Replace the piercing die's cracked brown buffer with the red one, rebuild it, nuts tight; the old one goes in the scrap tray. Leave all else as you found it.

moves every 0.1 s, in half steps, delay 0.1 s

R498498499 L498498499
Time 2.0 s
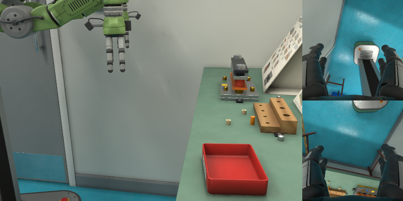C518 R472549496500600500489500599126t518426647i518574647m482574647r482426647e400514494 L466549619500600500511500401126t518574647i518426647m482426647r482574647e396511600

R498492499 L497494501
R497480501e502482501 L497480501e502482501
R497464501e502466501 L497464501e502466501
R498452499e502454501 L498450499e502454501
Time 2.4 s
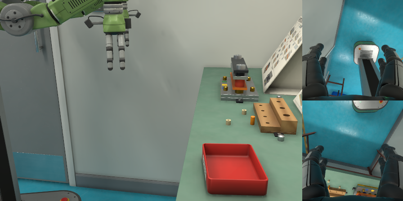C518 R472545496500600500489500599126t518426647i518574647m482574647r482426647e400510494 L466545619500600500511500401126t518574647i518426647m482426647r482574647e396508600

R497452498e503454499 L497452498e502454501
R497462498e500462500 L498460499e500462500
R498476499e500476500 L498476499e500474500
hold
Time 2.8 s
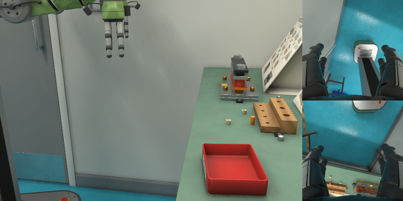C518 R472536496500600500489500599126t518426647i518574647m482574647r482426647e400502494 L466536619500600500511500401126t518574647i518426647m482426647r482574647e396499600

R499498502
hold
hold
hold
R497502505497510498500t500505500i500495500m500495500r500505500 L498500496501512498500t500494500i500506500m500506500r500494500
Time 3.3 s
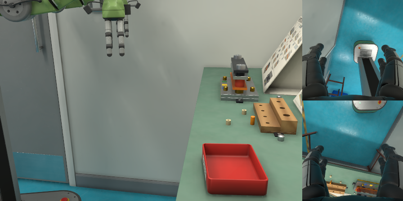C518 R472537496500600500489500599126t518426647i518574647m482574647r482426647e400501494 L466536619500600500511500401126t518574647i518426647m482426647r482574647e396499600

R497504512493524496500t500511500i500489500m500489500r500511500 L499502490500528496500t500489500i500511500m500511500r500489500
R496510526487546494500t500511500i500489500m500489500r500511500 L501504479502550494500t500489500i500512500m500512500r500488500
R495516537482566491500t500510499i500489499m500489499r500511499 L501506472503568492500t500491500i500511500m500511500r500489500
R495520544481578485500t500507500i500489500m500489500r500511500 L503508466505582489500t500493500i500511500m500511500r500489500
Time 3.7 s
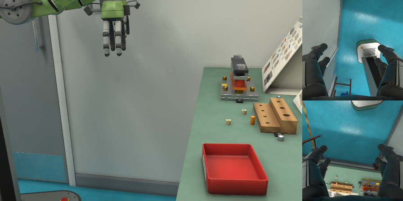C518 R472538500502600492514507599109t518437647i518562647m482562647r482437647e399506497 L467537616503600501484501401109t518563647i518438647m482438647r482562647e394503598

R496520547481584481500t500505500i500489500m500489500r500511500e500516512 L501510465508586488500t500494500i500511500m500511500r500489500e481526488
R496520547482586476500t500505500i500488500m500488500r500512500e497500512 L502510463509588489500t500495500i500511500m500511500r500489500e478518486
R494520546482584472500t500506500i500489500m500489500r500511500e495494511 L502508463511590490500t500494500i500511500m500511500r500489500e481520488
R494522543484580469500t500508500i500489500m500489500r500511500 L502510463514590490500t500493500i500511500m500511500r500489500
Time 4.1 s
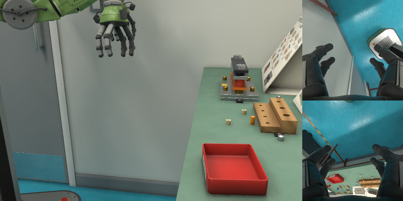C518 R471543509507597475570513571088t518445647i518549647m482549647r482451647e398507501 L468539608512599502428510431088t518555647i518451647m482451647r482549647e390509595

R496518540486572470500t500508500i500488500m500488500r500512500 L502510463514590490500t500492500i500511500m500511500r500489500
R498512529490552475500t500509500i500488500m500488500r500512500e505510518 L504508464515588491500t500491500i500512500m500512500r500488500e495518497
R498508518494532484500t500509500i500488500m500488500r500512500 L505510463518588490500t500491500i500512500m500512500r500488500
R497504508498514492500t500509500i500488500m500488500r500512500 L502510463521588490500t500491500i500512500m500512500r500488500
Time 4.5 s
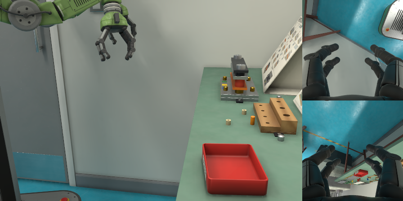C518 R471547517511591461596501529061t518457647i518534647m482534647r482466647e399509505 L470542600522598502402522499062t518543647i518466647m482466647r482534647e387515593

Rt500510500i500495500m500495500r500505500 L500508462524588489500t500490500i500507500m500507500r500493500
Rt500512500i500494500m500494500r500506500 L503508462525586490500t500488500i500506500m500506500r500494500
Rt500512500i500496500m500496500r500504500 L503510462527586491500t500488500i500504500m500504500r500496500
Rt500503500i500494499m500494499r500506499 L504510464529586492500t500497499i500507499m500507499r500493499
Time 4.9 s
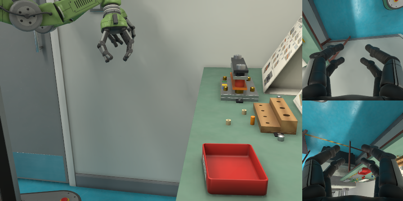C518 R471547517511591461596500528042t518468647i518527647m482527647r482473647e399510505 L471544593530595503420523555042t518532647i518474647m482474647r482526647e384522592

Rt500513496i500479493m500479493r500521493 L504510464531584492500t500487496i500522493m500522493r500478493
Rt500504500i500499500m500499500r500501500 L503508466531580492500t500498499i500502499m500502499r500498499
Rt500512497i500488496m500488496r500512496 L502508468529572492500t500487497i500512495m500512495r500488495
Rt500498502i500510503m500510503r500490503 L501506477522554495500t500502502i500489503m500489503r500511503
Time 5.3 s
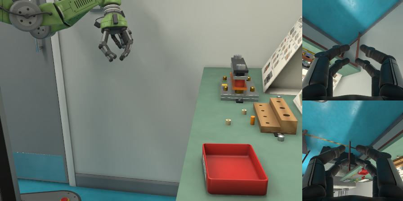C518 R471547517511591461596500528021t518478645i518516644m482516644r482484644e399510505 L472546585538593504468509594021t518523645i518485644m482485644r482515644e382527590

Rt500497501 L500502486515536498500
L498500492508518498500
hold
hold
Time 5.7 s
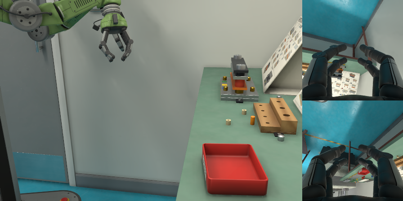C518 R471547517511591461596500528030t518476646i518523646m482523646r482477646e399510505 L472547582541591505490499600030t518524647i518477646m482477646r482523646e381528590

hold
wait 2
R496498500 L497498501
hold
hold
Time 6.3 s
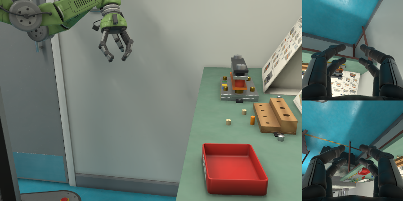C518 R471547517511591461596500528031t518476646i518523646m482523646r482477646e399510505 L472547583541591505490500599031t518524647i518477646m482477646r482523646e381528590

L497498498
hold
hold
B502497499
B505492497
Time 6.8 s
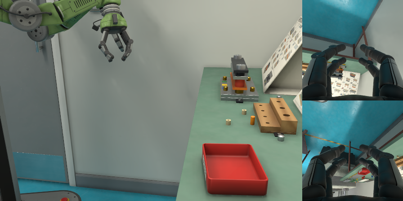C518 R471547517511591461596500528031t518476646i518523646m482523646r482477646e399510505 L472547582541591505490500599031t518524647i518477646m482477646r482523646e381528590

B508485495
B512479493
B516473492
L502498494500500500500 B519467490
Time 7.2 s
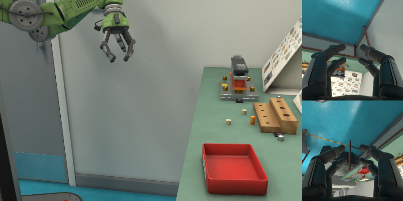C518 R475546509511591460596500526031t518476646i518523646m482523646r482477646e404510496 L477546574541591504491500600031t518524647i518477646m482477646r482523646e388528581

B521461488
L499500497 B524457486
B527453485
B529449483
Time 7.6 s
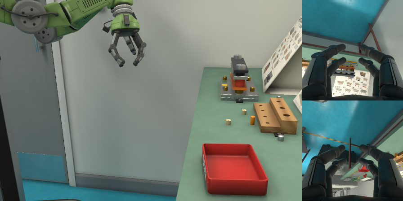C518 R485547488509591460597500523031t518476646i518523646m482523646r482477646e414510477 L490547553541591502495500600031t518524647i518477646m482477646r482523646e401528563

B530445482
B532442482
B534439481
B535437480
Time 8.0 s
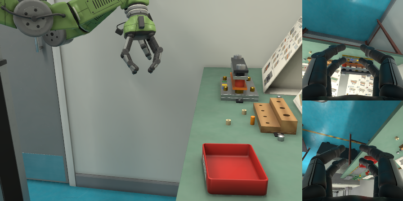C518 R498547459507591460598500518031t518476646i518523646m482523646r482477646e426510451 L506547524541591500500500600031t518524647i518477646m482477646r482523646e418528537

B536436479
B536436479
B536436479
B535436480
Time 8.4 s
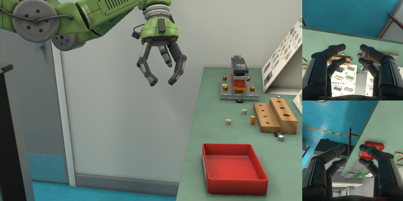C518 R512547420504591459599500511031t518476646i518523646m482523646r482477646e439510421 L525547484541591497507500600031t518524647i518477646m482477646r482523646e436528508

B535438480
B534440481
B533442482
B531444482
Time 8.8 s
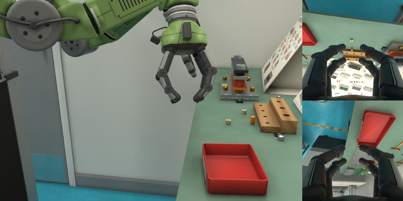C518 R521547390502591459600500505031t518476646i518523646m482523646r482477646e449510391 L537547453541591495512500599031t518524647i518477646m482477646r482523646e451528478

B528448483
B526453485
B524457487
B522462488
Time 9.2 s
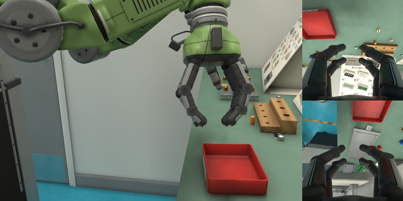C518 R527547361500591460600500501031t518476646i518523646m482523646r482477646e455510368 L546547424540591493517500599031t518524647i518477646m482477646r482523646e461528454

B519467489
B516473491
B512479493
B508485495
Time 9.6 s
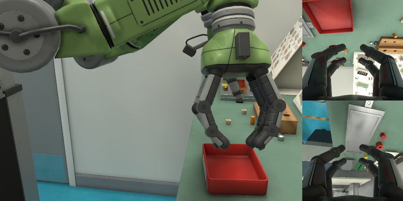C518 R531547344499591460600500498031t518476646i518523646m482523646r482477646e459510354 L552547406540591492520500598031t518524647i518477646m482477646r482523646e467528440

B505491497
hold
hold
hold
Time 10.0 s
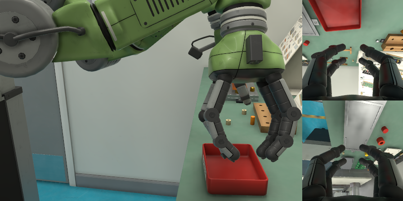C518 R531547340499591459600500497031t518476646i518523646m482523646r482477646e459510351 L553546401540591492521500598031t518524647i518477646m482477646r482523646e468528438

hold
hold
hold
hold
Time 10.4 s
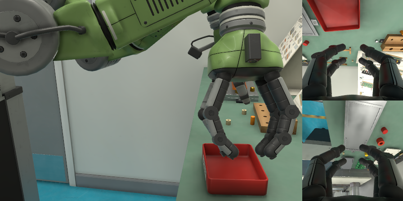C518 R532547340499591459600500497031t518476646i518523646m482523646r482477646e459510351 L553547402540591491521500598031t518524647i518477646m482477646r482523646e468528437

hold
hold
R508500495503498499500 L493498503501500506500
R520502484506496502500 L487500501503500514500
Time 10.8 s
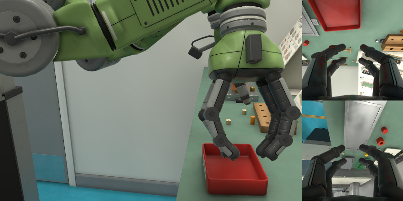C518 R532547340499591459600500497031t518476646i518523646m482523646r482477646e460510351 L553547402540591491521500598031t518524647i518477646m482477646r482523646e469527437

R540506471515492502500e534492488 L478500500505500525500e510492495
R559512457521488504500 L473500502508498536500
R572514446525486502500 L472498503509498541500
R581514440528484501500 L471498505509500539500
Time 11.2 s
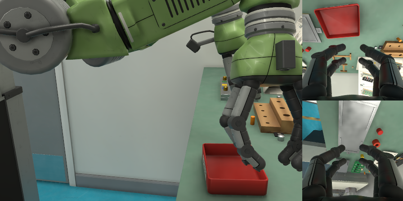C518 R542549333498595470600503504031t518476646i518523646m482523646r482477646e470509347 L548547403520598496520500598031t518524647i518477646m482477646r482523646e475520435

R585512438529482499500 L473498504507500530500
R584514440529480499500 L482498503503500521500
R576528444527482498500 L490498501502500511500
R567544450524486496500 Le496474502
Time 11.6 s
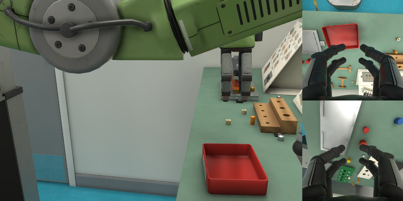C518 R560553321498600491599503517031t518476646i518523646m482523646r482477646e488505337 L543547403501600500520500598031t518524647i518477646m482477646r482523646e477512434

R541562469515490495500 Le493480503
R515572488 Le493482503
R501560498502498497500 L496498502e493484503
R497536501 Le493484503
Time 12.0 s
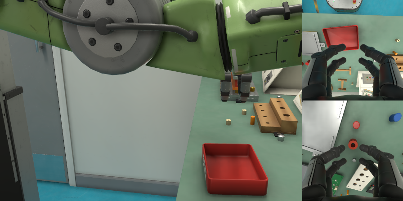C518 R568567316499600500597501523031t518476646i518523646m482523646r482477646e493507333 L543547403500600500520500598031t518524647i518477646m482477646r482523646e477511434

R496516502
Le496488502
R499500502
hold
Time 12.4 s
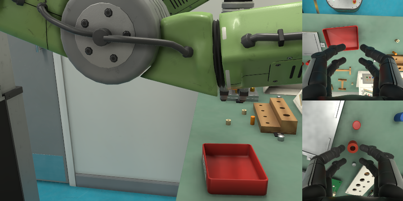C518 R568570316500600500597500523031t518476646i518523646m482523646r482477646e493508333 L543547403500600500520500598031t518524647i518477646m482477646r482523646e477510434

hold
R497506501
R498518499
R498532499
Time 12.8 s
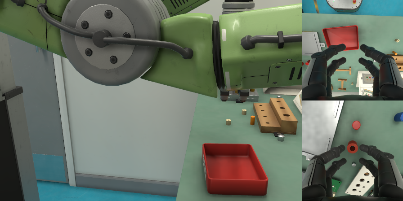C518 R568571316500600500597500523031t518476646i518523646m482523646r482477646e493509333 L543547403500600500520500598031t518524647i518477646m482477646r482523646e477510434

R500544500t500502500i500497500m500497500r500502500
R500542500t500508500i500492500m500492500r500508500
R497536501t500503499i500496499m500496499r500504499
R497524501t500513495i500481493m500481493r500519493
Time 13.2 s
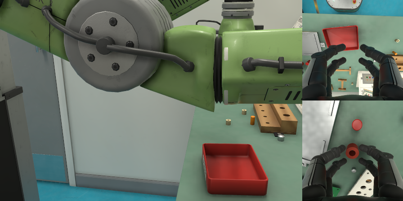C518 R568580315500600500597500523023t518481646i518519647m482519647r482480647e493510333 L543547403500600500520500598031t518524647i518477646m482477646r482523646e477510434

R496518502t500503500i500497500m500497500r500503500
Ri500502502m500499502r500498502
Rt500502500i500495499m500497500r500506499
R497502501t500515493i500475488m500477488r500525488
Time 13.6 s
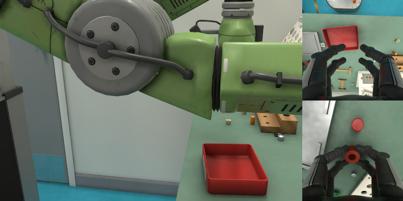C518 R568583315500600500597500523015t518485646i518516646m482514646r482484646e493511333 L543547403500600500520500598031t518524647i518477646m482477646r482523646e477510434

Rt500528484i500459473m500460473r500541473
Rt500528484i500461474m500461473r500540473
R497488501m500463475
R497476501t499525486m500465476r500539474
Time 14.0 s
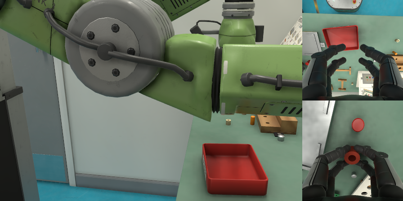C518 R568583315500600500597500523005t520489644i518511644m482508644r482489644e493511333 L543547403500600500520500598031t518524647i518477646m482477646r482523646e477510434

R497456501t498523487i500464476m500466477r500536476
R499438502t498521488i500466478m500468479r500534478
R499416502t499520489i500467480m500470481r500533480
R495400504500498500500t499519490i500469481m500471482r500531481
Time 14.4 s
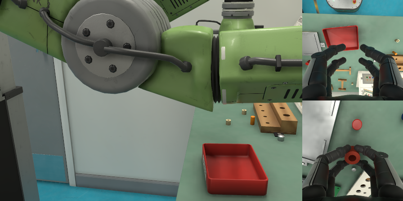C518 R568571315501600500597499523005t519490644i518511644m482509644r482489644e492509333 L543547403500600500520500598031t518524647i518477646m482477646r482523646e477510434

R484398514499488502500t499518490i500469482m500472483r500531482
R470410528499476502500i500470482
R451436547499456502500t498518491i500470483m500473484
R433462564501440503500r500530483
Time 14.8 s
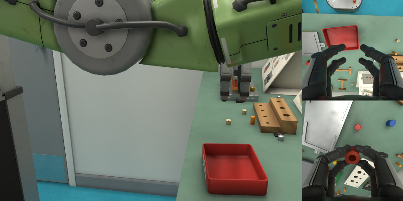C518 R564553319502600500594499535005t520489644i518511644m482509644r482489645e487505336 L543547403500600500520500598031t518524647i518477646m482477646r482523646e477510434

R422478574501432503500
R418486576501428503500
R418490576501428503500t499517491i501472484m501474485r501528484
R421492575501428503500t499516492i501473485m501475486r501528485
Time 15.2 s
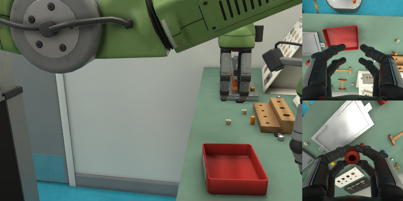C518 R548549334502600500565499576006t519489644i518511645m482509644r482489645e471507343 L543547403500600500520500598031t518524647i518477646m482477646r482523646e477510434

R429492566500436504500i501473485m501476486r501527485
R440492557500446504500i501473485m501476486r501527485
R458496540501462503500
R472498525502476501500
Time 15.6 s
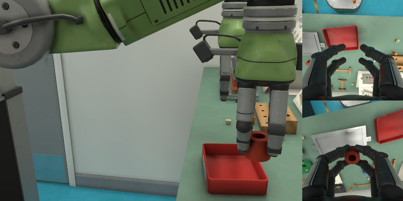C518 R534547348501600500527500596006t519489644i518511645m482509644r482489645e459506347 L543547403500600500520500598031t518524647i518477646m482477646r482523646e477510434

R485500512502488501500
R495498504t499515492i501474486m501476487r501527485
hold
R497498501499500502500
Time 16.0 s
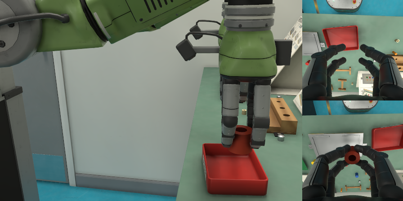C518 R532547350501600501520499598006t519489644i518511645m482509644r482489645e458506347 L543547403500600500520500598031t518524647i518477646m482477646r482523646e477510434

R497500501
hold
Rt499516492i501473485m501476486r501527485
B500503500
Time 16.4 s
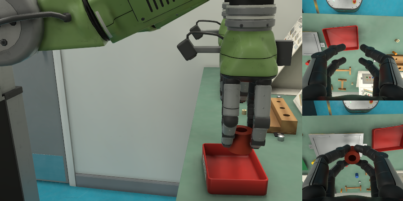C518 R532547350500600500520500598006t519489644i518511645m482509644r482489645e458506347 L543547403500600500520500598031t518524647i518477646m482477646r482523646e477510434

B500508500
R499498502i501473486m501476487r501527485 B500514500
Ri501474486m501476487r501527485 B500520500
B499526500
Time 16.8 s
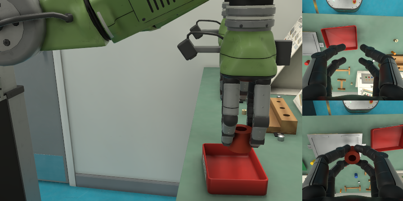C518 R533547353500600500520500598006t519489644i518511645m482509644r482489645e459505352 L543547406500600501520499598031t518524647i518477646m482477646r482523646e478510439

Ri501474486m501477487r501526486 B499531500
Rt498515492i501474486m501477487r501526486 B499536500
Ri501474486m501477487r501526486 B500541499
Ri501474486m501477487r501526486 B500546499
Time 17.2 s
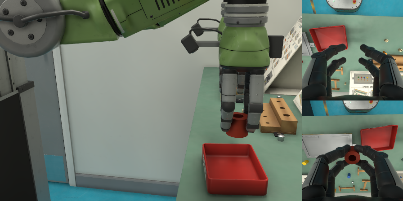C518 R535547367500600500520500598006t519489644i518511645m482509644r482489645e462505367 L546547421500600500520500598031t518524647i518477646m482477646r482523646e481510454

Rt499516492i501474486m501476487r501527485 B499550500
Ri501473485m501475486r501528485 B499553500
Ri501473485m501475486r501528485 B499556500
Ri501473485m501475486r501528485 B499560500
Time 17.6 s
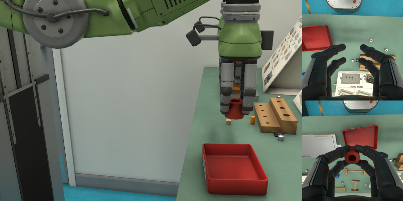C518 R540547388500600500520500598006t519489644i518511645m482509645r482489645e466505389 L550547442500600500520500598031t518524647i518477646m482477646r482523646e485510476

Ri501473485m501476486r501527484 B499563499
Ri501474486m501476487r501527485 B499565499
Ri501474486m501476487r501527485 B499567500
Ri501474486m502476487r501527485 B499568500
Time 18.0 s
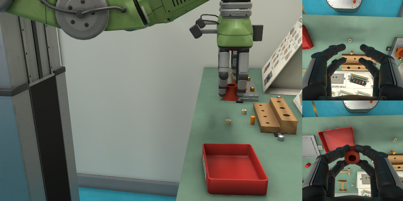C518 R544547415500600500520500598006t519489644i518511645m482509645r482489645e471505417 L555547469500600500520500598031t518524647i518477646m482477646r482523646e490510503

Ri502474486m502476487r502527485 B499568499
Ri502474486m502476487r502527485 B499568499
Ri502474486m502476487r502527485 B499568500
Ri502474486m502477487r502526485 B499567500
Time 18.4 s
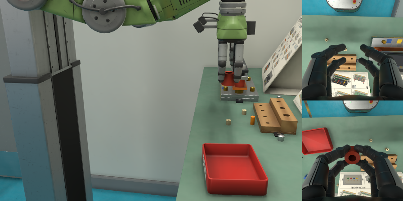C518 R550547444500600500520500598006t519489644i518511645m482509645r482489645e477505445 L561547497500600500521500598031t518524647i518477646m482477646r482523646e496510532

Ri502474486m502477487r502526485 B499566500
Ri502474486m502477487r502526485 B499564499
Ri502474486m502476487r502527485 B499562499
Ri502474486m502476487r502527485 B499559500
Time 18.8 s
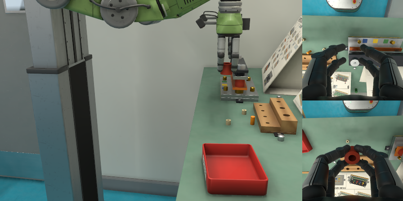C518 R556547475500600500520500598006t519489644i518511645m482509645r482489645e482505472 L567547528500600500521500598031t518524647i518477646m482477646r482523646e501510559

Ri502474486m502476487r502527485 B499556500
Ri502474486m502476487r502527485 B499551500
Ri502474486m502476487r502527485 B499547500
Ri502474486m502477487r502527485 B499543500
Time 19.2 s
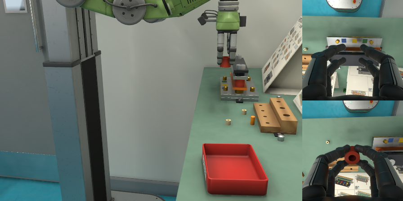C518 R560547495500600500520500598006t519489644i518511645m482509645r482489645e486505494 L571547548500600500521500598031t518524647i518477646m482477646r482523646e506510581

Ri502474486m502477487r502526485 B500539499
Ri502474486m502477487r502526485 B500534499
Ri502474486m502477487r502527485 B500528500
Ri502474486m502476487r502527485 B499523500
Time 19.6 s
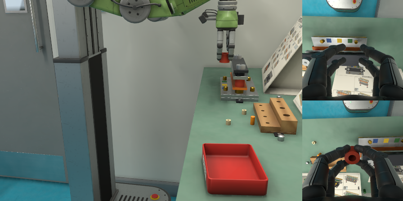C518 R563547510500600500521500598006t519489644i518511645m482509645r482489645e489505509 L574547564500600500521500598031t518524647i518477646m482477646r482523646e509510596

Ri502474486m502476487r502527485 B499517500
R496498495501500498500i502474486m502476487r502527485 B500511500
Ri502474486m502477487r502527485 B500505500
R498500496i502474486m502477487r502527485
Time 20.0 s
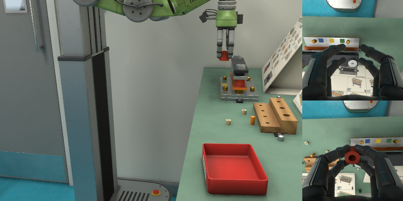C518 R564547517500600500521500598006t519489644i518511645m482509645r482489645e490506514 L575547570500600500521500598031t518524647i518477646m482477646r482523646e510510601

Ri502474486m502477487r502527485
Ri502474486m502477487r502527485
Ri502474486m502477487r502527485
Ri502474486m502477487r502527485
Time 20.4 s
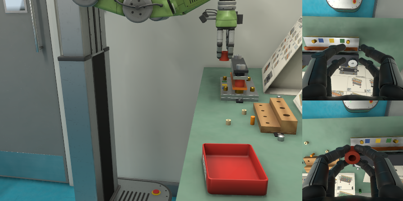C518 R564547516500600500521500598006t519489644i518511645m482509645r482489645e490506514 L575547569500600500521500598031t518524647i518477646m482477646r482523646e510510601

Ri502474486m502477487r502527485
Ri502474486m502477487r502527485
Ri502474486m502477487r502527485
Ri502474486m502477487r502527485
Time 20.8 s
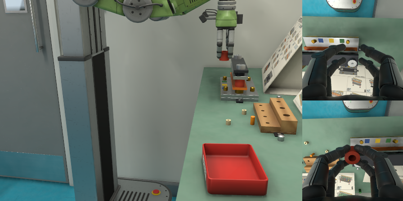C518 R564547516500600500521500598006t519489644i518511645m482509645r482489645e490506514 L575547570500600500521500598031t518524647i518477646m482477646r482523646e509510601

Ri502474486m502477487r502527485 Lt500499500i500501500m500501500r500499500
R495498492i502474486m502477487r502527485 L500500500500512500500t500496499i500505499m500505499r500495499
R492498479i502474486m502477487r502527485 L503500499500528500500t500499500i500500501m500500501r500500501e505496496
R485500453i502474486m502477487r502527485e492508490 L508500498500552500500t500495499i500506499m500506499r500494499e507488497
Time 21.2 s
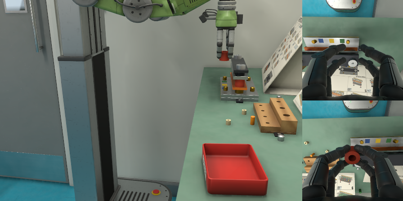C518 R564547515500600500521500598006t519489644i518511645m482509645r482489645e489505514 L575547570500600500527500596027t518522646i518479646m482479646r482521646e510510601

R478500427i502474486m502477487r502527485e495512492 L514500497500578500500t500500501i500499500m500499500r500501500e509482496
R475500406i502474486m502477487r502527485e487502482 L517502496500594500500r500501500
R473498397i502474486m502477487r502527485e489494481 L518500495498598499500
R471500393i502474486m502477487r502527485 L519500496498600499500t500501500
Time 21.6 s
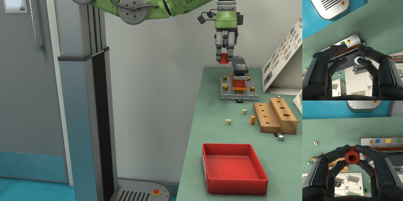C518 R559547495501600501521499598006t519489644i518511645m482509645r482489645e486506510 L579548569500600500581500558027t518521647i518479646m482479646r482521646e513510599

R471500393i502474486m502477487r502527485 L519500496501600498500
R471498393i502474486m502477487r502527485 L519500496501600498500
R472500395i502474486m502477487r502527485 L517502496500598500500
R472500392i502474486m502477487r502527485 L517502496500598500500
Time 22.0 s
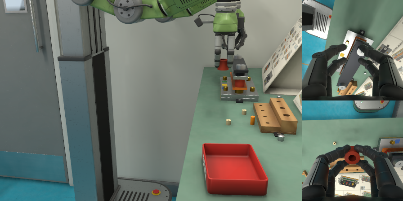C518 R554547475501600501521499598006t519489644i518511645m482509645r482489645e486505505 L583548568500600500600500497028t518522647i518478646m482478646r482522646e518513597

R471498393i502474486m502477487r502527485 L517502496500600500500
R471498393t498516492i502474486m502477487r502527485 L517500496498598499500
R471500393i502474486m502477487r502527485 L517500496498596499500
R474516403i502474486m502477487r502527485 L513500499501580498500
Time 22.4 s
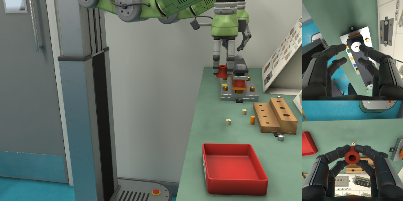C518 R548548452500600501521499598006t519489644i518511645m482509645r482489645e490504496 L587548567500600500573500432028t518522647i518478646m482478646r482522646e522514596

R478538415i502474486m502476487r502527485 L510500499501556498500
R485568445i502474486m502476487r502527485 L504500500498530499500
R493592477i502474486m502476487r502527485 L501498503498512499500
R497602498i502474486m502476487r502527485 L498498503500502500500
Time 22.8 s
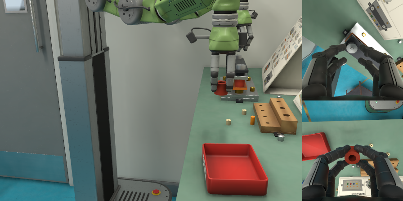C518 R544559436500600502520498598006t518489644i518511645m482509645r482489645e491510491 L590549566500600500544500410028t518522647i518478646m482478646r482522646e524514595

R500598504i502474486m502476487r502527485 Le488464504
R501584506i502474486m502476487r502527485
R502566504i502474486m502476487r502527485
R501546503i502474486m502476487r502527485
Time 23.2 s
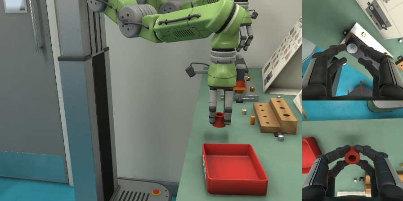C518 R544578436500600501521499598006t518489644i518511645m482509645r482489645e491517491 L589549566500600500544500410028t518522647i518478646m482478646r482522646e524514595

R500528504t499514493i502477488m502478489r502524487
R500514504t500507497i501489495m501490495r501512495
Rt500499500i500500501m500500501r500500501
R498504503i500501500m500501500r500499500
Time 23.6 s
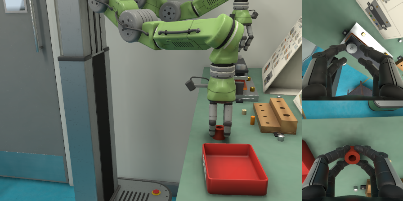C518 R544584436500600500521500598007t519488645i518511645m482510645r482488645e490519492 L589549566500600500544500410028t518522647i518478646m482478646r482522646e524514595

Rt500499500i500501500m500501500r500499500 L499500502
Rt500498499i500502499m500502499r500498499
Rt500496500i500504500m500504500r500497500
Rt499488501i500512501m500514501r500488501
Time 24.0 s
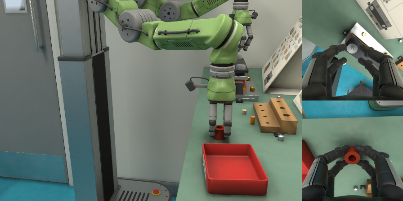C518 R544584436501600500521500598012t519485644i518513645m482512645r482486645e490519492 L590549566500600500544500410028t518522647i518478646m482478646r482522646e524514595

Rt499487502i500514501m500516501r500486501
Rt500492501i500509501m500510501r500491501
Rt500498501
hold
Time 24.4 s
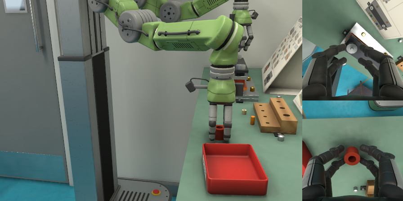C518 R544584436500600500521500598036t518474646i518526646m482526646r482474646e490519492 L589549566500600500544500410028t518522647i518478646m482478646r482522646e524514595

L498498503
R501498503 Le487468506
L498500503
hold
hold
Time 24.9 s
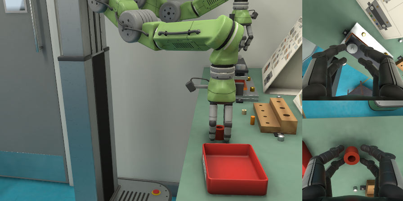C518 R545584437500600500521500598036t518474647i518526646m482526646r482474646e490519492 L589549566500600500544500410028t518522647i518478646m482478646r482522646e523514595

R496482502t500502500i500498500m500498500r500502500
R496460502500502500500t500507498i500491498m500490498r500510498
R497432501500510500500t500502500i500499500m500499500r500501500
R499410502500524500500t500506498i500492498m500491498r500509498
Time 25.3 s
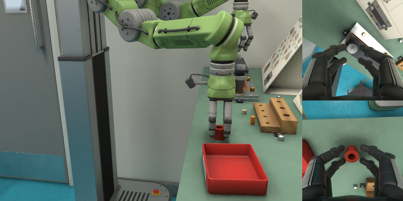C518 R544579437500600500522500598027t518478646i518522645m482521646r482479646e490517492 L589549566500600500544500410028t518522647i518478646m482478646r482522646e523514595

R499396502500544500500t500497501i500503501m500503501r500497501
R500392504502562501500m500503501
R507398519502572501500
R516412539502574501500t500501501i500500501m500501501r500500501
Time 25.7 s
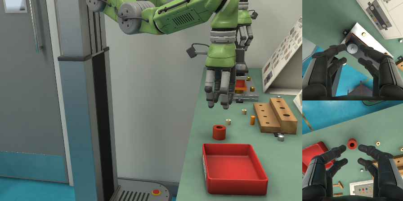C518 R544557437501600500555500584030t518477646i518523646m482522646r482478646e491510491 L589549567500600500544500410028t518522647i518478646m482478646r482522646e523514595

R528448568502566501500t500505499i500493499m500492498r500508498
R537480590502556501500t500502500i500499500m500499500r500501500e504494531
R542496601502550501500e501494536
R543498603502548501500m500503501e502498534
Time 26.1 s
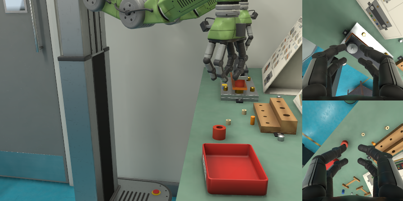C518 R551548452501600500586500550025t518479646i518520646m482519646r482481646e492508498 L590549566500600500544500410028t518522647i518478646m482478646r482522646e523514595

R541500602502548501500e505500529 Le503504499
R541500600501546498500e509502527
R542500601501546498500e510498525 Le503502499
R542500601503548499500e517502522
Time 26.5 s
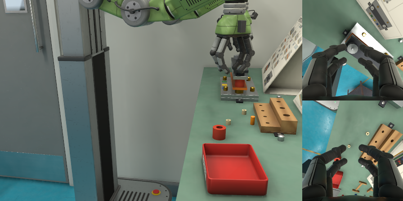C518 R560549473500600499598500518027t518478647i518522646m482522647r482478646e493508504 L589549567500600500544500410028t518522647i518478646m482478646r482522646e523514595

R541498600503548499500e519500522
R541498600501546498500e524504522
R540498601501546498500e528502523
R541500600501546498500e533500523
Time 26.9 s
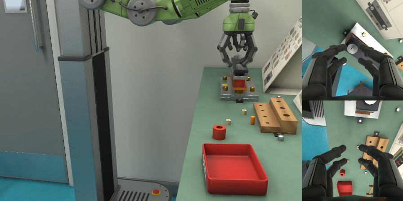C518 R569549495500600499599500483027t518478647i518522646m482522647r482478646e497508509 L590549567500600500544500410028t518522647i518478646m482478646r482522646e523514595

R540500597503546499500e537500524
R537500587503542499500
R528498568501532498500
R517496544501520498500
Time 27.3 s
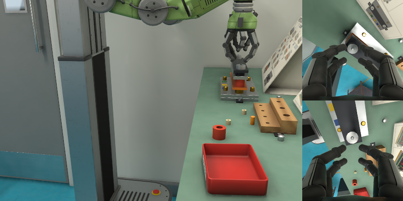C518 R578549514499600500588500453027t518478647i518522646m482522647r482478646e505509514 L590549567500600500544500410028t518522647i518478646m482478646r482522646e523514595

R506498520501510498500
hold
hold
hold
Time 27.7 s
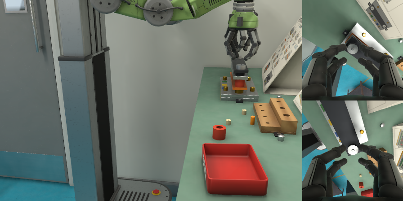C518 R579549518500600500585500447027t518478647i518522646m482522647r482478646e506509515 L589549567500600500544500410028t518522647i518478646m482478646r482522646e523514596

hold
hold
hold
R499500497
hold
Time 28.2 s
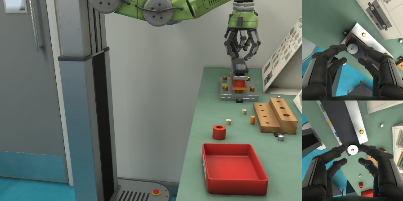C518 R580549518500600500585500447027t518478647i518522646m482522647r482478646e506509515 L590549567500600500544500410028t518522647i518478646m482478646r482522646e523514595

hold
hold
R497508501 L499506502
R497518501t500503500i500498500m500497500r500502500 L501516503t500497499i500502500m500502500r500498500
R499526502t500508500i500493500m500492500r500508500 L501526503t500494499i500507500m500507500r500492500
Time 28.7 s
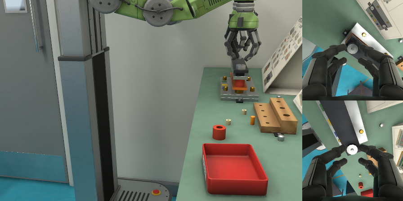C518 R580550518500600500585500447027t518478647i518522646m482522647r482478646e506511515 L590550567500600500544500410028t518522647i518478646m482478646r482522646e524516596

R499528502t500503500i500497500m500498500r500502500 L500530500t500495500i500510500m500510500r500490500
R497524501t500509497i500487496m500487496r500513496 L500526500t500496500i500504500m500504500r500495500e497512501
R497518501t500502500i500499500m500498500r500502500 L497518501t500496500i500504500m500504500r500495500
R497510501t500504501i500497501m500496501r500503501 Lt500496500i500503500m500499500
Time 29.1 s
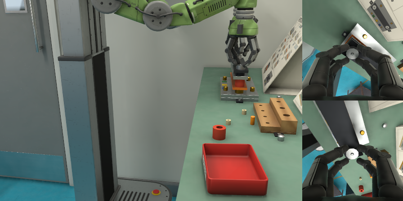C518 R580556518500600500585500447011t518486645i518514645m482513645r482486645e505514515 L590556567500600500544500410014t518516646i518485646m482484646r482514647e523518596

Rt500497502m500504502r500496502 L497504501t500501500i500501500m500501500r500499500
Rt500497500i500497501 Lt500492497i500512495m500513495r500487494
Rt500509496i500489496m500487495r500513495 Lt500484492i500523488m500525488r500475487
Rt500522490i500474486m500470485r500530485 Lt500485494i500520491m500522490r500478490
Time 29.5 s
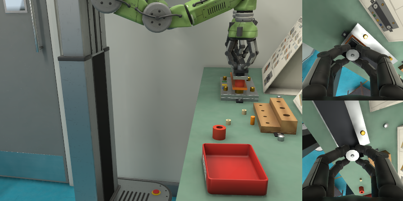C518 R580557518500600500585500447009t518487646i518511646m482513646r482486646e505514515 L590557567500600500544500410000t519509644i518492644m482489645r482510645e523519596

Rt500531483i500463474m500459473r500541473 Lt500487494i500520490m500523489r500476488
R497496501500476500500i500463474 L500494500500476500500t499486493i500523487m500525486r500473485
R497496501500434500500t499522487i500469480m500467479r500533479 L500496500500432500500t499486492i500525486m500526485r500472484
R496496502500404500500t499506497i500476486m500475485r500528484 L499496502499400497500t499487493i500524487m500525486r500474485
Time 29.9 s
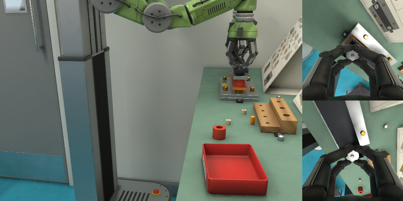C518 R580557518500600500591500458000t520503639i518508644m482507644r482490645e505513515 L590557567499600500555501417000t519505643i518493644m482491644r482508645e522518596

R496494502500392500500t499500500i500484491m500483491r500520490 L499494502499388497500t499489495i500522489m500524488r500476487
R496494502500390500500t499496503i500489495m500489495r500514494 L500496500500386500500t499492496i500519491m500520490r500479489
R494496501500390500500t499493504i500494497m500493497r500510496e496476500 L500496500500386500500t499494497i500515492m500517492r500482491e504488498
R496496500500390500500t499492504i500497499m500495498r500507497 L500496500499386497500t499496499i500511495m500513495r500487494
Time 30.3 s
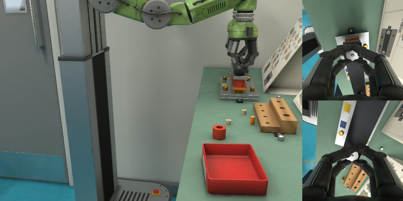C518 R580557518500600499594500534000t520502640i518508645m482508645r482489646e504510515 L590557567499600500598501482000t519505643i518493644m482492645r482508645e522515596

R496496500500390500500t499491504i500500499m500497498r500505498 L500496500499386497500t499499500i500507497m500509497r500491496
R497498498500390500500t499490505i500501500m500498499r500504499 L500496500500386500500t499500500i500505498m500507497r500493497
R497498498500390500500i500502500m500499499r500503499 L500496500500386500500t499501500i500503499m500505498r500495498
R498498496500390500500t499490505i500502501m500500499r500502499 L500496500500386500500t499502501i500501500m500504499r500497499
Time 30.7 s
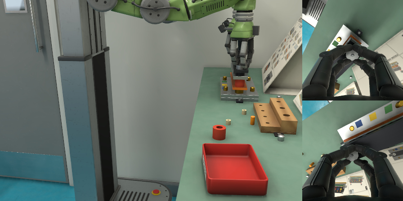C518 R580557518500600500540500592000t520500641i518509645m482509646r482487646e503506515 L590557567500600500579500561000t519506644i518493645m482490646r482509646e521511597

R498500496500390500500t499490504i500503501m500501500r500502499 L500498500500386500500m500503499r500498499
R499500494498390499500t499490504r500501499 L500498500501386498500t499502501i500500501m500502499r500499499
R500500496498390499500r500502499 L500498500501388498500t499502501i500499500
R501500498500390500500t499496502i500496499m500494498r500506498 L500498500498388499500t499503501m500501500r500499500
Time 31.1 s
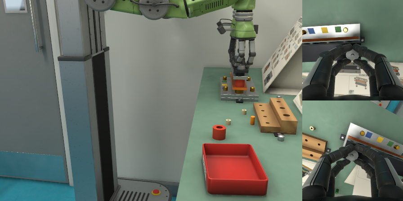C518 R579556518500600500462500593000t520496643i518512646m482512646r482487646e503503515 L590557567500600500508499600000t519507645i518492646m482490646r482510646e520506597

R501500498500390500500t499500500i500491496m500488495r500511495 L501498503498386499500r500499500
R501500498498390499500t499505498i500485493m500482492r500517492e500494500 L499498502500388500500i500498501r500499500e499490502
R500500500498390499500t499504498m500483493r500516493 L499498502500388500500
R500498500500390500500t499503499i500489495m500484493r500514494e503504499 L500498500498388499500
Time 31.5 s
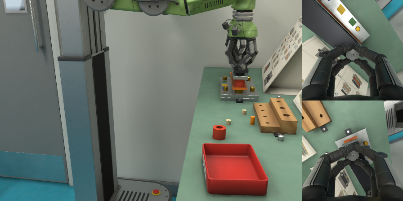C518 R579557518500600500407500537000t520497643i518509644m482511646r482490645e503501515 L590556567500600500432500573001t519509645i518492645m482489646r482510646e519503597

R500498500500390500500t499502499m500485494 L499498502498388499500m500501500
R500498500500390500500t499501499i500491496m500487494r500512495e503500499 L499498502500388500500e502490501
R500498500500390500500t499501500m500487495 L499498502500388500500e503502499
R502498501500390500500t499501500i500492497m500488495r500511496e502502501 L499498502500386500500r500500499
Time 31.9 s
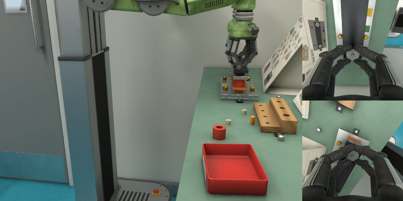C518 R579556518499600500413500450000t520496643i518509644m482511646r482489645e503500515 L590556567500600500401500489002t519510646i518491646m482489647r482510647e519501597

R501498503499390497500t499502499i500490496m500486494r500513494 L499498502498388499500e502502501
R499498502501390498500t499501499i500491496m500487494r500512495e500504500 L497498501498388499500t500502501i500497501m500499500r500501500
R499498502500390500500t499500500i500493497m500489495r500510496e503502499 L497498501500388500500t500506501i500493501m500494500r500505500e503502499
R499500502500390500500t499499500i500495497m500491496r500508496 L499500502500414500500t500511501i500488501m500489500r500510501
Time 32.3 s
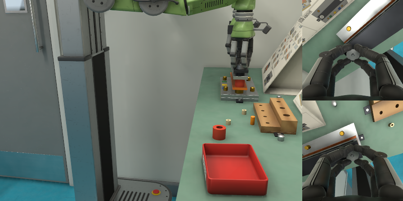C518 R580556518500600500466500406000t520496643i518509645m482511646r482489646e503501515 L590556567501600500433500425004t519511646i518491646m482489647r482511646e519501597

R499498502500390500500t499492502i500503500m500499499r500500499e502500501 L500498500500456500500t500511500i500487500m500488500r500512500e500498500
R498498503500414500500t499484504i500511502m500509501r500491501 Lt500508500i500490500r500511500
R498500503500458500500t499482504i500514502m500512501r500489501 Li500495500r500506500
Rt499483503i500512502m500513501r500488501 L497500501r500502500
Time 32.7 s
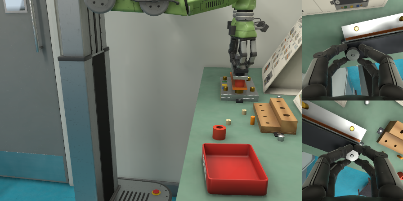C518 R580556518500600500533500406012t519486645i518514645m482515646r482485646e503500515 L590556567500600500458500409029t519523647i518477647m482477647r482523646e519501597

Rt499493500m500507500r500493500
Rt500498500r500498500
Rt500501500i500501500 L497498501
Rm500499500
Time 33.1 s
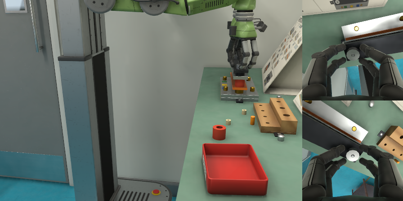C518 R580556518500600500534500406031t518476647i518523647m482524646r482477647e503500515 L590556567500600500458500409031t519523647i518477647m482477647r482524646e519501597

L497498498
R496498500
hold
hold
hold
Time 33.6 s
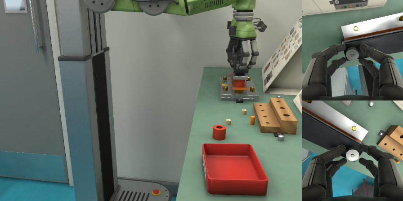C518 R579556518500600500534500406031t518477647i518523647m482523646r482477647e502500515 L590556567500600500458500409031t519523647i518477647m482476647r482524646e519501597

R500498500500544500500 L498498499500544500500
R500498500500588500500 L500498500500588500500
R498498499500606500500 L499498502500606500500
R497498501500608500500 L497498501500606500500
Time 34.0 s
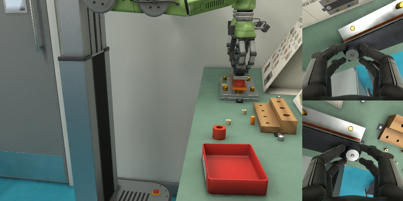C518 R580556518500600500493500400031t518477647i518523647m482523646r482477647e503503515 L590556567500600500425500434031t519523647i518477647m482476647r482524646e519503597

R497498501500608500500 L497498501500608500500
R497498501500608500500 L497498501500608500500
R497498501498608499500 L497500501500608500500
R499498502498608499500 L498500499500608500500
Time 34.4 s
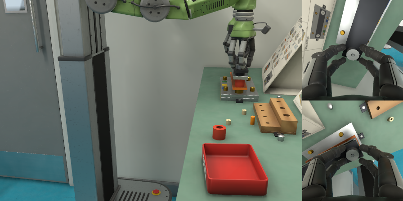C518 R579556518500600500417500444031t518477647i518523647m482523646r482477647e503507515 L590556566500600500402500518031t519523647i518477647m482476647r482524646e520506597

R499500502500608500500 L499498502500606500500
R498500499500608500500 L497498501500606500500
R498498499500608500500 L497500501500608500500
R497498501500608500500 L497500501502608501500
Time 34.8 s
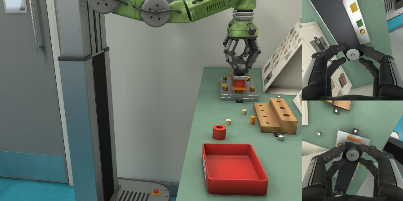C518 R580556518500600500401500511031t518477647i518523647m482523646r482477647e504511515 L590556567500600500436500577031t519523647i518477647m482476647r482524646e520509597

R497498501500608500500 L499498502503608499500
R497500501500608500500 L498498499500608500500
R499498502500608500500 L498498499500606500500
R497500501500608500500 L497498501500606500500
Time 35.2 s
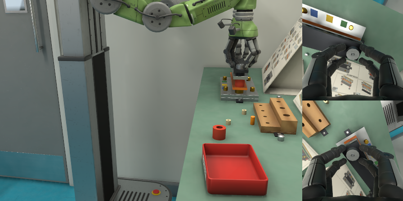C518 R580556518500600500439500579031t518477647i518523647m482523646r482477647e505515515 L590556566500600500510500599031t519523647i518477647m482476647r482524646e521512597

R498498499500608500500 L497500501500608500500
R497500501500608500500e501502498 L499500502500608500500
R499498502501608498500 L499498502501608498500
R497498501501608498500e501498498 L497498501501608498500
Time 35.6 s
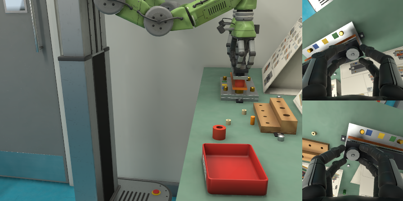C518 R580556518500600500514500599031t518477647i518523647m482523646r482477647e506517515 L590556567500600500578500562031t519523647i518477647m482476647r482524646e522516596

R498498499500608500500 L497498498500606500500e503498499
R497500501502608501500e501496498 L497498501502606501500
R499498502500608500500 L497500501502608501500e502496501
R497500501500608500500e501500498 L497500501500608500500
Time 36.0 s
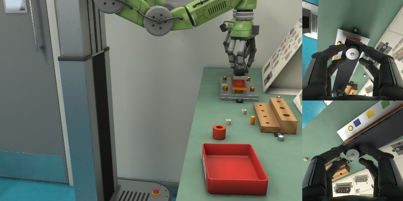C518 R580556518500600500586500551031t518477647i518523647m482523646r482477647e506517515 L590556567500600500597500478031t519523647i518477647m482476647r482524646e522516596

R498500499500610500500 L497500501500608500500e499498502
R498502499500608500500t500503500i500497500m500498500r500503500e501502498 L499500502501608498500t500497500i500503500m500503500r500498500
R497500501501608498500t500509500i500492500m500492500r500508500 L497500501500608500500t500491500i500509500m500508500r500492500
R497500501501600498500t500507500i500494500m500494500r500506500 L498500499500600500500t500488500i500512500m500512500r500488500
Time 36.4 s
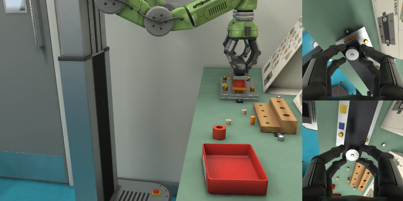C518 R580557518500600500598500483028t518478647i518522647m482522646r482478647e506518515 L590557567500600500560500420028t519522647i518478647m482478647r482523646e522517596

R498498499500564500500t500509497i500487496m500487496r500513496e503502499 L500498500500562500500t500496499i500505499m500505499r500496499
Rt500502500i500498500m500499500r500502500 L497500501500522500500t500486494i500520492m500520492r500481492
R497498501500504500500t500502501i500496501m500497501r500504501 L497498501t500476487i500534480m500534481r500467481
Rt500498501m500504502r500496502 Lt500470482i500541471m500542471r500459472
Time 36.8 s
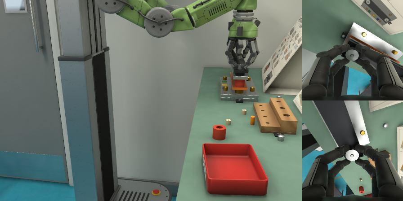C518 R580557518500600500585500447012t519485646i518513645m482514645r482487645e506518515 L590557567500600500526500403002t519509644i518491644m482490644r482510644e522518596

Rt500508497i500489496m500489496r500511496 Li500537473m500536474r500464475
R498500499500492500500t500514493i500481490m500481490r500519490 L499496497498492499500t498479487i500534477m500533478r500467479
R498500499500454500500t500515494i500482491m500480491r500520491 L499496497498456499500t498481489i500532479m500530480r500469481
R497498501500414500500t500515493i500480490m500479490r500521490 L501496498500416500500t498483490i500530481m500528482r500472483
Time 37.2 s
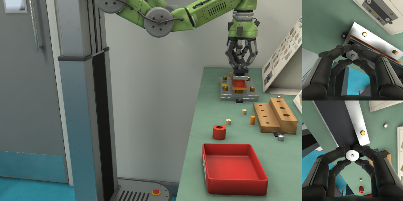C518 R580557518500600500588500452001t519491644i518508644m482509644r482491644e506518515 L590557567500600500532500405000t520504643i518492644m482493644r482508643e522518596

R497496501500396500500t499514493i500478488m500479489r500523488 L501496498501394498500t498485492i500528484m500526484r500474485
R497496501500392500500t499515492i500475486m500477487r500525486 L501496498499390497500t498487493i500525486m500523487r500477488
R498496499500392500500m500476487 L500496500499390497500t498489494i500523488m500521489r500480490
R497496501500392500500m500477488 L500496500498390499500t498490495i500521489m500519490r500482491
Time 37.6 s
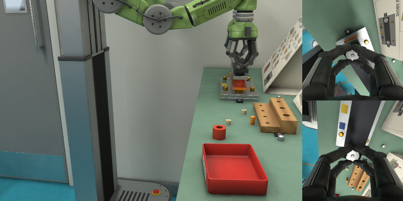C518 R580557518500600500597500526000t520495643i518508644m482507644r482492644e505514515 L590557567500600500588500452000t520504643i518492644m482493644r482507644e521514596

R497496501500392500500t499512494i500477488m500479489r500523488 L500496500498390499500t499492496i500518492m500516492r500485493e501490498
R498496499500392500500t499509495i500480490m500482491r500520490 L498498499501390498500t499493497i500515493m500514493r500487494
R498498499500392500500t499507497i500483492m500485493r500517492 L498498499501390498500t499495498i500513495m500512495r500489496
R498498499500392500500t499505498i500487494m500488495r500514494 L498498499500390500500t498496499i500511496m500509497r500492497
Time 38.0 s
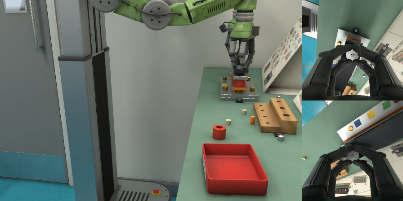C518 R580557518500600500549500587000t520495643i518508645m482507644r482492645e504511515 L590557567500600500596499529000t520505644i518492645m482493644r482507644e520511597

R498498499500392500500t499503499i500490496m500491497r500511496 L500498500498390499500t498498499i500509497m500507497r500494498
R498498499500392500500t498501500i500492497m500494498r500508497 L500498500498392499500t498499500i500506498m500505498r500496499
R498498499500390500500t498500500i500495498m500496499r500506498 L500498500500392500500t499500500i500504499m500504499r500497500
R498498499500390500500t499499501i500497499m500497500r500504499 L500500500500392500500t499501501i500502500m500502500r500499500
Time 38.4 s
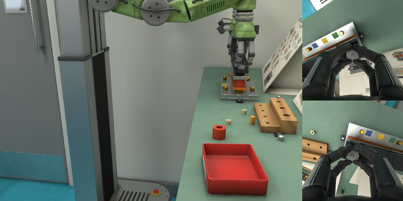C518 R580557518500600500471500596000t520494645i518508645m482508645r482491645e504507515 L590556567501600500545500589000t520507645i518492645m482492645r482508645e520506597

R498498499500392500500t499498501i500498500m500499500r500503500 L500500500500394500500t499502501i500501500m500501500r500499500
R498500499500392500500t499498501i500499500m500499500r500502500 L500500500500392500500r500499500
R500500500500392500500i500499500r500501500 L500500500500392500500t499502500i500500499m500500499r500500501
R500500500498392499500t499497501i500500499m500501500 L497500501498392499500i500499500m500499500
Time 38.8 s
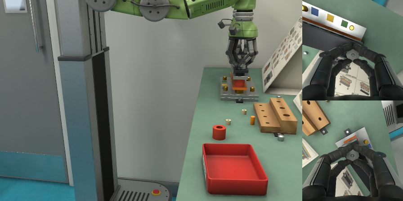C518 R579556518500600500411500546000t520493645i518509646m482509646r482491646e503504515 L590556567500600501467500595000t520508646i518492646m482491646r482509646e520502597

R500500500498392499500 L497500501498392499500e499498502
R498500499500392500500r500500499 L498500499500394500500t499502501r500501500
R498500499500392500500i500500501 L498500499500394500500e503504499
R498500499500392500500r500499500e500498500 L498500499498392499500
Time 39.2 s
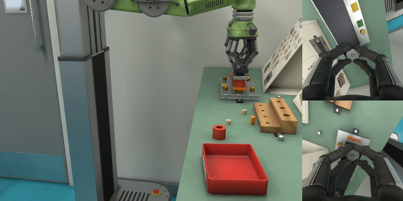C518 R580556518500600500405500468002t519492645i518510646m482509646r482491646e503500515 L590556567500600501410500543003t519509646i518491646m482490646r482509646e519501597

R498500499500392500500 L498500499498392499500e500508500
R500500500500392500500t499498501e503504499 L498500499500392500500
R500500500500392500500 L498500499500392500500i500499500e503504499
R500500500500392500500t499498501i500501500m500501501e500502500 L498500499498392499500
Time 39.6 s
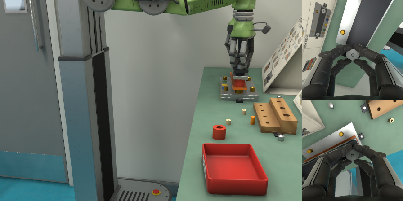C518 R580556518500600500457500410002t519492646i518510647m482510646r482490646e503500515 L590556567500600500406500465003t519510646i518491646m482490646r482509645e519501597

R498500499500390500500t499495501i500504500m500504501r500497501 L498500499498392499500t499504501i500496501m500496501r500504501e500504500
R500500500500398500500t499490501i500509500m500509501r500491501e500504500 L498500499500400500500t499509501i500491501m500491501r500510501
R500500500500436500500t499487501i500512500m500513501r500488501 L500500500500436500500t500512500i500488501m500487501r500513501
R499500502500476500500t500489500i500511500m500512500r500488500 L500500500500476500500i500488500m500488500r500512500
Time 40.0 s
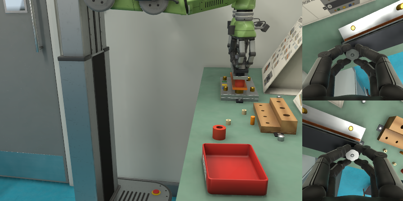C518 R580556518500600500530500405014t518485647i518515646m482514646r482485647e503501515 L590556567500600500454500411014t518516647i518486647m482485647r482514646e519501597

R497498501i500507500r500493500 Lt500505500m500493500r500507500
Ri500503500m500503500r500497500 Lt500502500i500497500
hold
hold
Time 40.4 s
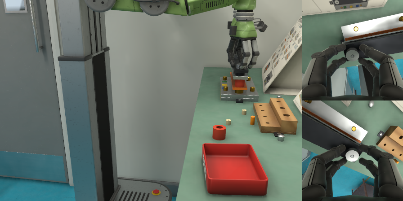C518 R580556518500600500534500406030t519477646i518523647m482523646r482477647e503501515 L590556567500600500458500409030t519523647i518476647m482477647r482523646e519501597

R497498501500546500500 L497498501500544500500
R498498499500590500500 L498498499500588500500
R500498500501606498500 L500498500501606498500
R499498502501608498500 L497498501500608500500
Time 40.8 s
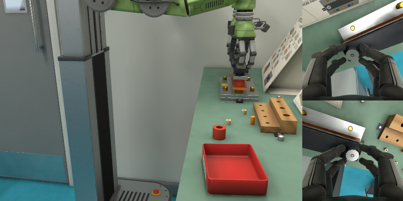C518 R580556518500600500483500401030t519476646i518523647m482523647r482477647e503503515 L590556567501600500419501441030t519523647i518477647m482477647r482523646e519503597

R497498501500608500500e503510499 L497498501500608500500e506522499
R497498501500608500500 L497498501500608500500
R497498501500608500500 L497498501500606500500
R499498502500608500500 L500498500500606500500
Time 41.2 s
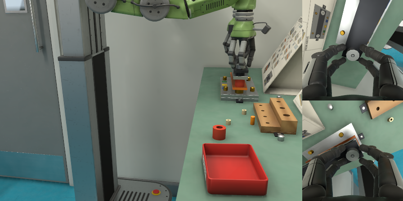C518 R580556518500600500423500436030t519476646i518523647m482523647r482477647e503506515 L590556567501600500400501508030t519523647i518477647m482477647r482523646e520507597

R497500501500608500500 L499500502502608501500
R498500499500608500500 L497500501502608501500
R497500501500608500500 L498498499500606500500
R497500501500608500500 L497498501500608500500
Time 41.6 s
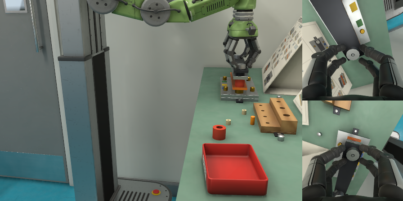C518 R580556518500600500401500511031t519476646i518523647m482523647r482477647e504511515 L590556567500600500436500577030t519523647i518477647m482477647r482523646e521510597

R497498501500608500500 L497498501500608500500
R497498501500608500500 L497500501500606500500
R498498499500608500500 L498500499500606500500
R500498500500608500500 L497498501500608500500
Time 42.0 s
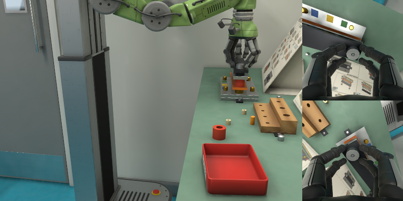C518 R579556518500600500439501579031t519476646i518523647m482523647r482477647e505514515 L590556567500600500510500600030t519523647i518477647m482477647r482523646e521513597

R499500502500608500500 L497498501501608498500
R497500501500606500500e506508499 L499498502501606498500e501508498
R497498501501608498500 L497500501502606501500
R498498499501608498500e501498498 L497498501502608501500
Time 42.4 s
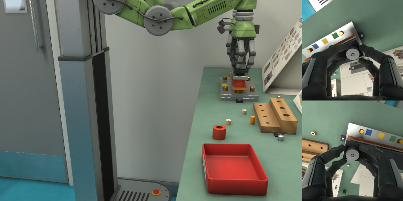C518 R580556518500600499514500599031t519476646i518523647m482523647r482477647e506517515 L590556567501600500578500563030t519523647i518477647m482477647r482523646e522515596

R497500501502608501500 L498498499500608500500e503500499
R497500501502608501500e501494498 L498498499500608500500
R498498499500608500500 L497500501500608500500e499498502
R497498501500608500500e501500498 L497498501500608500500
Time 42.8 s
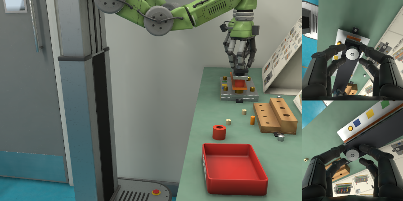C518 R580556518500600500581500559031t519476646i518523647m482523647r482477647e506517515 L590556566500600500599500487030t519523647i518477647m482477647r482523646e522516596

R497498501500608500500 L497500501501606498500e500498500
R497500501500608500500t500502500i500497500m500497500r500503500e500500500 L499500502501606498500t500497500i500503500m500503500r500498500
R497500501500608500500t500508500i500492500m500492500r500509500 L497500501500608500500t500492500i500509500m500508500r500492500
R497500501500600500500t500512500i500489500m500488500r500512500 L497500501500600500500t500489500i500512500m500512500r500489500
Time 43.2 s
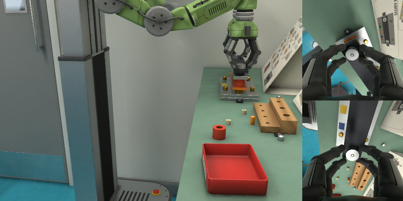C518 R580556518500600500598500482028t519478646i518522647m482522647r482478647e506517515 L590556567500600500560500420028t519522647i518478647m482478647r482523646e522517596

R500500500498564499500t500504499i500494498m500494498r500506498 L500500500500562500500t500499500i500502500m500502500r500498500
Rt500514494i500479491m500479491r500521491 L500498500500524500500t500491497i500514495m500514495r500487496
R497498501t499500500i500497500m500497500r500503500 L497498501t500480490i500529485m500529485r500472486
R497498501501500498500t500508498i500491497m500489497r500512496 Lt500469483i500541473m500541473r500460474
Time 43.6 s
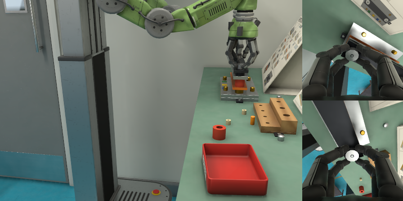C518 R580557518500600499584500446003t519489644i518509643m482509644r482490644e507519515 L590557567500600500525500403007t519512645i518489645m482487645r482513645e522518596

Rt500514494i500481490m500481490r500522489 Lt500474484i500537473m500539473r500463474
Rt500522488i500470482m500470481r500532480 Lt499477486i500535475m500535475r500465476
R497498501500492500500t499518491i500474486m500474485r500528484 L499496497500492500500t499481489i500531480m500531480r500469481
R497496501500454500500t499512495i500479490m500480490r500523488 L499496497498454499500t498484491i500528483m500527483r500473484
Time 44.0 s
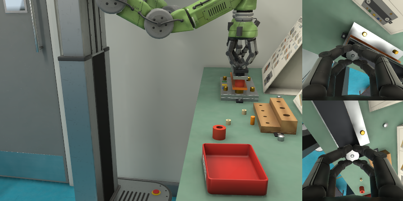C518 R580557518500600500585500447000t520494643i518507644m482506644r482492645e506519515 L590557567500600501526501403000t520504643i518493644m482493644r482508644e522518596

R497496501500414500500i500480490r500522488 L499496497498414499500t498486493i500526486m500525486r500476487
R497498501500396500500m500481490r500522489 L498496499498394499500t498488494i500523488m500522488r500479489
R497498501500392500500t499509496i500482492m500483492r500519491 L501496498498392499500t499490495i500520490m500519490r500481491
R497498501500392500500t499506497i500487494m500487494r500515493 L501496498498390499500t499492496i500517492m500516492r500484493
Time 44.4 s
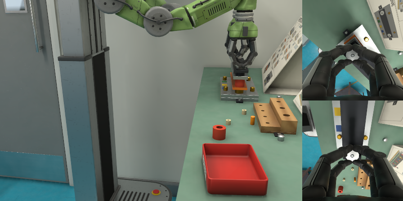C518 R580556518500600500599500516000t520495644i518508644m482507644r482492645e505516515 L590557567500600500582500443000t520505644i518492644m482493644r482507644e521514596

R497498501500392500500t499503499i500491497m500492497r500510496 L500496500500390500500t499494497i500514494m500513494r500488494
R497498501499392502500t499501499i500494498m500495498r500507497e497474501 L500498500500390500500t499496499i500511496m500510496r500491496e503488499
R498498499499392502500t499500500i500496499m500497499r500505498 L500498500501390498500t499498500i500508498m500507498r500494498
R498500499500392500500t499499500i500497499m500498499r500503498 L498498499499390497500t499500500i500505498m500505498r500497499
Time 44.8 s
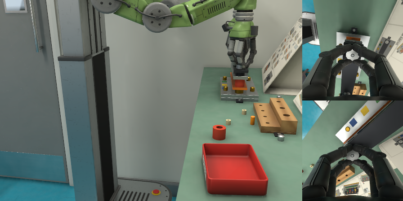C518 R580556518500600500566500575000t520493645i518508645m482508645r482491646e505511515 L590556567500600500600500510000t520506644i518492645m482492645r482508645e521511597

R498500499499390497500t499499501i500498500m500499500r500502499 L498498499498390499500t499501501i500504499m500504499r500498500
R498500499498392499500t499498501i500499500m500500501 L500498500500390500500t499501500i500502499m500502499r500498499
R498500499500392500500r500501500 L500500500500392500500t499502501i500501500m500501500r500499500
R498500499500392500500i500501500m500501500 L500500500500392500500i500501500m500501500
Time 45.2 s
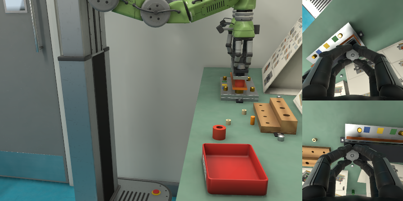C518 R580556518500600500492500600001t520492645i518509646m482508646r482490646e504508515 L590556567500600500562500579000t520507645i518491646m482491646r482509646e520507597

R499500497500390500500t499498501r500501500 L500500500500392500500t499502501i500499500m500501500r500500501
R498500499498390499500 L500500500500392500500m500500499
R498500499498392499500 L500500500498392499500
R498500499500392500500 L498500499498392499500t499502501m500499500r500501500
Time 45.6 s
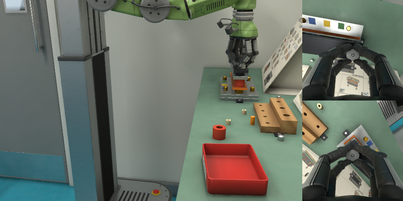C518 R580556518500600500416500555003t519491646i518510646m482509646r482490646e503505515 L590556567500600500477500597001t520508646i518491646m482491646r482510646e519503597

R498500499500392500500m500501501r500499500e501492498 L498500499500392500500e500488500
R498500499500392500500e500502500 L498500499500392500500e503498499
R498500499500392500500 L498500499500392500500
R500500500500392500500 L497500501498394499500e500502500
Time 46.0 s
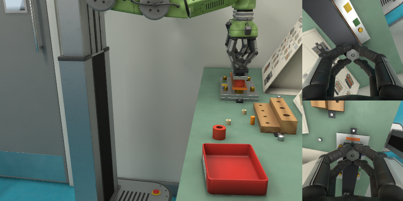C518 R580556518500600500401500488003t519491646i518510646m482509646r482490646e503504515 L590556567500600500420500560002t519509646i518491645m482490646r482510646e519501597

R500500500500392500500 L497500501498394499500t499501500i500499501
R498500499501390498500 L498500499500392500500e503506499
R498500499501390498500t499498500 L498500499500390500500e504508498
R498500499500392500500e503496499 L498500499498392499500
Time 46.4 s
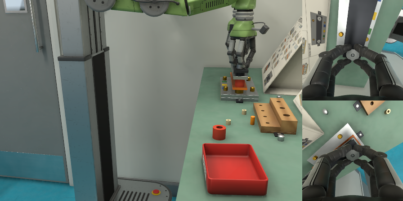C518 R579556518500600500448500414003t519491646i518510646m482509646r482489646e503500515 L590556567500600500403500475003t519510646i518491646m482490646r482510646e519502597

R500500500500392500500e503508499 L498500499498392499500i500499500e500498500
R500500500500392500500t499496501i500503501m500505501r500497501 L498500499500392500500t500504501i500496501m500496501r500504501e503504499
R500500500500398500500t500491501i500509501m500510501r500492501 L498500499500398500500t500509501i500490501m500491501r500509501
R499500502500436500500t500488501i500513501m500514501r500488500 L498500499500436500500t500512501i500487501m500488501r500513501
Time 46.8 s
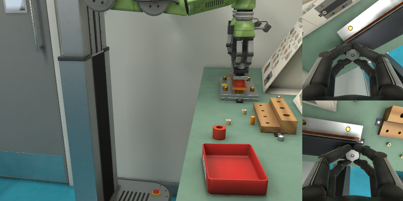C518 R580556518500600500515500401006t519489646i518511646m482510646r482488646e503499515 L590556567500600500442500419006t519512647i518490646m482489646r482511646e519501597

R499500502501476498500t500489500i500512500m500512500r500489499 Li500488500m500489500r500512500
R497498501t500494500i500507500r500493500
Rm500503500r500497500 Lt500502499i500497500r500503500
R496498500500508500500 L497496501500506500500m500499500
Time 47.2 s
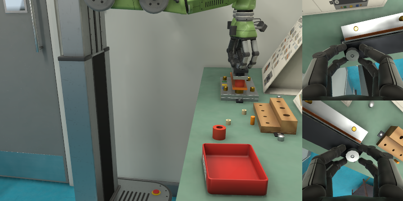C518 R580556518500600500534500406031t519477647i518523646m482523646r482477646e502499515 L590556567500600500458500409029t519522647i518477647m482477646r482523646e519500597

R497498501500546500500e503498499 L497498501500544500500e504514498
R500498500500586500500 L500498500500584500500
R500498500500604500500 L499500502500604500500
R498498499500608500500 L500498500500608500500
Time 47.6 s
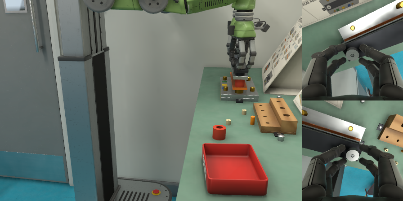C518 R580556518500600500492500400031t519476647i518523646m482524647r482477646e503500515 L590556567500600500425500434031t519523646i518476647m482477646r482524647e520503597

R497500501500608500500 L497500501500608500500
R497498501500608500500 L497498501500608500500
R497498501500608500500 L497498501500606500500
R497498501500608500500 L497498501500606500500
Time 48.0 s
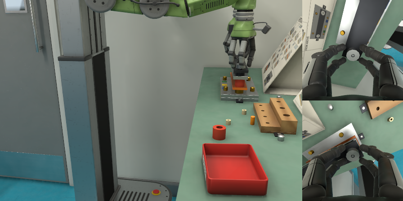C518 R580556518500600500417500444031t519476647i518523646m482524647r482477646e503504515 L590556567500600500402500517031t519523646i518476647m482477646r482524647e520507597

R499500502500608500500 L497500501500608500500
R497500501500608500500 L500500500500608500500
R497500501500608500500 L498498499500608500500
R498498499500608500500 L497498501501606498500
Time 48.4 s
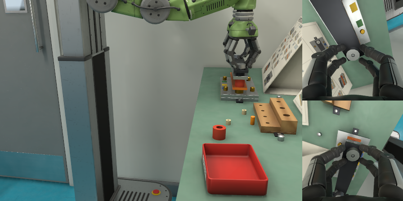C518 R580556518500600500401500511031t519476647i518523646m482524647r482477646e504509515 L590556566500600500436500577031t519523646i518477647m482477646r482524647e520510597

R497498501500608500500 L497500501501608498500
R497498501500608500500 L497500501502608501500
R499500502500608500500 L497498501502606501500
R500500500500608500500 L497498501500606500500
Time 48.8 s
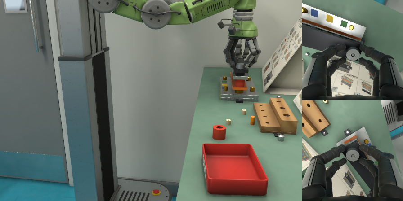C518 R580556518500600500439501579031t519476647i518523646m482524647r482477646e505513515 L590556567500600500510500599031t519523646i518477647m482477646r482524647e521513596

R498498499500608500500 L500498500500608500500
R497498501500608500500 L499498502500608500500
R497498501500608500500 L497500501500608500500
R497500501500606500500e506510499 L497500501501606498500e501502498
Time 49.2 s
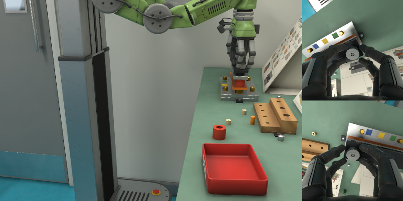C518 R580556518500600499515501599031t519476647i518523646m482524647r482477646e506516515 L590556567500600500578500562031t519523646i518477647m482477646r482524647e522516596

R498500499501608498500e503502499 L497498501501606498500
R497498501501608498500e501500498 L497498501502606501500e503500499
R497498501500608500500e503500499 L497500501502608501500e503496499
R498498499500608500500e503496499 L498498499500608500500
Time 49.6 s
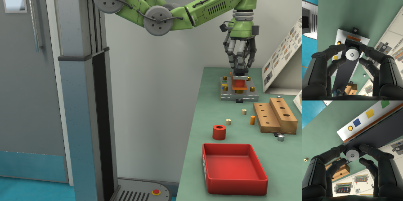C518 R580556518500600500581500558031t519476647i518523646m482524647r482477646e506517515 L590556567500600500599500488031t519523646i518477647m482477646r482524647e522515596

R497500501502608501500 L497500501500608500500e500502500
R497500501501608498500t500503500i500498500m500497500r500502500e501500498 L497498501500608500500t500498500i500503500m500503500r500497500
R497498501501608498500t500509500i500492500m500491500r500508500 L497498501500608500500t500492500i500509500m500508500r500492500
R497500501500602500500t500512500i500488500m500488500r500512500 L498498499500600500500t500489500i500512500m500512500r500488500
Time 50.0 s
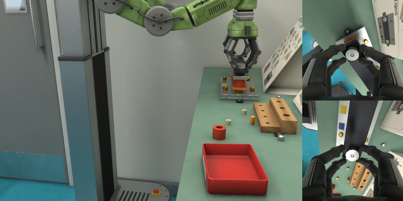C518 R580556518500600500598500482029t519478647i518523646m482522647r482477646e506517515 L590556567500600500560500420028t519522646i518478647m482478647r482522647e522517596

R498498499500564500500t500504498i500494498m500494498r500506498 L498498499500562500500t500492498i500512496m500512496r500488496
R499498502500524500500t500514494i500479491m500479491r500521491 L497500501500524500500t500499500i500502500m500501500r500499500
R497498501t500503500i500497500m500497500r500503500 Lt500499500i500502499m500501500r500499500
Rt500508498i500489497m500488496r500511497 Lt500488496i500518493m500518493r500482493
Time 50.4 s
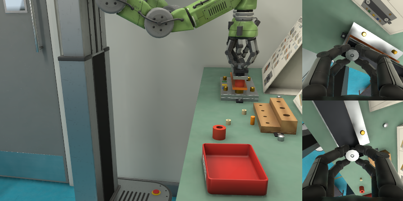C518 R580556518500600500584500446003t519490644i518509643m482509644r482490644e506518515 L590556567500600500526500403011t519514646i518487646m482487646r482514646e523518596

Rt499515493i500478489m500476488r500523488 Lt500476487i500534480m500534480r500466480
Rt499520489i500473484m500471483r500529483 L500498500t500471482i500542470m500541471r500459471
R499498502500476500500t499516492i500477487m500477487r500523487 L501496498498476499500t499480488i500533479m500531480r500469480
R497498501500432500500t499514493r500523488 L501496498499432497500t499486492i500527484m500525485r500474485
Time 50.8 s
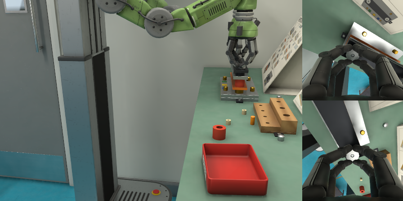C518 R580556518500600500585500447000t519494644i518508644m482507644r482492644e506518515 L590557567500600500527501404000t520505643i518492644m482493644r482507644e523518596

R497498501500402500500i500478488m500478488r500522488 L501496498499402497500t498488494i500525486m500523487r500477487
R497498501500392500500t499511495i500480490m500480490r500520490 L501496498498392499500t498490495i500523488m500521489r500479489
R497498501500390500500t499509496i500483492m500483492r500517492 L500496500498390499500t498490495i500521489m500519490r500481490
R497498501500390500500t499508497i500485494m500486494r500515494 L500496500501390498500t499491496i500519491m500517492r500483492
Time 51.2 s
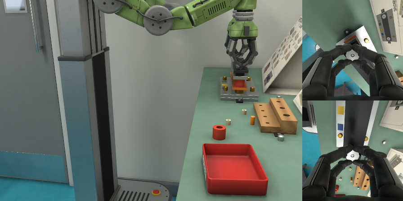C518 R580556518500600500599500515000t519494644i518508644m482507644r482492644e505515515 L590556567500600500582500443000t520505643i518492645m482493644r482507644e521514596

R497498501500390500500t499506497i500488495m500489495r500512495 L500496500501390498500t499493497i500517492m500515493r500485493
R498498499500392500500t499503499i500492497m500493497r500508497 L500496500498390499500t499494497i500515493m500513494r500487494
R498500499500392500500t499501499i500494498m500495498r500506498 L500496500498390499500t498495498i500513494m500511495r500489495
R498500499500392500500t499500500i500496499m500497499r500504499e497476501 L500496500500390500500t498497499i500510496m500508497r500492497e500490500
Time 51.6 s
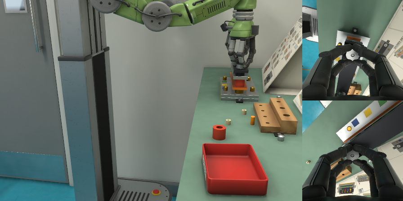C518 R580556518500600500558500581000t520493645i518508645m482507645r482492645e505512515 L590556567500600500598500520000t520506644i518492645m482493645r482507644e520510597

R498500499498392499500t499500500i500498499m500499499r500503499 L500496500501392498500t499498500i500508497m500507498r500493498
R498500499498392499500t499499501i500498500m500499500r500502500 L500498500500392500500t499499500i500506498m500505498r500495498
R498500499500392500500i500499500m500499500r500501500 L498498499500392500500t499500500i500504499m500503499r500497499
R498500499500392500500i500499500m500500501 L500498500500392500500t499501500i500503499m500502499r500498499
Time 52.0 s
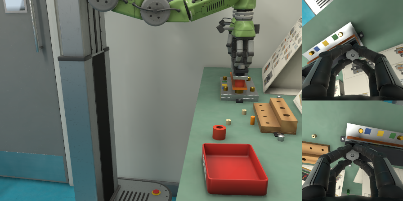C518 R580556518500600500482500598002t519492646i518509646m482509646r482491646e504507515 L590556567500600500554500584000t520507645i518491646m482492645r482508645e520507597

R498500499500392500500t499499500r500501500 L500498500500392500500i500502500m500501500r500499500
R498500499498390499500t499498500i500499500m500501500r500499500 L500498500498392499500t499501501i500501500m500501500
R498500499498392499500i500500501 L500498500500392500500t499501501m500499500r500499500
R498500499500392500500t499498501 L497500501500392500500t499502501i500500499r500501500
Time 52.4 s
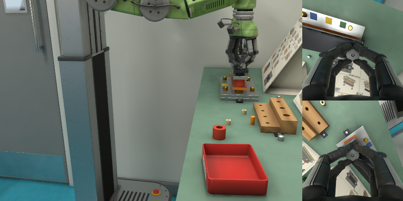C518 R579556518500600500416500555002t519491645i518510646m482509646r482490646e503504515 L590556567500600500477500597001t520508646i518491646m482492646r482509646e520503597

R500502500500392500500e501492498 L497500501500392500500e497490501
R498500499500392500500e500502500 L498500499498392499500e500498500
R498500499500390500500e502506501 L498498499500392500500e500504500
R498500499500392500500i500500499 L497498501500394500500i500500501
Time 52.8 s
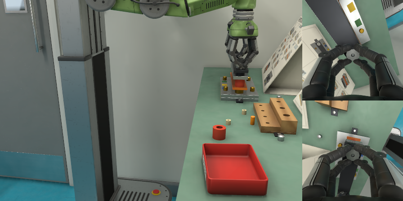C518 R580556518500600500402500478004t519490646i518510647m482509646r482490646e503503515 L590556567500600500414500551003t519510646i518490646m482491645r482510646e519501597

R498500499500392500500e497480501 L498498499500394500500m500499501e500504500
R498500499501392498500 L498498499500392500500
R500500500501392498500e500494500 L498500499498392499500e500500500
R498500499500392500500e502506501 L497500498499392497500e500500500
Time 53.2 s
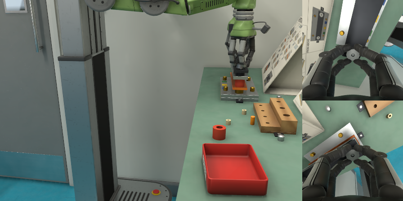C518 R580556518500600500448500415004t519490646i518511646m482509646r482490646e503500515 L590556567500600500403500475003t519510646i518490646m482490646r482510646e519501597

R498500499500392500500t500498500i500501500m500502500r500499500 L497498498500392500500t499502500i500498500m500498500r500502501e501506498
R500500500500392500500t499493501i500505501m500507501r500494501e500498500 L498500499500392500500t499506500i500494500m500494500r500507501
R500500500500416500500t499488501i500510501m500512501r500489501 L498500499500416500500t499511500i500489500m500489500r500512501
R500500500500458500500t500488500i500512500m500513501r500488500 L498498499500458500500t500511501i500488501m500488501r500513501
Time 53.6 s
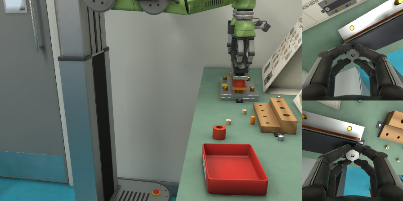C518 R579556518500600500523500403010t519486647i518513646m482511646r482487646e503500515 L590556567500600500449500414010t518513646i518488646m482488646r482512646e519500597

Ri500509500m500511501r500491500 Li500489500m500491500r500510500
Rt500497500m500505500 Li500495500m500495500r500505500
R497496501 Lm500498500r500501500
R496496500501524498500 L497498501500524500500
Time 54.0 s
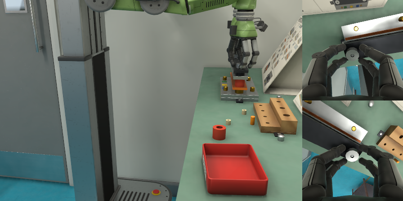C518 R580556518500600500533500406030t518477647i518523646m482523647r482477646e503500515 L590556567500600500458500409030t519523647i518476647m482477646r482524647e519500597

R496498500501566498500 L497498501500566500500
R497500501500596500500e503508499 L498500499500596500500i500501500e504522498
R499500502499604502500 L498500499500606500500
R499498502500606500500 L497498501500606500500
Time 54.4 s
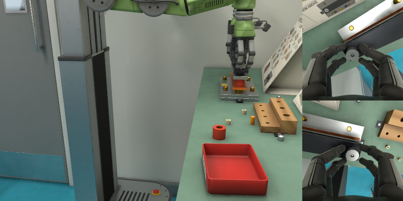C518 R580556518500600500483500401031t518477647i518523647m482523647r482477646e503502515 L590556566500600500419500441030t519523647i518477647m482477647r482523647e520504597

R500498500500606500500 L499496502500606500500
R497498501500606500500 L497500501500606500500
R497498501500606500500 L497498501500606500500
R496498500500606500500 L497498501500606500500
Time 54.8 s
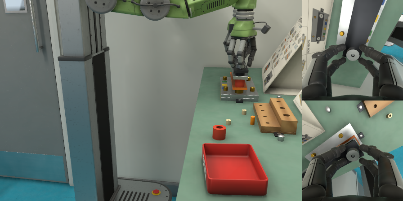C518 R580556518500600500418500442031t518477647i518523647m482524647r482477646e503506515 L590556567500600500401500516030t519523647i518477647m482477647r482523647e520507597

R497498501500606500500 L499500502500606500500
R500498500500606500500 L500500500500606500500
R500498500500606500500 L498498499500606500500
R497500501500606500500 L497498501503606499500
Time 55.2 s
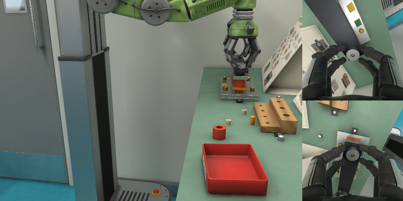C518 R580555518500600500402500518031t518477647i518523647m482524647r482477646e504510515 L590556567500600500442501581030t519523647i518477647m482477647r482523647e521510597

R497498501500606500500 L497500501502606501500
R497498501500604500500 L497498501500604500500
R497498501500606500500 L497498501500606500500
R497498501500606500500 L497500501500606500500
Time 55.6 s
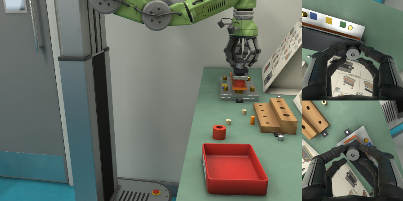C518 R580555518500600500443500582031t518477647i518523647m482524647r482477646e505514515 L590556567500600500516500599030t519523647i518477647m482477647r482523647e521513597

R497498501502606501500 L498498499500606500500
R500500500502606501500e507504500 L499498502500606500500e506506499
R498500499500606500500 L497500501500606500500
R497498501500604500500e503500499 L497498501501606498500e503504499
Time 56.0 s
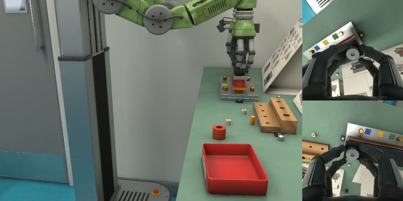C518 R580555518500600500518500598031t518477647i518523647m482524647r482477646e506516515 L590556567500600500581500558030t519523647i518477647m482477647r482523647e522515596

R497498501500606500500e500494500 L497498501501606498500
R497496501500606500500t500506500i500495500m500495500r500505500 L497498501500606500500t500494500i500505500m500505500r500495500e503498499
R497498501500606500500e503500499 L497498501500606500500
R500498500500582500500t500506500i500495500m500495500 L497498501501582498500t500494500i500505500m500505500r500495500e502498497
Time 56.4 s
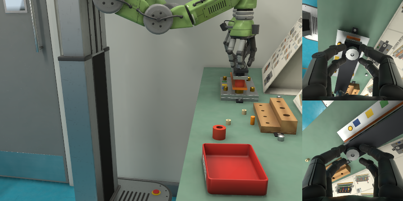C518 R580555518500600500582500557026t518480647i518522647m482522647r482478646e506515515 L590555567500600500599500483025t519520647i518479647m482479647r482521647e522515596

R498500499500540500500t500506500i500495500m500495500r500505500 L498500499501540498500t500494500i500505500m500505500r500495500
Rt500506500i500495500m500495500r500505500 Lt500494500i500505500m500505500r500495500
Rt500503500i500495500m500495500 Lt500494500i500505500m500505500r500495500
R497498501500500500500t500500499i500495500m500495500r500505500 L497498501500500500500i500501500m500505500r500495500
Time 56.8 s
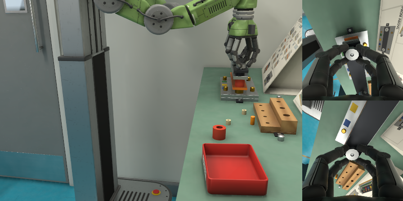C518 R580555518500600500595500532013t518486647i518515647m482515647r482485646e506516515 L590556567501600500590499457011t519512647i518485647m482485647r482514647e522515596

Rt500499499i500495500m500495500r500505500 Lt500499499m500505500r500495500
Rm500495500r500505500 Lt500496498i500505498m500503499r500497499
R497500501500476500500t500505498i500497498m500496498r500503498 L497498501500476500500t500493497i500511496m500507497r500493497
R497498501500434500500t500510497i500493496m500493496r500507496 L497498501500434500500t500492497i500512495m500508496r500492496
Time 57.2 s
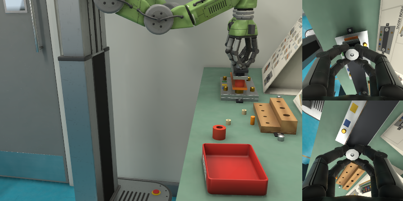C518 R580555518500600500594500534011t518484647i518512647m482512647r482488647e506515515 L590556567501600500591500458009t519510647i518485647m482488647r482511647e522515596

R497498501500406500500t500512496i500489494m500490494r500511494e496480500 L497498501500404500500i500511496e500492500
R497498501501396498500t500509497i500488495m500490496 L497496501500396500500m500507497r500493497
R497496501501394498500 L498496499498394499500t499493497i500511496m500508497r500491496
R497496501498392499500 L498496499498394499500t499492497i500513495m500509496r500490496
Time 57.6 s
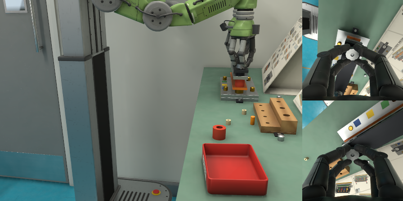C518 R580555518500600500552500586006t519489646i518511646m482509645r482490645e505512515 L590556567500600500597500525006t519509646i518487646m482490646r482510646e521512597

R497496501498394499500i500488495m500491496 L498496499500394500500m500510496
R497496501500394500500 L498496499500394500500t499491496r500490495
R497496501500394500500 L498496499498394499500i500513495
R498496499500394500500 L498496499498394499500r500491496
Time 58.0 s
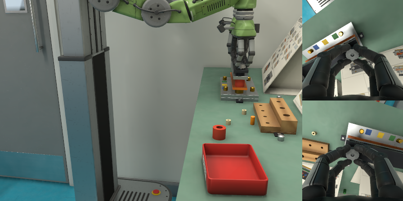C518 R580555518500600500466500594006t519489646i518511646m482509646r482490645e504508515 L590556567500600500542500591005t519508646i518488646m482491645r482509645e520508597

R498496499500394500500 L498496499500392500500
R498496499500394500500 L498496499500394500500
R498496499501394498500 L498496499499394497500
R497496498501394498500r500508497 L498496499499394497500
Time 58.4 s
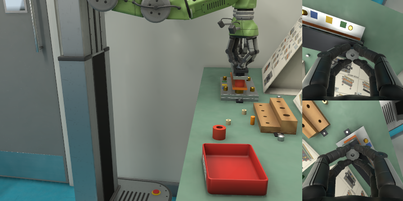C518 R580555518499600500414499551006t519489646i518511646m482509646r482491645e504505515 L590556567500600500474500597004t519508646i518488646m482491645r482509645e519504597

R498496499498394499500 L498496499500394500500
R498496499498394499500e502492501 L498496499500394500500e503492499
R498496499500394500500 L498496499498394499500
R499496497500392500500 L498496499498394499500e500504500
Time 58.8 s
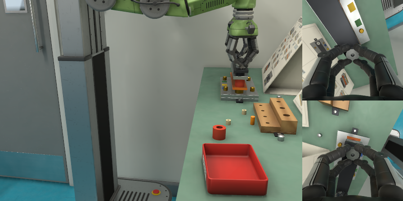C518 R580555518500600500403500475006t519489646i518511646m482510646r482491645e503503515 L590556567500600500413500550004t519508646i518488646m482492645r482509645e519501597

R498498499500392500500 L498496499500394500500
R498498499500394500500 L499496497500394500500e504502498
R498498499500394500500e501500498 L499496497501392498500
R498498499501394498500 L498498499501392498500i500511495r500490496e500502500
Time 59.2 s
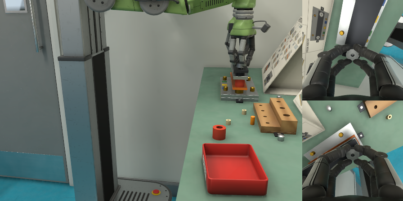C518 R579555518500600500450499414006t519489646i518511646m482510646r482491645e503500515 L590555567500600500403500474001t519508646i518490645m482492645r482509645e519501597

R498500499500394500500e503504499 L498498499498394499500e500500500
R500498500500394500500 L498498499498394499500e502504501
R500496500500416500500 L498494499500418500500
R500490500500458500500e503494499 L498490499500460500500
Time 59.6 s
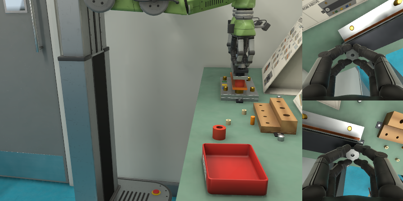C518 R579555518500600500523500403006t519489646i518511646m482510645r482491645e503499515 L590555567500600500449500414001t519507646i518490645m482492645r482508645e519501597

Re504502500 L498492499500488500500
R500494500
hold
hold
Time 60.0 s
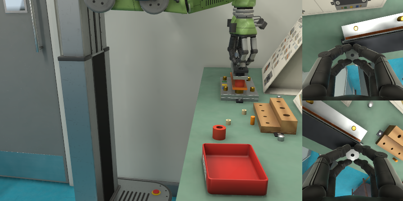C518 R580554518500600500534500406006t519489646i518511646m482510645r482491645e503499515 L590554567500600500458500409001t519507646i518490645m482492645r482508645e519500597

hold
R497486501 L499486502
R497476498501504498500t499507497i501488495m501491496r501508497 L499476502500504500500
R487472487500512500500e493500496 L495470508500514500500
R470474473500526500500i501488495m501491496r501507497 L489474517500528500500t499495498i500507497m500505498r500495498
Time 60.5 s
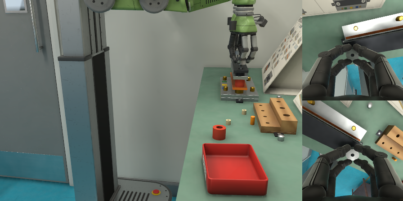C518 R579551517500600500532500405006t519489646i518511646m482509645r482491645e502499515 L590551567500600500456500410001t519507646i518490645m482492645r482508645e519499597

R451484454500542500500i501488495m501491496r501508497 L483484530500552500500i500508497r500494498
R433500438502556501500i501488495m501491496r501508497 L477496540500572500500t499494497i500509496m500507497r500492497
R425510431502564501500i501488495m501491496r501508497e469508490 L475504546500582500500t499493497i500511496m500508496r500491496e482546517
R426516429499566502500i501488495m501491496r501508497 L476504549502586501500t499492496i500512495m500509496r500490495
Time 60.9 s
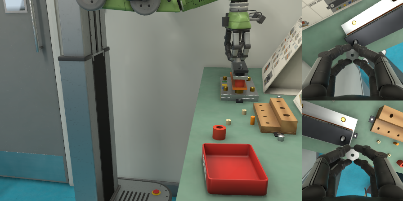C518 R569549507501600501500501400006t519489646i518511646m482509645r482491645e491501512 L587549574501600499423500436001t519507646i518490646m482492645r482508645e515504601

R439536440497556501500i501488495m501491496r501508497 L479506548502588501500
R454562454499542502500i501488495m501491496r501507497 L479506548502588501500
R471584474499524502500i501488495m501491496r501507497 L478508550502586501500r500491496
R488592492499510502500i501488495m501491496r501508497e489524502 L476512549502586501500e473516516
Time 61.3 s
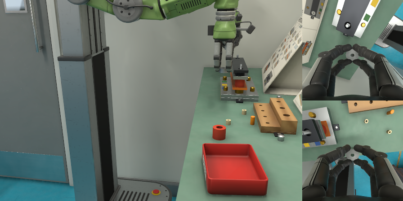C518 R557559495500600500465500407006t519489646i518510646m482509645r482491645e482509511 L582550584501600500400501496001t519507646i518490646m482492645r482508645e510509605

R497590501i501488495m501491496r502508497e497502501 L478530545502582501500e471518515
R499582502i502488495m502491496r502508497e499494502 L481552540500574500500e473530513
R497566501i502488495m502491496r502507497 L487576525500546500500
R497548501i502488495m502491496r502507497 L494590510500518500500
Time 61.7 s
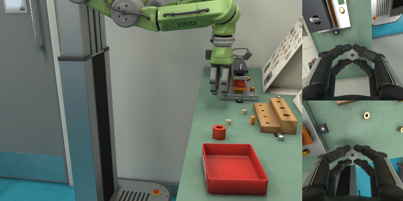C518 R557578494499600500463500407006t519489646i518510646m482509645r482491645e482510511 L578559593500600500413501550001t519507646i518490646m482492645r482508645e504516608

R499532502i502488495m502491496r502508497 L499590502
R499522502t499506498i501491496m501493497r501506498 L499586502
R500510500t500502499i500497499m500498499r500502499 L498568499501500498500
R497502501t500499500i500501500m500501500r500499500 L498550499
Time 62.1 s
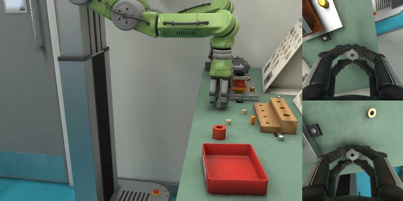C518 R557584495499600500463500407006t519488646i518510646m482510645r482490645e482512511 L578578594500600500415500553001t519507646i518490646m482492645r482508645e502523608

R497500501t500499500i500501500m500501500 L498532499
R497502501t500498500i500502500m500502500r500498500 L497520501t499493497i500511495
Rt500497500i500502500m500502500r500497500 L497510501t499499498i500505497m500503498r500497498
Rt500494500i500506500m500507500r500493500 L497504501t499509501i500495500m500492501r500508501
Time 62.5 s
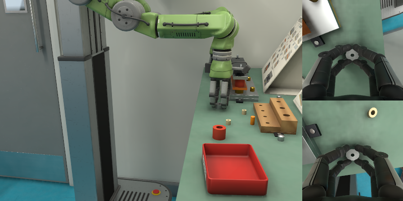C518 R557585495500600500463500407011t519486646i518513646m482512646r482489645e482512511 L578584593500600500415500553001t519507646i518490646m482492645r482508645e502525608

Rt500490500i500512500m500513500r500488500 L500502500t499515501i500487501m500485502r500515502
Rt500492500m500511501r500490501 Lt499516501i500486502m500484502r500515502
Ri500507501m500507501 Lt500513500i500488501m500488501r500513501
Ri500502501 Lt500506500i500495500m500495500r500505500
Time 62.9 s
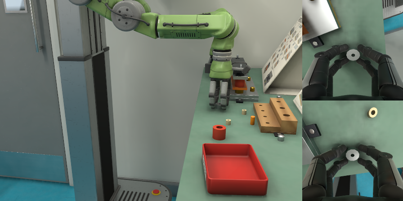C518 R557585495500600500463500407030t519477646i518523646m482523646r482478646e482512511 L578585593500600500415500553028t518523646i518479647m482479647r482521647e502525608

Lt501500500m500499500r500503500
Lt500498500r500499500
Lt500498500
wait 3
R497486501t500494500i500506500m500506500r500493500 L497486501t500506500i500495500m500494500r500506500
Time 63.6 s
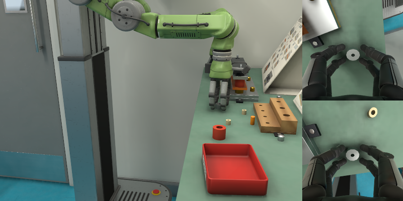C518 R557585495500600500463500407032t519476646i518524647m482524647r482477646e482512511 L578585593500600500415500553032t519524646i518476646m482476647r482524647e502525608

R497468501e497498501 L497468501r500507500
R498442499e497504501 L497440501i500495500r500506500
R497420501t500503500i500496500m500496500r500504500e500502500 L498416499r500502500e504482500
R497404501r500505500 L498400499t500506500i500493500m500493500r500506500
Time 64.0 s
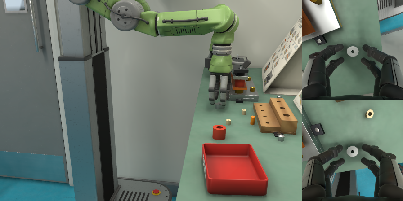C518 R557576494500600500463500407043t519470646i518529647m482529647r482471646e481512511 L578576593501600500415501553043t519530646i518471646m482471647r482530647e502522608

R497396501t500504500e511492498 L500394496t500511500i500488500m500489500r500511500
R499396502i500496499m500496499r500503499e519494496 L502398478501494503500e514468497
R500408500t500506499i500491497m500491498r500508498 L505412451501490503500
R500432500t500501500i500498499m500498500r500501500e517478496 L512442422501486503500m500497500
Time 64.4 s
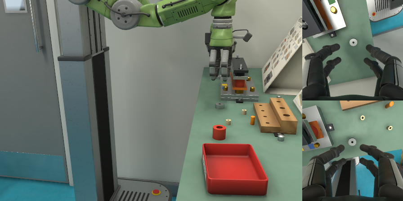C518 R557553495501600500463500407030t519476646i518522646m482522646r482477646e483509511 L578553588501600500413501550065t519540646i518460646m482461647r482540647e507514606

R500458500i500502501m500502501r500499501e514490497 L514472400499480502500i500499500
R500482500 L512490392500478500500
Ri500503501 L512496389498478499500
R497498501 L512500389498478499500
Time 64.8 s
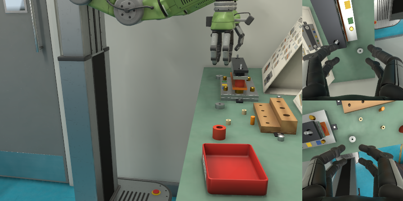C518 R557547494500600500463500407031t519476646i518523647m482523647r482477646e485507510 L581549566500600501407500536066t519541646i518459646m482459647r482541647e515508598

L512500392498480499500
L512502399498482499500
L510506414497482498500
L505516448
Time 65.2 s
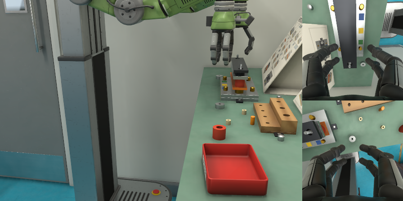C518 R557547494500600500463500407031t519476646i518524647m482523647r482477647e485507510 L584550545500600501402500522066t519541646i518459646m482459647r482541647e522503587

L500524481498496499500
L498518499
hold
hold
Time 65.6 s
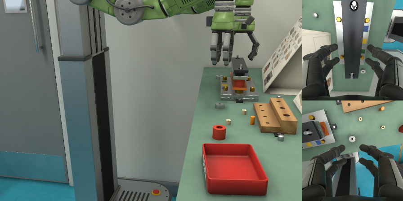C518 R557547494500600500463500407031t519476646i518524647m482523647r482477647e485507510 L585554542500600501402500520066t519541646i518459646m482459647r482541647e523505586

hold
hold
hold
L501500503
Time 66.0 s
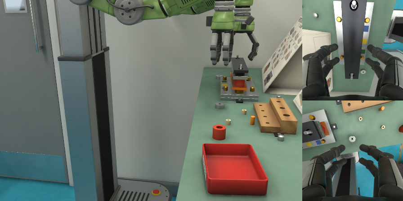C518 R557547494500600500463500407031t519476646i518524647m482523647r482477647e485507510 L585554542500600500402500520066t519541646i518459646m482459647r482541647e523505586

R498498503
hold
hold
hold
L497508501
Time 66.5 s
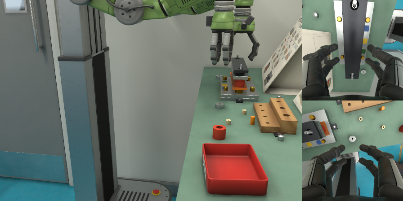C518 R557547495500600500463500407031t519476646i518524647m482523647r482477647e485507510 L585554542500600500402500520066t519541646i518459646m482459647r482541647e523505586

L497518501
Re503502499 L499532502e496506502
L499540502
L498542503
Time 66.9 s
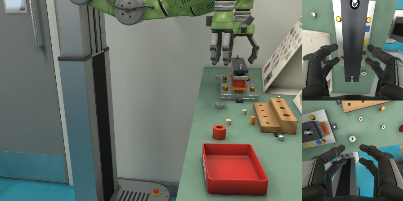C518 R557547495500600500463500407031t519476646i518524647m482523647r482477647e485507510 L585559542500600500402500520066t519541646i518459646m482459647r482541647e523507587

L499534502
L499524502
L497516501
hold
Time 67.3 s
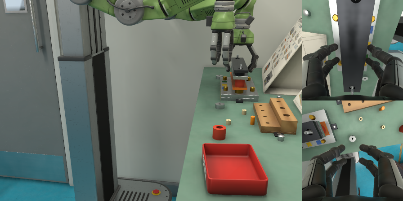C518 R557547495500600500463500407031t519476646i518524647m482523647r482477647e485507510 L585566542500600500402500520066t519541646i518459646m482459647r482541647e522509587

hold
hold
Lt500497500i500503500m500503500r500497500
Lt500495500i500505500m500505500r500495500
Lt500495500i500505500
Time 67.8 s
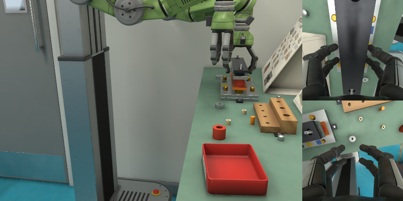C518 R557547495500600500463500407031t519476646i518524647m482523647r482477647e485507510 L585567542500600500402500520064t519540646i518460646m482460647r482540647e522509587

Lt500495500i500505500m500505500r500495500
Lt500495500i500505500m500505500r500495500
Lt500495500i500505500m500505500r500495500
Lt500495500i500505500m500505500r500495500
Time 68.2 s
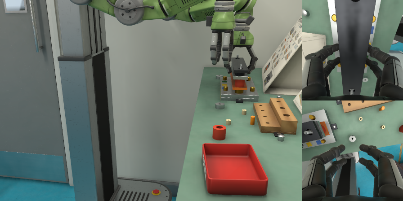C518 R557547495500600500463500407031t519476646i518524647m482523647r482477647e485507510 L585567542500600500402500520051t519533646i518466646m482466647r482534647e522509587

Lt500501500i500505500m500505500r500495500
Lt500501500i500505500m500501500r500499500
R499500502 Lt500487497i500517496m500518496r500482496
Lt500473491i500535486m500535486r500464486
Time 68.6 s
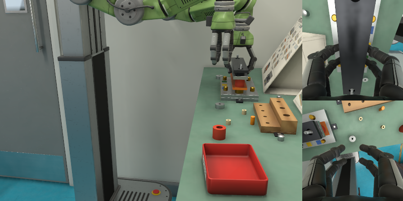C518 R557547495500600500463500407031t519476646i518524647m482523647r482477647e485507510 L585567542500600500402500520046t519532647i518470647m482470647r482532647e522509587

Lt500464485i500547475m500547475r500451475
Li500546476m500546476r500453476
L499498502
Lt500467486
Lr500454477
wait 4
L499496502
hold
hold
L499488502
L499480502
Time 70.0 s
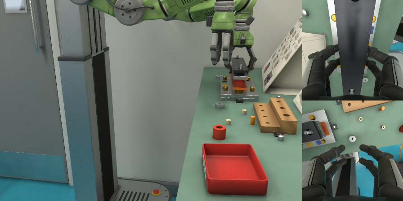C518 R557547494500600500463500407031t519476646i518524647m482523647r482477647e485507510 L585567542500600500402500520043t519530646i518471646m482471646r482530646e522509587

L499468502
L499454502
L500438500
L497414501
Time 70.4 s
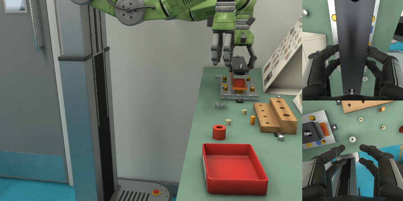C518 R558548494500600500463500407031t519476646i518524647m482523647r482477647e485507510 L585563542499600501402499520043t519530646i518471646m482471646r482530646e522507587

L497412501
L496426507
L479458525
L465474544
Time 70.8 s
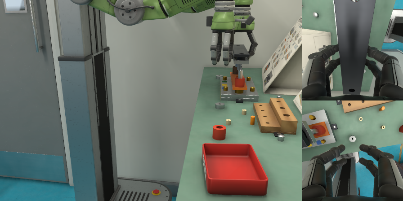C518 R557547494500600500463500407031t519476646i518524647m482523647r482477647e485507510 L584551544500600500402500520043t519530646i518471646m482471646r482530646e521502588

L455484559
L454482565e454516542
L464482572e462514537
R498498503 L480484575e471508534
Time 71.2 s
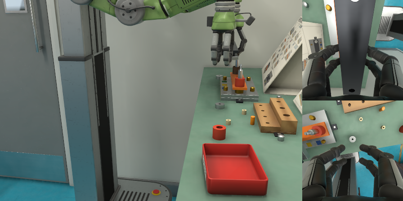C518 R557547495500600500463500407031t519476646i518524647m482523647r482477647e485508510 L575550556501600500402501520043t519530646i518471646m482471646r482530646e510506598

R502498511 L498484577e483500527
R508500524 L508488576
R519500545 L513488577
R528500568 L510486577
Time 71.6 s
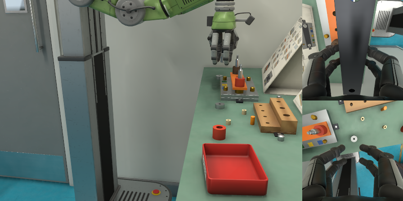C518 R559547498499600500463500407031t519476646i518524647m482523647r482477647e487508511 L575551572500600500402500520043t519530646i518471646m482471646r482530646e506508603

R533498583 L509484579
R535498591501500498500 L507486578
R538500593e540494523 L510486577e503502514
R540500594e543490525 L510486577
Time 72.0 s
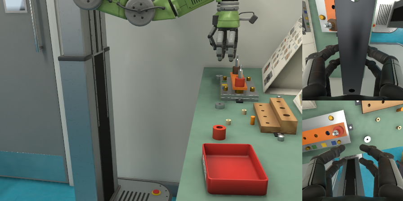C518 R567548516499600499463499407031t519476646i518524647m482523647r482477647e494508515 L578551589500600500402500520043t519530646i518471646m482471646r482530646e505509607

R540498594 L511484576
R540498594 L508486574
R541498592 L506484568
R539498591 L507484559
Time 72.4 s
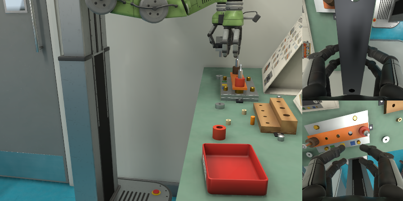C518 R576548537499600499463499407032t519476646i518524647m482523647r482477647e505506522 L581551606500600500402500520043t519530646i518471646m482471646r482530646e506510610

R539498591 L505484541
R537498590 L499484523
R535498582 L497484508
R530498572
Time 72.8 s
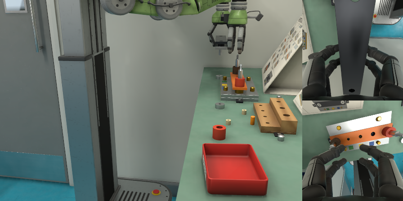C518 R586548557499600499463499407032t519476646i518524647m482523647r482477647e516504532 L582551614500600500402500520043t519530646i518471646m482471646r482530646e508510611

R520498551 L495484497
R511496531
R501496513
R496496502502500497500
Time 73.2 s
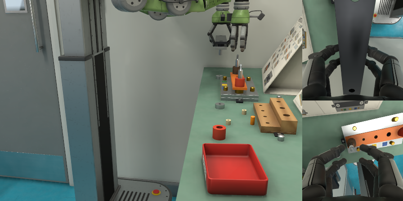C518 R590548567499600499463499407032t519476646i518524647m482523647r482477647e521502537 L582551615500600500402500520043t519530646i518471646m482471646r482530646e507510611

hold
hold
hold
R496498495
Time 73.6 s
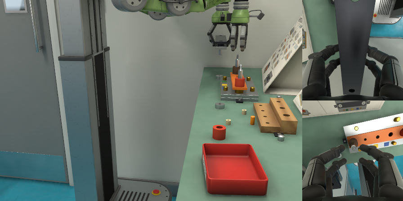C518 R590549567500600500463500407032t519476646i518524647m482523647r482477647e520502537 L582551614500600500402500520043t519530646i518471646m482471646r482530646e507510611

R494496494 L494484494
R493496493
hold
hold
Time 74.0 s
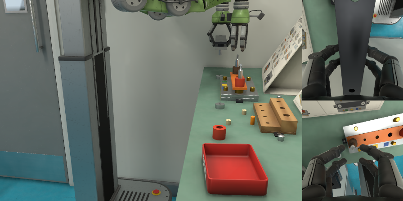C518 R590548567500600500463500407032t519476646i518524647m482523647r482477647e520503536 L582551614500600500402500520043t519530646i518471646m482471646r482530646e507510611

hold
R496508500
R494522498
R494538498
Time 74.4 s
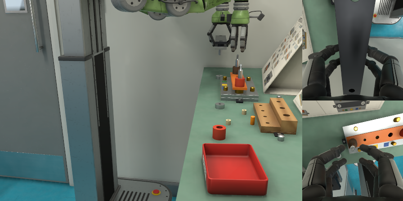C518 R590551567500600500463500407032t519476646i518524647m482523647r482477647e520504536 L582551614500600500402500520043t519530646i518471646m482471646r482530646e507510611

R495550497
R495556497
R495556497t500502500i500497500m500497500r500503500
R497550498t500508500i500491500m500495500r500508500
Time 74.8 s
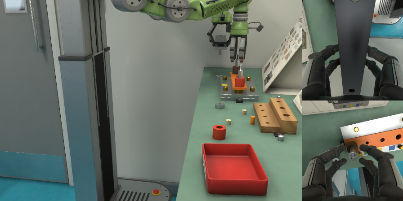C518 R590563567500600500463500407031t519476646i518523647m482523647r482477647e519509536 L582551614500600500402500520043t519530646i518471646m482471646r482530646e507510611

R494542498t500510500i500495500m500494500r500505500
R494530498t500504500i500494500m500494500r500505500
R495520497t499504500i500495500m500494500r500505500
R497508498t499503499i500494498m500495498r500506498
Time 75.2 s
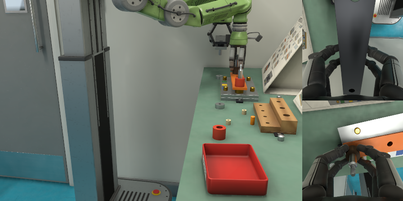C518 R590571567500600500463500407016t519484646i518516647m482516647r482484647e519512536 L582551614500600500402500520043t519530646i518471646m482471646r482530646e507510611

Rt500514494i500480491m500481491r500519491
Rt500522489i500468482m500469482r500531482
Ri500470483m500470483r500530483
Rt500514493i500477487m500477488r500525487
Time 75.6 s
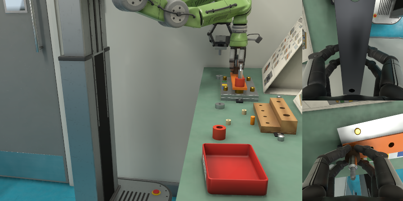C518 R590571567500600500463500407003t519491644i518511645m482511644r482488644e518512536 L582551614500600500402500520043t519530646i518471646m482471646r482530646e507510611

Rt499509496i500482491m500483492r500518492
Rt499508496i500484492m500484493r500517493
R496494500m500485493
Rt499508497i500485493
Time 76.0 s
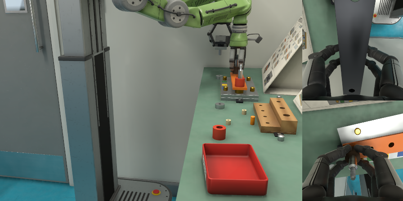C518 R590571567500600500463500407004t519490644i518511645m482512645r482488645e518512536 L582551614500600500402500520043t519530646i518471646m482471646r482530646e507510611

Rm500485494r500517493
Rt500509495i500482491m500483492r500519491
Rt500511494i500481490m500481491r500521490
R496492500
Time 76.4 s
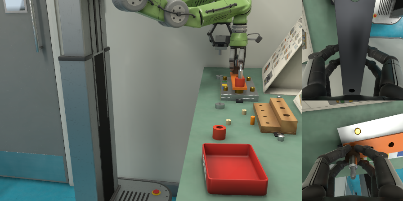C518 R590571567500600500463500407004t519491644i518511645m482512645r482488645e518512536 L582551614500600500402500520043t519530646i518471646m482471646r482530646e507510611

R496482500t499510495i500480490
R497466498t499511495i500479490m500479490
R497448498r500522489
R494430498
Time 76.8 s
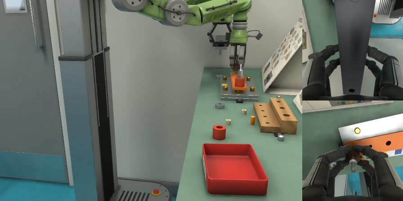C518 R590565567500600500463500407004t519491644i518511645m482512645r482488645e519510536 L582551614500600500402500520043t519530646i518471646m482471646r482530646e507510611

R494416498i500480490m500480490r500521490
R491418487500504500500t499510495i501481490r501520490
R487432468500514500500i501481491m501482491r501519491
R477456436499528502500
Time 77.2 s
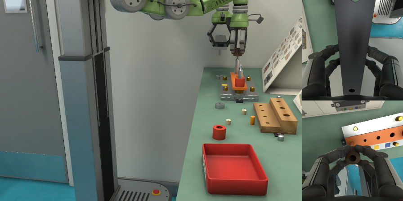C518 R589549565501600500459501409004t519491644i518511645m482512645r482488645e518504535 L582551614500600500402500520043t519530646i518471646m482471646r482530646e507510611

R468480401499544502500
R461494383501554503500
R459498374501558503500e458510447
R458500373499558502500
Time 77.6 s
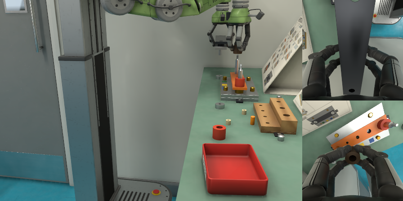C518 R583547542501600501429501429004t519491644i518511645m482512645r482488645e510507524 L582551614500600500402500520043t519530646i518471646m482471646r482530646e507510611

R458500373499558502500
R458500376499558502500
R459498374499560502500
R458500373499560502500
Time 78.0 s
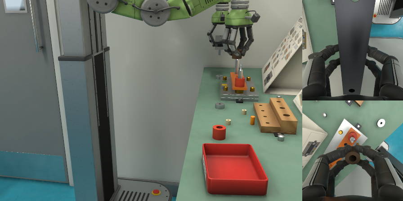C518 R575547516501600501406501465004t519491644i518511645m482512645r482488645e501510514 L582551614500600500402500520043t519530646i518471646m482471646r482530646e507510611

R459500372499558502500
R459500372499558502500
R458500373498560503500
R458500373498560503500
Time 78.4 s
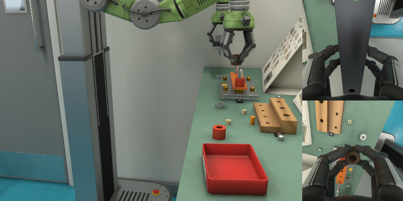C518 R567547490501600501400501507004t519491644i518511645m482512645r482488645e496511507 L582551614500600500402500520043t519530646i518471646m482471646r482530646e507510611

R458500373497558501500
R458500373497558501500
R456498375499558502500
R456498375500560500500
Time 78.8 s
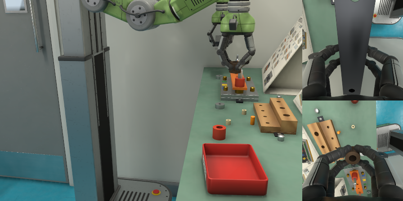C518 R559547461500600501415499553004t519491644i518511645m482512645r482488645e496511499 L582551614500600500402500520043t519530646i518471646m482471646r482530646e507510611

R458500373498560499500
R458500373497558501500
R456498375497558501500
R456498375497558501500i501482491m501482491r501520490
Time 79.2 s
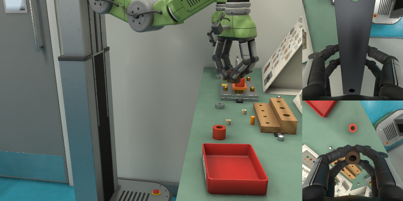C518 R552547438500600501440500580004t519491644i518511645m482512645r482488645e498511486 L582551614500600500402500520043t519530646i518471646m482471646r482530646e507510611

R458498376500558500500
R458498376498558499500
R456498375497558501500i501481491m501482491r501520490
R458506380497556501500i501481491m501481491r501520490
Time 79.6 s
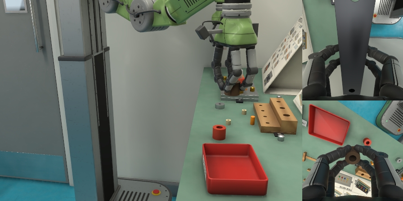C518 R544548411500600501479499598004t519491644i518511645m482512645r482488645e500509470 L582551614500600500402500520043t519530646i518471646m482471646r482530646e507510611

R460518389498554499500
R468538416497542498500i501481491m501482491r501520490
R481562455497522498500i501481491m501482491r501520490
R491566487496508500500t499509496i501481491m501482491r501520490
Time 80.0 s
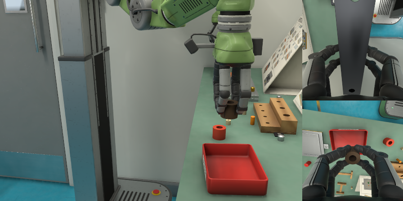C518 R539556394500600502507498600004t519491644i518511645m482512645r482488645e500508459 L582551613500600500402500520043t519530646i518471646m482471646r482530646e507510611

R496550500i501481491m501482491r501520490
R496526502i501482491m501482491r501520490
Ri501482491m501482491r501520490
R494500501t499507497i501486494m501486494r501516493
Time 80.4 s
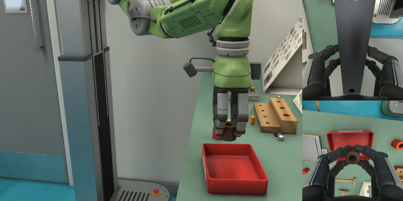C518 R539563393500600500508500600004t519490645i518511645m482512645r482488645e500511460 L582551614500600500402500520043t519530646i518471646m482471646r482530646e507510611

Rt499505498i501489495m501489495r501513494
Ri501489496m501489496r501513495e501468498
Rt499505498i502489496m502489496r501513495e501468498
Ri502489496m502489496r502513495
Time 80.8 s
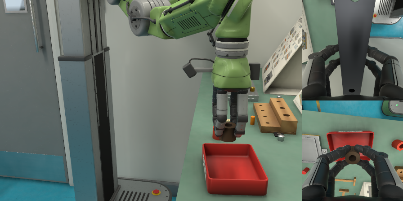C518 R538564393500600500508500600005t518490645i518511645m482512645r482488645e500511460 L582551614500600500402500520043t519530646i518471646m482471646r482530646e507510611

R496498502i502489496m502489496r502513495
R498500503t499504498i502490496m502490496r502512495
Ri502491496m502491496r502512495e501470498
R496498502i502491496m502491496r502511495
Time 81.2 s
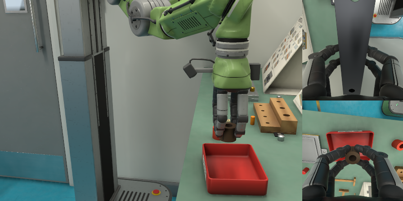C518 R539564394500600500508500600006t518489645i518511645m482512645r482488645e500511460 L582551614500600500402500520043t519530646i518471646m482471646r482530646e507510611

Ri502491496m502491496r502511495e501468498
Ri502491496m502490496r502512495
Ri502491496m502490496r502512495
R494500501t500506498i502490496m502489496r502513495
R493510500i502489495m502489495r502514494
R489526498i502489495m502489495r502514494
R489550498i502489495m502489495r502513494
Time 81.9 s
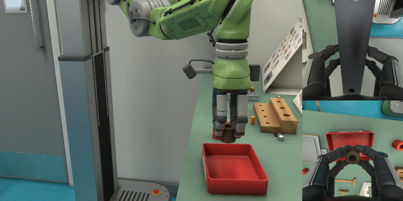C518 R538566394500600500509500600005t519490645i518511645m482512645r482488645e499512460 L582551614500600500402500520043t519530646i518471646m482471646r482530646e507510611

R489566498t499505498i502490496m502490497r502513495
R493562500i502490495m502490496r502513494
R494548501t499506497i502488495m502489495r502514494
R497532501t499507496i502487494m502487494r502515493
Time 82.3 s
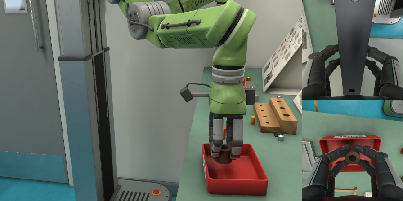C518 R537579393500600500509500600006t518490645i518511645m482512645r482488645e499514460 L582551614500600500402500520043t519530646i518471646m482471646r482530646e507510611

R497520501t499506498i501490496m501490496r501512495
Rt500502500i500497499m500497499r500504499
R496504502t500499500i500501500m500501500r500499500
Rt500498500i500501500m500501500r500499500
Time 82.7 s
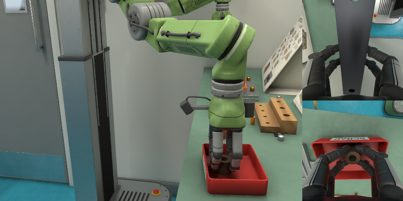C518 R537582393500600500509500600006t519489645i518512645m482513645r482487645e499514460 L582551614500600500402500520043t519530646i518471646m482471646r482530646e507510611

R496504502t500498500i500502500m500502500r500498500
Rt500497500i500502500m500503500r500498500
Rt500493500i500506500m500507500r500494500
Rt500486501i500512501m500512501r500488501
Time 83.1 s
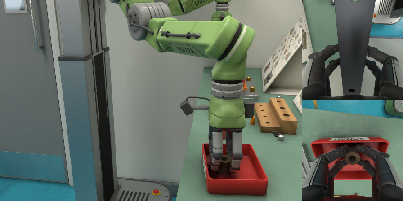C518 R537583393500600500508500600012t519486645i518514645m482515645r482484646e499514460 L582551614500600500402500520043t519530646i518471646m482471646r482530646e507510611

Rt500489501m500509501
Rm500506501r500494501
Rt500501500i500501500m500500501r500501500
R496486502i500499500r500502500
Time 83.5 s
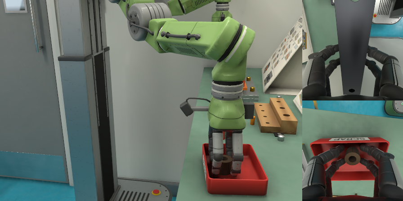C518 R537583393500600500508500600034t519474646i518525646m482525646r482474647e499514460 L582551614500600500402500520043t519530646i518471646m482471646r482530646e507510611

R497470501m500499500
R496444500
R497424505
R502428534503498499500
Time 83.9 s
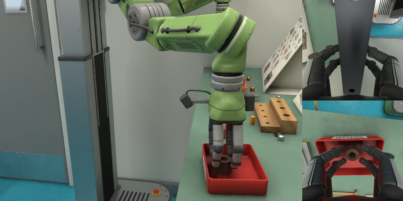C518 R537573393500600499508501600031t519477646i518524646m482524647r482476646e498514461 L582551613500600500402500520043t519530646i518471646m482471646r482530646e507510611

R508444569
R513470599502496501500
R517488618
R517496625502496501500
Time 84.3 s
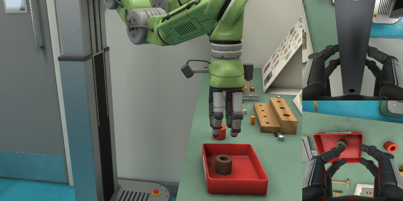C518 R540565412501600499506501600031t519477646i518524646m482524647r482476646e496521474 L582551614500600500402500520043t519530646i518471646m482471646r482530646e507510611

R517500622502496501500
R513508606504496500500
R509516582504496500500
R504522545
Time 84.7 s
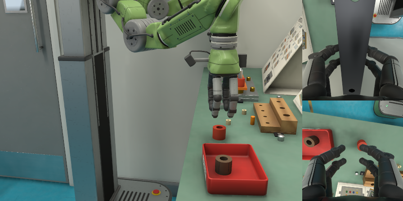C518 R544566433500600499504501600031t519477646i518524646m482524647r482476646e493527488 L582551614500600500402500520043t519530646i518471646m482471646r482530646e507510611

R499526516
R497516501
hold
R496498500
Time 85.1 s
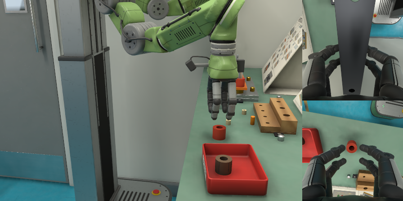C518 R544570437500600500503500600031t519477646i518524646m482524647r482476646e492528490 L582551614500600500402500520043t519530646i518471646m482471646r482530646e507510611

hold
R496500500
R496506500
R495516497
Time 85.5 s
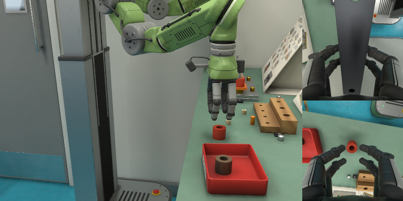C518 R544571437500600500503500600031t519477646i518524646m482524647r482476646e492529490 L582551614500600500402500520043t519530646i518471646m482471646r482530646e507510611

R495532497
R495542497t500502500i500498500m500497500r500502500
R496540500t500507500i500492500m500492500r500508500
R496530500t500503501i500498500m500498500r500502500
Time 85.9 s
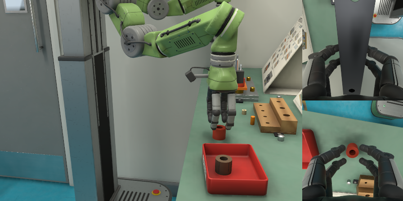C518 R544580436500600501503499600023t519481646i518520646m482520647r482480647e491531490 L582551614500600500402500520043t519530646i518471646m482471646r482530646e507510611

R496522500t500508498i500487496m500487496r500513496
R496516500t500501500i500499500m500498500r500502500
Rt500504501i500497501m500496501r500503501
R496502500t500502501i500504502m500504502r500496502
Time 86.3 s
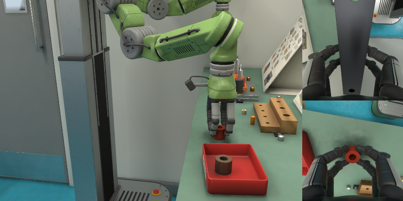C518 R544583436500600501503499600016t519484646i518516646m482515646r482484646e491532491 L582551614500600500402500520043t519530646i518471646m482471646r482530646e507510611

Rt500503499i500496499m500496499r500504499
Rt500515493i500477490m500476490r500524490
Rt500501500i500499500m500498500r500502500
Rt500504499i500495499m500494498r500506498
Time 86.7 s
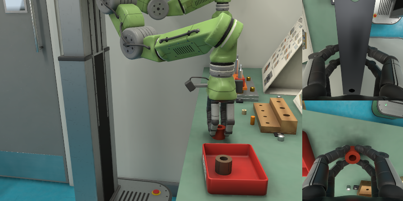C518 R544583436500600501503499600007t519488645i518512645m482511646r482487646e491532491 L582551614500600500402500520043t519530646i518471646m482471646r482530646e507510611

Rt500513494i500482491m500481490r500520490
R497498498t499521489i500471484m500471483r500530483
Rt499516492i500476487m500476487r500525487
Rt499513493i500479489m500479489r500521489
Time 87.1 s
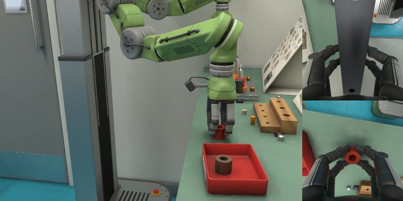C518 R544583436500600500503500600005t519490645i518511645m482510645r482489645e491532491 L582551614500600500402500520043t519530646i518471646m482471646r482530646e507510611

Rt499512494i500481491m500481491r500519491
Rt499511495i500483492m500482492r500518492
R496492500m500483492r500517492
R496484500t499510495
R496468500i500484492m500484492r500516492
R497448501t499510496i500485493m500485493r500516493
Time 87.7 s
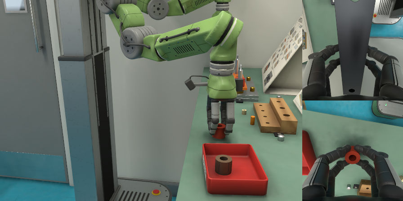C518 R544581436500600500503500600006t519489645i518511645m482511645r482488645e491531491 L582551614500600500402500520043t519530646i518471646m482471646r482530646e507510611

R497426501
R496408500t499510495m500484493
R499396502500498500500m500485493
R500394507500494500500t499509496i500486494m500486494r500515493
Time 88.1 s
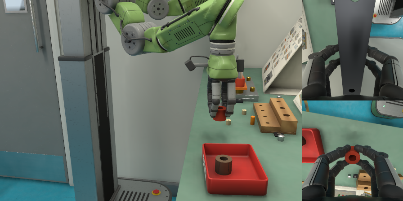C518 R544561436501600500503500600006t519489645i518511645m482511645r482488645e493525489 L582551614500600500402500520043t519530646i518471646m482471646r482530646e507510611

R507408530502482501500
R516434560502464501500
R524462584502448501500
R530484598502440501500
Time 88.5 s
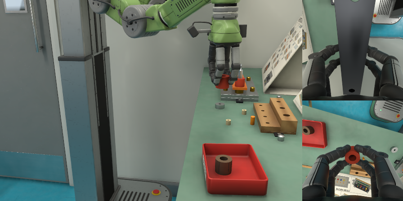C518 R547547445501600500484501599006t519489645i518511645m482511645r482488645e492513494 L582551614500600500402500520043t519530646i518471646m482471646r482530646e507510611

R532496601502438501500
R532500601500436500500
R532500601501436498500
R531498600503436499500i500487494m500487494r500514494
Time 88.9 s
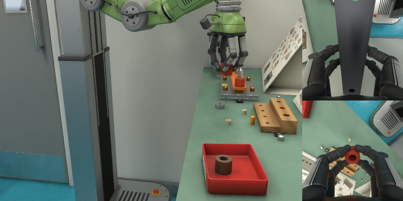C518 R555547467500600499441501581006t519489645i518511645m482511645r482488645e491511503 L582551614500600500402500520043t519530646i518471646m482471646r482530646e507510611

R531498600503436499500
R531498600503438499500
R532500601503438499500
R532498601501438498500
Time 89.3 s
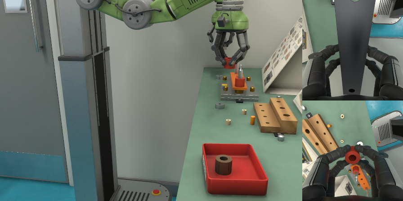C518 R562546489500600500411500546006t519489645i518511645m482511645r482488645e492510508 L582551614500600500402500520043t519530646i518471646m482471646r482530646e507510611

R532498601501436498500
R532498599501436498500
R532498599503438499500
R531496600503438499500
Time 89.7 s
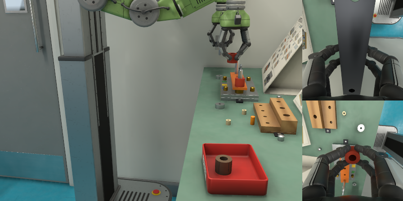C518 R571547514499600499400499494006t519489645i518511645m482511645r482488645e498508514 L582551614500600500402500520043t519530646i518471646m482471646r482530646e507510611

R531498600501438498500
R531498600502436497500
R532496599504438498500
R532496599501438498500
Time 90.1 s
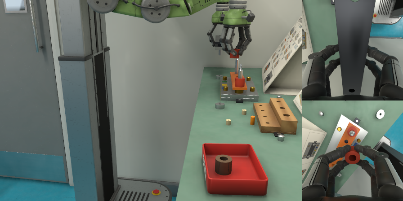C518 R578547533500600500411499455006t519489645i518511645m482511645r482488645e506505521 L582551614500600500402500520043t519530646i518471646m482471646r482530646e507510611

R534496600501438498500
R534496600502436497500
R532496591504440498500
R527496581504448498500
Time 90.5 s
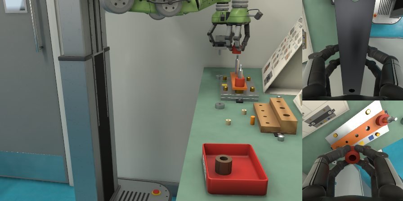C518 R587547557499600499445499416006t519489645i518511645m482511645r482488645e516501531 L582551614500600500402500520043t519530646i518471646m482471646r482530646e507510611

R518500561502462497500
R509506534502478497500
R502508511501490498500
R497502501
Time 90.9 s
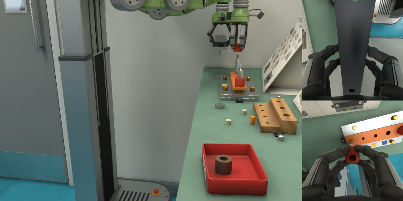C518 R590548567499600500462499407006t519489645i518511645m482511645r482488645e520499536 L582551614500600500402500520043t519530646i518471646m482471646r482530646e507510611

L495484497
hold
R495498497501500498500
hold
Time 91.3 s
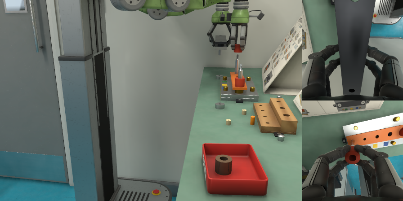C518 R590548567500600500463500407006t519489645i518511645m482511645r482488645e519499536 L582551614500600500402500520043t519530646i518471646m482471646r482530646e507510611

hold
hold
R496504495
R496514495
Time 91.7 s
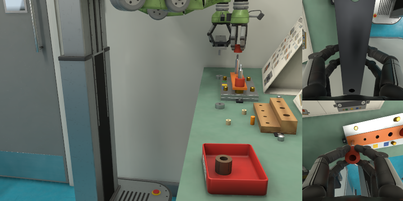C518 R590549567500600500463500407006t519489645i518511645m482511645r482488645e519499536 L582551614500600500402500520043t519530646i518471646m482471646r482530646e507510611

R497522498
R496524500
R495526497
R495526497
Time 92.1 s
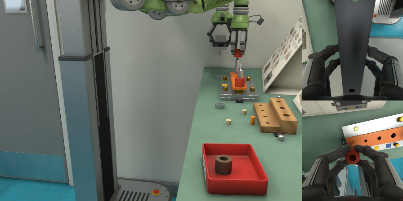C518 R590555567500600500463500407006t519489645i518511645m482511645r482488645e519502536 L582551614500600500402500520043t519530646i518471646m482471646r482530646e507510611

R495530497
R495532497
R497540498
R497546498
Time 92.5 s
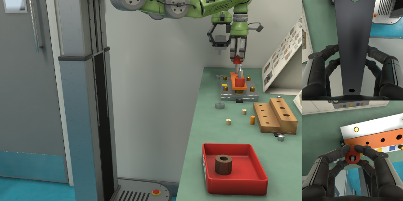C518 R590563567500600500463500407006t519489645i518511645m482511645r482488645e519506536 L582551614500600500402500520043t519530646i518471646m482471646r482530646e507510611

R497540498
R497528498
R497520498
R497514498
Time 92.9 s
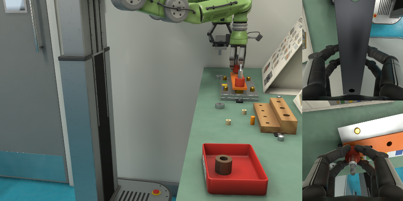C518 R590570567500600500463500407006t519489645i518511645m482511645r482488645e519508535 L582551614500600500402500520043t519530646i518471646m482471646r482530646e507510611

R497508498
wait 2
Rt500505498i500493497m500493497r500507497
Rt500501500i500499500m500499500r500501500
Rt500499500i500501500m500501500r500499500
Rt500498500i500501500m500501500r500498500
Rt500497500i500502500m500502500r500498500
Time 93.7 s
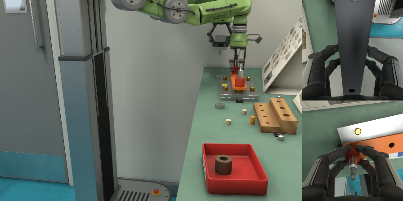C518 R590571567500600500463500407009t519488645i518514645m482513645r482487645e519509535 L582551614500600500402500520043t519530646i518471646m482471646r482530646e507510611

Rt500497500i500502500m500502500r500497500
Rt500490500i500509500m500509500r500490500
Rt500491501i500510501m500511501r500488501
Ri500507501m500510501r500492501
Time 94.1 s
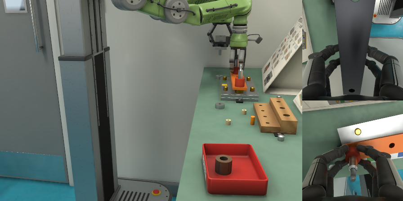C518 R590572567500600500463500407025t519480646i518520646m482520646r482479646e519509535 L582551614500600500402500520043t519530646i518471646m482471646r482530646e507510611

Rt500497501m500504501r500497501
R494490498
R494478498m500499500
R495456497
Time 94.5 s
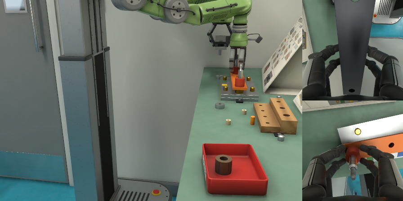C518 R590570567500600500463500407030t519477647i518523646m482525647r482476647e518508535 L582551614500600500402500520043t519530646i518471646m482471646r482530646e507510611

R495428497
R492410490
R487408480
R473430449t499502499i500498499m500497499r500503499 L495484492
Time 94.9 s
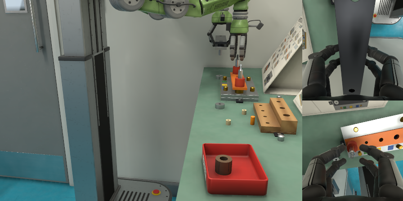C518 R589553565501600500463501407030t519477647i518523646m482524647r482476647e518503535 L582551614500600500402500520043t519530646i518471646m482471646r482530646e507510611

R456466413t499509497i500488496m500487496r500513496 L494484484
R443492385t500502499i500497499m500497499r500503499 L490482467
R440500374t500509497i500488496m500488496r500513496 L487482446
R441500377t500496502i500505502m500505502r500495502 L484484433
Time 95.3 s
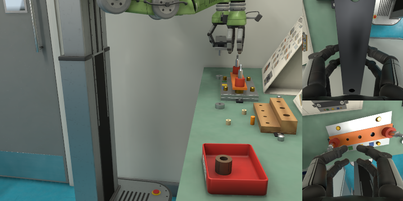C518 R580549544501600501463501407018t518482645i518516644m482517644r482484644e506505524 L581551608500600500402500520043t519530646i518471646m482471646r482530646e506509610

R441502377 L484486425
R443502378i500508503r500492503 L485484424498500499500
R442502380 L485484424
R442502380e452506472 L483484423e504492486
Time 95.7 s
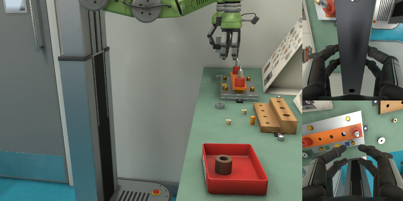C518 R568549519501600501463501407026t518479647i518521646m482521646r482479646e492506515 L578551592500600500402500520043t519530646i518471646m482471646r482530646e505508607

R442506380 L483484423
R447526393 L483486423
R459556419 L486484422
R473582449 L485484424
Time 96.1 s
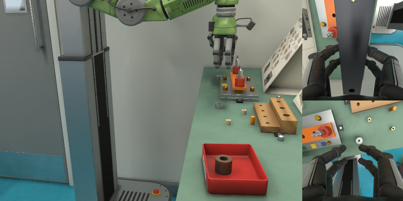C518 R558555497501600501463501407027t518479647i518522646m482521646r482479647e484510511 L575551575500600501402500520043t519530646i518471646m482471646r482530646e506507604

R485590479 L485484424
R493578496 L492484424
R497554501 L501484425
R497528501 L515482429
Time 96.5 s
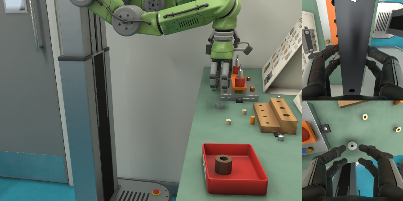C518 R557572494500600500463500407027t518479647i518522646m482521646r482479647e482517511 L574551559500600501402500520043t519530646i518471646m482471646r482530646e510505598

L529482433
L538484441
L538484448
L529486462
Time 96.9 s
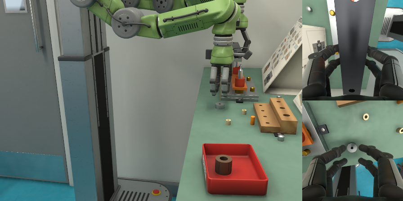C518 R557573494500600500463500407027t518479647i518522646m482521646r482479647e482518511 L582551545499600501402499520043t519530646i518471646m482471646r482530646e520502589

L517488477
L504490493
hold
L497484505
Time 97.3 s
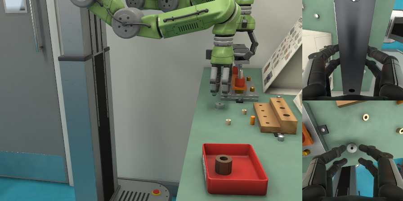C518 R557573494500600500463500407027t518479647i518522646m482521646r482479647e481518511 L584552542500600500402500520043t519530646i518471646m482471646r482530646e522502587

hold
L499484502
hold
hold
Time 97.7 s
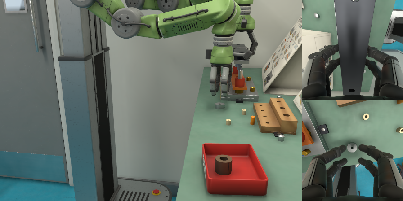C518 R557573494500600500463500407027t518479647i518522646m482521646r482479647e481518511 L585552542500600500402500520043t519530646i518471646m482471646r482530646e522502587

R496498502
hold
hold
L496492502
L497500505
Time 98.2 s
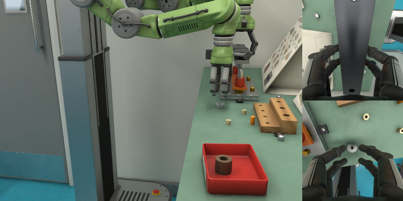C518 R557573494500600500463500407027t518479647i518522646m482521646r482479647e481518511 L585552542500600500402500520043t519530646i518471646m482471646r482530646e522502587

L497508505
L498508503
L497508501
L496506502
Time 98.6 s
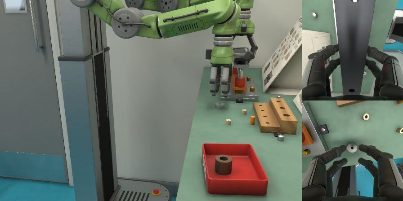C518 R557573494500600500463500407027t518479647i518522646m482521646r482479647e481518511 L585557542500600500402500520043t519530646i518471646m482471646r482530646e522505587

L494500501
L494498501
hold
hold
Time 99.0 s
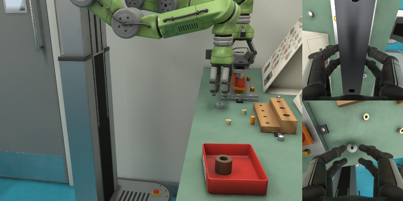C518 R557573494500600500463500407027t518479647i518522646m482521646r482479647e481518511 L585561542500600500402500520043t519530646i518471646m482471646r482530646e522506587

hold
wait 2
L497482505
hold
hold
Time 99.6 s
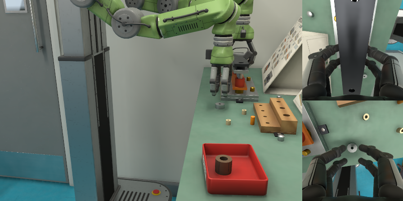C518 R557573494500600500463500407027t518479647i518522646m482521646r482479647e481518511 L585561542500600500402500520043t519530646i518471646m482471646r482530646e521506588

hold
L496492502
L496498502
L496504502
L496506502
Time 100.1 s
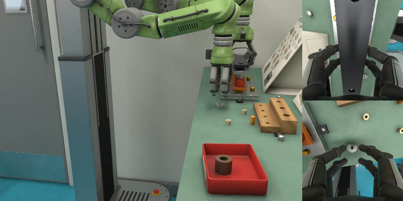C518 R557573494500600500463500407027t518479647i518522646m482521646r482479647e481518511 L585563542500600500402500520043t519530646i518471646m482471646r482530646e521507588

L496506502
L497502501
hold
L496488502
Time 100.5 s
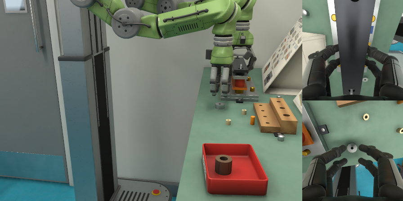C518 R557573494500600500463500407027t518479647i518522646m482521646r482479647e481518511 L585567542500600500402500520043t519530646i518471646m482471646r482530646e521508588

L496488502
hold
L496500502t500474491i500536485m500536485r500463485
Lt500491498i500513497m500513497r500487497
R498498503 Lt500501500i500499500m500499500r500500501
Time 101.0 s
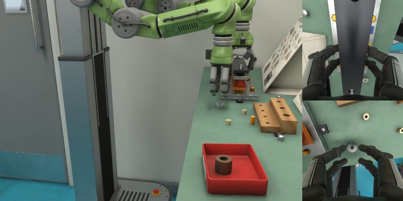C518 R557573494500600500463500407027t518479647i518522646m482521646r482479647e482518511 L585567542501600500402501520045t519530646i518470646m482470647r482530646e521508588

Li500499500m500499500r500501500
Lt500502500i500499500m500499500r500502500
Lt500502500i500499500m500499500r500502500
Lt500505500i500495500m500494500r500506500
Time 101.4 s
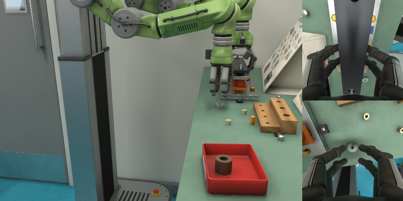C518 R557573494500600500463500407027t518479647i518522646m482521646r482479647e482518511 L585567542501600500402501520049t519533646i518468647m482468647r482533647e522508587

Lt500509500i500490500m500490500r500509500
Lt500507500i500492500m500492500r500507500
hold
L499498502
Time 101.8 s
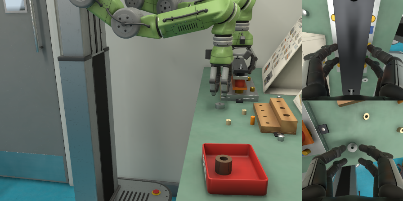C518 R557573494500600500463500407027t518479647i518522646m482521646r482479647e482518511 L584567543500600500402500520065t519541646i518460647m482459647r482540647e521508588

L499486502
L497468501
L497444501
L496426507500502500500t500497501i500503500m500503500r500497500
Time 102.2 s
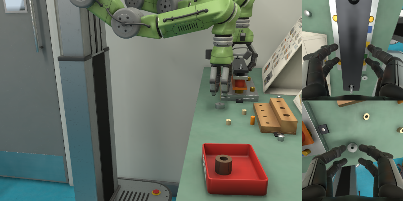C518 R557573494500600500463500407027t518479647i518522646m482521646r482479647e482518511 L584560542501600500402501520066t519541646i518459646m482459647r482541647e522506587

L495428530500506500500t500491501i500508500m500508500r500492500
L490444560502510501500t500488500i500512500m500512500r500488500
L486470593502518501500t500488500i500512500m500512500r500488500
L484490618502522501500t500489500i500512500m500512500r500488500
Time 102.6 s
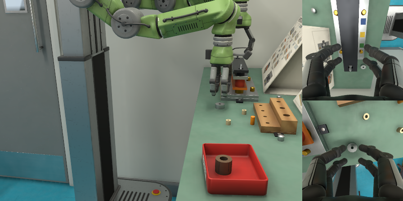C518 R557573494500600500463501407027t518479647i518522646m482521646r482479647e482518511 L582549557501600500405501530041t519528647i518471647m482471647r482529647e517502593

L481502626501524503500t500495500i500505500m500505500r500494500
L480504627502524501500t500496500i500505500m500505500r500495500
L482510624502524501500t500496499i500505499m500505499r500494499
L482520617502522501500t500488496i500516495m500517495r500483494
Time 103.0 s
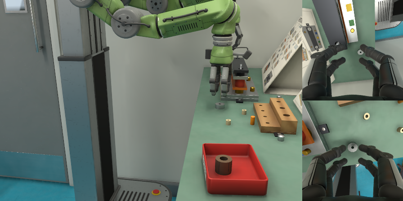C518 R557573494500600500463500407027t518479647i518522646m482521646r482479647e482518511 L579549580501600499410501545030t519522647i518477646m482477647r482523647e508505604

L486548588502518501500t500497499i500503499m500504499r500496499
L489578557502512501500t500503501i500498501m500497501r500504501
L495590530i500493503
L498582511
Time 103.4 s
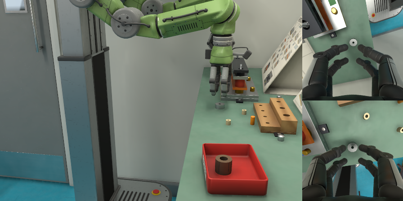C518 R557573494500600500463500407027t518479647i518522646m482521646r482479647e482518511 L577563594500600499415501553025t519521646i518480646m482480646r482520646e503513608

L499560502
L496538500
L496516500501500498500
L497504501
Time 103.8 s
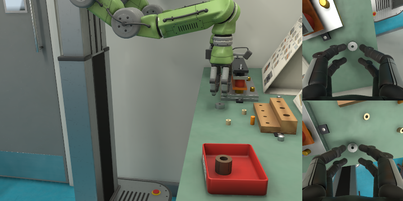C518 R557573494500600500463500407027t518479647i518522646m482521646r482479647e482518511 L577573594500600500415500553027t519522647i518478647m482478646r482522646e502517608

hold
hold
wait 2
L498500499
L499502497
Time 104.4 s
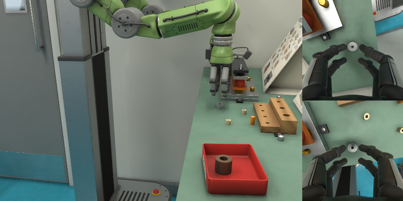C518 R557573494500600500463500407027t518479647i518522646m482521646r482479647e482518511 L578573594500600500415500552027t519522647i518478647m482478646r482522646e502517608

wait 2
L499498502
hold
R497502501e500490500 L497502501e500490500
R497510501e500494500 L497510501e500494500
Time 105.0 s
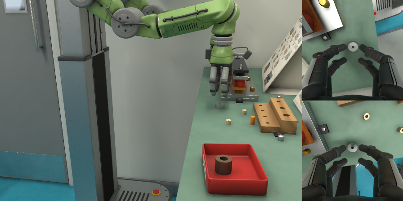C518 R557573494500600500463500407027t518479647i518522646m482521646r482479647e482517511 L578573594500600500415500552027t519522647i518478647m482478646r482522646e502517608

R497524501e500498500 L497524501e500506500
R497538501 L498538503
R500538500 L499538502
R500534500 L499534502
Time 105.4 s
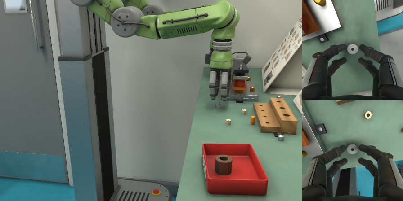C518 R557580494500600500463500407027t518479647i518522646m482521646r482479647e482518511 L578580594500600500415500552027t519522647i518478647m482478646r482522646e502519608

R497526501 L498526499
R497518501 L497518501
R497510501 L497510501
R497504501 L497504501
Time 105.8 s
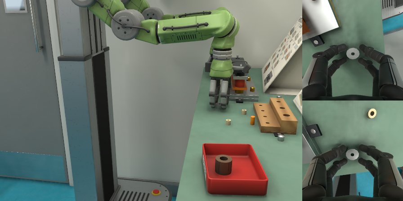C518 R557585494500600500463500407027t518479647i518522646m482521646r482479647e482520511 L578585594500600500415500553027t519522647i518478647m482478646r482522646e502520608

hold
hold
Rt500505500i500496500m500496500r500505500 Lt500495500i500505500m500504500r500495500
hold
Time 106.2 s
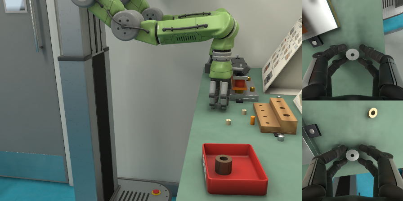C518 R557585494500600500463500407026t518479647i518521646m482521646r482479647e482520511 L578585594500600500415500552026t519521647i518479647m482478646r482521646e502520608

Rt500505500i500496500r500505500 Lt500495500i500505500m500505500
Rt500505500i500496500m500496500r500505500 Lt500495500i500505500m500505500r500495500
Rt500505500i500496500m500496500r500505500 Lt500495500i500505500m500505500r500495500
Rt500505500i500496500m500496500r500505500 Lt500495500i500505500m500505500
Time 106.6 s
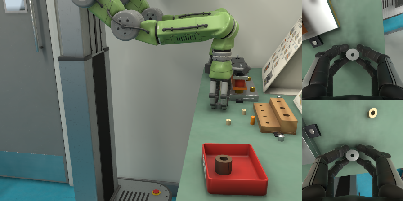C518 R557585494500600500463500407014t518486647i518516646m482516646r482486647e481520511 L578585594500600500415500552014t519514647i518484647m482484646r482515646e502520608

Rt500505500i500496500m500496500r500505500 Lt500501500i500506500m500505500r500495500
Rt500505500i500496500m500496500r500505500 Li500506500m500505500r500495500
Rt501500500i500495500m500501500r500503500 Li500506500m500505500r500495500
Rt500503499i500496499m500496499r500505498 Li500507500m500505500r500494500
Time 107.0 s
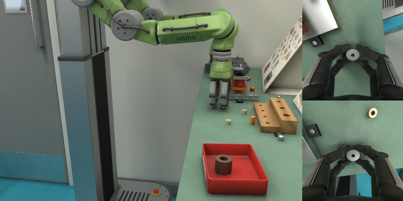C518 R557585494500600500463500407008t518490647i518513647m482514647r482489647e482520511 L578585594500600500415501552011t519515647i518488648m482489647r482512647e502520608

Rt500506496i500492496m500491496r500509495 Li500507499m500506500r500493499
Rt500510495i500488494m500486494r500514493 Li500507499m500506500r500492499
L497502501t500495498i500509496m500506497r500492496
Rr500512495 Lt500491497i500514494m500511494r500487494
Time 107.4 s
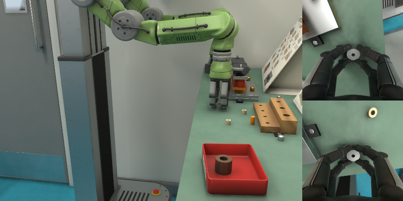C518 R557585494500600500463500407004t519491646i518512646m482512646r482491646e481520511 L578585594500600500415500552008t519515646i518490648m482492648r482511648e502520608

Rt499507497 Lt500489496i500517491m500514492r500483491
Lr500483493
hold
Li500515493
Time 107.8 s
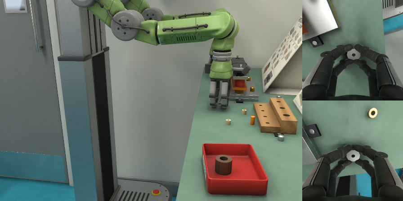C518 R557585494500600500463500407004t519491646i518511646m482512646r482491646e482520511 L578585594500600500415500552003t519511646i518492647m482496645r482507647e502520608

hold
hold
R500490500 L499492502
R500478500 L499480502
R497458501 L500460500
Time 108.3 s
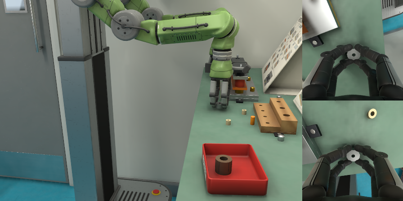C518 R557583494500600500463500407004t519491646i518511646m482512646r482491646e482519511 L578583594500600500415500552003t519511646i518492647m482496645r482507647e502520608

R497436501 L498442499
R497412501 L497420501
R499396502 L497404501
R503392507499494502500 L498402499500498500500
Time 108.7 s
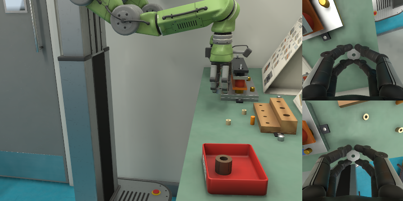C518 R557566494501600500463500407004t519491646i518511646m482512646r482491646e482513511 L578567594501600500415501553003t519511646i518492647m482496645r482507647e502514608

R512398515499486502500e528464497 L500408496501492503500
R534426536501468503500e543474499 L504430490501480503500e520472494
R556458557502450501500 L508452484499468502500e521490492
R568484572500436500500 L512472474499452502500e523496491
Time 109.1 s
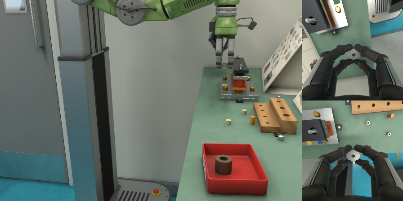C518 R564550502500600500485500401004t519491646i518511646m482512646r482491646e490506511 L578552592501600500408501540003t519511646i518492647m482496645r482507647e505508607

R571492574500434500500 L515478465500438500500e526492488
R563498569500440500500e540492509 L517488459500426500500e526490486
R550498556501452498500 L517492454500416500500e530490483
R528504534501470498500 L516496453500412500500e530492483
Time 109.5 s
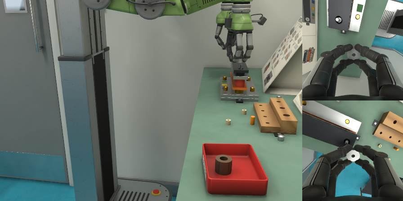C518 R578550516499600499527500404004t519491646i518511646m482512646r482491646e502503514 L583550583500600500401500489003t519511646i518492647m482496645r482507647e511506604

R513510518501484498500 L517498451498412499500
R502508504 L518498450498412499500
R498502499 L518498452498414499500e527486479
R498500499501500498500e498498499 L516498456498420499500e527496479
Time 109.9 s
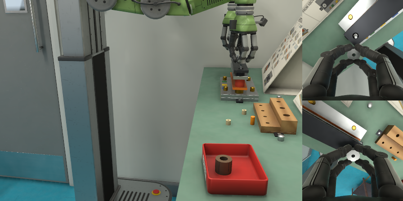C518 R579552518500600500534500406004t519491646i518511646m482512646r482491646e504503515 L587550573500600500428500431003t519511646i518492647m482496645r482507647e517502600

Re500494500 L515500462498430499500e515502488
R497498501e501498498 L511504476499454497500e515494488
Re503500499 L502510489500478500500e505498496
L498508496500492500500
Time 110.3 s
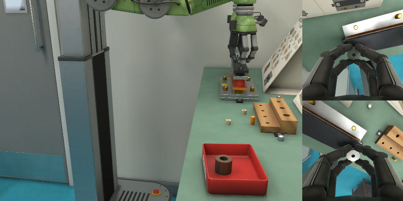C518 R580552518500600500534500406004t519491646i518511646m482512646r482491646e503503515 L590551567500600500457500410003t519511646i518492647m482496645r482507647e520502597

L497502501
hold
hold
R499500502 L499502502
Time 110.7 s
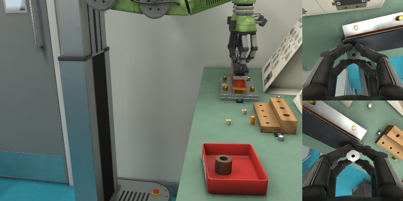C518 R579552518500600500534500406004t519491646i518511646m482512646r482491646e503503515 L590552567500600500458500409003t519511646i518492647m482496645r482507647e520502597

R500504504 L501504503
R500506504 L501506503
R499506502 L499506502
R497506501 L497504501
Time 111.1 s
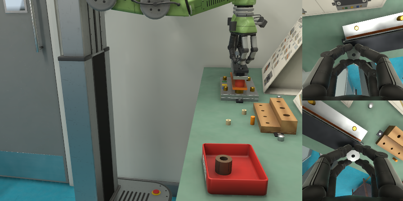C518 R580553518500600500534500406004t519491646i518511646m482512646r482491646e503504515 L590553567500600500458500409003t519511646i518492647m482497645r482507647e520503597

R498506499
R498504499
hold
hold
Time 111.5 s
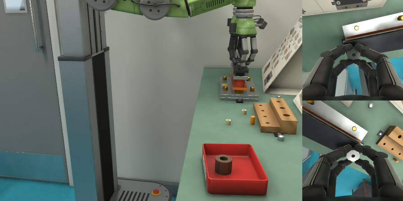C518 R580554518500600500534500406004t519491646i518511646m482512646r482491646e503504515 L590554567500600500458500409003t519511646i518492647m482496645r482507647e520503597

R497502501 L499502502
R497506501 L499506502
R497508501i501489495m501487495r501512495 L497508501
R499508502500508500500i501489495m501487495r501512495 L498508499500506500500
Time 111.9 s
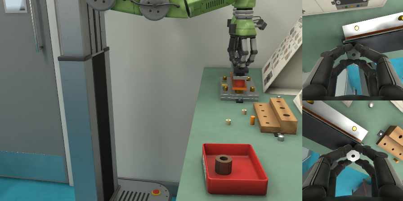C518 R579555518500600500534500406004t519491646i518511646m482512646r482491646e503505515 L590555568500600500458500409003t519511646i518492647m482496645r482507647e520503598

R499504502500544500500i501489495m501488495r501512495 L498504499500544500500
R497500501500584500500i501489496m501488495r501511495 L498500499498584499500
R498500499500604500500i501489496m501487495r501511495 L500498500498604499500
R498500499500610500500i501489495m501487494r501511495 L498498499501608498500
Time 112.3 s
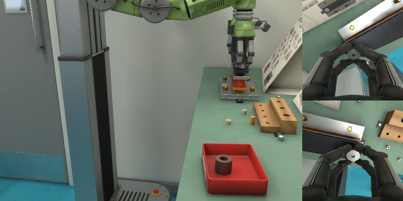C518 R580556518500600500483500401004t519491646i518511646m482512646r482491646e504507515 L590556567500600499419500442003t519511645i518492647m482496645r482507647e520506598

R497500501500608500500i501489495m501487494r501511495e504508500 L498498499501608498500e507524497
R497500501500608500500i501489495m501487494r501511495 L497498501500608500500
R497500501500608500500i501490495m501488495r501511495 L497498501502608501500
R497500501500610500500i501490495m501488495r501511495 L497500501502608501500
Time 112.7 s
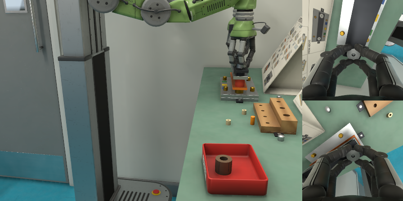C518 R580556518500600500412500452004t519491646i518511645m482512645r482491646e504510515 L590556567500600500404500527003t520511645i518492647m482496645r482507647e521510597

R497500501500608500500i501490496m501488495r501511495 L496498502500608500500
R496500502500608500500i501490496m501488495r501511495 L496498502500608500500
R496500502500608500500i501490496m501488495r501511495 L496500502500608500500
R496500502500610500500i501490496m501488495r502512495 L496498502500608500500
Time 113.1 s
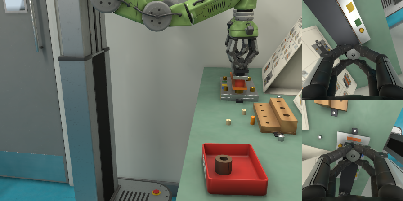C518 R580556518501600500402500520004t519491646i518511645m482512645r482491646e505514515 L590556567500600499444501583003t520510645i518491647m482496645r482507647e521513597

R498500503500608500500i502490496m502488495r502512495 L498498503501606498500
R498500503502608501500i502490496m502488495r502512495 L497500505503608499500
R498500503502608501500i502490496m502488495r502511495e507506500 L497498505503608499500e504504498
R498500503500608500500i502490496m502488495r502512495e503496499 L498500503500608500500
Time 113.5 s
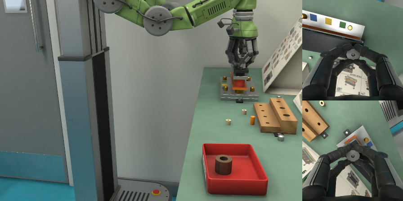C518 R580556518500600501447500585004t519491646i518511645m482512645r482491646e506517515 L590556566500600500520500598003t520510645i518491647m482496645r482507647e522515596

R498500503500608500500i502490496m502488495r502511495 L500500504500608500500e503496499
R498500503502608501500i502490496m502488495r502512495e506502499 L500498504500606500500
R501500503502608501500i502490496m502488495r502512495e504498500 L500500504501606498500e501498498
R501500503500608500500i502490496m502488495r502512495 L500500504501608498500
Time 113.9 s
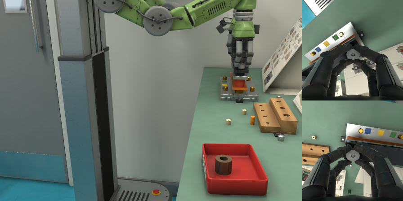C518 R579556518500600500524500597004t519491646i518511645m482512645r482491646e506517515 L590556566500600500584500554003t520510645i518491647m482496645r482506646e522515596

R501500503500608500500i502490496m502488495r502512495e503504499 L500498504501608498500e503502499
R501500503500608500500i502490496m502488495r502512495e503498499 L502498504500608500500e503498499
R501500503500608500500i502491496m502488495r502512495e503496499 L502500504500606500500e502494501
R502500501500610500500i502491496m502488495r502512495 L502500504501608498500
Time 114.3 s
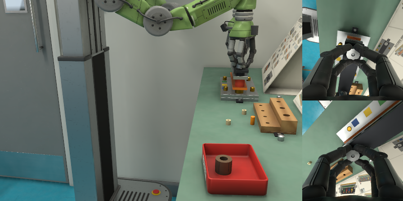C518 R579556518500600500586500551004t519491646i518511645m482512645r482491646e506517515 L589556567500600500597500478003t520510645i518491647m482495645r482506646e522515596

R502500501500608500500i502491496m502488495r502512495e503502499 L502500501501608498500e501502498
R502500501501608498500t499505498i501493497m501491496r501509496e502500501 L503500502500608500500r500488494
R500500500501608498500t500502499i500498499m500497499r500503499e500500500 L502500501500606500500t499499499i500510495m500504498r500494496
R500500500500602500500t500499500i500501500m500501500r500499500 L503500499498600499500t499507500i500496498m500491500r500507499
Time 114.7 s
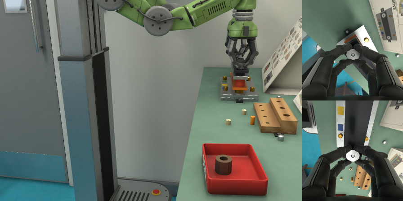C518 R579556518500600500593500464005t519490646i518511645m482513646r482490646e506517515 L589556567500600500544500410004t519511645i518491647m482495645r482507646e522517596

R500500500500564500500t500499500i500501500m500501500 L503500499498564499500t499512501i500487499m500482501r500515500
R500500500500524500500t500498500i500502500m500502500r500498500 L503498499500524500500t499513502i500486500m500481502r500517501
Rt500498500i500503500m500502500r500498500 Lt500509501i500487500m500483502r500516501
R500500500t500494500i500507500m500506500r500493500 Lt500503501i500495501m500492501r500507501
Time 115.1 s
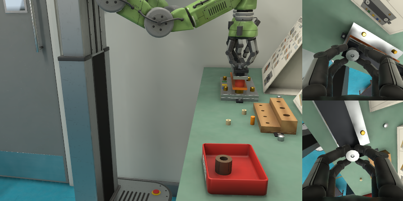C518 R580556518500600500584500446010t519487646i518513645m482514646r482488646e507518515 L590556567500600500525500403029t518523647i518478647m482477646r482522647e523518596

Rt500488500i500510501m500510501r500487500 Li500499500m500499500r500501500
Rt499488500i500508501m500508501r500486500 Lt500499500
Rt500494500m500504501r500492500
Rm500501500r500499500
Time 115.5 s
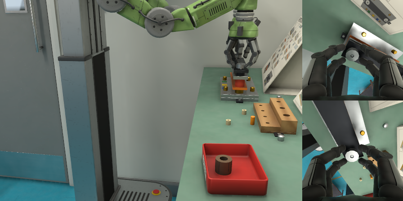C518 R580556518500600500585500447030t518475646i518522646m482523646r482475646e507518515 L590556567500600500526500403031t519523647i518476647m482476647r482524647e523518596

Rt500501500 L496498500m500501500
Rt500501500i500501500
hold
Rm500501500
hold
R497498501501476498500 L497500501500476500500
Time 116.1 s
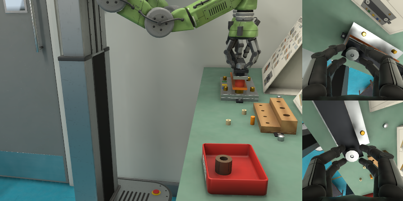C518 R580556518500600500585500447030t519477646i518523646m482523646r482477646e507518515 L590556567500600500526500403031t519523647i518476647m482477647r482524647e523518596

R497498501501434498500 L497500501500434500500
R497498501500404500500 L497498501500404500500
R497498501500394500500 L497498501500394500500
R497498501500392500500 L497498501500392500500
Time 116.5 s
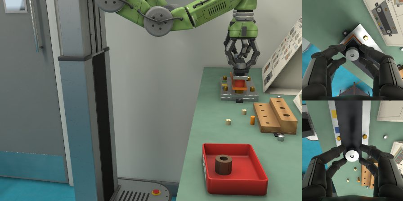C518 R580556518500600500600500495030t519477646i518523646m482523646r482477646e506516515 L590556567500600500570500429031t519523647i518476647m482477647r482524647e522515596

R497500501498390499500 L499498502500392500500
R498498499498390499500 L499498502500392500500
R498498499500392500500 L497498501501394498500
R498498499500392500500 L497500501501392498500
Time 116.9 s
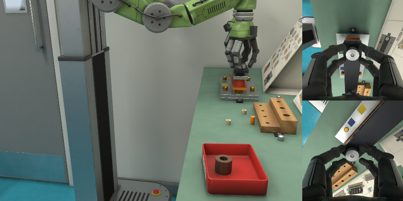C518 R580556518500600500572500569030t519477646i518523646m482523646r482477646e505513515 L590556567500600500600500501031t519523647i518476647m482477647r482524647e521511597

R497500501500392500500 L498500499498392499500
R497500501500392500500 L498498499498394499500
R499498502500394500500 L497498501500394500500
R497498501498394499500 L497498501500394500500
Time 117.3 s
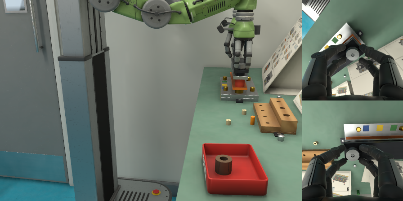C518 R580556518500600500501500600030t519477646i518523646m482523646r482477646e504509515 L590556567501600500570500572031t519523647i518476647m482477647r482524647e520507597

R497498501501392498500 L497498501500392500500
R497498501500392500500 L497498501500392500500
R497498501498392499500e502492501 L497498501500392500500e502488501
R497498501498390499500 L498498499498392499500
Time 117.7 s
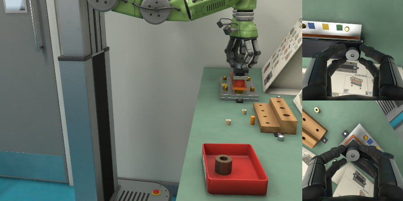C518 R580556518500600500429500570030t519477646i518523646m482523646r482477646e504507515 L590556567500600500497500600031t519523647i518476647m482477647r482524647e519503597

R498498499500392500500 L499500502498394499500
R499498502500392500500 L499500502498394499500
R497498501500392500500 L497500501500392500500e503496499
R497498501501392498500 L497498501500392500500
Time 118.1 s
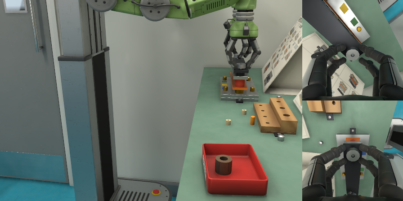C518 R580556518500600500401500487030t519477646i518523646m482523646r482477646e503503515 L590556567500600500420500560031t519523647i518476647m482477647r482524647e519501597

R498500499501392498500 L498498499498392499500e503504499
R498500499500392500500 L497498501498394499500
R497498501498392499500 L497498501500394500500e503504499
R497496501499392497500e500496500 L497498501500392500500
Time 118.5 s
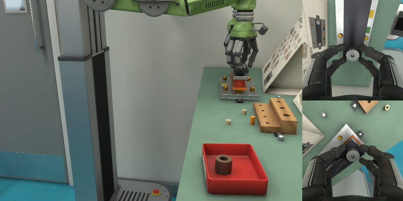C518 R580556518500600500440500420030t519477646i518523646m482523646r482477646e503500515 L590556567500600500401500485031t519523647i518476647m482477647r482524647e519501598

R497498501500392500500e503504499 L497498501500392500500e503500499
R498498499500392500500t500505500i500495500m500495500r500505500 L497498501498392499500t500494500i500506500m500505500r500494500e503508499
R497500501500392500500t500511500i500490500m500489500r500510500e503500499 L500500500498392499500t500489500i500511500m500511500r500489500
R497498501500416500500t500511500i500489500m500489500r500511500 L500498500500416500500t500494500i500506500m500506500r500494500
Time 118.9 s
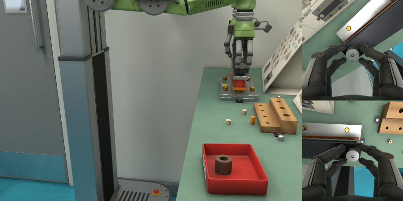C518 R580556518500600500506500400026t519479646i518521646m482521646r482479646e503500515 L590556567501600500434500425025t519520647i518479647m482479647r482521647e519501598

R497498501500460500500t500507498i500489497m500489497r500511497 L497498501500460500500t500491497i500513496m500514496r500487496
R497498501500490500500t500501500i500499500m500499500r500501500 L497498501500490500500t500498500i500502500m500502500r500498500
Rt500503499i500496499m500496499r500504499 Lt500496499i500506498m500506498r500494498
Rt500514494i500480491m500480491r500520491 Lt500488495i500518492m500518492r500481492
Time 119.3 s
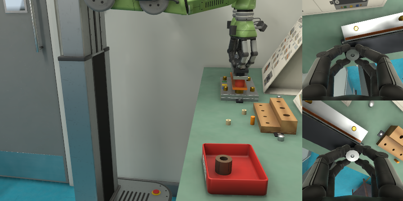C518 R580556518500600500534500406009t519487646i518513646m482513646r482486646e503500515 L590556567500600500458500409009t519512646i518487646m482488646r482513646e519500598

R499500502500524500500t500525486i500465478m500465478r500536478 L497500501500524500500t500478489i500530483m500530483r500469483
R499498502500566500500t500522488i500468480m500468480r500533480 L498498499500566500500i500528484m500528484
R499498502500598500500t499513493i500477487m500475486r500525486e504506500 L498498499500596500500t499484491i500525486m500524486r500475486e504522498
R498496503501608498500t499504498i500479488m500477488r500524487 L498498499498606499500t499487493i500523488m500521488r500477488
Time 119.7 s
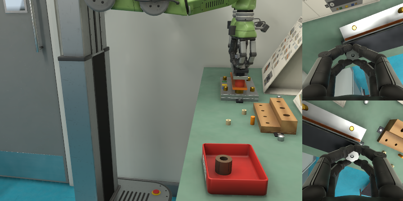C518 R580556517500600500493500400000t519501640i518507644m482509644r482490645e503501515 L590556567500600500425500434000t520505644i518492644m482494644r482507644e519502597

R500496504501608498500t499503499m500478489r500523488 L498498499498608499500t499488494i500522489m500520490r500479489
R501496503500610500500i500480489m500479489 L498498499500610500500i500521490m500519491r500480490
R501496503500610500500t499501500i500483491m500481491r500520490 L498498499500610500500t498491496i500518492m500516493r500483492
R502498504500610500500t499499501i500486493m500484492r500517492 L498498499500608500500t498493497i500514494m500512494r500487494
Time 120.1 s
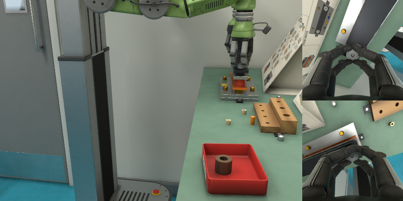C518 R579556518500600500430500428000t519501640i518507644m482509645r482489645e503505515 L590556567501600500400501498000t520506644i518492644m482494644r482507644e520506597

R502498504500610500500t499497502i500489495m500487494r500514494 L497498501500608500500t499496498i500510496m500508496r500490496
R502498501500610500500t499495502i500492496m500490495r500511495 L497500501500610500500t499498499i500507498m500505498r500493498
R502498501498610499500t499494503i500494497m500492496r500509496 L497500501502608501500t499500500i500505499m500503499r500496499
R502498501498610499500t499493503i500496498m500493497r500507497 L497500501502608501500t499500500i500503499m500502499r500497499
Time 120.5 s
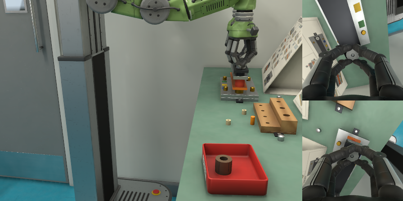C518 R579556518500600500401500510000t520500641i518507644m482510645r482489645e504509515 L590556567501600500436501577000t520507645i518491646m482492645r482508645e520509597

R502498501500610500500t499494503i500495498m500492497r500508497 L497500501500608500500t499501500i500502499m500501499r500498499
R502498501500608500500t499496503i500493497m500490496r500510496 L497500501500608500500t499501500m500500501r500499499
R503498499500608500500t499497502i500491496m500488495r500512495 L497500501502608501500t499501501i500501500r500499500
R503498499500610500500m500487495r500513495 L497500501502606501500t499502501m500499500r500500501
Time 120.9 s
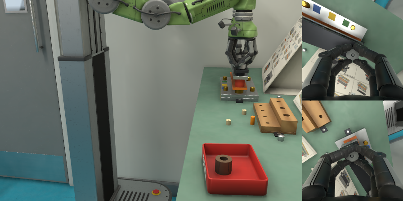C518 R579556518500600500430500572000t520500641i518507645m482510645r482489645e504513515 L590556567500600500501500600002t520508645i518491645m482492646r482509645e521512597

R503498499500610500500i500493497m500489496r500511496 L499502502500606500500i500500501m500499500
R501498498500610500500t498495503i500495498m500492497r500509497 L499502502500608500500
R502498497500610500500t498493503i500497498m500494497r500507497 L499500502501608498500m500499501r500501500
R502500497500610500500t498492504i500499499m500496498r500505498e507506500 L499502502501608498500e501504498
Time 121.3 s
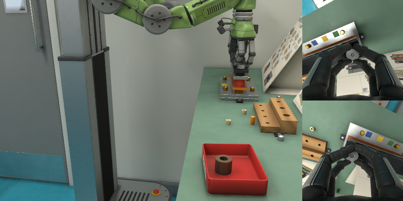C518 R579556518500600500503499600000t520500641i518507645m482510645r482488646e506517515 L590556567500600499572500570003t519509646i518490646m482491646r482509646e522515596

R500500496500610500500t499491504i500501500m500498499r500503499 L497502501500608500500
R499500497500610500500m500497499e503498499 L497502501502608501500m500499500
R498500496500610500500t499494503i500498499m500495498r500506498 L499502502501608498500e501502498
R498500496502610501500t498496502i500496498m500493497r500508497e501498498 L499502502501608498500
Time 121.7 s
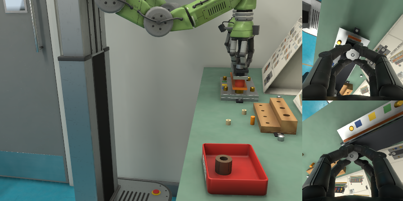C518 R580556518501600500574499567000t520497642i518508645m482511645r482488646e506517515 L590556567500600500600500497004t519509646i518489647m482491646r482509646e522516596

R497500498502610501500t498498501i500494497m500491496r500510496 L497500501500606500500e501500503
R497500498500610500500r500509496e500498500 L497500501500608500500
R496500500500610500500t499496501i500496498m500493497r500507496 L499502502500608500500t499502501i500499500m500498501r500502501
R496500500500610500500t499490503i500504501m500501500r500499499 L499500502501608498500t499507501i500495500m500493501r500506501
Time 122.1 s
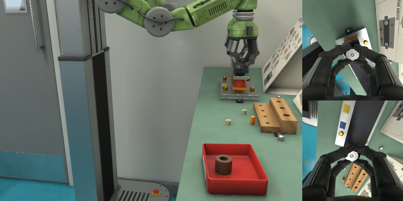C518 R580556518501600500600500493000t520497642i518507644m482510645r482489646e506517515 L590556567500600500568500426004t519509646i518489647m482491646r482510646e522517596

R496500500500586500500t499482504i500513502m500510501r500490501 L499500502501582498500t499512501i500490500m500488501r500512501
R496500502500544500500t499481504i500516502m500513501r500488501 L499500502500540500500t500512500i500488500m500487501r500512500
Rt499484503i500514502m500513501r500487501 Lt500508500m500488501r500509500
Rt499493501i500507501m500507501r500493501 Lm500494500
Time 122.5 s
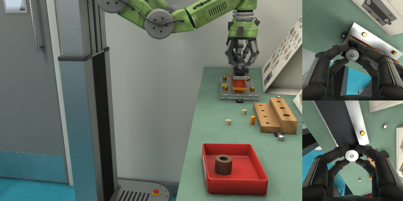C518 R580557518500600500584500447023t519480646i518519646m482519646r482481646e507519515 L590556567500600500526500403026t518521647i518480647m482480647r482520647e523518596

Rt499498500m500502500r500498500 L497498501500500500500t500501500m500498500r500502500
R498498499500476500500t500501500 L496500500500476500500
R498498499500432500500r500501500 L498500499500434500500
R497498501500402500500t500501500 L498498499500404500500
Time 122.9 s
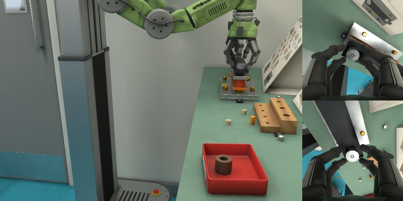C518 R580556518500600500591500458031t518476646i518524647m482523646r482476646e506519515 L590557567500600500538500408031t518523647i518477647m482476647r482523647e522517596

R497498501500394500500 L497498501500394500500
R497498501500392500500 L497498501500392500500
R497498501500392500500 L497498501500392500500
R497498501500392500500 L497498501501392498500
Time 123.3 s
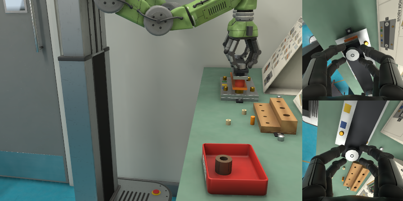C518 R580556518500600500594500535031t518477646i518524647m482523646r482477647e506515515 L590556567500600500592500462031t518523647i518477647m482476647r482523647e521513597

R498498499500392500500 L497500501501394498500e497490501
R498500499498392499500 L500498500498394499500
R497498501498392499500 L500498500498392499500
R497500501500392500500 L497500501500392500500
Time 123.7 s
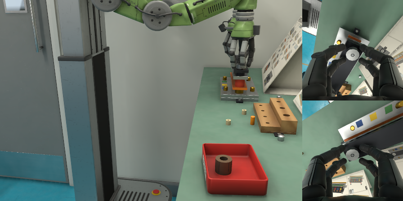C518 R580556518500600500540500592031t518477646i518524647m482523646r482477647e504512515 L590556567501600500592500539031t518523647i518477647m482476647r482523647e520510597

R497498501500390500500 L497498501500392500500
R497498501500392500500 L497498501500394500500
R497498501501392498500 L497498501500392500500
R500498500501392498500 L497498501498392499500
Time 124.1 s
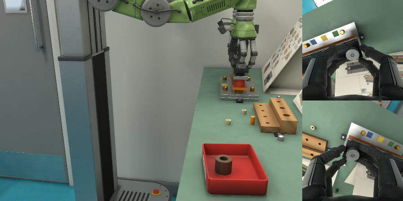C518 R580556518500600500462500592031t518477646i518524647m482523646r482477647e504508515 L590556567500600500536500593031t518523647i518477647m482476647r482523647e520506597

R498498499498392499500 L497500501498392499500
R497498501498392499500e500494500 L497500501500394500500e503488499
R497498501500392500500 L497498501500394500500
R499498502500392500500 L500498500498392499500
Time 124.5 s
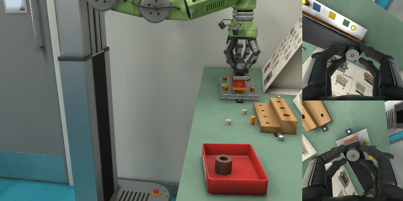C518 R580556518500600500407500536031t518477646i518524647m482523646r482477647e504506515 L590556567500600500459500591031t518523647i518477647m482476647r482523647e519503597

R497500501500392500500e502492501 L497498501498392499500e502488501
R497500501498392499500e502502501 L497498501500392500500e503498499
R498498499499392497500 L497498501500392500500
R498498499501392498500 L497498501500392500500e503500499
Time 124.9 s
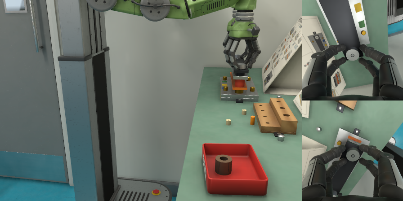C518 R580556518500600500409500458031t518477646i518524647m482523646r482477647e503505515 L590556567500600500406500534031t518523647i518477647m482476647r482523647e519501597

R497498501500392500500 L497498501498392499500
R497498501500392500500 L498498499498394499500e503502499
R497498501500392500500e503490499 L497500501500394500500e503504499
R497498501500392500500t500505500i500494500m500495500r500506500e503500499 L500500500500392500500t500494500i500506500m500506500r500494500e503502499
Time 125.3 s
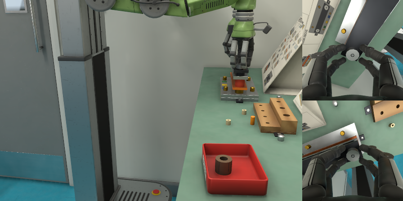C518 R580556518500600500477500403031t518477646i518524647m482523646r482477647e503501515 L590556567500600500415500448031t518523647i518477647m482476647r482523647e519501597

R497498501500392500500t500511500i500489500m500490500r500511500e503504499 L499500502500392500500t500488500i500511500m500512500r500489500e503500499
R500498500500416500500t500511500i500488500m500489500r500511500 L497498501500416500500t500496500i500503500m500503500r500497500e503504499
R500500500501458498500t500504499i500493498m500494499r500507498 L497498501500460500500t500491496i500514495m500514495r500486495
R497498501t500514494i500479490m500480491r500521490 Lt500480490i500529485m500529485r500471485
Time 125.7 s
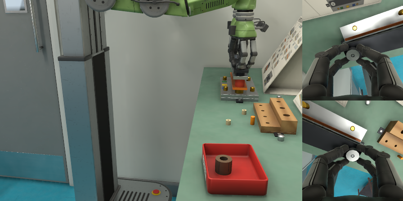C518 R580556518500600500533500406011t518487646i518514647m482515646r482486647e503502515 L590556567500600500457500410016t518516647i518483647m482484647r482516647e519502597

Rt500522488i500468481m500467481r500534480 Lt500470483i500541474m500541473r500459473
Rt500520489i500473484m500470483r500530483 Lt500480490i500528484m500529483r500471483
Rt500515492i500475486m500474486r500527485 L498496499498500499500r500472484
R499496502500508500500t499514493i500474485m500472484r500530483e502488501 L498496499498506499500t499481488i500532479m500532479r500466478e500502500
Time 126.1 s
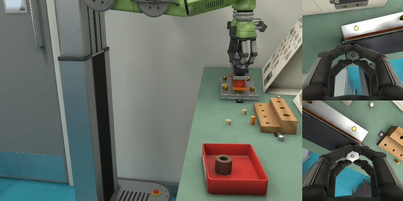C518 R580557518500600501534501406000t519496642i518506643m482509644r482491644e503502515 L590556567500600500457500409000t520505643i518493643m482493643r482508643e519502598

R499496502500544500500t499510495i500478488m500477488r500525487 L498498499500544500500t499478487i500535476m500535476r500464475e503506499
R499498502500584500500t499510495i500477488m500476487r500527486 L498498499500584500500t498480488i500533478m500533478r500465477
R499498502500606500500i500479488m500477488r500525487 L497498498500604500500t498483490i500531480m500530480r500467479
R499498502500610500500t499507496i500482490m500480490r500522489 L497498498498610499500t498487493i500528484m500526484r500471483
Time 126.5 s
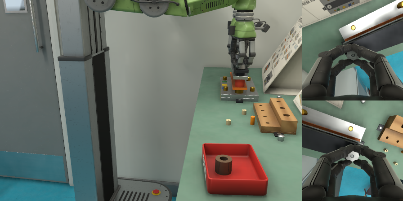C518 R580556518500600500494500400000t520497643i518506644m482508645r482491645e503503515 L590556567500600501426500433000t521502642i518493643m482495644r482508644e519504597

R499498502500610500500t499504498i500486493m500484493r500517492 L497498498498610499500t498490495i500523488m500521488r500475487
R499498502500610500500t499502500i500490496m500489495r500513495 L497498498499610502500t498493497i500519491m500518491r500479490
R499498502500610500500t499500501i500493498m500492497r500510497 L496500500499610502500t498496498i500515494m500513494r500484493
R499500502500610500500t499499501i500496499m500494498r500507498 L496500500500610500500t498499499i500511496m500509496r500489495
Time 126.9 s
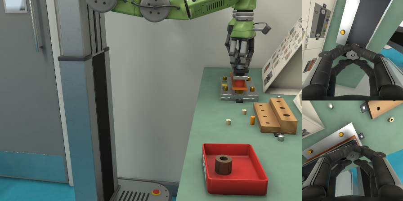C518 R580556518500600500424500435000t520496643i518506644m482509645r482491646e504507515 L590556567500600500400500507000t521503643i518492644m482494644r482508645e520507597

R499500502500610500500t499497501i500498499m500495498r500505498e504510500 L496500500500608500500t498501500i500507498m500505498r500492497
R499500502500612500500i500499500m500496499r500503499 L497500501500610500500t498502501i500505499m500503499r500495499
R499500502500610500500t499496502i500499500m500496499r500502499 L497500501502610501500t498503501i500503499m500502499r500496499
R500500500500610500500t499496502i500501501m500497500r500501500 L497502501502608501500t498503502i500502500m500501500r500497500
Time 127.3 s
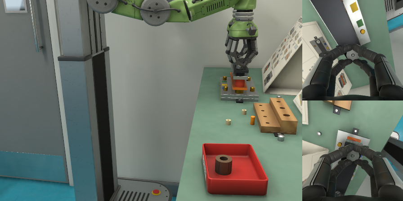C518 R580556518500600501400500510000t520495644i518507645m482511646r482491646e504510515 L590556567501600499436501577000t520505644i518492645m482493645r482509646e520510597

R500500500500610500500t499496502m500498500 L496502502500608500500t498503502i500501500m500500501r500498500
R499500502499610502500i500501500r500500499 L498502503500608500500t499503501i500499500m500499500r500499499
R499502502499610502500t499498501i500501500 L499502502502608501500t499503501m500499500r500499499
R500502500500610500500r500500499 L499502502502608501500t499504501
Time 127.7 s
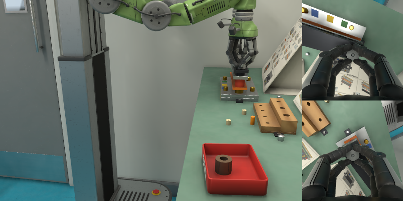C518 R579556518500600500438500578000t519492646i518508646m482511647r482490646e505514515 L590556567501600500510500599000t520506645i518491646m482492646r482509646e521513597

R500502500500610500500m500499499 L499502502500608500500r500500501
R500502500500610500500i500502501 L499502502500608500500i500499501m500499501
R500500500500610500500e504506500 L499502502500608500500i500500501e504506498
R500500500500608500500t499498500m500499500 L499502502500606500500t499501501
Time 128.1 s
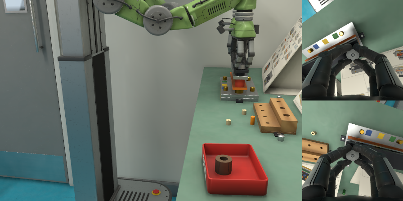C518 R580556518500600500514500599001t519491646i518508645m482511646r482490646e506517515 L590556567500600500579500562002t520509645i518490646m482492646r482509646e522516596

R500502500500608500500e503500499 L499502502501606498500e500506500
R500502500500610500500e501500498 L499502502501608498500t499501501e500502500
R498500499500610500500i500501500r500501500 L497504501500608500500m500499500e499496502
R498500499501608498500t500503500i500497499m500495499r500505499e501502498 L499504502500608500500
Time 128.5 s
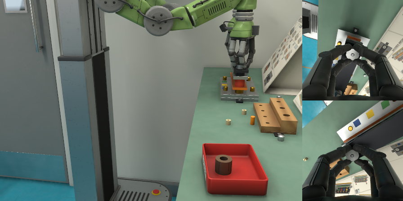C518 R580556518500600500586500550003t519490646i518509646m482511646r482490646e507518515 L590556567500600499597500477002t519509646i518490646m482491646r482509646e522516596

R498502499501608498500t500504499i500495498m500493497r500506498e498496499 L499502502500608500500r500501500e501504498
R498502499500608500500t500503499 L499502502501608498500t499502501i500499500
R498500499502608501500t499499500i500500499m500499499r500501499 L500504500501608498500t499505501i500497500m500496501r500504500
R499500502500600500500t499491500i500509500m500507500r500493500e503508499 L500502500500600500500t499510501i500491501m500490501r500509501
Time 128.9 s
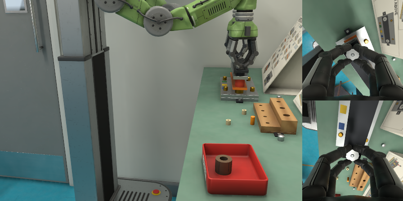C518 R580556518500600500599500483001t519491646i518508645m482510646r482490646e507518515 L590556567501600500560499420003t519509646i518490646m482491646r482510646e522518596

R499500502500564500500t499486501i500514501m500513501r500487501 L499502502500562500500t499513501i500488501m500486501r500513501
R497500501500524500500t500486501i500515502m500513501r500486501 L499500502500522500500t500511500i500488500m500487501r500511500
Ri500510501m500510501r500488501 Lt500506500i500493500m500491501
Rt500498500i500504500m500504500r500495500 L497498501500500500500i500497500m500497500
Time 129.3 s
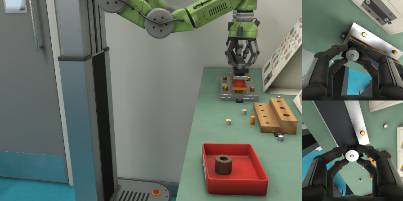C518 R580557518500600500585500447028t518477647i518521647m482521647r482479646e507519515 L590557567500600500526500403028t518523647i518478647m482478647r482521647e523519596

R497498501500492500500i500501500m500501500r500499500 L496498500500492500500r500501500
R497498501500456500500r500501500 L497498501500456500500
R499496502500416500500 L497496501500416500500t500499500
R497496501500396500500r500501500 L497496501500396500500
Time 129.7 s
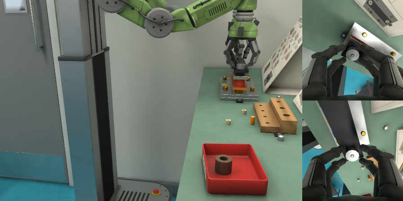C518 R580557518500600500594500467031t518477647i518524647m482524647r482476647e506517515 L590557567500600500546500411031t518524647i518477647m482477647r482523646e522517596

R497496501501392498500 L497498501500392500500
R498498499501390498500 L498498499500392500500
R498500499500390500500 L498498499500392500500
R497500501498392499500 L498498499500394500500
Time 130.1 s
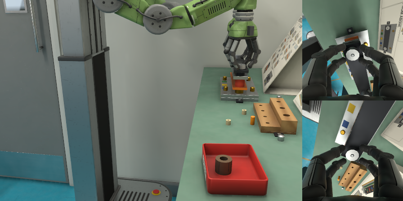C518 R580556518500600501589499545031t518477647i518524647m482524647r482477647e505514515 L590556567500600500596500471030t518523647i518477647m482477647r482523647e521513597

R497498501498394499500 L497500501500394500500
R497498501500392500500 L497498501500392500500
R497498501500392500500 L497498501500392500500
R500498500500392500500 L499498502500392500500
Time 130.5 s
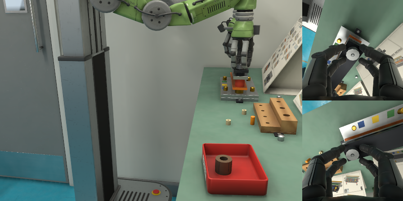C518 R580556518500600500521500598031t518477647i518524647m482524647r482477647e504511515 L590556567500600500582500557030t518523647i518477647m482477647r482523647e520509597

R499500502498392499500 L497500501500392500500
R497500501498392499500 L498498499500392500500e500490500
R497498501500392500500 L497498501500394500500
R498498499500392500500 L497498501500392500500
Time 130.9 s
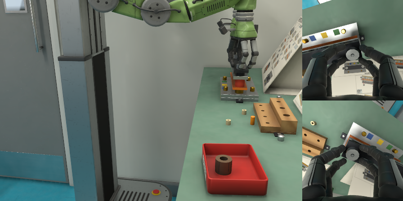C518 R580556518500600500452500588031t518477647i518524647m482524647r482477647e504507515 L590556567500600500527500596030t518523647i518477647m482477647r482523647e520506597

R497500501500392500500 L497500501500392500500
R497498501501392498500 L500498500500394500500
R497498501501392498500 L497498501500392500500
R497498501498392499500e500494500 L497498501500392500500e500494500
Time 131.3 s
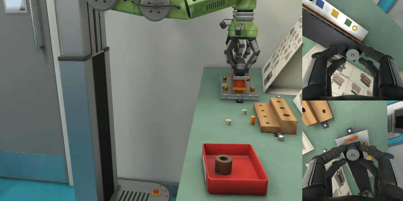C518 R580556518500600501404500527031t518477647i518524647m482524647r482477647e503504515 L590556567500600500449500586030t518523647i518477647m482477647r482523647e519501597

R497498501498392499500 L497500501500394500500
R498498499500392500500 L499500502500394500500e500502500
R498498499500392500500 L499498502501392498500
R497500501500392500500 L497498501501392498500e500504500
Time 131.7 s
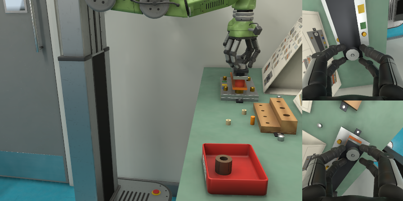C518 R580556518500600500414500450031t518477647i518524647m482524647r482477647e503501515 L590556567500600500403500525030t518523647i518477647m482477647r482523647e519501597

R497498501501392498500e500496500 L496500500498392499500
R497498501501392498500 L498498499498392499500e503504499
R497500501498392499500t500503500i500497500m500497500r500503500e502502501 L500498500500392500500t500496500i500503500m500503500r500497500
R497500501498392499500t500508500i500492500m500491500r500508500 L498500499500392500500t500491500i500509500m500509500r500492500e503504499
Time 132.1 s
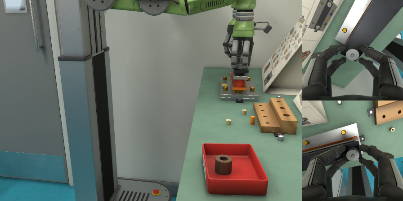C518 R580556518500600500476500403031t518477647i518524647m482524647r482477647e503500515 L590556567500600500415500447030t518523647i518477647m482477647r482523647e519501597

R500500500500398500500t500509500i500491500m500491500r500509500e503500499 L497500501500400500500t500494500i500506500m500506500r500494500
R498500499500436500500t500508497i500487496m500487496r500513496 L497500501500438500500t500490497i500514496m500513496r500487496
R497500501500476500500t500501500i500498500m500498500r500501500 L497498501500476500500t500497500i500502500m500502500r500498500
Rt500503500i500497500 L497500501t500497500i500504500m500504500r500497500
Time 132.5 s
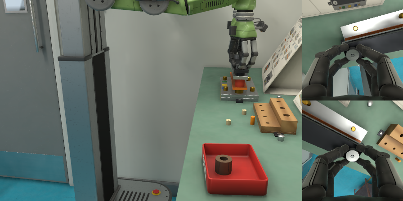C518 R580557518500600500534500406010t518486645i518512645m482513646r482487645e503500515 L590557567500600500457500409010t518513646i518487645m482486645r482513645e519500597

Rt500510497i500486495m500484494r500515494 Lm500497502r500499502
Rt500520490i500472484m500470483r500530484 Lt500491497i500512496m500512496r500489496
Rt500513494i500481490m500478489r500522490 Lt500479489i500528485m500528485r500472485
Rt500512494i500481490m500480489r500520490 Lt500473484i500536476m500538476r500464476
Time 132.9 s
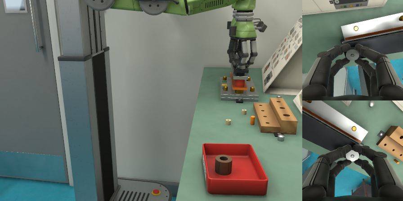C518 R580557518500600500534500406000t519493643i518507643m482508644r482491644e503500515 L590557567500600500458500409003t519509646i518491645m482489646r482510645e519500597

Rt499513494i500479489m500477488r500523488 L499498502t500482490i500527484m500527484r500473484
R499496502t499514493i500476487m500474486r500526486 Lt499489494i500521489m500520489r500479489
Rt499515492i500474485m500472484r500528484 Lt498494497i500515493m500515493r500484493
Rt499516491i500473484r500529483 Lt498497499i500511496m500511496r500488496
Rt499514493i500476487m500475486r500527486 Lt498499500i500508497m500507497r500492497
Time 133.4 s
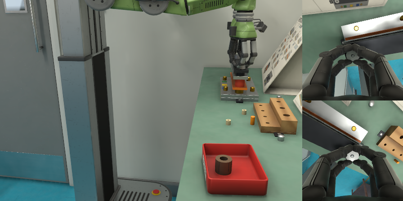C518 R580557518500600500534500406000t520495643i518506644m482507644r482491644e503500515 L590557567500600500458500409000t520504644i518493644m482492644r482509645e519500597

R499496502501524498500t499509496i500482491m500480490r500521490 L498498499498524499500t499501501i500504499m500504499r500495499
R499498502501568498500t499507497i500485493m500483492r500518492e501502498 L498498499498566499500t499502501i500502499m500503499r500496499e503518499
R499498502500598500500t499504498i500489495m500488494r500514494 L498498499500596500500t499503501i500501500m500502500r500498500
R499498502500608500500t499502499i500493497m500492497r500510497 L498500499501608498500i500501500m500501500
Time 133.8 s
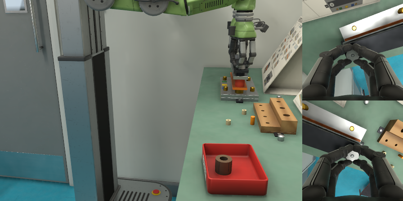C518 R580557518500600500503500400000t520495644i518506645m482507645r482491645e503501515 L590557567500600500432500427000t520506645i518492646m482491645r482510646e519503597

R499498502500610500500t499500500i500496498m500495498r500507498 L498500499500608500500t499503501i500501500r500499500
R499498502501610498500t499499501i500498499m500496499r500505499 L497500501500608500500i500499500m500501500
R499498502501610498500t499498501i500499500m500497499r500503499e503510499 L499500502500608500500m500499500r500499500e507522497
R499498502500610500500i500499500m500498499r500502499 L499500502500608500500t499502501
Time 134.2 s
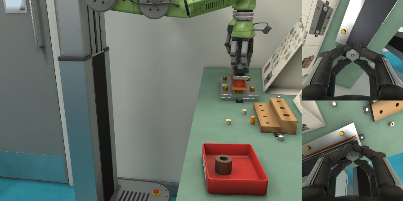C518 R580556518500600500424501435000t520494645i518508645m482510646r482491646e503504515 L590556567500600500400500508001t519508646i518491646m482491646r482510646e520507597

R500500500500610500500t499497501i500500501m500498499r500501500 L499500502500608500500
R500500500500610500500i500501500m500499500r500501500 L499500502500608500500t499502501r500499500
R500500500500608500500 L499500502500608500500r500500499
R499500502500610500500i500501500m500499500 L500500500501608498500
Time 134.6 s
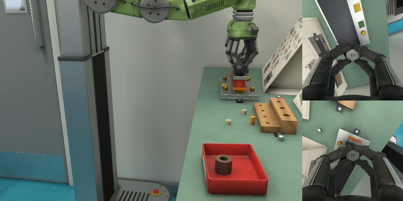C518 R580556518500600500400500500001t519492645i518509646m482511646r482491646e504508515 L590557567500600499428501570002t519508646i518490646m482490646r482510646e520510597

R499500502500610500500t499498501r500499500 L500500500501608498500
R499500502502608501500 L499500502500608500500r500500501
R499500502502608501500 L499500502500608500500t499502500i500499500
R500500500499608502500 L499500502500608500500
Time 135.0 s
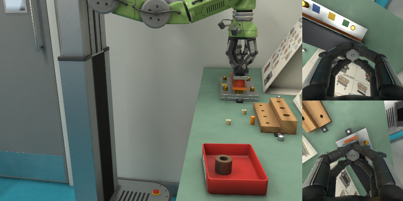C518 R580556518501600501431500572002t519491646i518509646m482511646r482490646e504512515 L590557567500600499500501600002t519509646i518490646m482490646r482511646e521513597

R500500500499608502500 L500500500500608500500
R500500500500608500500 L500500500501608498500
R500500500500610500500 L500498500501608498500t499500500i500502500m500501500r500498499
R500498500500610500500e507508500 L500498500500608500500t499499500i500503499m500503499r500496498e503502499
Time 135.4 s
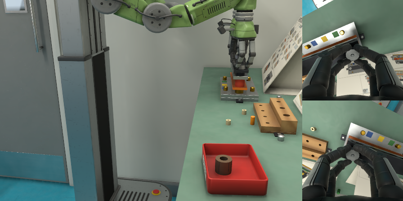C518 R580556518500600500504500600003t519490646i518509646m482510646r482490646e506516515 L590557567501600500572500569004t519510646i518490646m482490646r482511647e522516596

R500500500500608500500 L500500500500606500500t500498500i500504499
R500500500500608500500i500501501 L499498502501606498500t500499500e500496500
R500498500500608500500e501502498 L497498501501608498500i500502499m500502499r500498499
R498500499500608500500 L499500502500608500500t499501500m500501500r500499500e502498501
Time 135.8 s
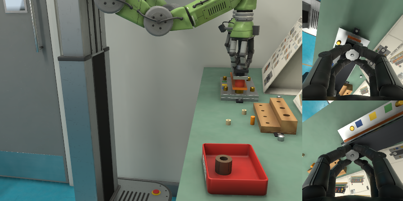C518 R580556518500600500574500567003t519490646i518509646m482510646r482490646e506517515 L590557567500600500600500498003t519509646i518490646m482490646r482510646e522516596

R498500499501610498500e500496500 L499498502500608500500i500501500
R498498499501608498500 L499498502501608498500r500499500
R498500499500608500500t500499500i500503500m500501500r500499500e501498498 L500498500501610498500t500502500i500499500m500499500r500501500
R500500500500610500500t500494500i500507500m500506500r500494500 L499500502500608500500t500506500i500495500m500494500r500506500
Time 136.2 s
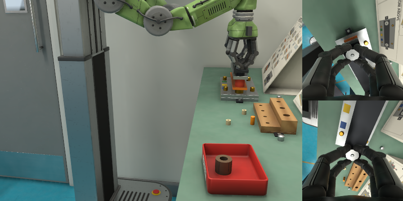C518 R580556518500600500600500493003t519490646i518509646m482510646r482490646e506517515 L590557567500600500568500427004t519510646i518490646m482490646r482510646e522518596

R499498502500586500500t500489500i500513500m500511500r500489500 L499500502500584500500t500511500i500489500m500489500r500511500
R497498501500542500500t500489501i500513501m500512501r500488501 L499498502500542500500t500512501i500488501m500487501r500512501
Rt500492500m500509500r500489500 Li500490501m500489501
Rt500497500r500495500 Li500495500m500495500r500504500
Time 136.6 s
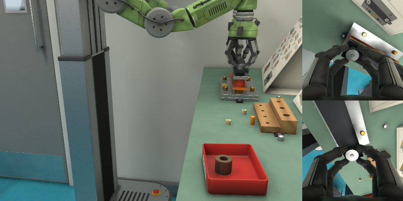C518 R580556518500600500585500447026t519479647i518520646m482520647r482479646e506518515 L590557567500600500525500403025t519521646i518480647m482480646r482520647e523519596

Rm500502500 Li500498500
hold
Rr500501500
hold
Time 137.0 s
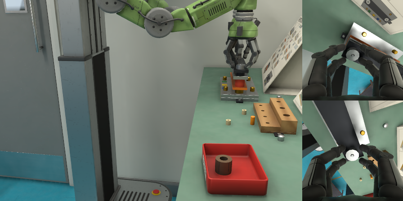C518 R580556518500600500585500447030t519477647i518523647m482523647r482477646e506518515 L590557567500600500526500403031t519523647i518477647m482476646r482523647e523519596

L498498499
hold
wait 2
R497498501500456500500 L497498501500456500500
R499498502500410500500 L497498501500412500500
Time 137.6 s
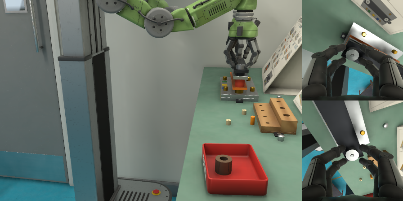C518 R580556518500600500591500458030t519477647i518523647m482523647r482477646e506518515 L590556567500600500537500407031t519523647i518477647m482476646r482523647e523519596

R499496502500394500500 L497496501500394500500
R497496501500392500500 L497496501500392500500
R497498501500392500500 L497498501500392500500
R498498499500392500500e496478500 L497498501500392500500e500492500
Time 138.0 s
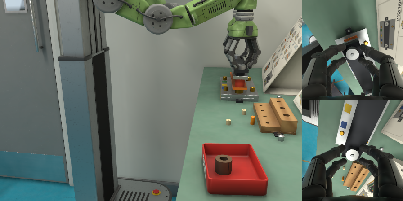C518 R580556518500600500594500535030t519477647i518523647m482523647r482477646e505515515 L590556567500600500592500462031t519523647i518477647m482476646r482523647e522515596

R498500499500392500500 L497498501500394500500
R498498499501392498500 L498498499500392500500
R497500501500392500500 L498500499500392500500
R497498501500392500500 L497498501500392500500
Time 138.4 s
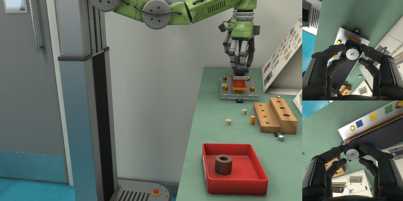C518 R580556518500600500540500592030t519477647i518523647m482523647r482477646e504510515 L590556567500600500592500539031t519523647i518477647m482476646r482523647e521512597

R497498501500392500500 L497498501500392500500
R497498501498392499500 L497500501500394500500
R499498502499392497500 L500498500500394500500
R497500501500392500500 L497498501500392500500
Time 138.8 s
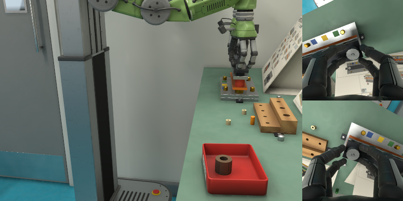C518 R580556518500600500461500592030t519477647i518523647m482523647r482477646e504507515 L590556567500600500536500593031t519523647i518477647m482476646r482523647e520508597

R498500499500392500500 L497498501500392500500
R497498501500392500500 L497500501500394500500
R497498501500392500500 L497500501500394500500
R497498501498392499500 L497498501498392499500
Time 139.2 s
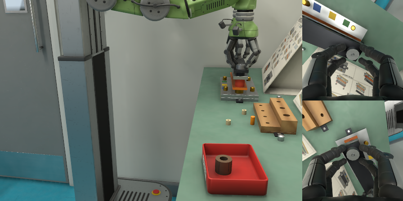C518 R580556518500600500407500536030t519477647i518523647m482523647r482477646e503504515 L590556567500600500459500591031t519523647i518477647m482476646r482523647e519503597

R497498501501392498500 L499498502498392499500
R497498501501392498500 L497498501500392500500e503496499
R498498499500394500500 L498498499500394500500
R498498499498394499500e502496501 L498498499500394500500e503500499
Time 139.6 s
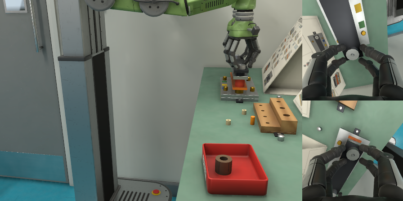C518 R580556518500600500409500458030t519477647i518523647m482523647r482477646e503500515 L590556567500600500406500534031t519523647i518477647m482476646r482523647e519501597

R499498502498392499500 L499500502500392500500
R497500501500392500500e502504501 L499498502500392500500e503502499
R497500501500392500500 L497498501500392500500
R497500501500392500500t500503500i500497500m500497500r500502501e503504499 L497500501500394500500t500497500i500503500m500502500r500497500
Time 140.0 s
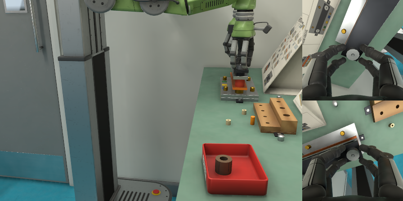C518 R580556518500600500466500406030t519477647i518523647m482523647r482477646e503500515 L590556567500600500410500456031t519523647i518477647m482476646r482523647e519501597

R497500501500392500500t500508500i500491500m500491500r500507501 L498500499500392500500t500491500i500509500m500508500r500492500
R497502501500400500500t500511500i500489500m500488500r500511500 L497500501500400500500t500489500i500512500m500511500r500489500
R497500501500436500500t500508497i500488496m500488496r500512496 L497498501501436498500t500494500i500505500m500510500r500495500
R500498500501476498500t500501500i500498500m500498500r500502500 L497500501t500496500i500505500m500505500r500495500
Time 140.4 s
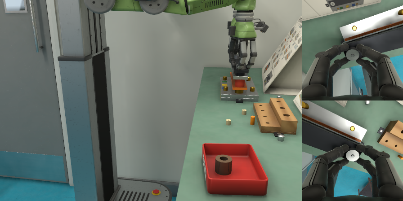C518 R580557518500600500532500405010t519487646i518513646m482514646r482486646e503499515 L590556567500600500457500410011t519513647i518486647m482485647r482514647e519497598

Rt500501500i500497499m500497499r500503499 Lt500495498i500507497m500506498r500493498
Rt500513495i500482492m500481492r500519492 Lt500486494i500520491m500518492r500481492
Rt500524488i500467481m500467481r500534481 Lt500484493i500522490m500521490r500478490
R499498502t500528482i500461472m500459471r500541471 Li500520491
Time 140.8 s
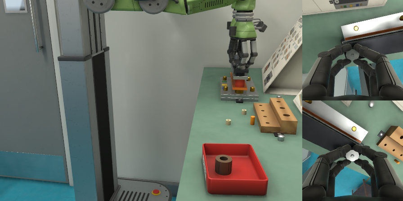C518 R580557518500600500534500406000t519494644i518506644m482508644r482490645e502499515 L590557567500600500458500409000t519507644i518492645m482492645r482508645e519497598

Rt499522487i500468478m500465477r500535477 L500496500498500499500t499492496i500516493m500513494r500486493
R499496502500500500500t498516491i500472483m500471482r500531482 Lt499494497i500513494m500511495r500488494
Rt498511494i500477487m500475486r500527486 Lt499496499i500510496m500509497r500490496
Rt498508496i500481490m500479489r500523489 Lt499498499i500508497m500506498r500492497
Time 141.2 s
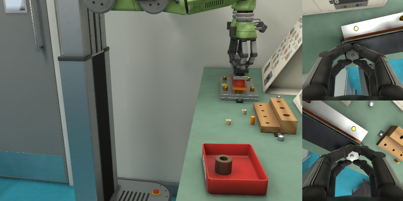C518 R580557518500600500534500406000t520497643i518506644m482507645r482491645e503499515 L590557567500600500458500409000t520506645i518492645m482492645r482508645e519497598

Rt498506498i500485493m500483492r500518492 Lt499499500i500505498m500504499r500495498
Rt498504499i500489495m500487494r500514494 Lt499500500i500504499m500503499r500496499
R499498502500524500500t498500500i500495498m500493497r500509497e502498501 L500498500500524500500t499501501i500502500m500501500r500498500e506512499
R498498503500566500500t498498501i500497499m500496498r500507498 L500498500500566500500t499502501i500501500m500499500r500499500
R498498503500598500500t498498501i500499500m500497499r500505499 L500498500500596500500
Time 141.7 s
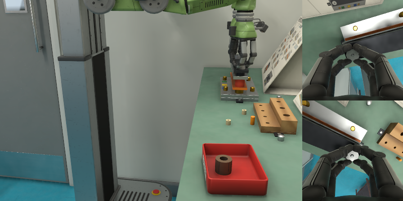C518 R580557518500600500504500400000t520494644i518507645m482509646r482490646e503500515 L590557567500600500432500427001t519508646i518491646m482491646r482510646e519499598

R499498502500608500500t499497501i500499500m500498499r500504499 L500498500500608500500i500500499r500499499
R499500502500608500500t499497501i500500501m500498499r500502499 L498498499500608500500t499502500
R499500502500610500500t499497501i500501500m500498499 L498498499500608500500
R499500502500610500500m500499500r500501500 L500498500500608500500r500499500
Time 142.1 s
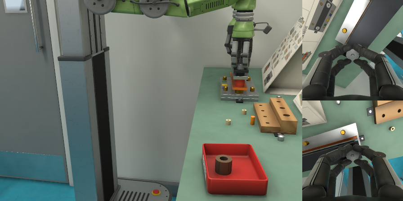C518 R580557518500600500431500427001t519492645i518509646m482510646r482490646e503504515 L590557567500600500400500497003t519509646i518490646m482490645r482510646e519502597

R500500500500610500500t499498501i500501500 L500498500500608500500
R500500500500610500500m500499500 L498498499500608500500t499499500i500502500m500501500r500497499
R497500501500608500500 L497498501500606500500t499498499i500504499m500503499r500495498
R497500501500610500500r500499500 L499498502500608500500
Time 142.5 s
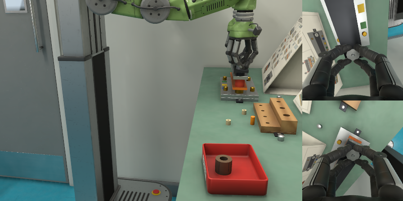C518 R580557518500600500401500489003t519491646i518509646m482511647r482491646e504508515 L590557567500600500421500562002t519509646i518490646m482491646r482510646e520505597

R499500502500610500500 L499498502500608500500t499499500i500503499m500502500r500497499
R499500502500608500500i500501501 L499498502501608498500t499500500i500502499m500501500
R499500502500606500500m500499500 L499498502500606500500i500501500m500501500r500498500
R500500500500608500500 L499498502500608500500m500499500r500499500
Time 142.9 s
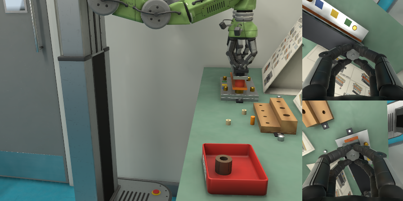C518 R580557518500600500423500564003t519490646i518509646m482511647r482490646e504512515 L590557567500600500489500599003t519509646i518490646m482491646r482510646e520509597

R500500500502608501500t500499500 L499498502500606500500t499501500i500501500
R499500502502608501500 L500498500501606498500i500501500
R500500500500608500500 L500498500501608498500
R500500500500584500500 L500498500500608500500i500500499
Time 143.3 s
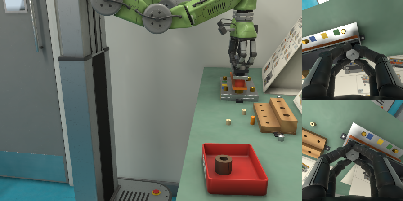C518 R580557518500600500492500600003t519490646i518509646m482511647r482490646e506516515 L590557567501600500564500577004t519509646i518490647m482490646r482510647e521512597

R500500500500542500500 L500498500500608500500
L500498500500584500500
L500498500501542498500
Lt499500500i500504499m500502499r500497498
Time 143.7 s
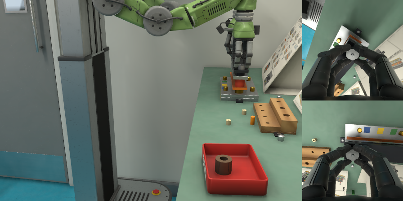C518 R580557518500600500511500599003t519490646i518509646m482510647r482489646e506517515 L590557567500600500595500530005t519509645i518488646m482490646r482510647e521515597

L500498500500500500500t499499500i500505499m500503499r500496498
Lt499497500i500507498r500495498
Lt499499500i500506498m500503499
R500498500500520500500 L498498499500520500500t499500500i500504498m500502499r500498499
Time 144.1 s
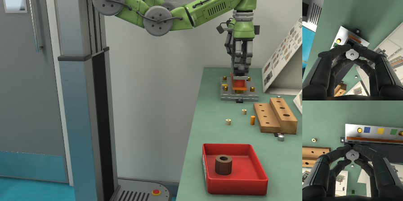C518 R580557518500600500511500599003t519490646i518509646m482510647r482489646e506517515 L590557567500600500595500530003t519508646i518489646m482490646r482509646e522514596

R500498500500558500500e503500499 L498498499500558500500t499501500i500503499e503500499
R500500500500584500500e502498501 L500498500500586500500t499500500i500504499m500501500r500498500e503496499
R500500500500594500500 L499498502500594500500r500499500
R500498500500596500500e501498498 L499498502501594498500i500504499m500499500
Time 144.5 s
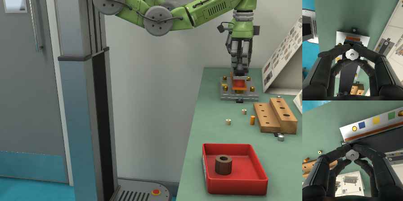C518 R580557518500600500561500580003t519489646i518508646m482510647r482489646e506517515 L590557567500600500597500477003t519507645i518488647m482491646r482510647e522515596

R500498500500596500500 L499498502501596498500
R498500499500596500500e500500500 L499498502500596500500
R498498499500596500500 L499498502500596500500i500504499e504504500
R498498499500598500500e500496500 L501498503500596500500i500504499m500497501
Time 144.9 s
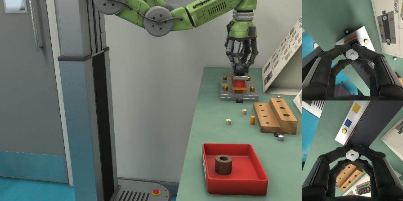C518 R580557518500600500598500521003t519489646i518508646m482511647r482491646e506518515 L590557566500600500560500420002t521505645i518487647m482493645r482511647e522517596

R500498500500598500500t500502500i500502500m500498499 L501498503500596500500t498504502
R500498500500576500500 L502498501500576500500r500499500
R500498500500538500500 L502498501501540498500
Ri500502501
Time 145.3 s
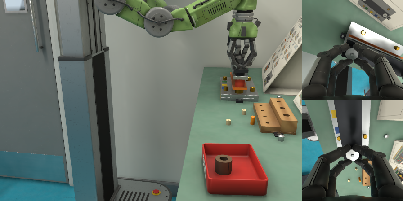C518 R580557518500600500596500471002t519489647i518507645m482511647r482491646e507518515 L590557567500600500513500401007t520509647i518486648m482491646r482511647e522519596

Li500505499
hold
Li500502499r500499500
Li500500499m500501500r500499500
Lt500501500i500499500m500499500r500501500
Lt500502500i500498500m500498500r500502500
Lt500503500i500498500m500497500r500503500
Lt500504500i500497500m500496500r500504500
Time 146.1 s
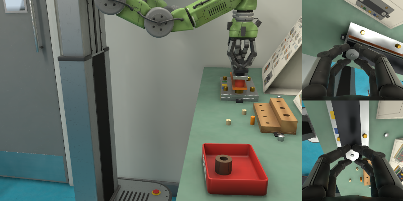C518 R580557518500600500596500471002t519489647i518507645m482511647r482490646e507518515 L590557567500600500512500401010t519510647i518485648m482489646r482511647e523519596

Lt500510500i500493499m500490500r500510500
Lt499511500i500492499m500485500r500514499
L499498502i500494499m500486500r500510499
Lm500495501r500504500
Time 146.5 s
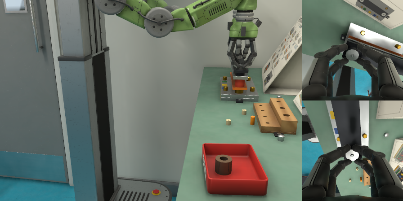C518 R580557518500600500596500470001t519489647i518507645m482511647r482490646e506518515 L590557567501600500512500401027t519521647i518478647m482478646r482522646e523519596

Li500499500m500501501
hold
L497500501500476500500r500499500
L497498501500432500500
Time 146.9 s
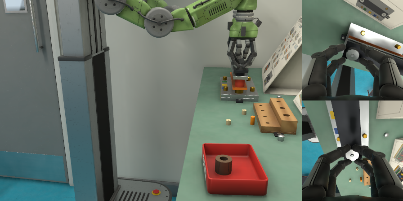C518 R580557518500600500596500470002t519489647i518507645m482511647r482490646e506518515 L590557567500600500519500402031t518523647i518476647m482476647r482524647e523518596

L497496501498400499500
L497498501498392499500
L498500499500390500500t500494500i500506500m500506500r500494500
L500500500499390502500t500489500i500511500m500512500r500489500e502488501
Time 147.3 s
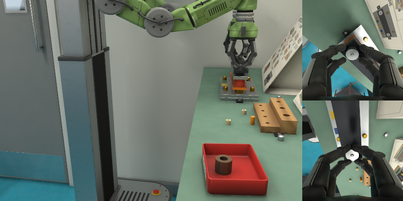C518 R580557518500600500596500470002t519489647i518507645m482511647r482490646e506518515 L590556567501600500575499434030t518523647i518476647m482476647r482524647e521514596

L497500501500416500500t500496500i500504500m500504500r500497500
L497498501500458500500t500491497i500514495m500514495r500486495
Lt500498500i500503500m500503500r500498500
Lt500496501i500504501m500504501r500497501
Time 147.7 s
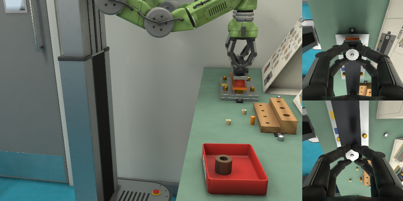C518 R580557518500600500595500470002t519489647i518507645m482511647r482490646e506518515 L590557567500600500598500478009t518513646i518488645m482487645r482511645e521513597

Lt500499500i500501500m500503500r500500501
L500500500500526500500t500486493i500521489m500522489r500480490
L500500500500568500500t500476486i500534478m500535477r500467479
L499500502500598500500t500479488i500530481m500531480r500473483
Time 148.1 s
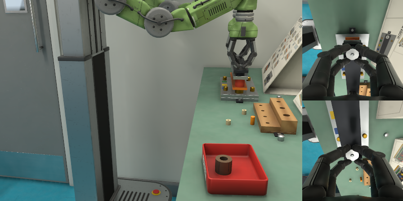C518 R580557518500600500595500470002t519489647i518507646m482511647r482490646e507518515 L590557567500600500594500465005t519510645i518490645m482490645r482509644e522514596

L501498503501610498500t499482490i500531481m500527483r500474485
L504496500499588497500t497485491i500529483m500523485r500482489
L503496502498546499500t497486492i500531483m500522486r500478488
Lt497492495i500527486m500516490r500481491
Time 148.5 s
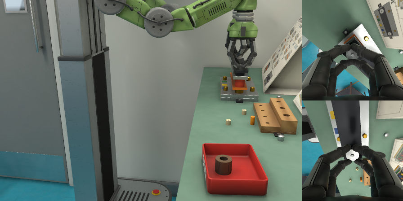C518 R580557518500600500595500470002t519489647i518507646m482511647r482490646e507518515 L589557567499600499552500414000t521501641i518490645m482499642r482506642e522517596

L503494502501504498500t497495498i500522490m500513493r500483494
Lt497498499i500518492m500509495r500487496
Lt497500500i500514495m500506497r500491498
Ri500501500m500499500 Lt499502500i500512495m500504497r500493498
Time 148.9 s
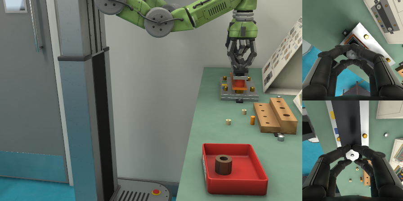C518 R580557518500600500595500470002t519490647i518507646m482511647r482490646e507518515 L589557567499600500550500414000t522502643i518490646m482496644r482507643e522517596

Rt500499500i500500499m500499500 Lt499510502i500502498m500495500r500502501
Ri500501500m500501500r500499500 Lt499518503i500491500m500485502r500513503
Rt500498500i500502500m500502500r500498500 Lt498520504i500487501m500481503r500517504
Rt500497500i500503501m500503500r500497500 L502498501t498517502i500487501m500480503r500517503
R497498501t500497500i500505501m500504500r500496500 Lt498507501m500483502r500509501
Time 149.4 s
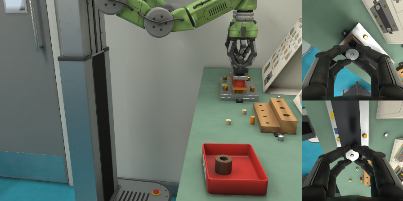C518 R580557518500600500595500470003t519487647i518506645m482513647r482489646e507518515 L590557567500600500550500413028t520522646i518479646m482479646r482521646e522517596

Rt500491500i500515501m500508500r500489500 Li500497500m500495500r500503500
Rt500489500i500522502m500510500r500483501 Lt499499500m500501500
Rt499492500i500524502r500481501 Li500501500r500499500
Ri500512501r500490501
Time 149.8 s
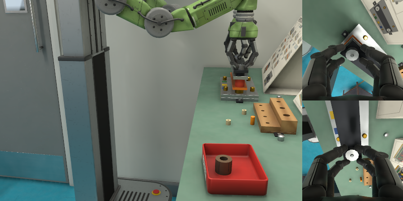C518 R580556518500600500595500470027t519478647i518521646m482520647r482478646e506518515 L590557567500600500550500413033t518524647i518475646m482474646r482525647e522517596

Ri500501500r500499500
Ri500496500r500504500
R497492501 L497492501
R497480501i500497500e500478500 L497478501e503498499
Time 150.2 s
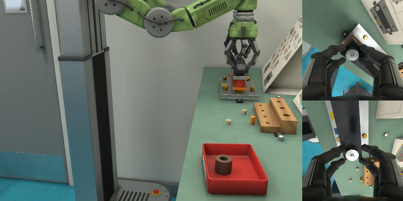C518 R580556518500600500595500470033t518476647i518526647m482523647r482474647e506518515 L590556567500600500550500413032t518524646i518476646m482476646r482524647e522517596

R494458498t500494500i500505500m500506500r500495500 L493458503500498500500t500506500i500494500m500494500r500506500
R487434499500496500500t500489500i500510500m500511500r500490500 L488434507500496500500t500510500i500489500m500490500r500510500
R465438495500486500500 L471438519500486500500i500490500
R437464491500474500500 L447464535500472500500r500506500
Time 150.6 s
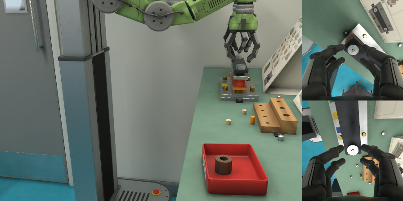C518 R577545517500600500597500474049t518467647i518532647m482532647r482468647e504510515 L588545569501600499554499416049t518533647i518468646m482468647r482532647e520510597

R419490486500466500500 L430490546500466500500
R414498486500464500500 L428498546502464501500
R428500487499468502500 L439502539501470503500
R452502490499478502500 L458502528501478503500
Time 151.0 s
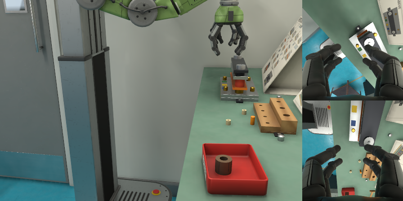C518 R562544515502600501600498495053t518465647i518534647m482534647r482466646e488509514 L575543577501600500571499430052t518534646i518466646m482466646r482534647e506509604

R475504494501488503500 L479502515502486501500
R490502496501494503500 L494502506
R497500498499498502500
R497500501
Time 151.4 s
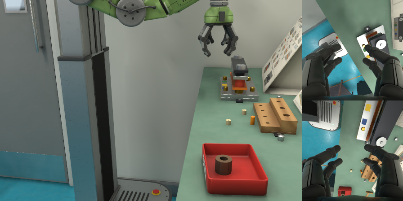C518 R557544514501600501600499504053t518465647i518534647m482534647r482466646e485509514 L571544580501600500577499436052t518534646i518466646m482466646r482534647e503509605

hold
hold
R497498501
L496500500
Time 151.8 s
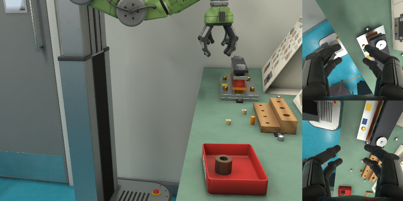C518 R557544514500600500600500504053t518465647i518534647m482534647r482466646e485509514 L571544580501600500577500436052t518534646i518466646m482466646r482534647e503509605

L496500500
hold
hold
hold
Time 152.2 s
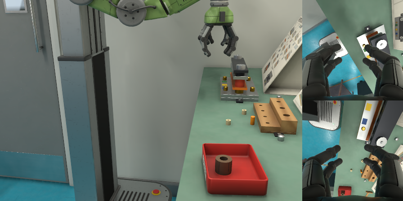C518 R557544514500600500600500504053t518465647i518534647m482534647r482466646e485509514 L571544580501600500577500436052t518534646i518466646m482466646r482534647e503509605

hold
hold
hold
hold
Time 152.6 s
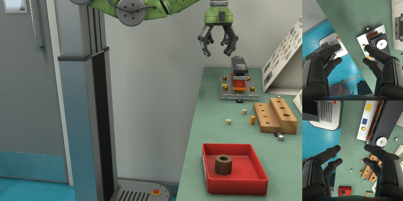C518 R557544514500600500600500504053t518465647i518534647m482534647r482466646e485509514 L571544580501600500577500436052t518534646i518466646m482466646r482534647e503509605

hold
hold
hold
hold
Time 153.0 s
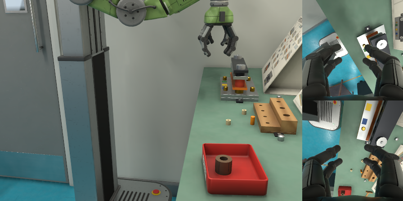C518 R557544514500600500600500504053t518465647i518534647m482534647r482466646e485509514 L571544580501600500577500436052t518534646i518466646m482466646r482534647e503509605

done
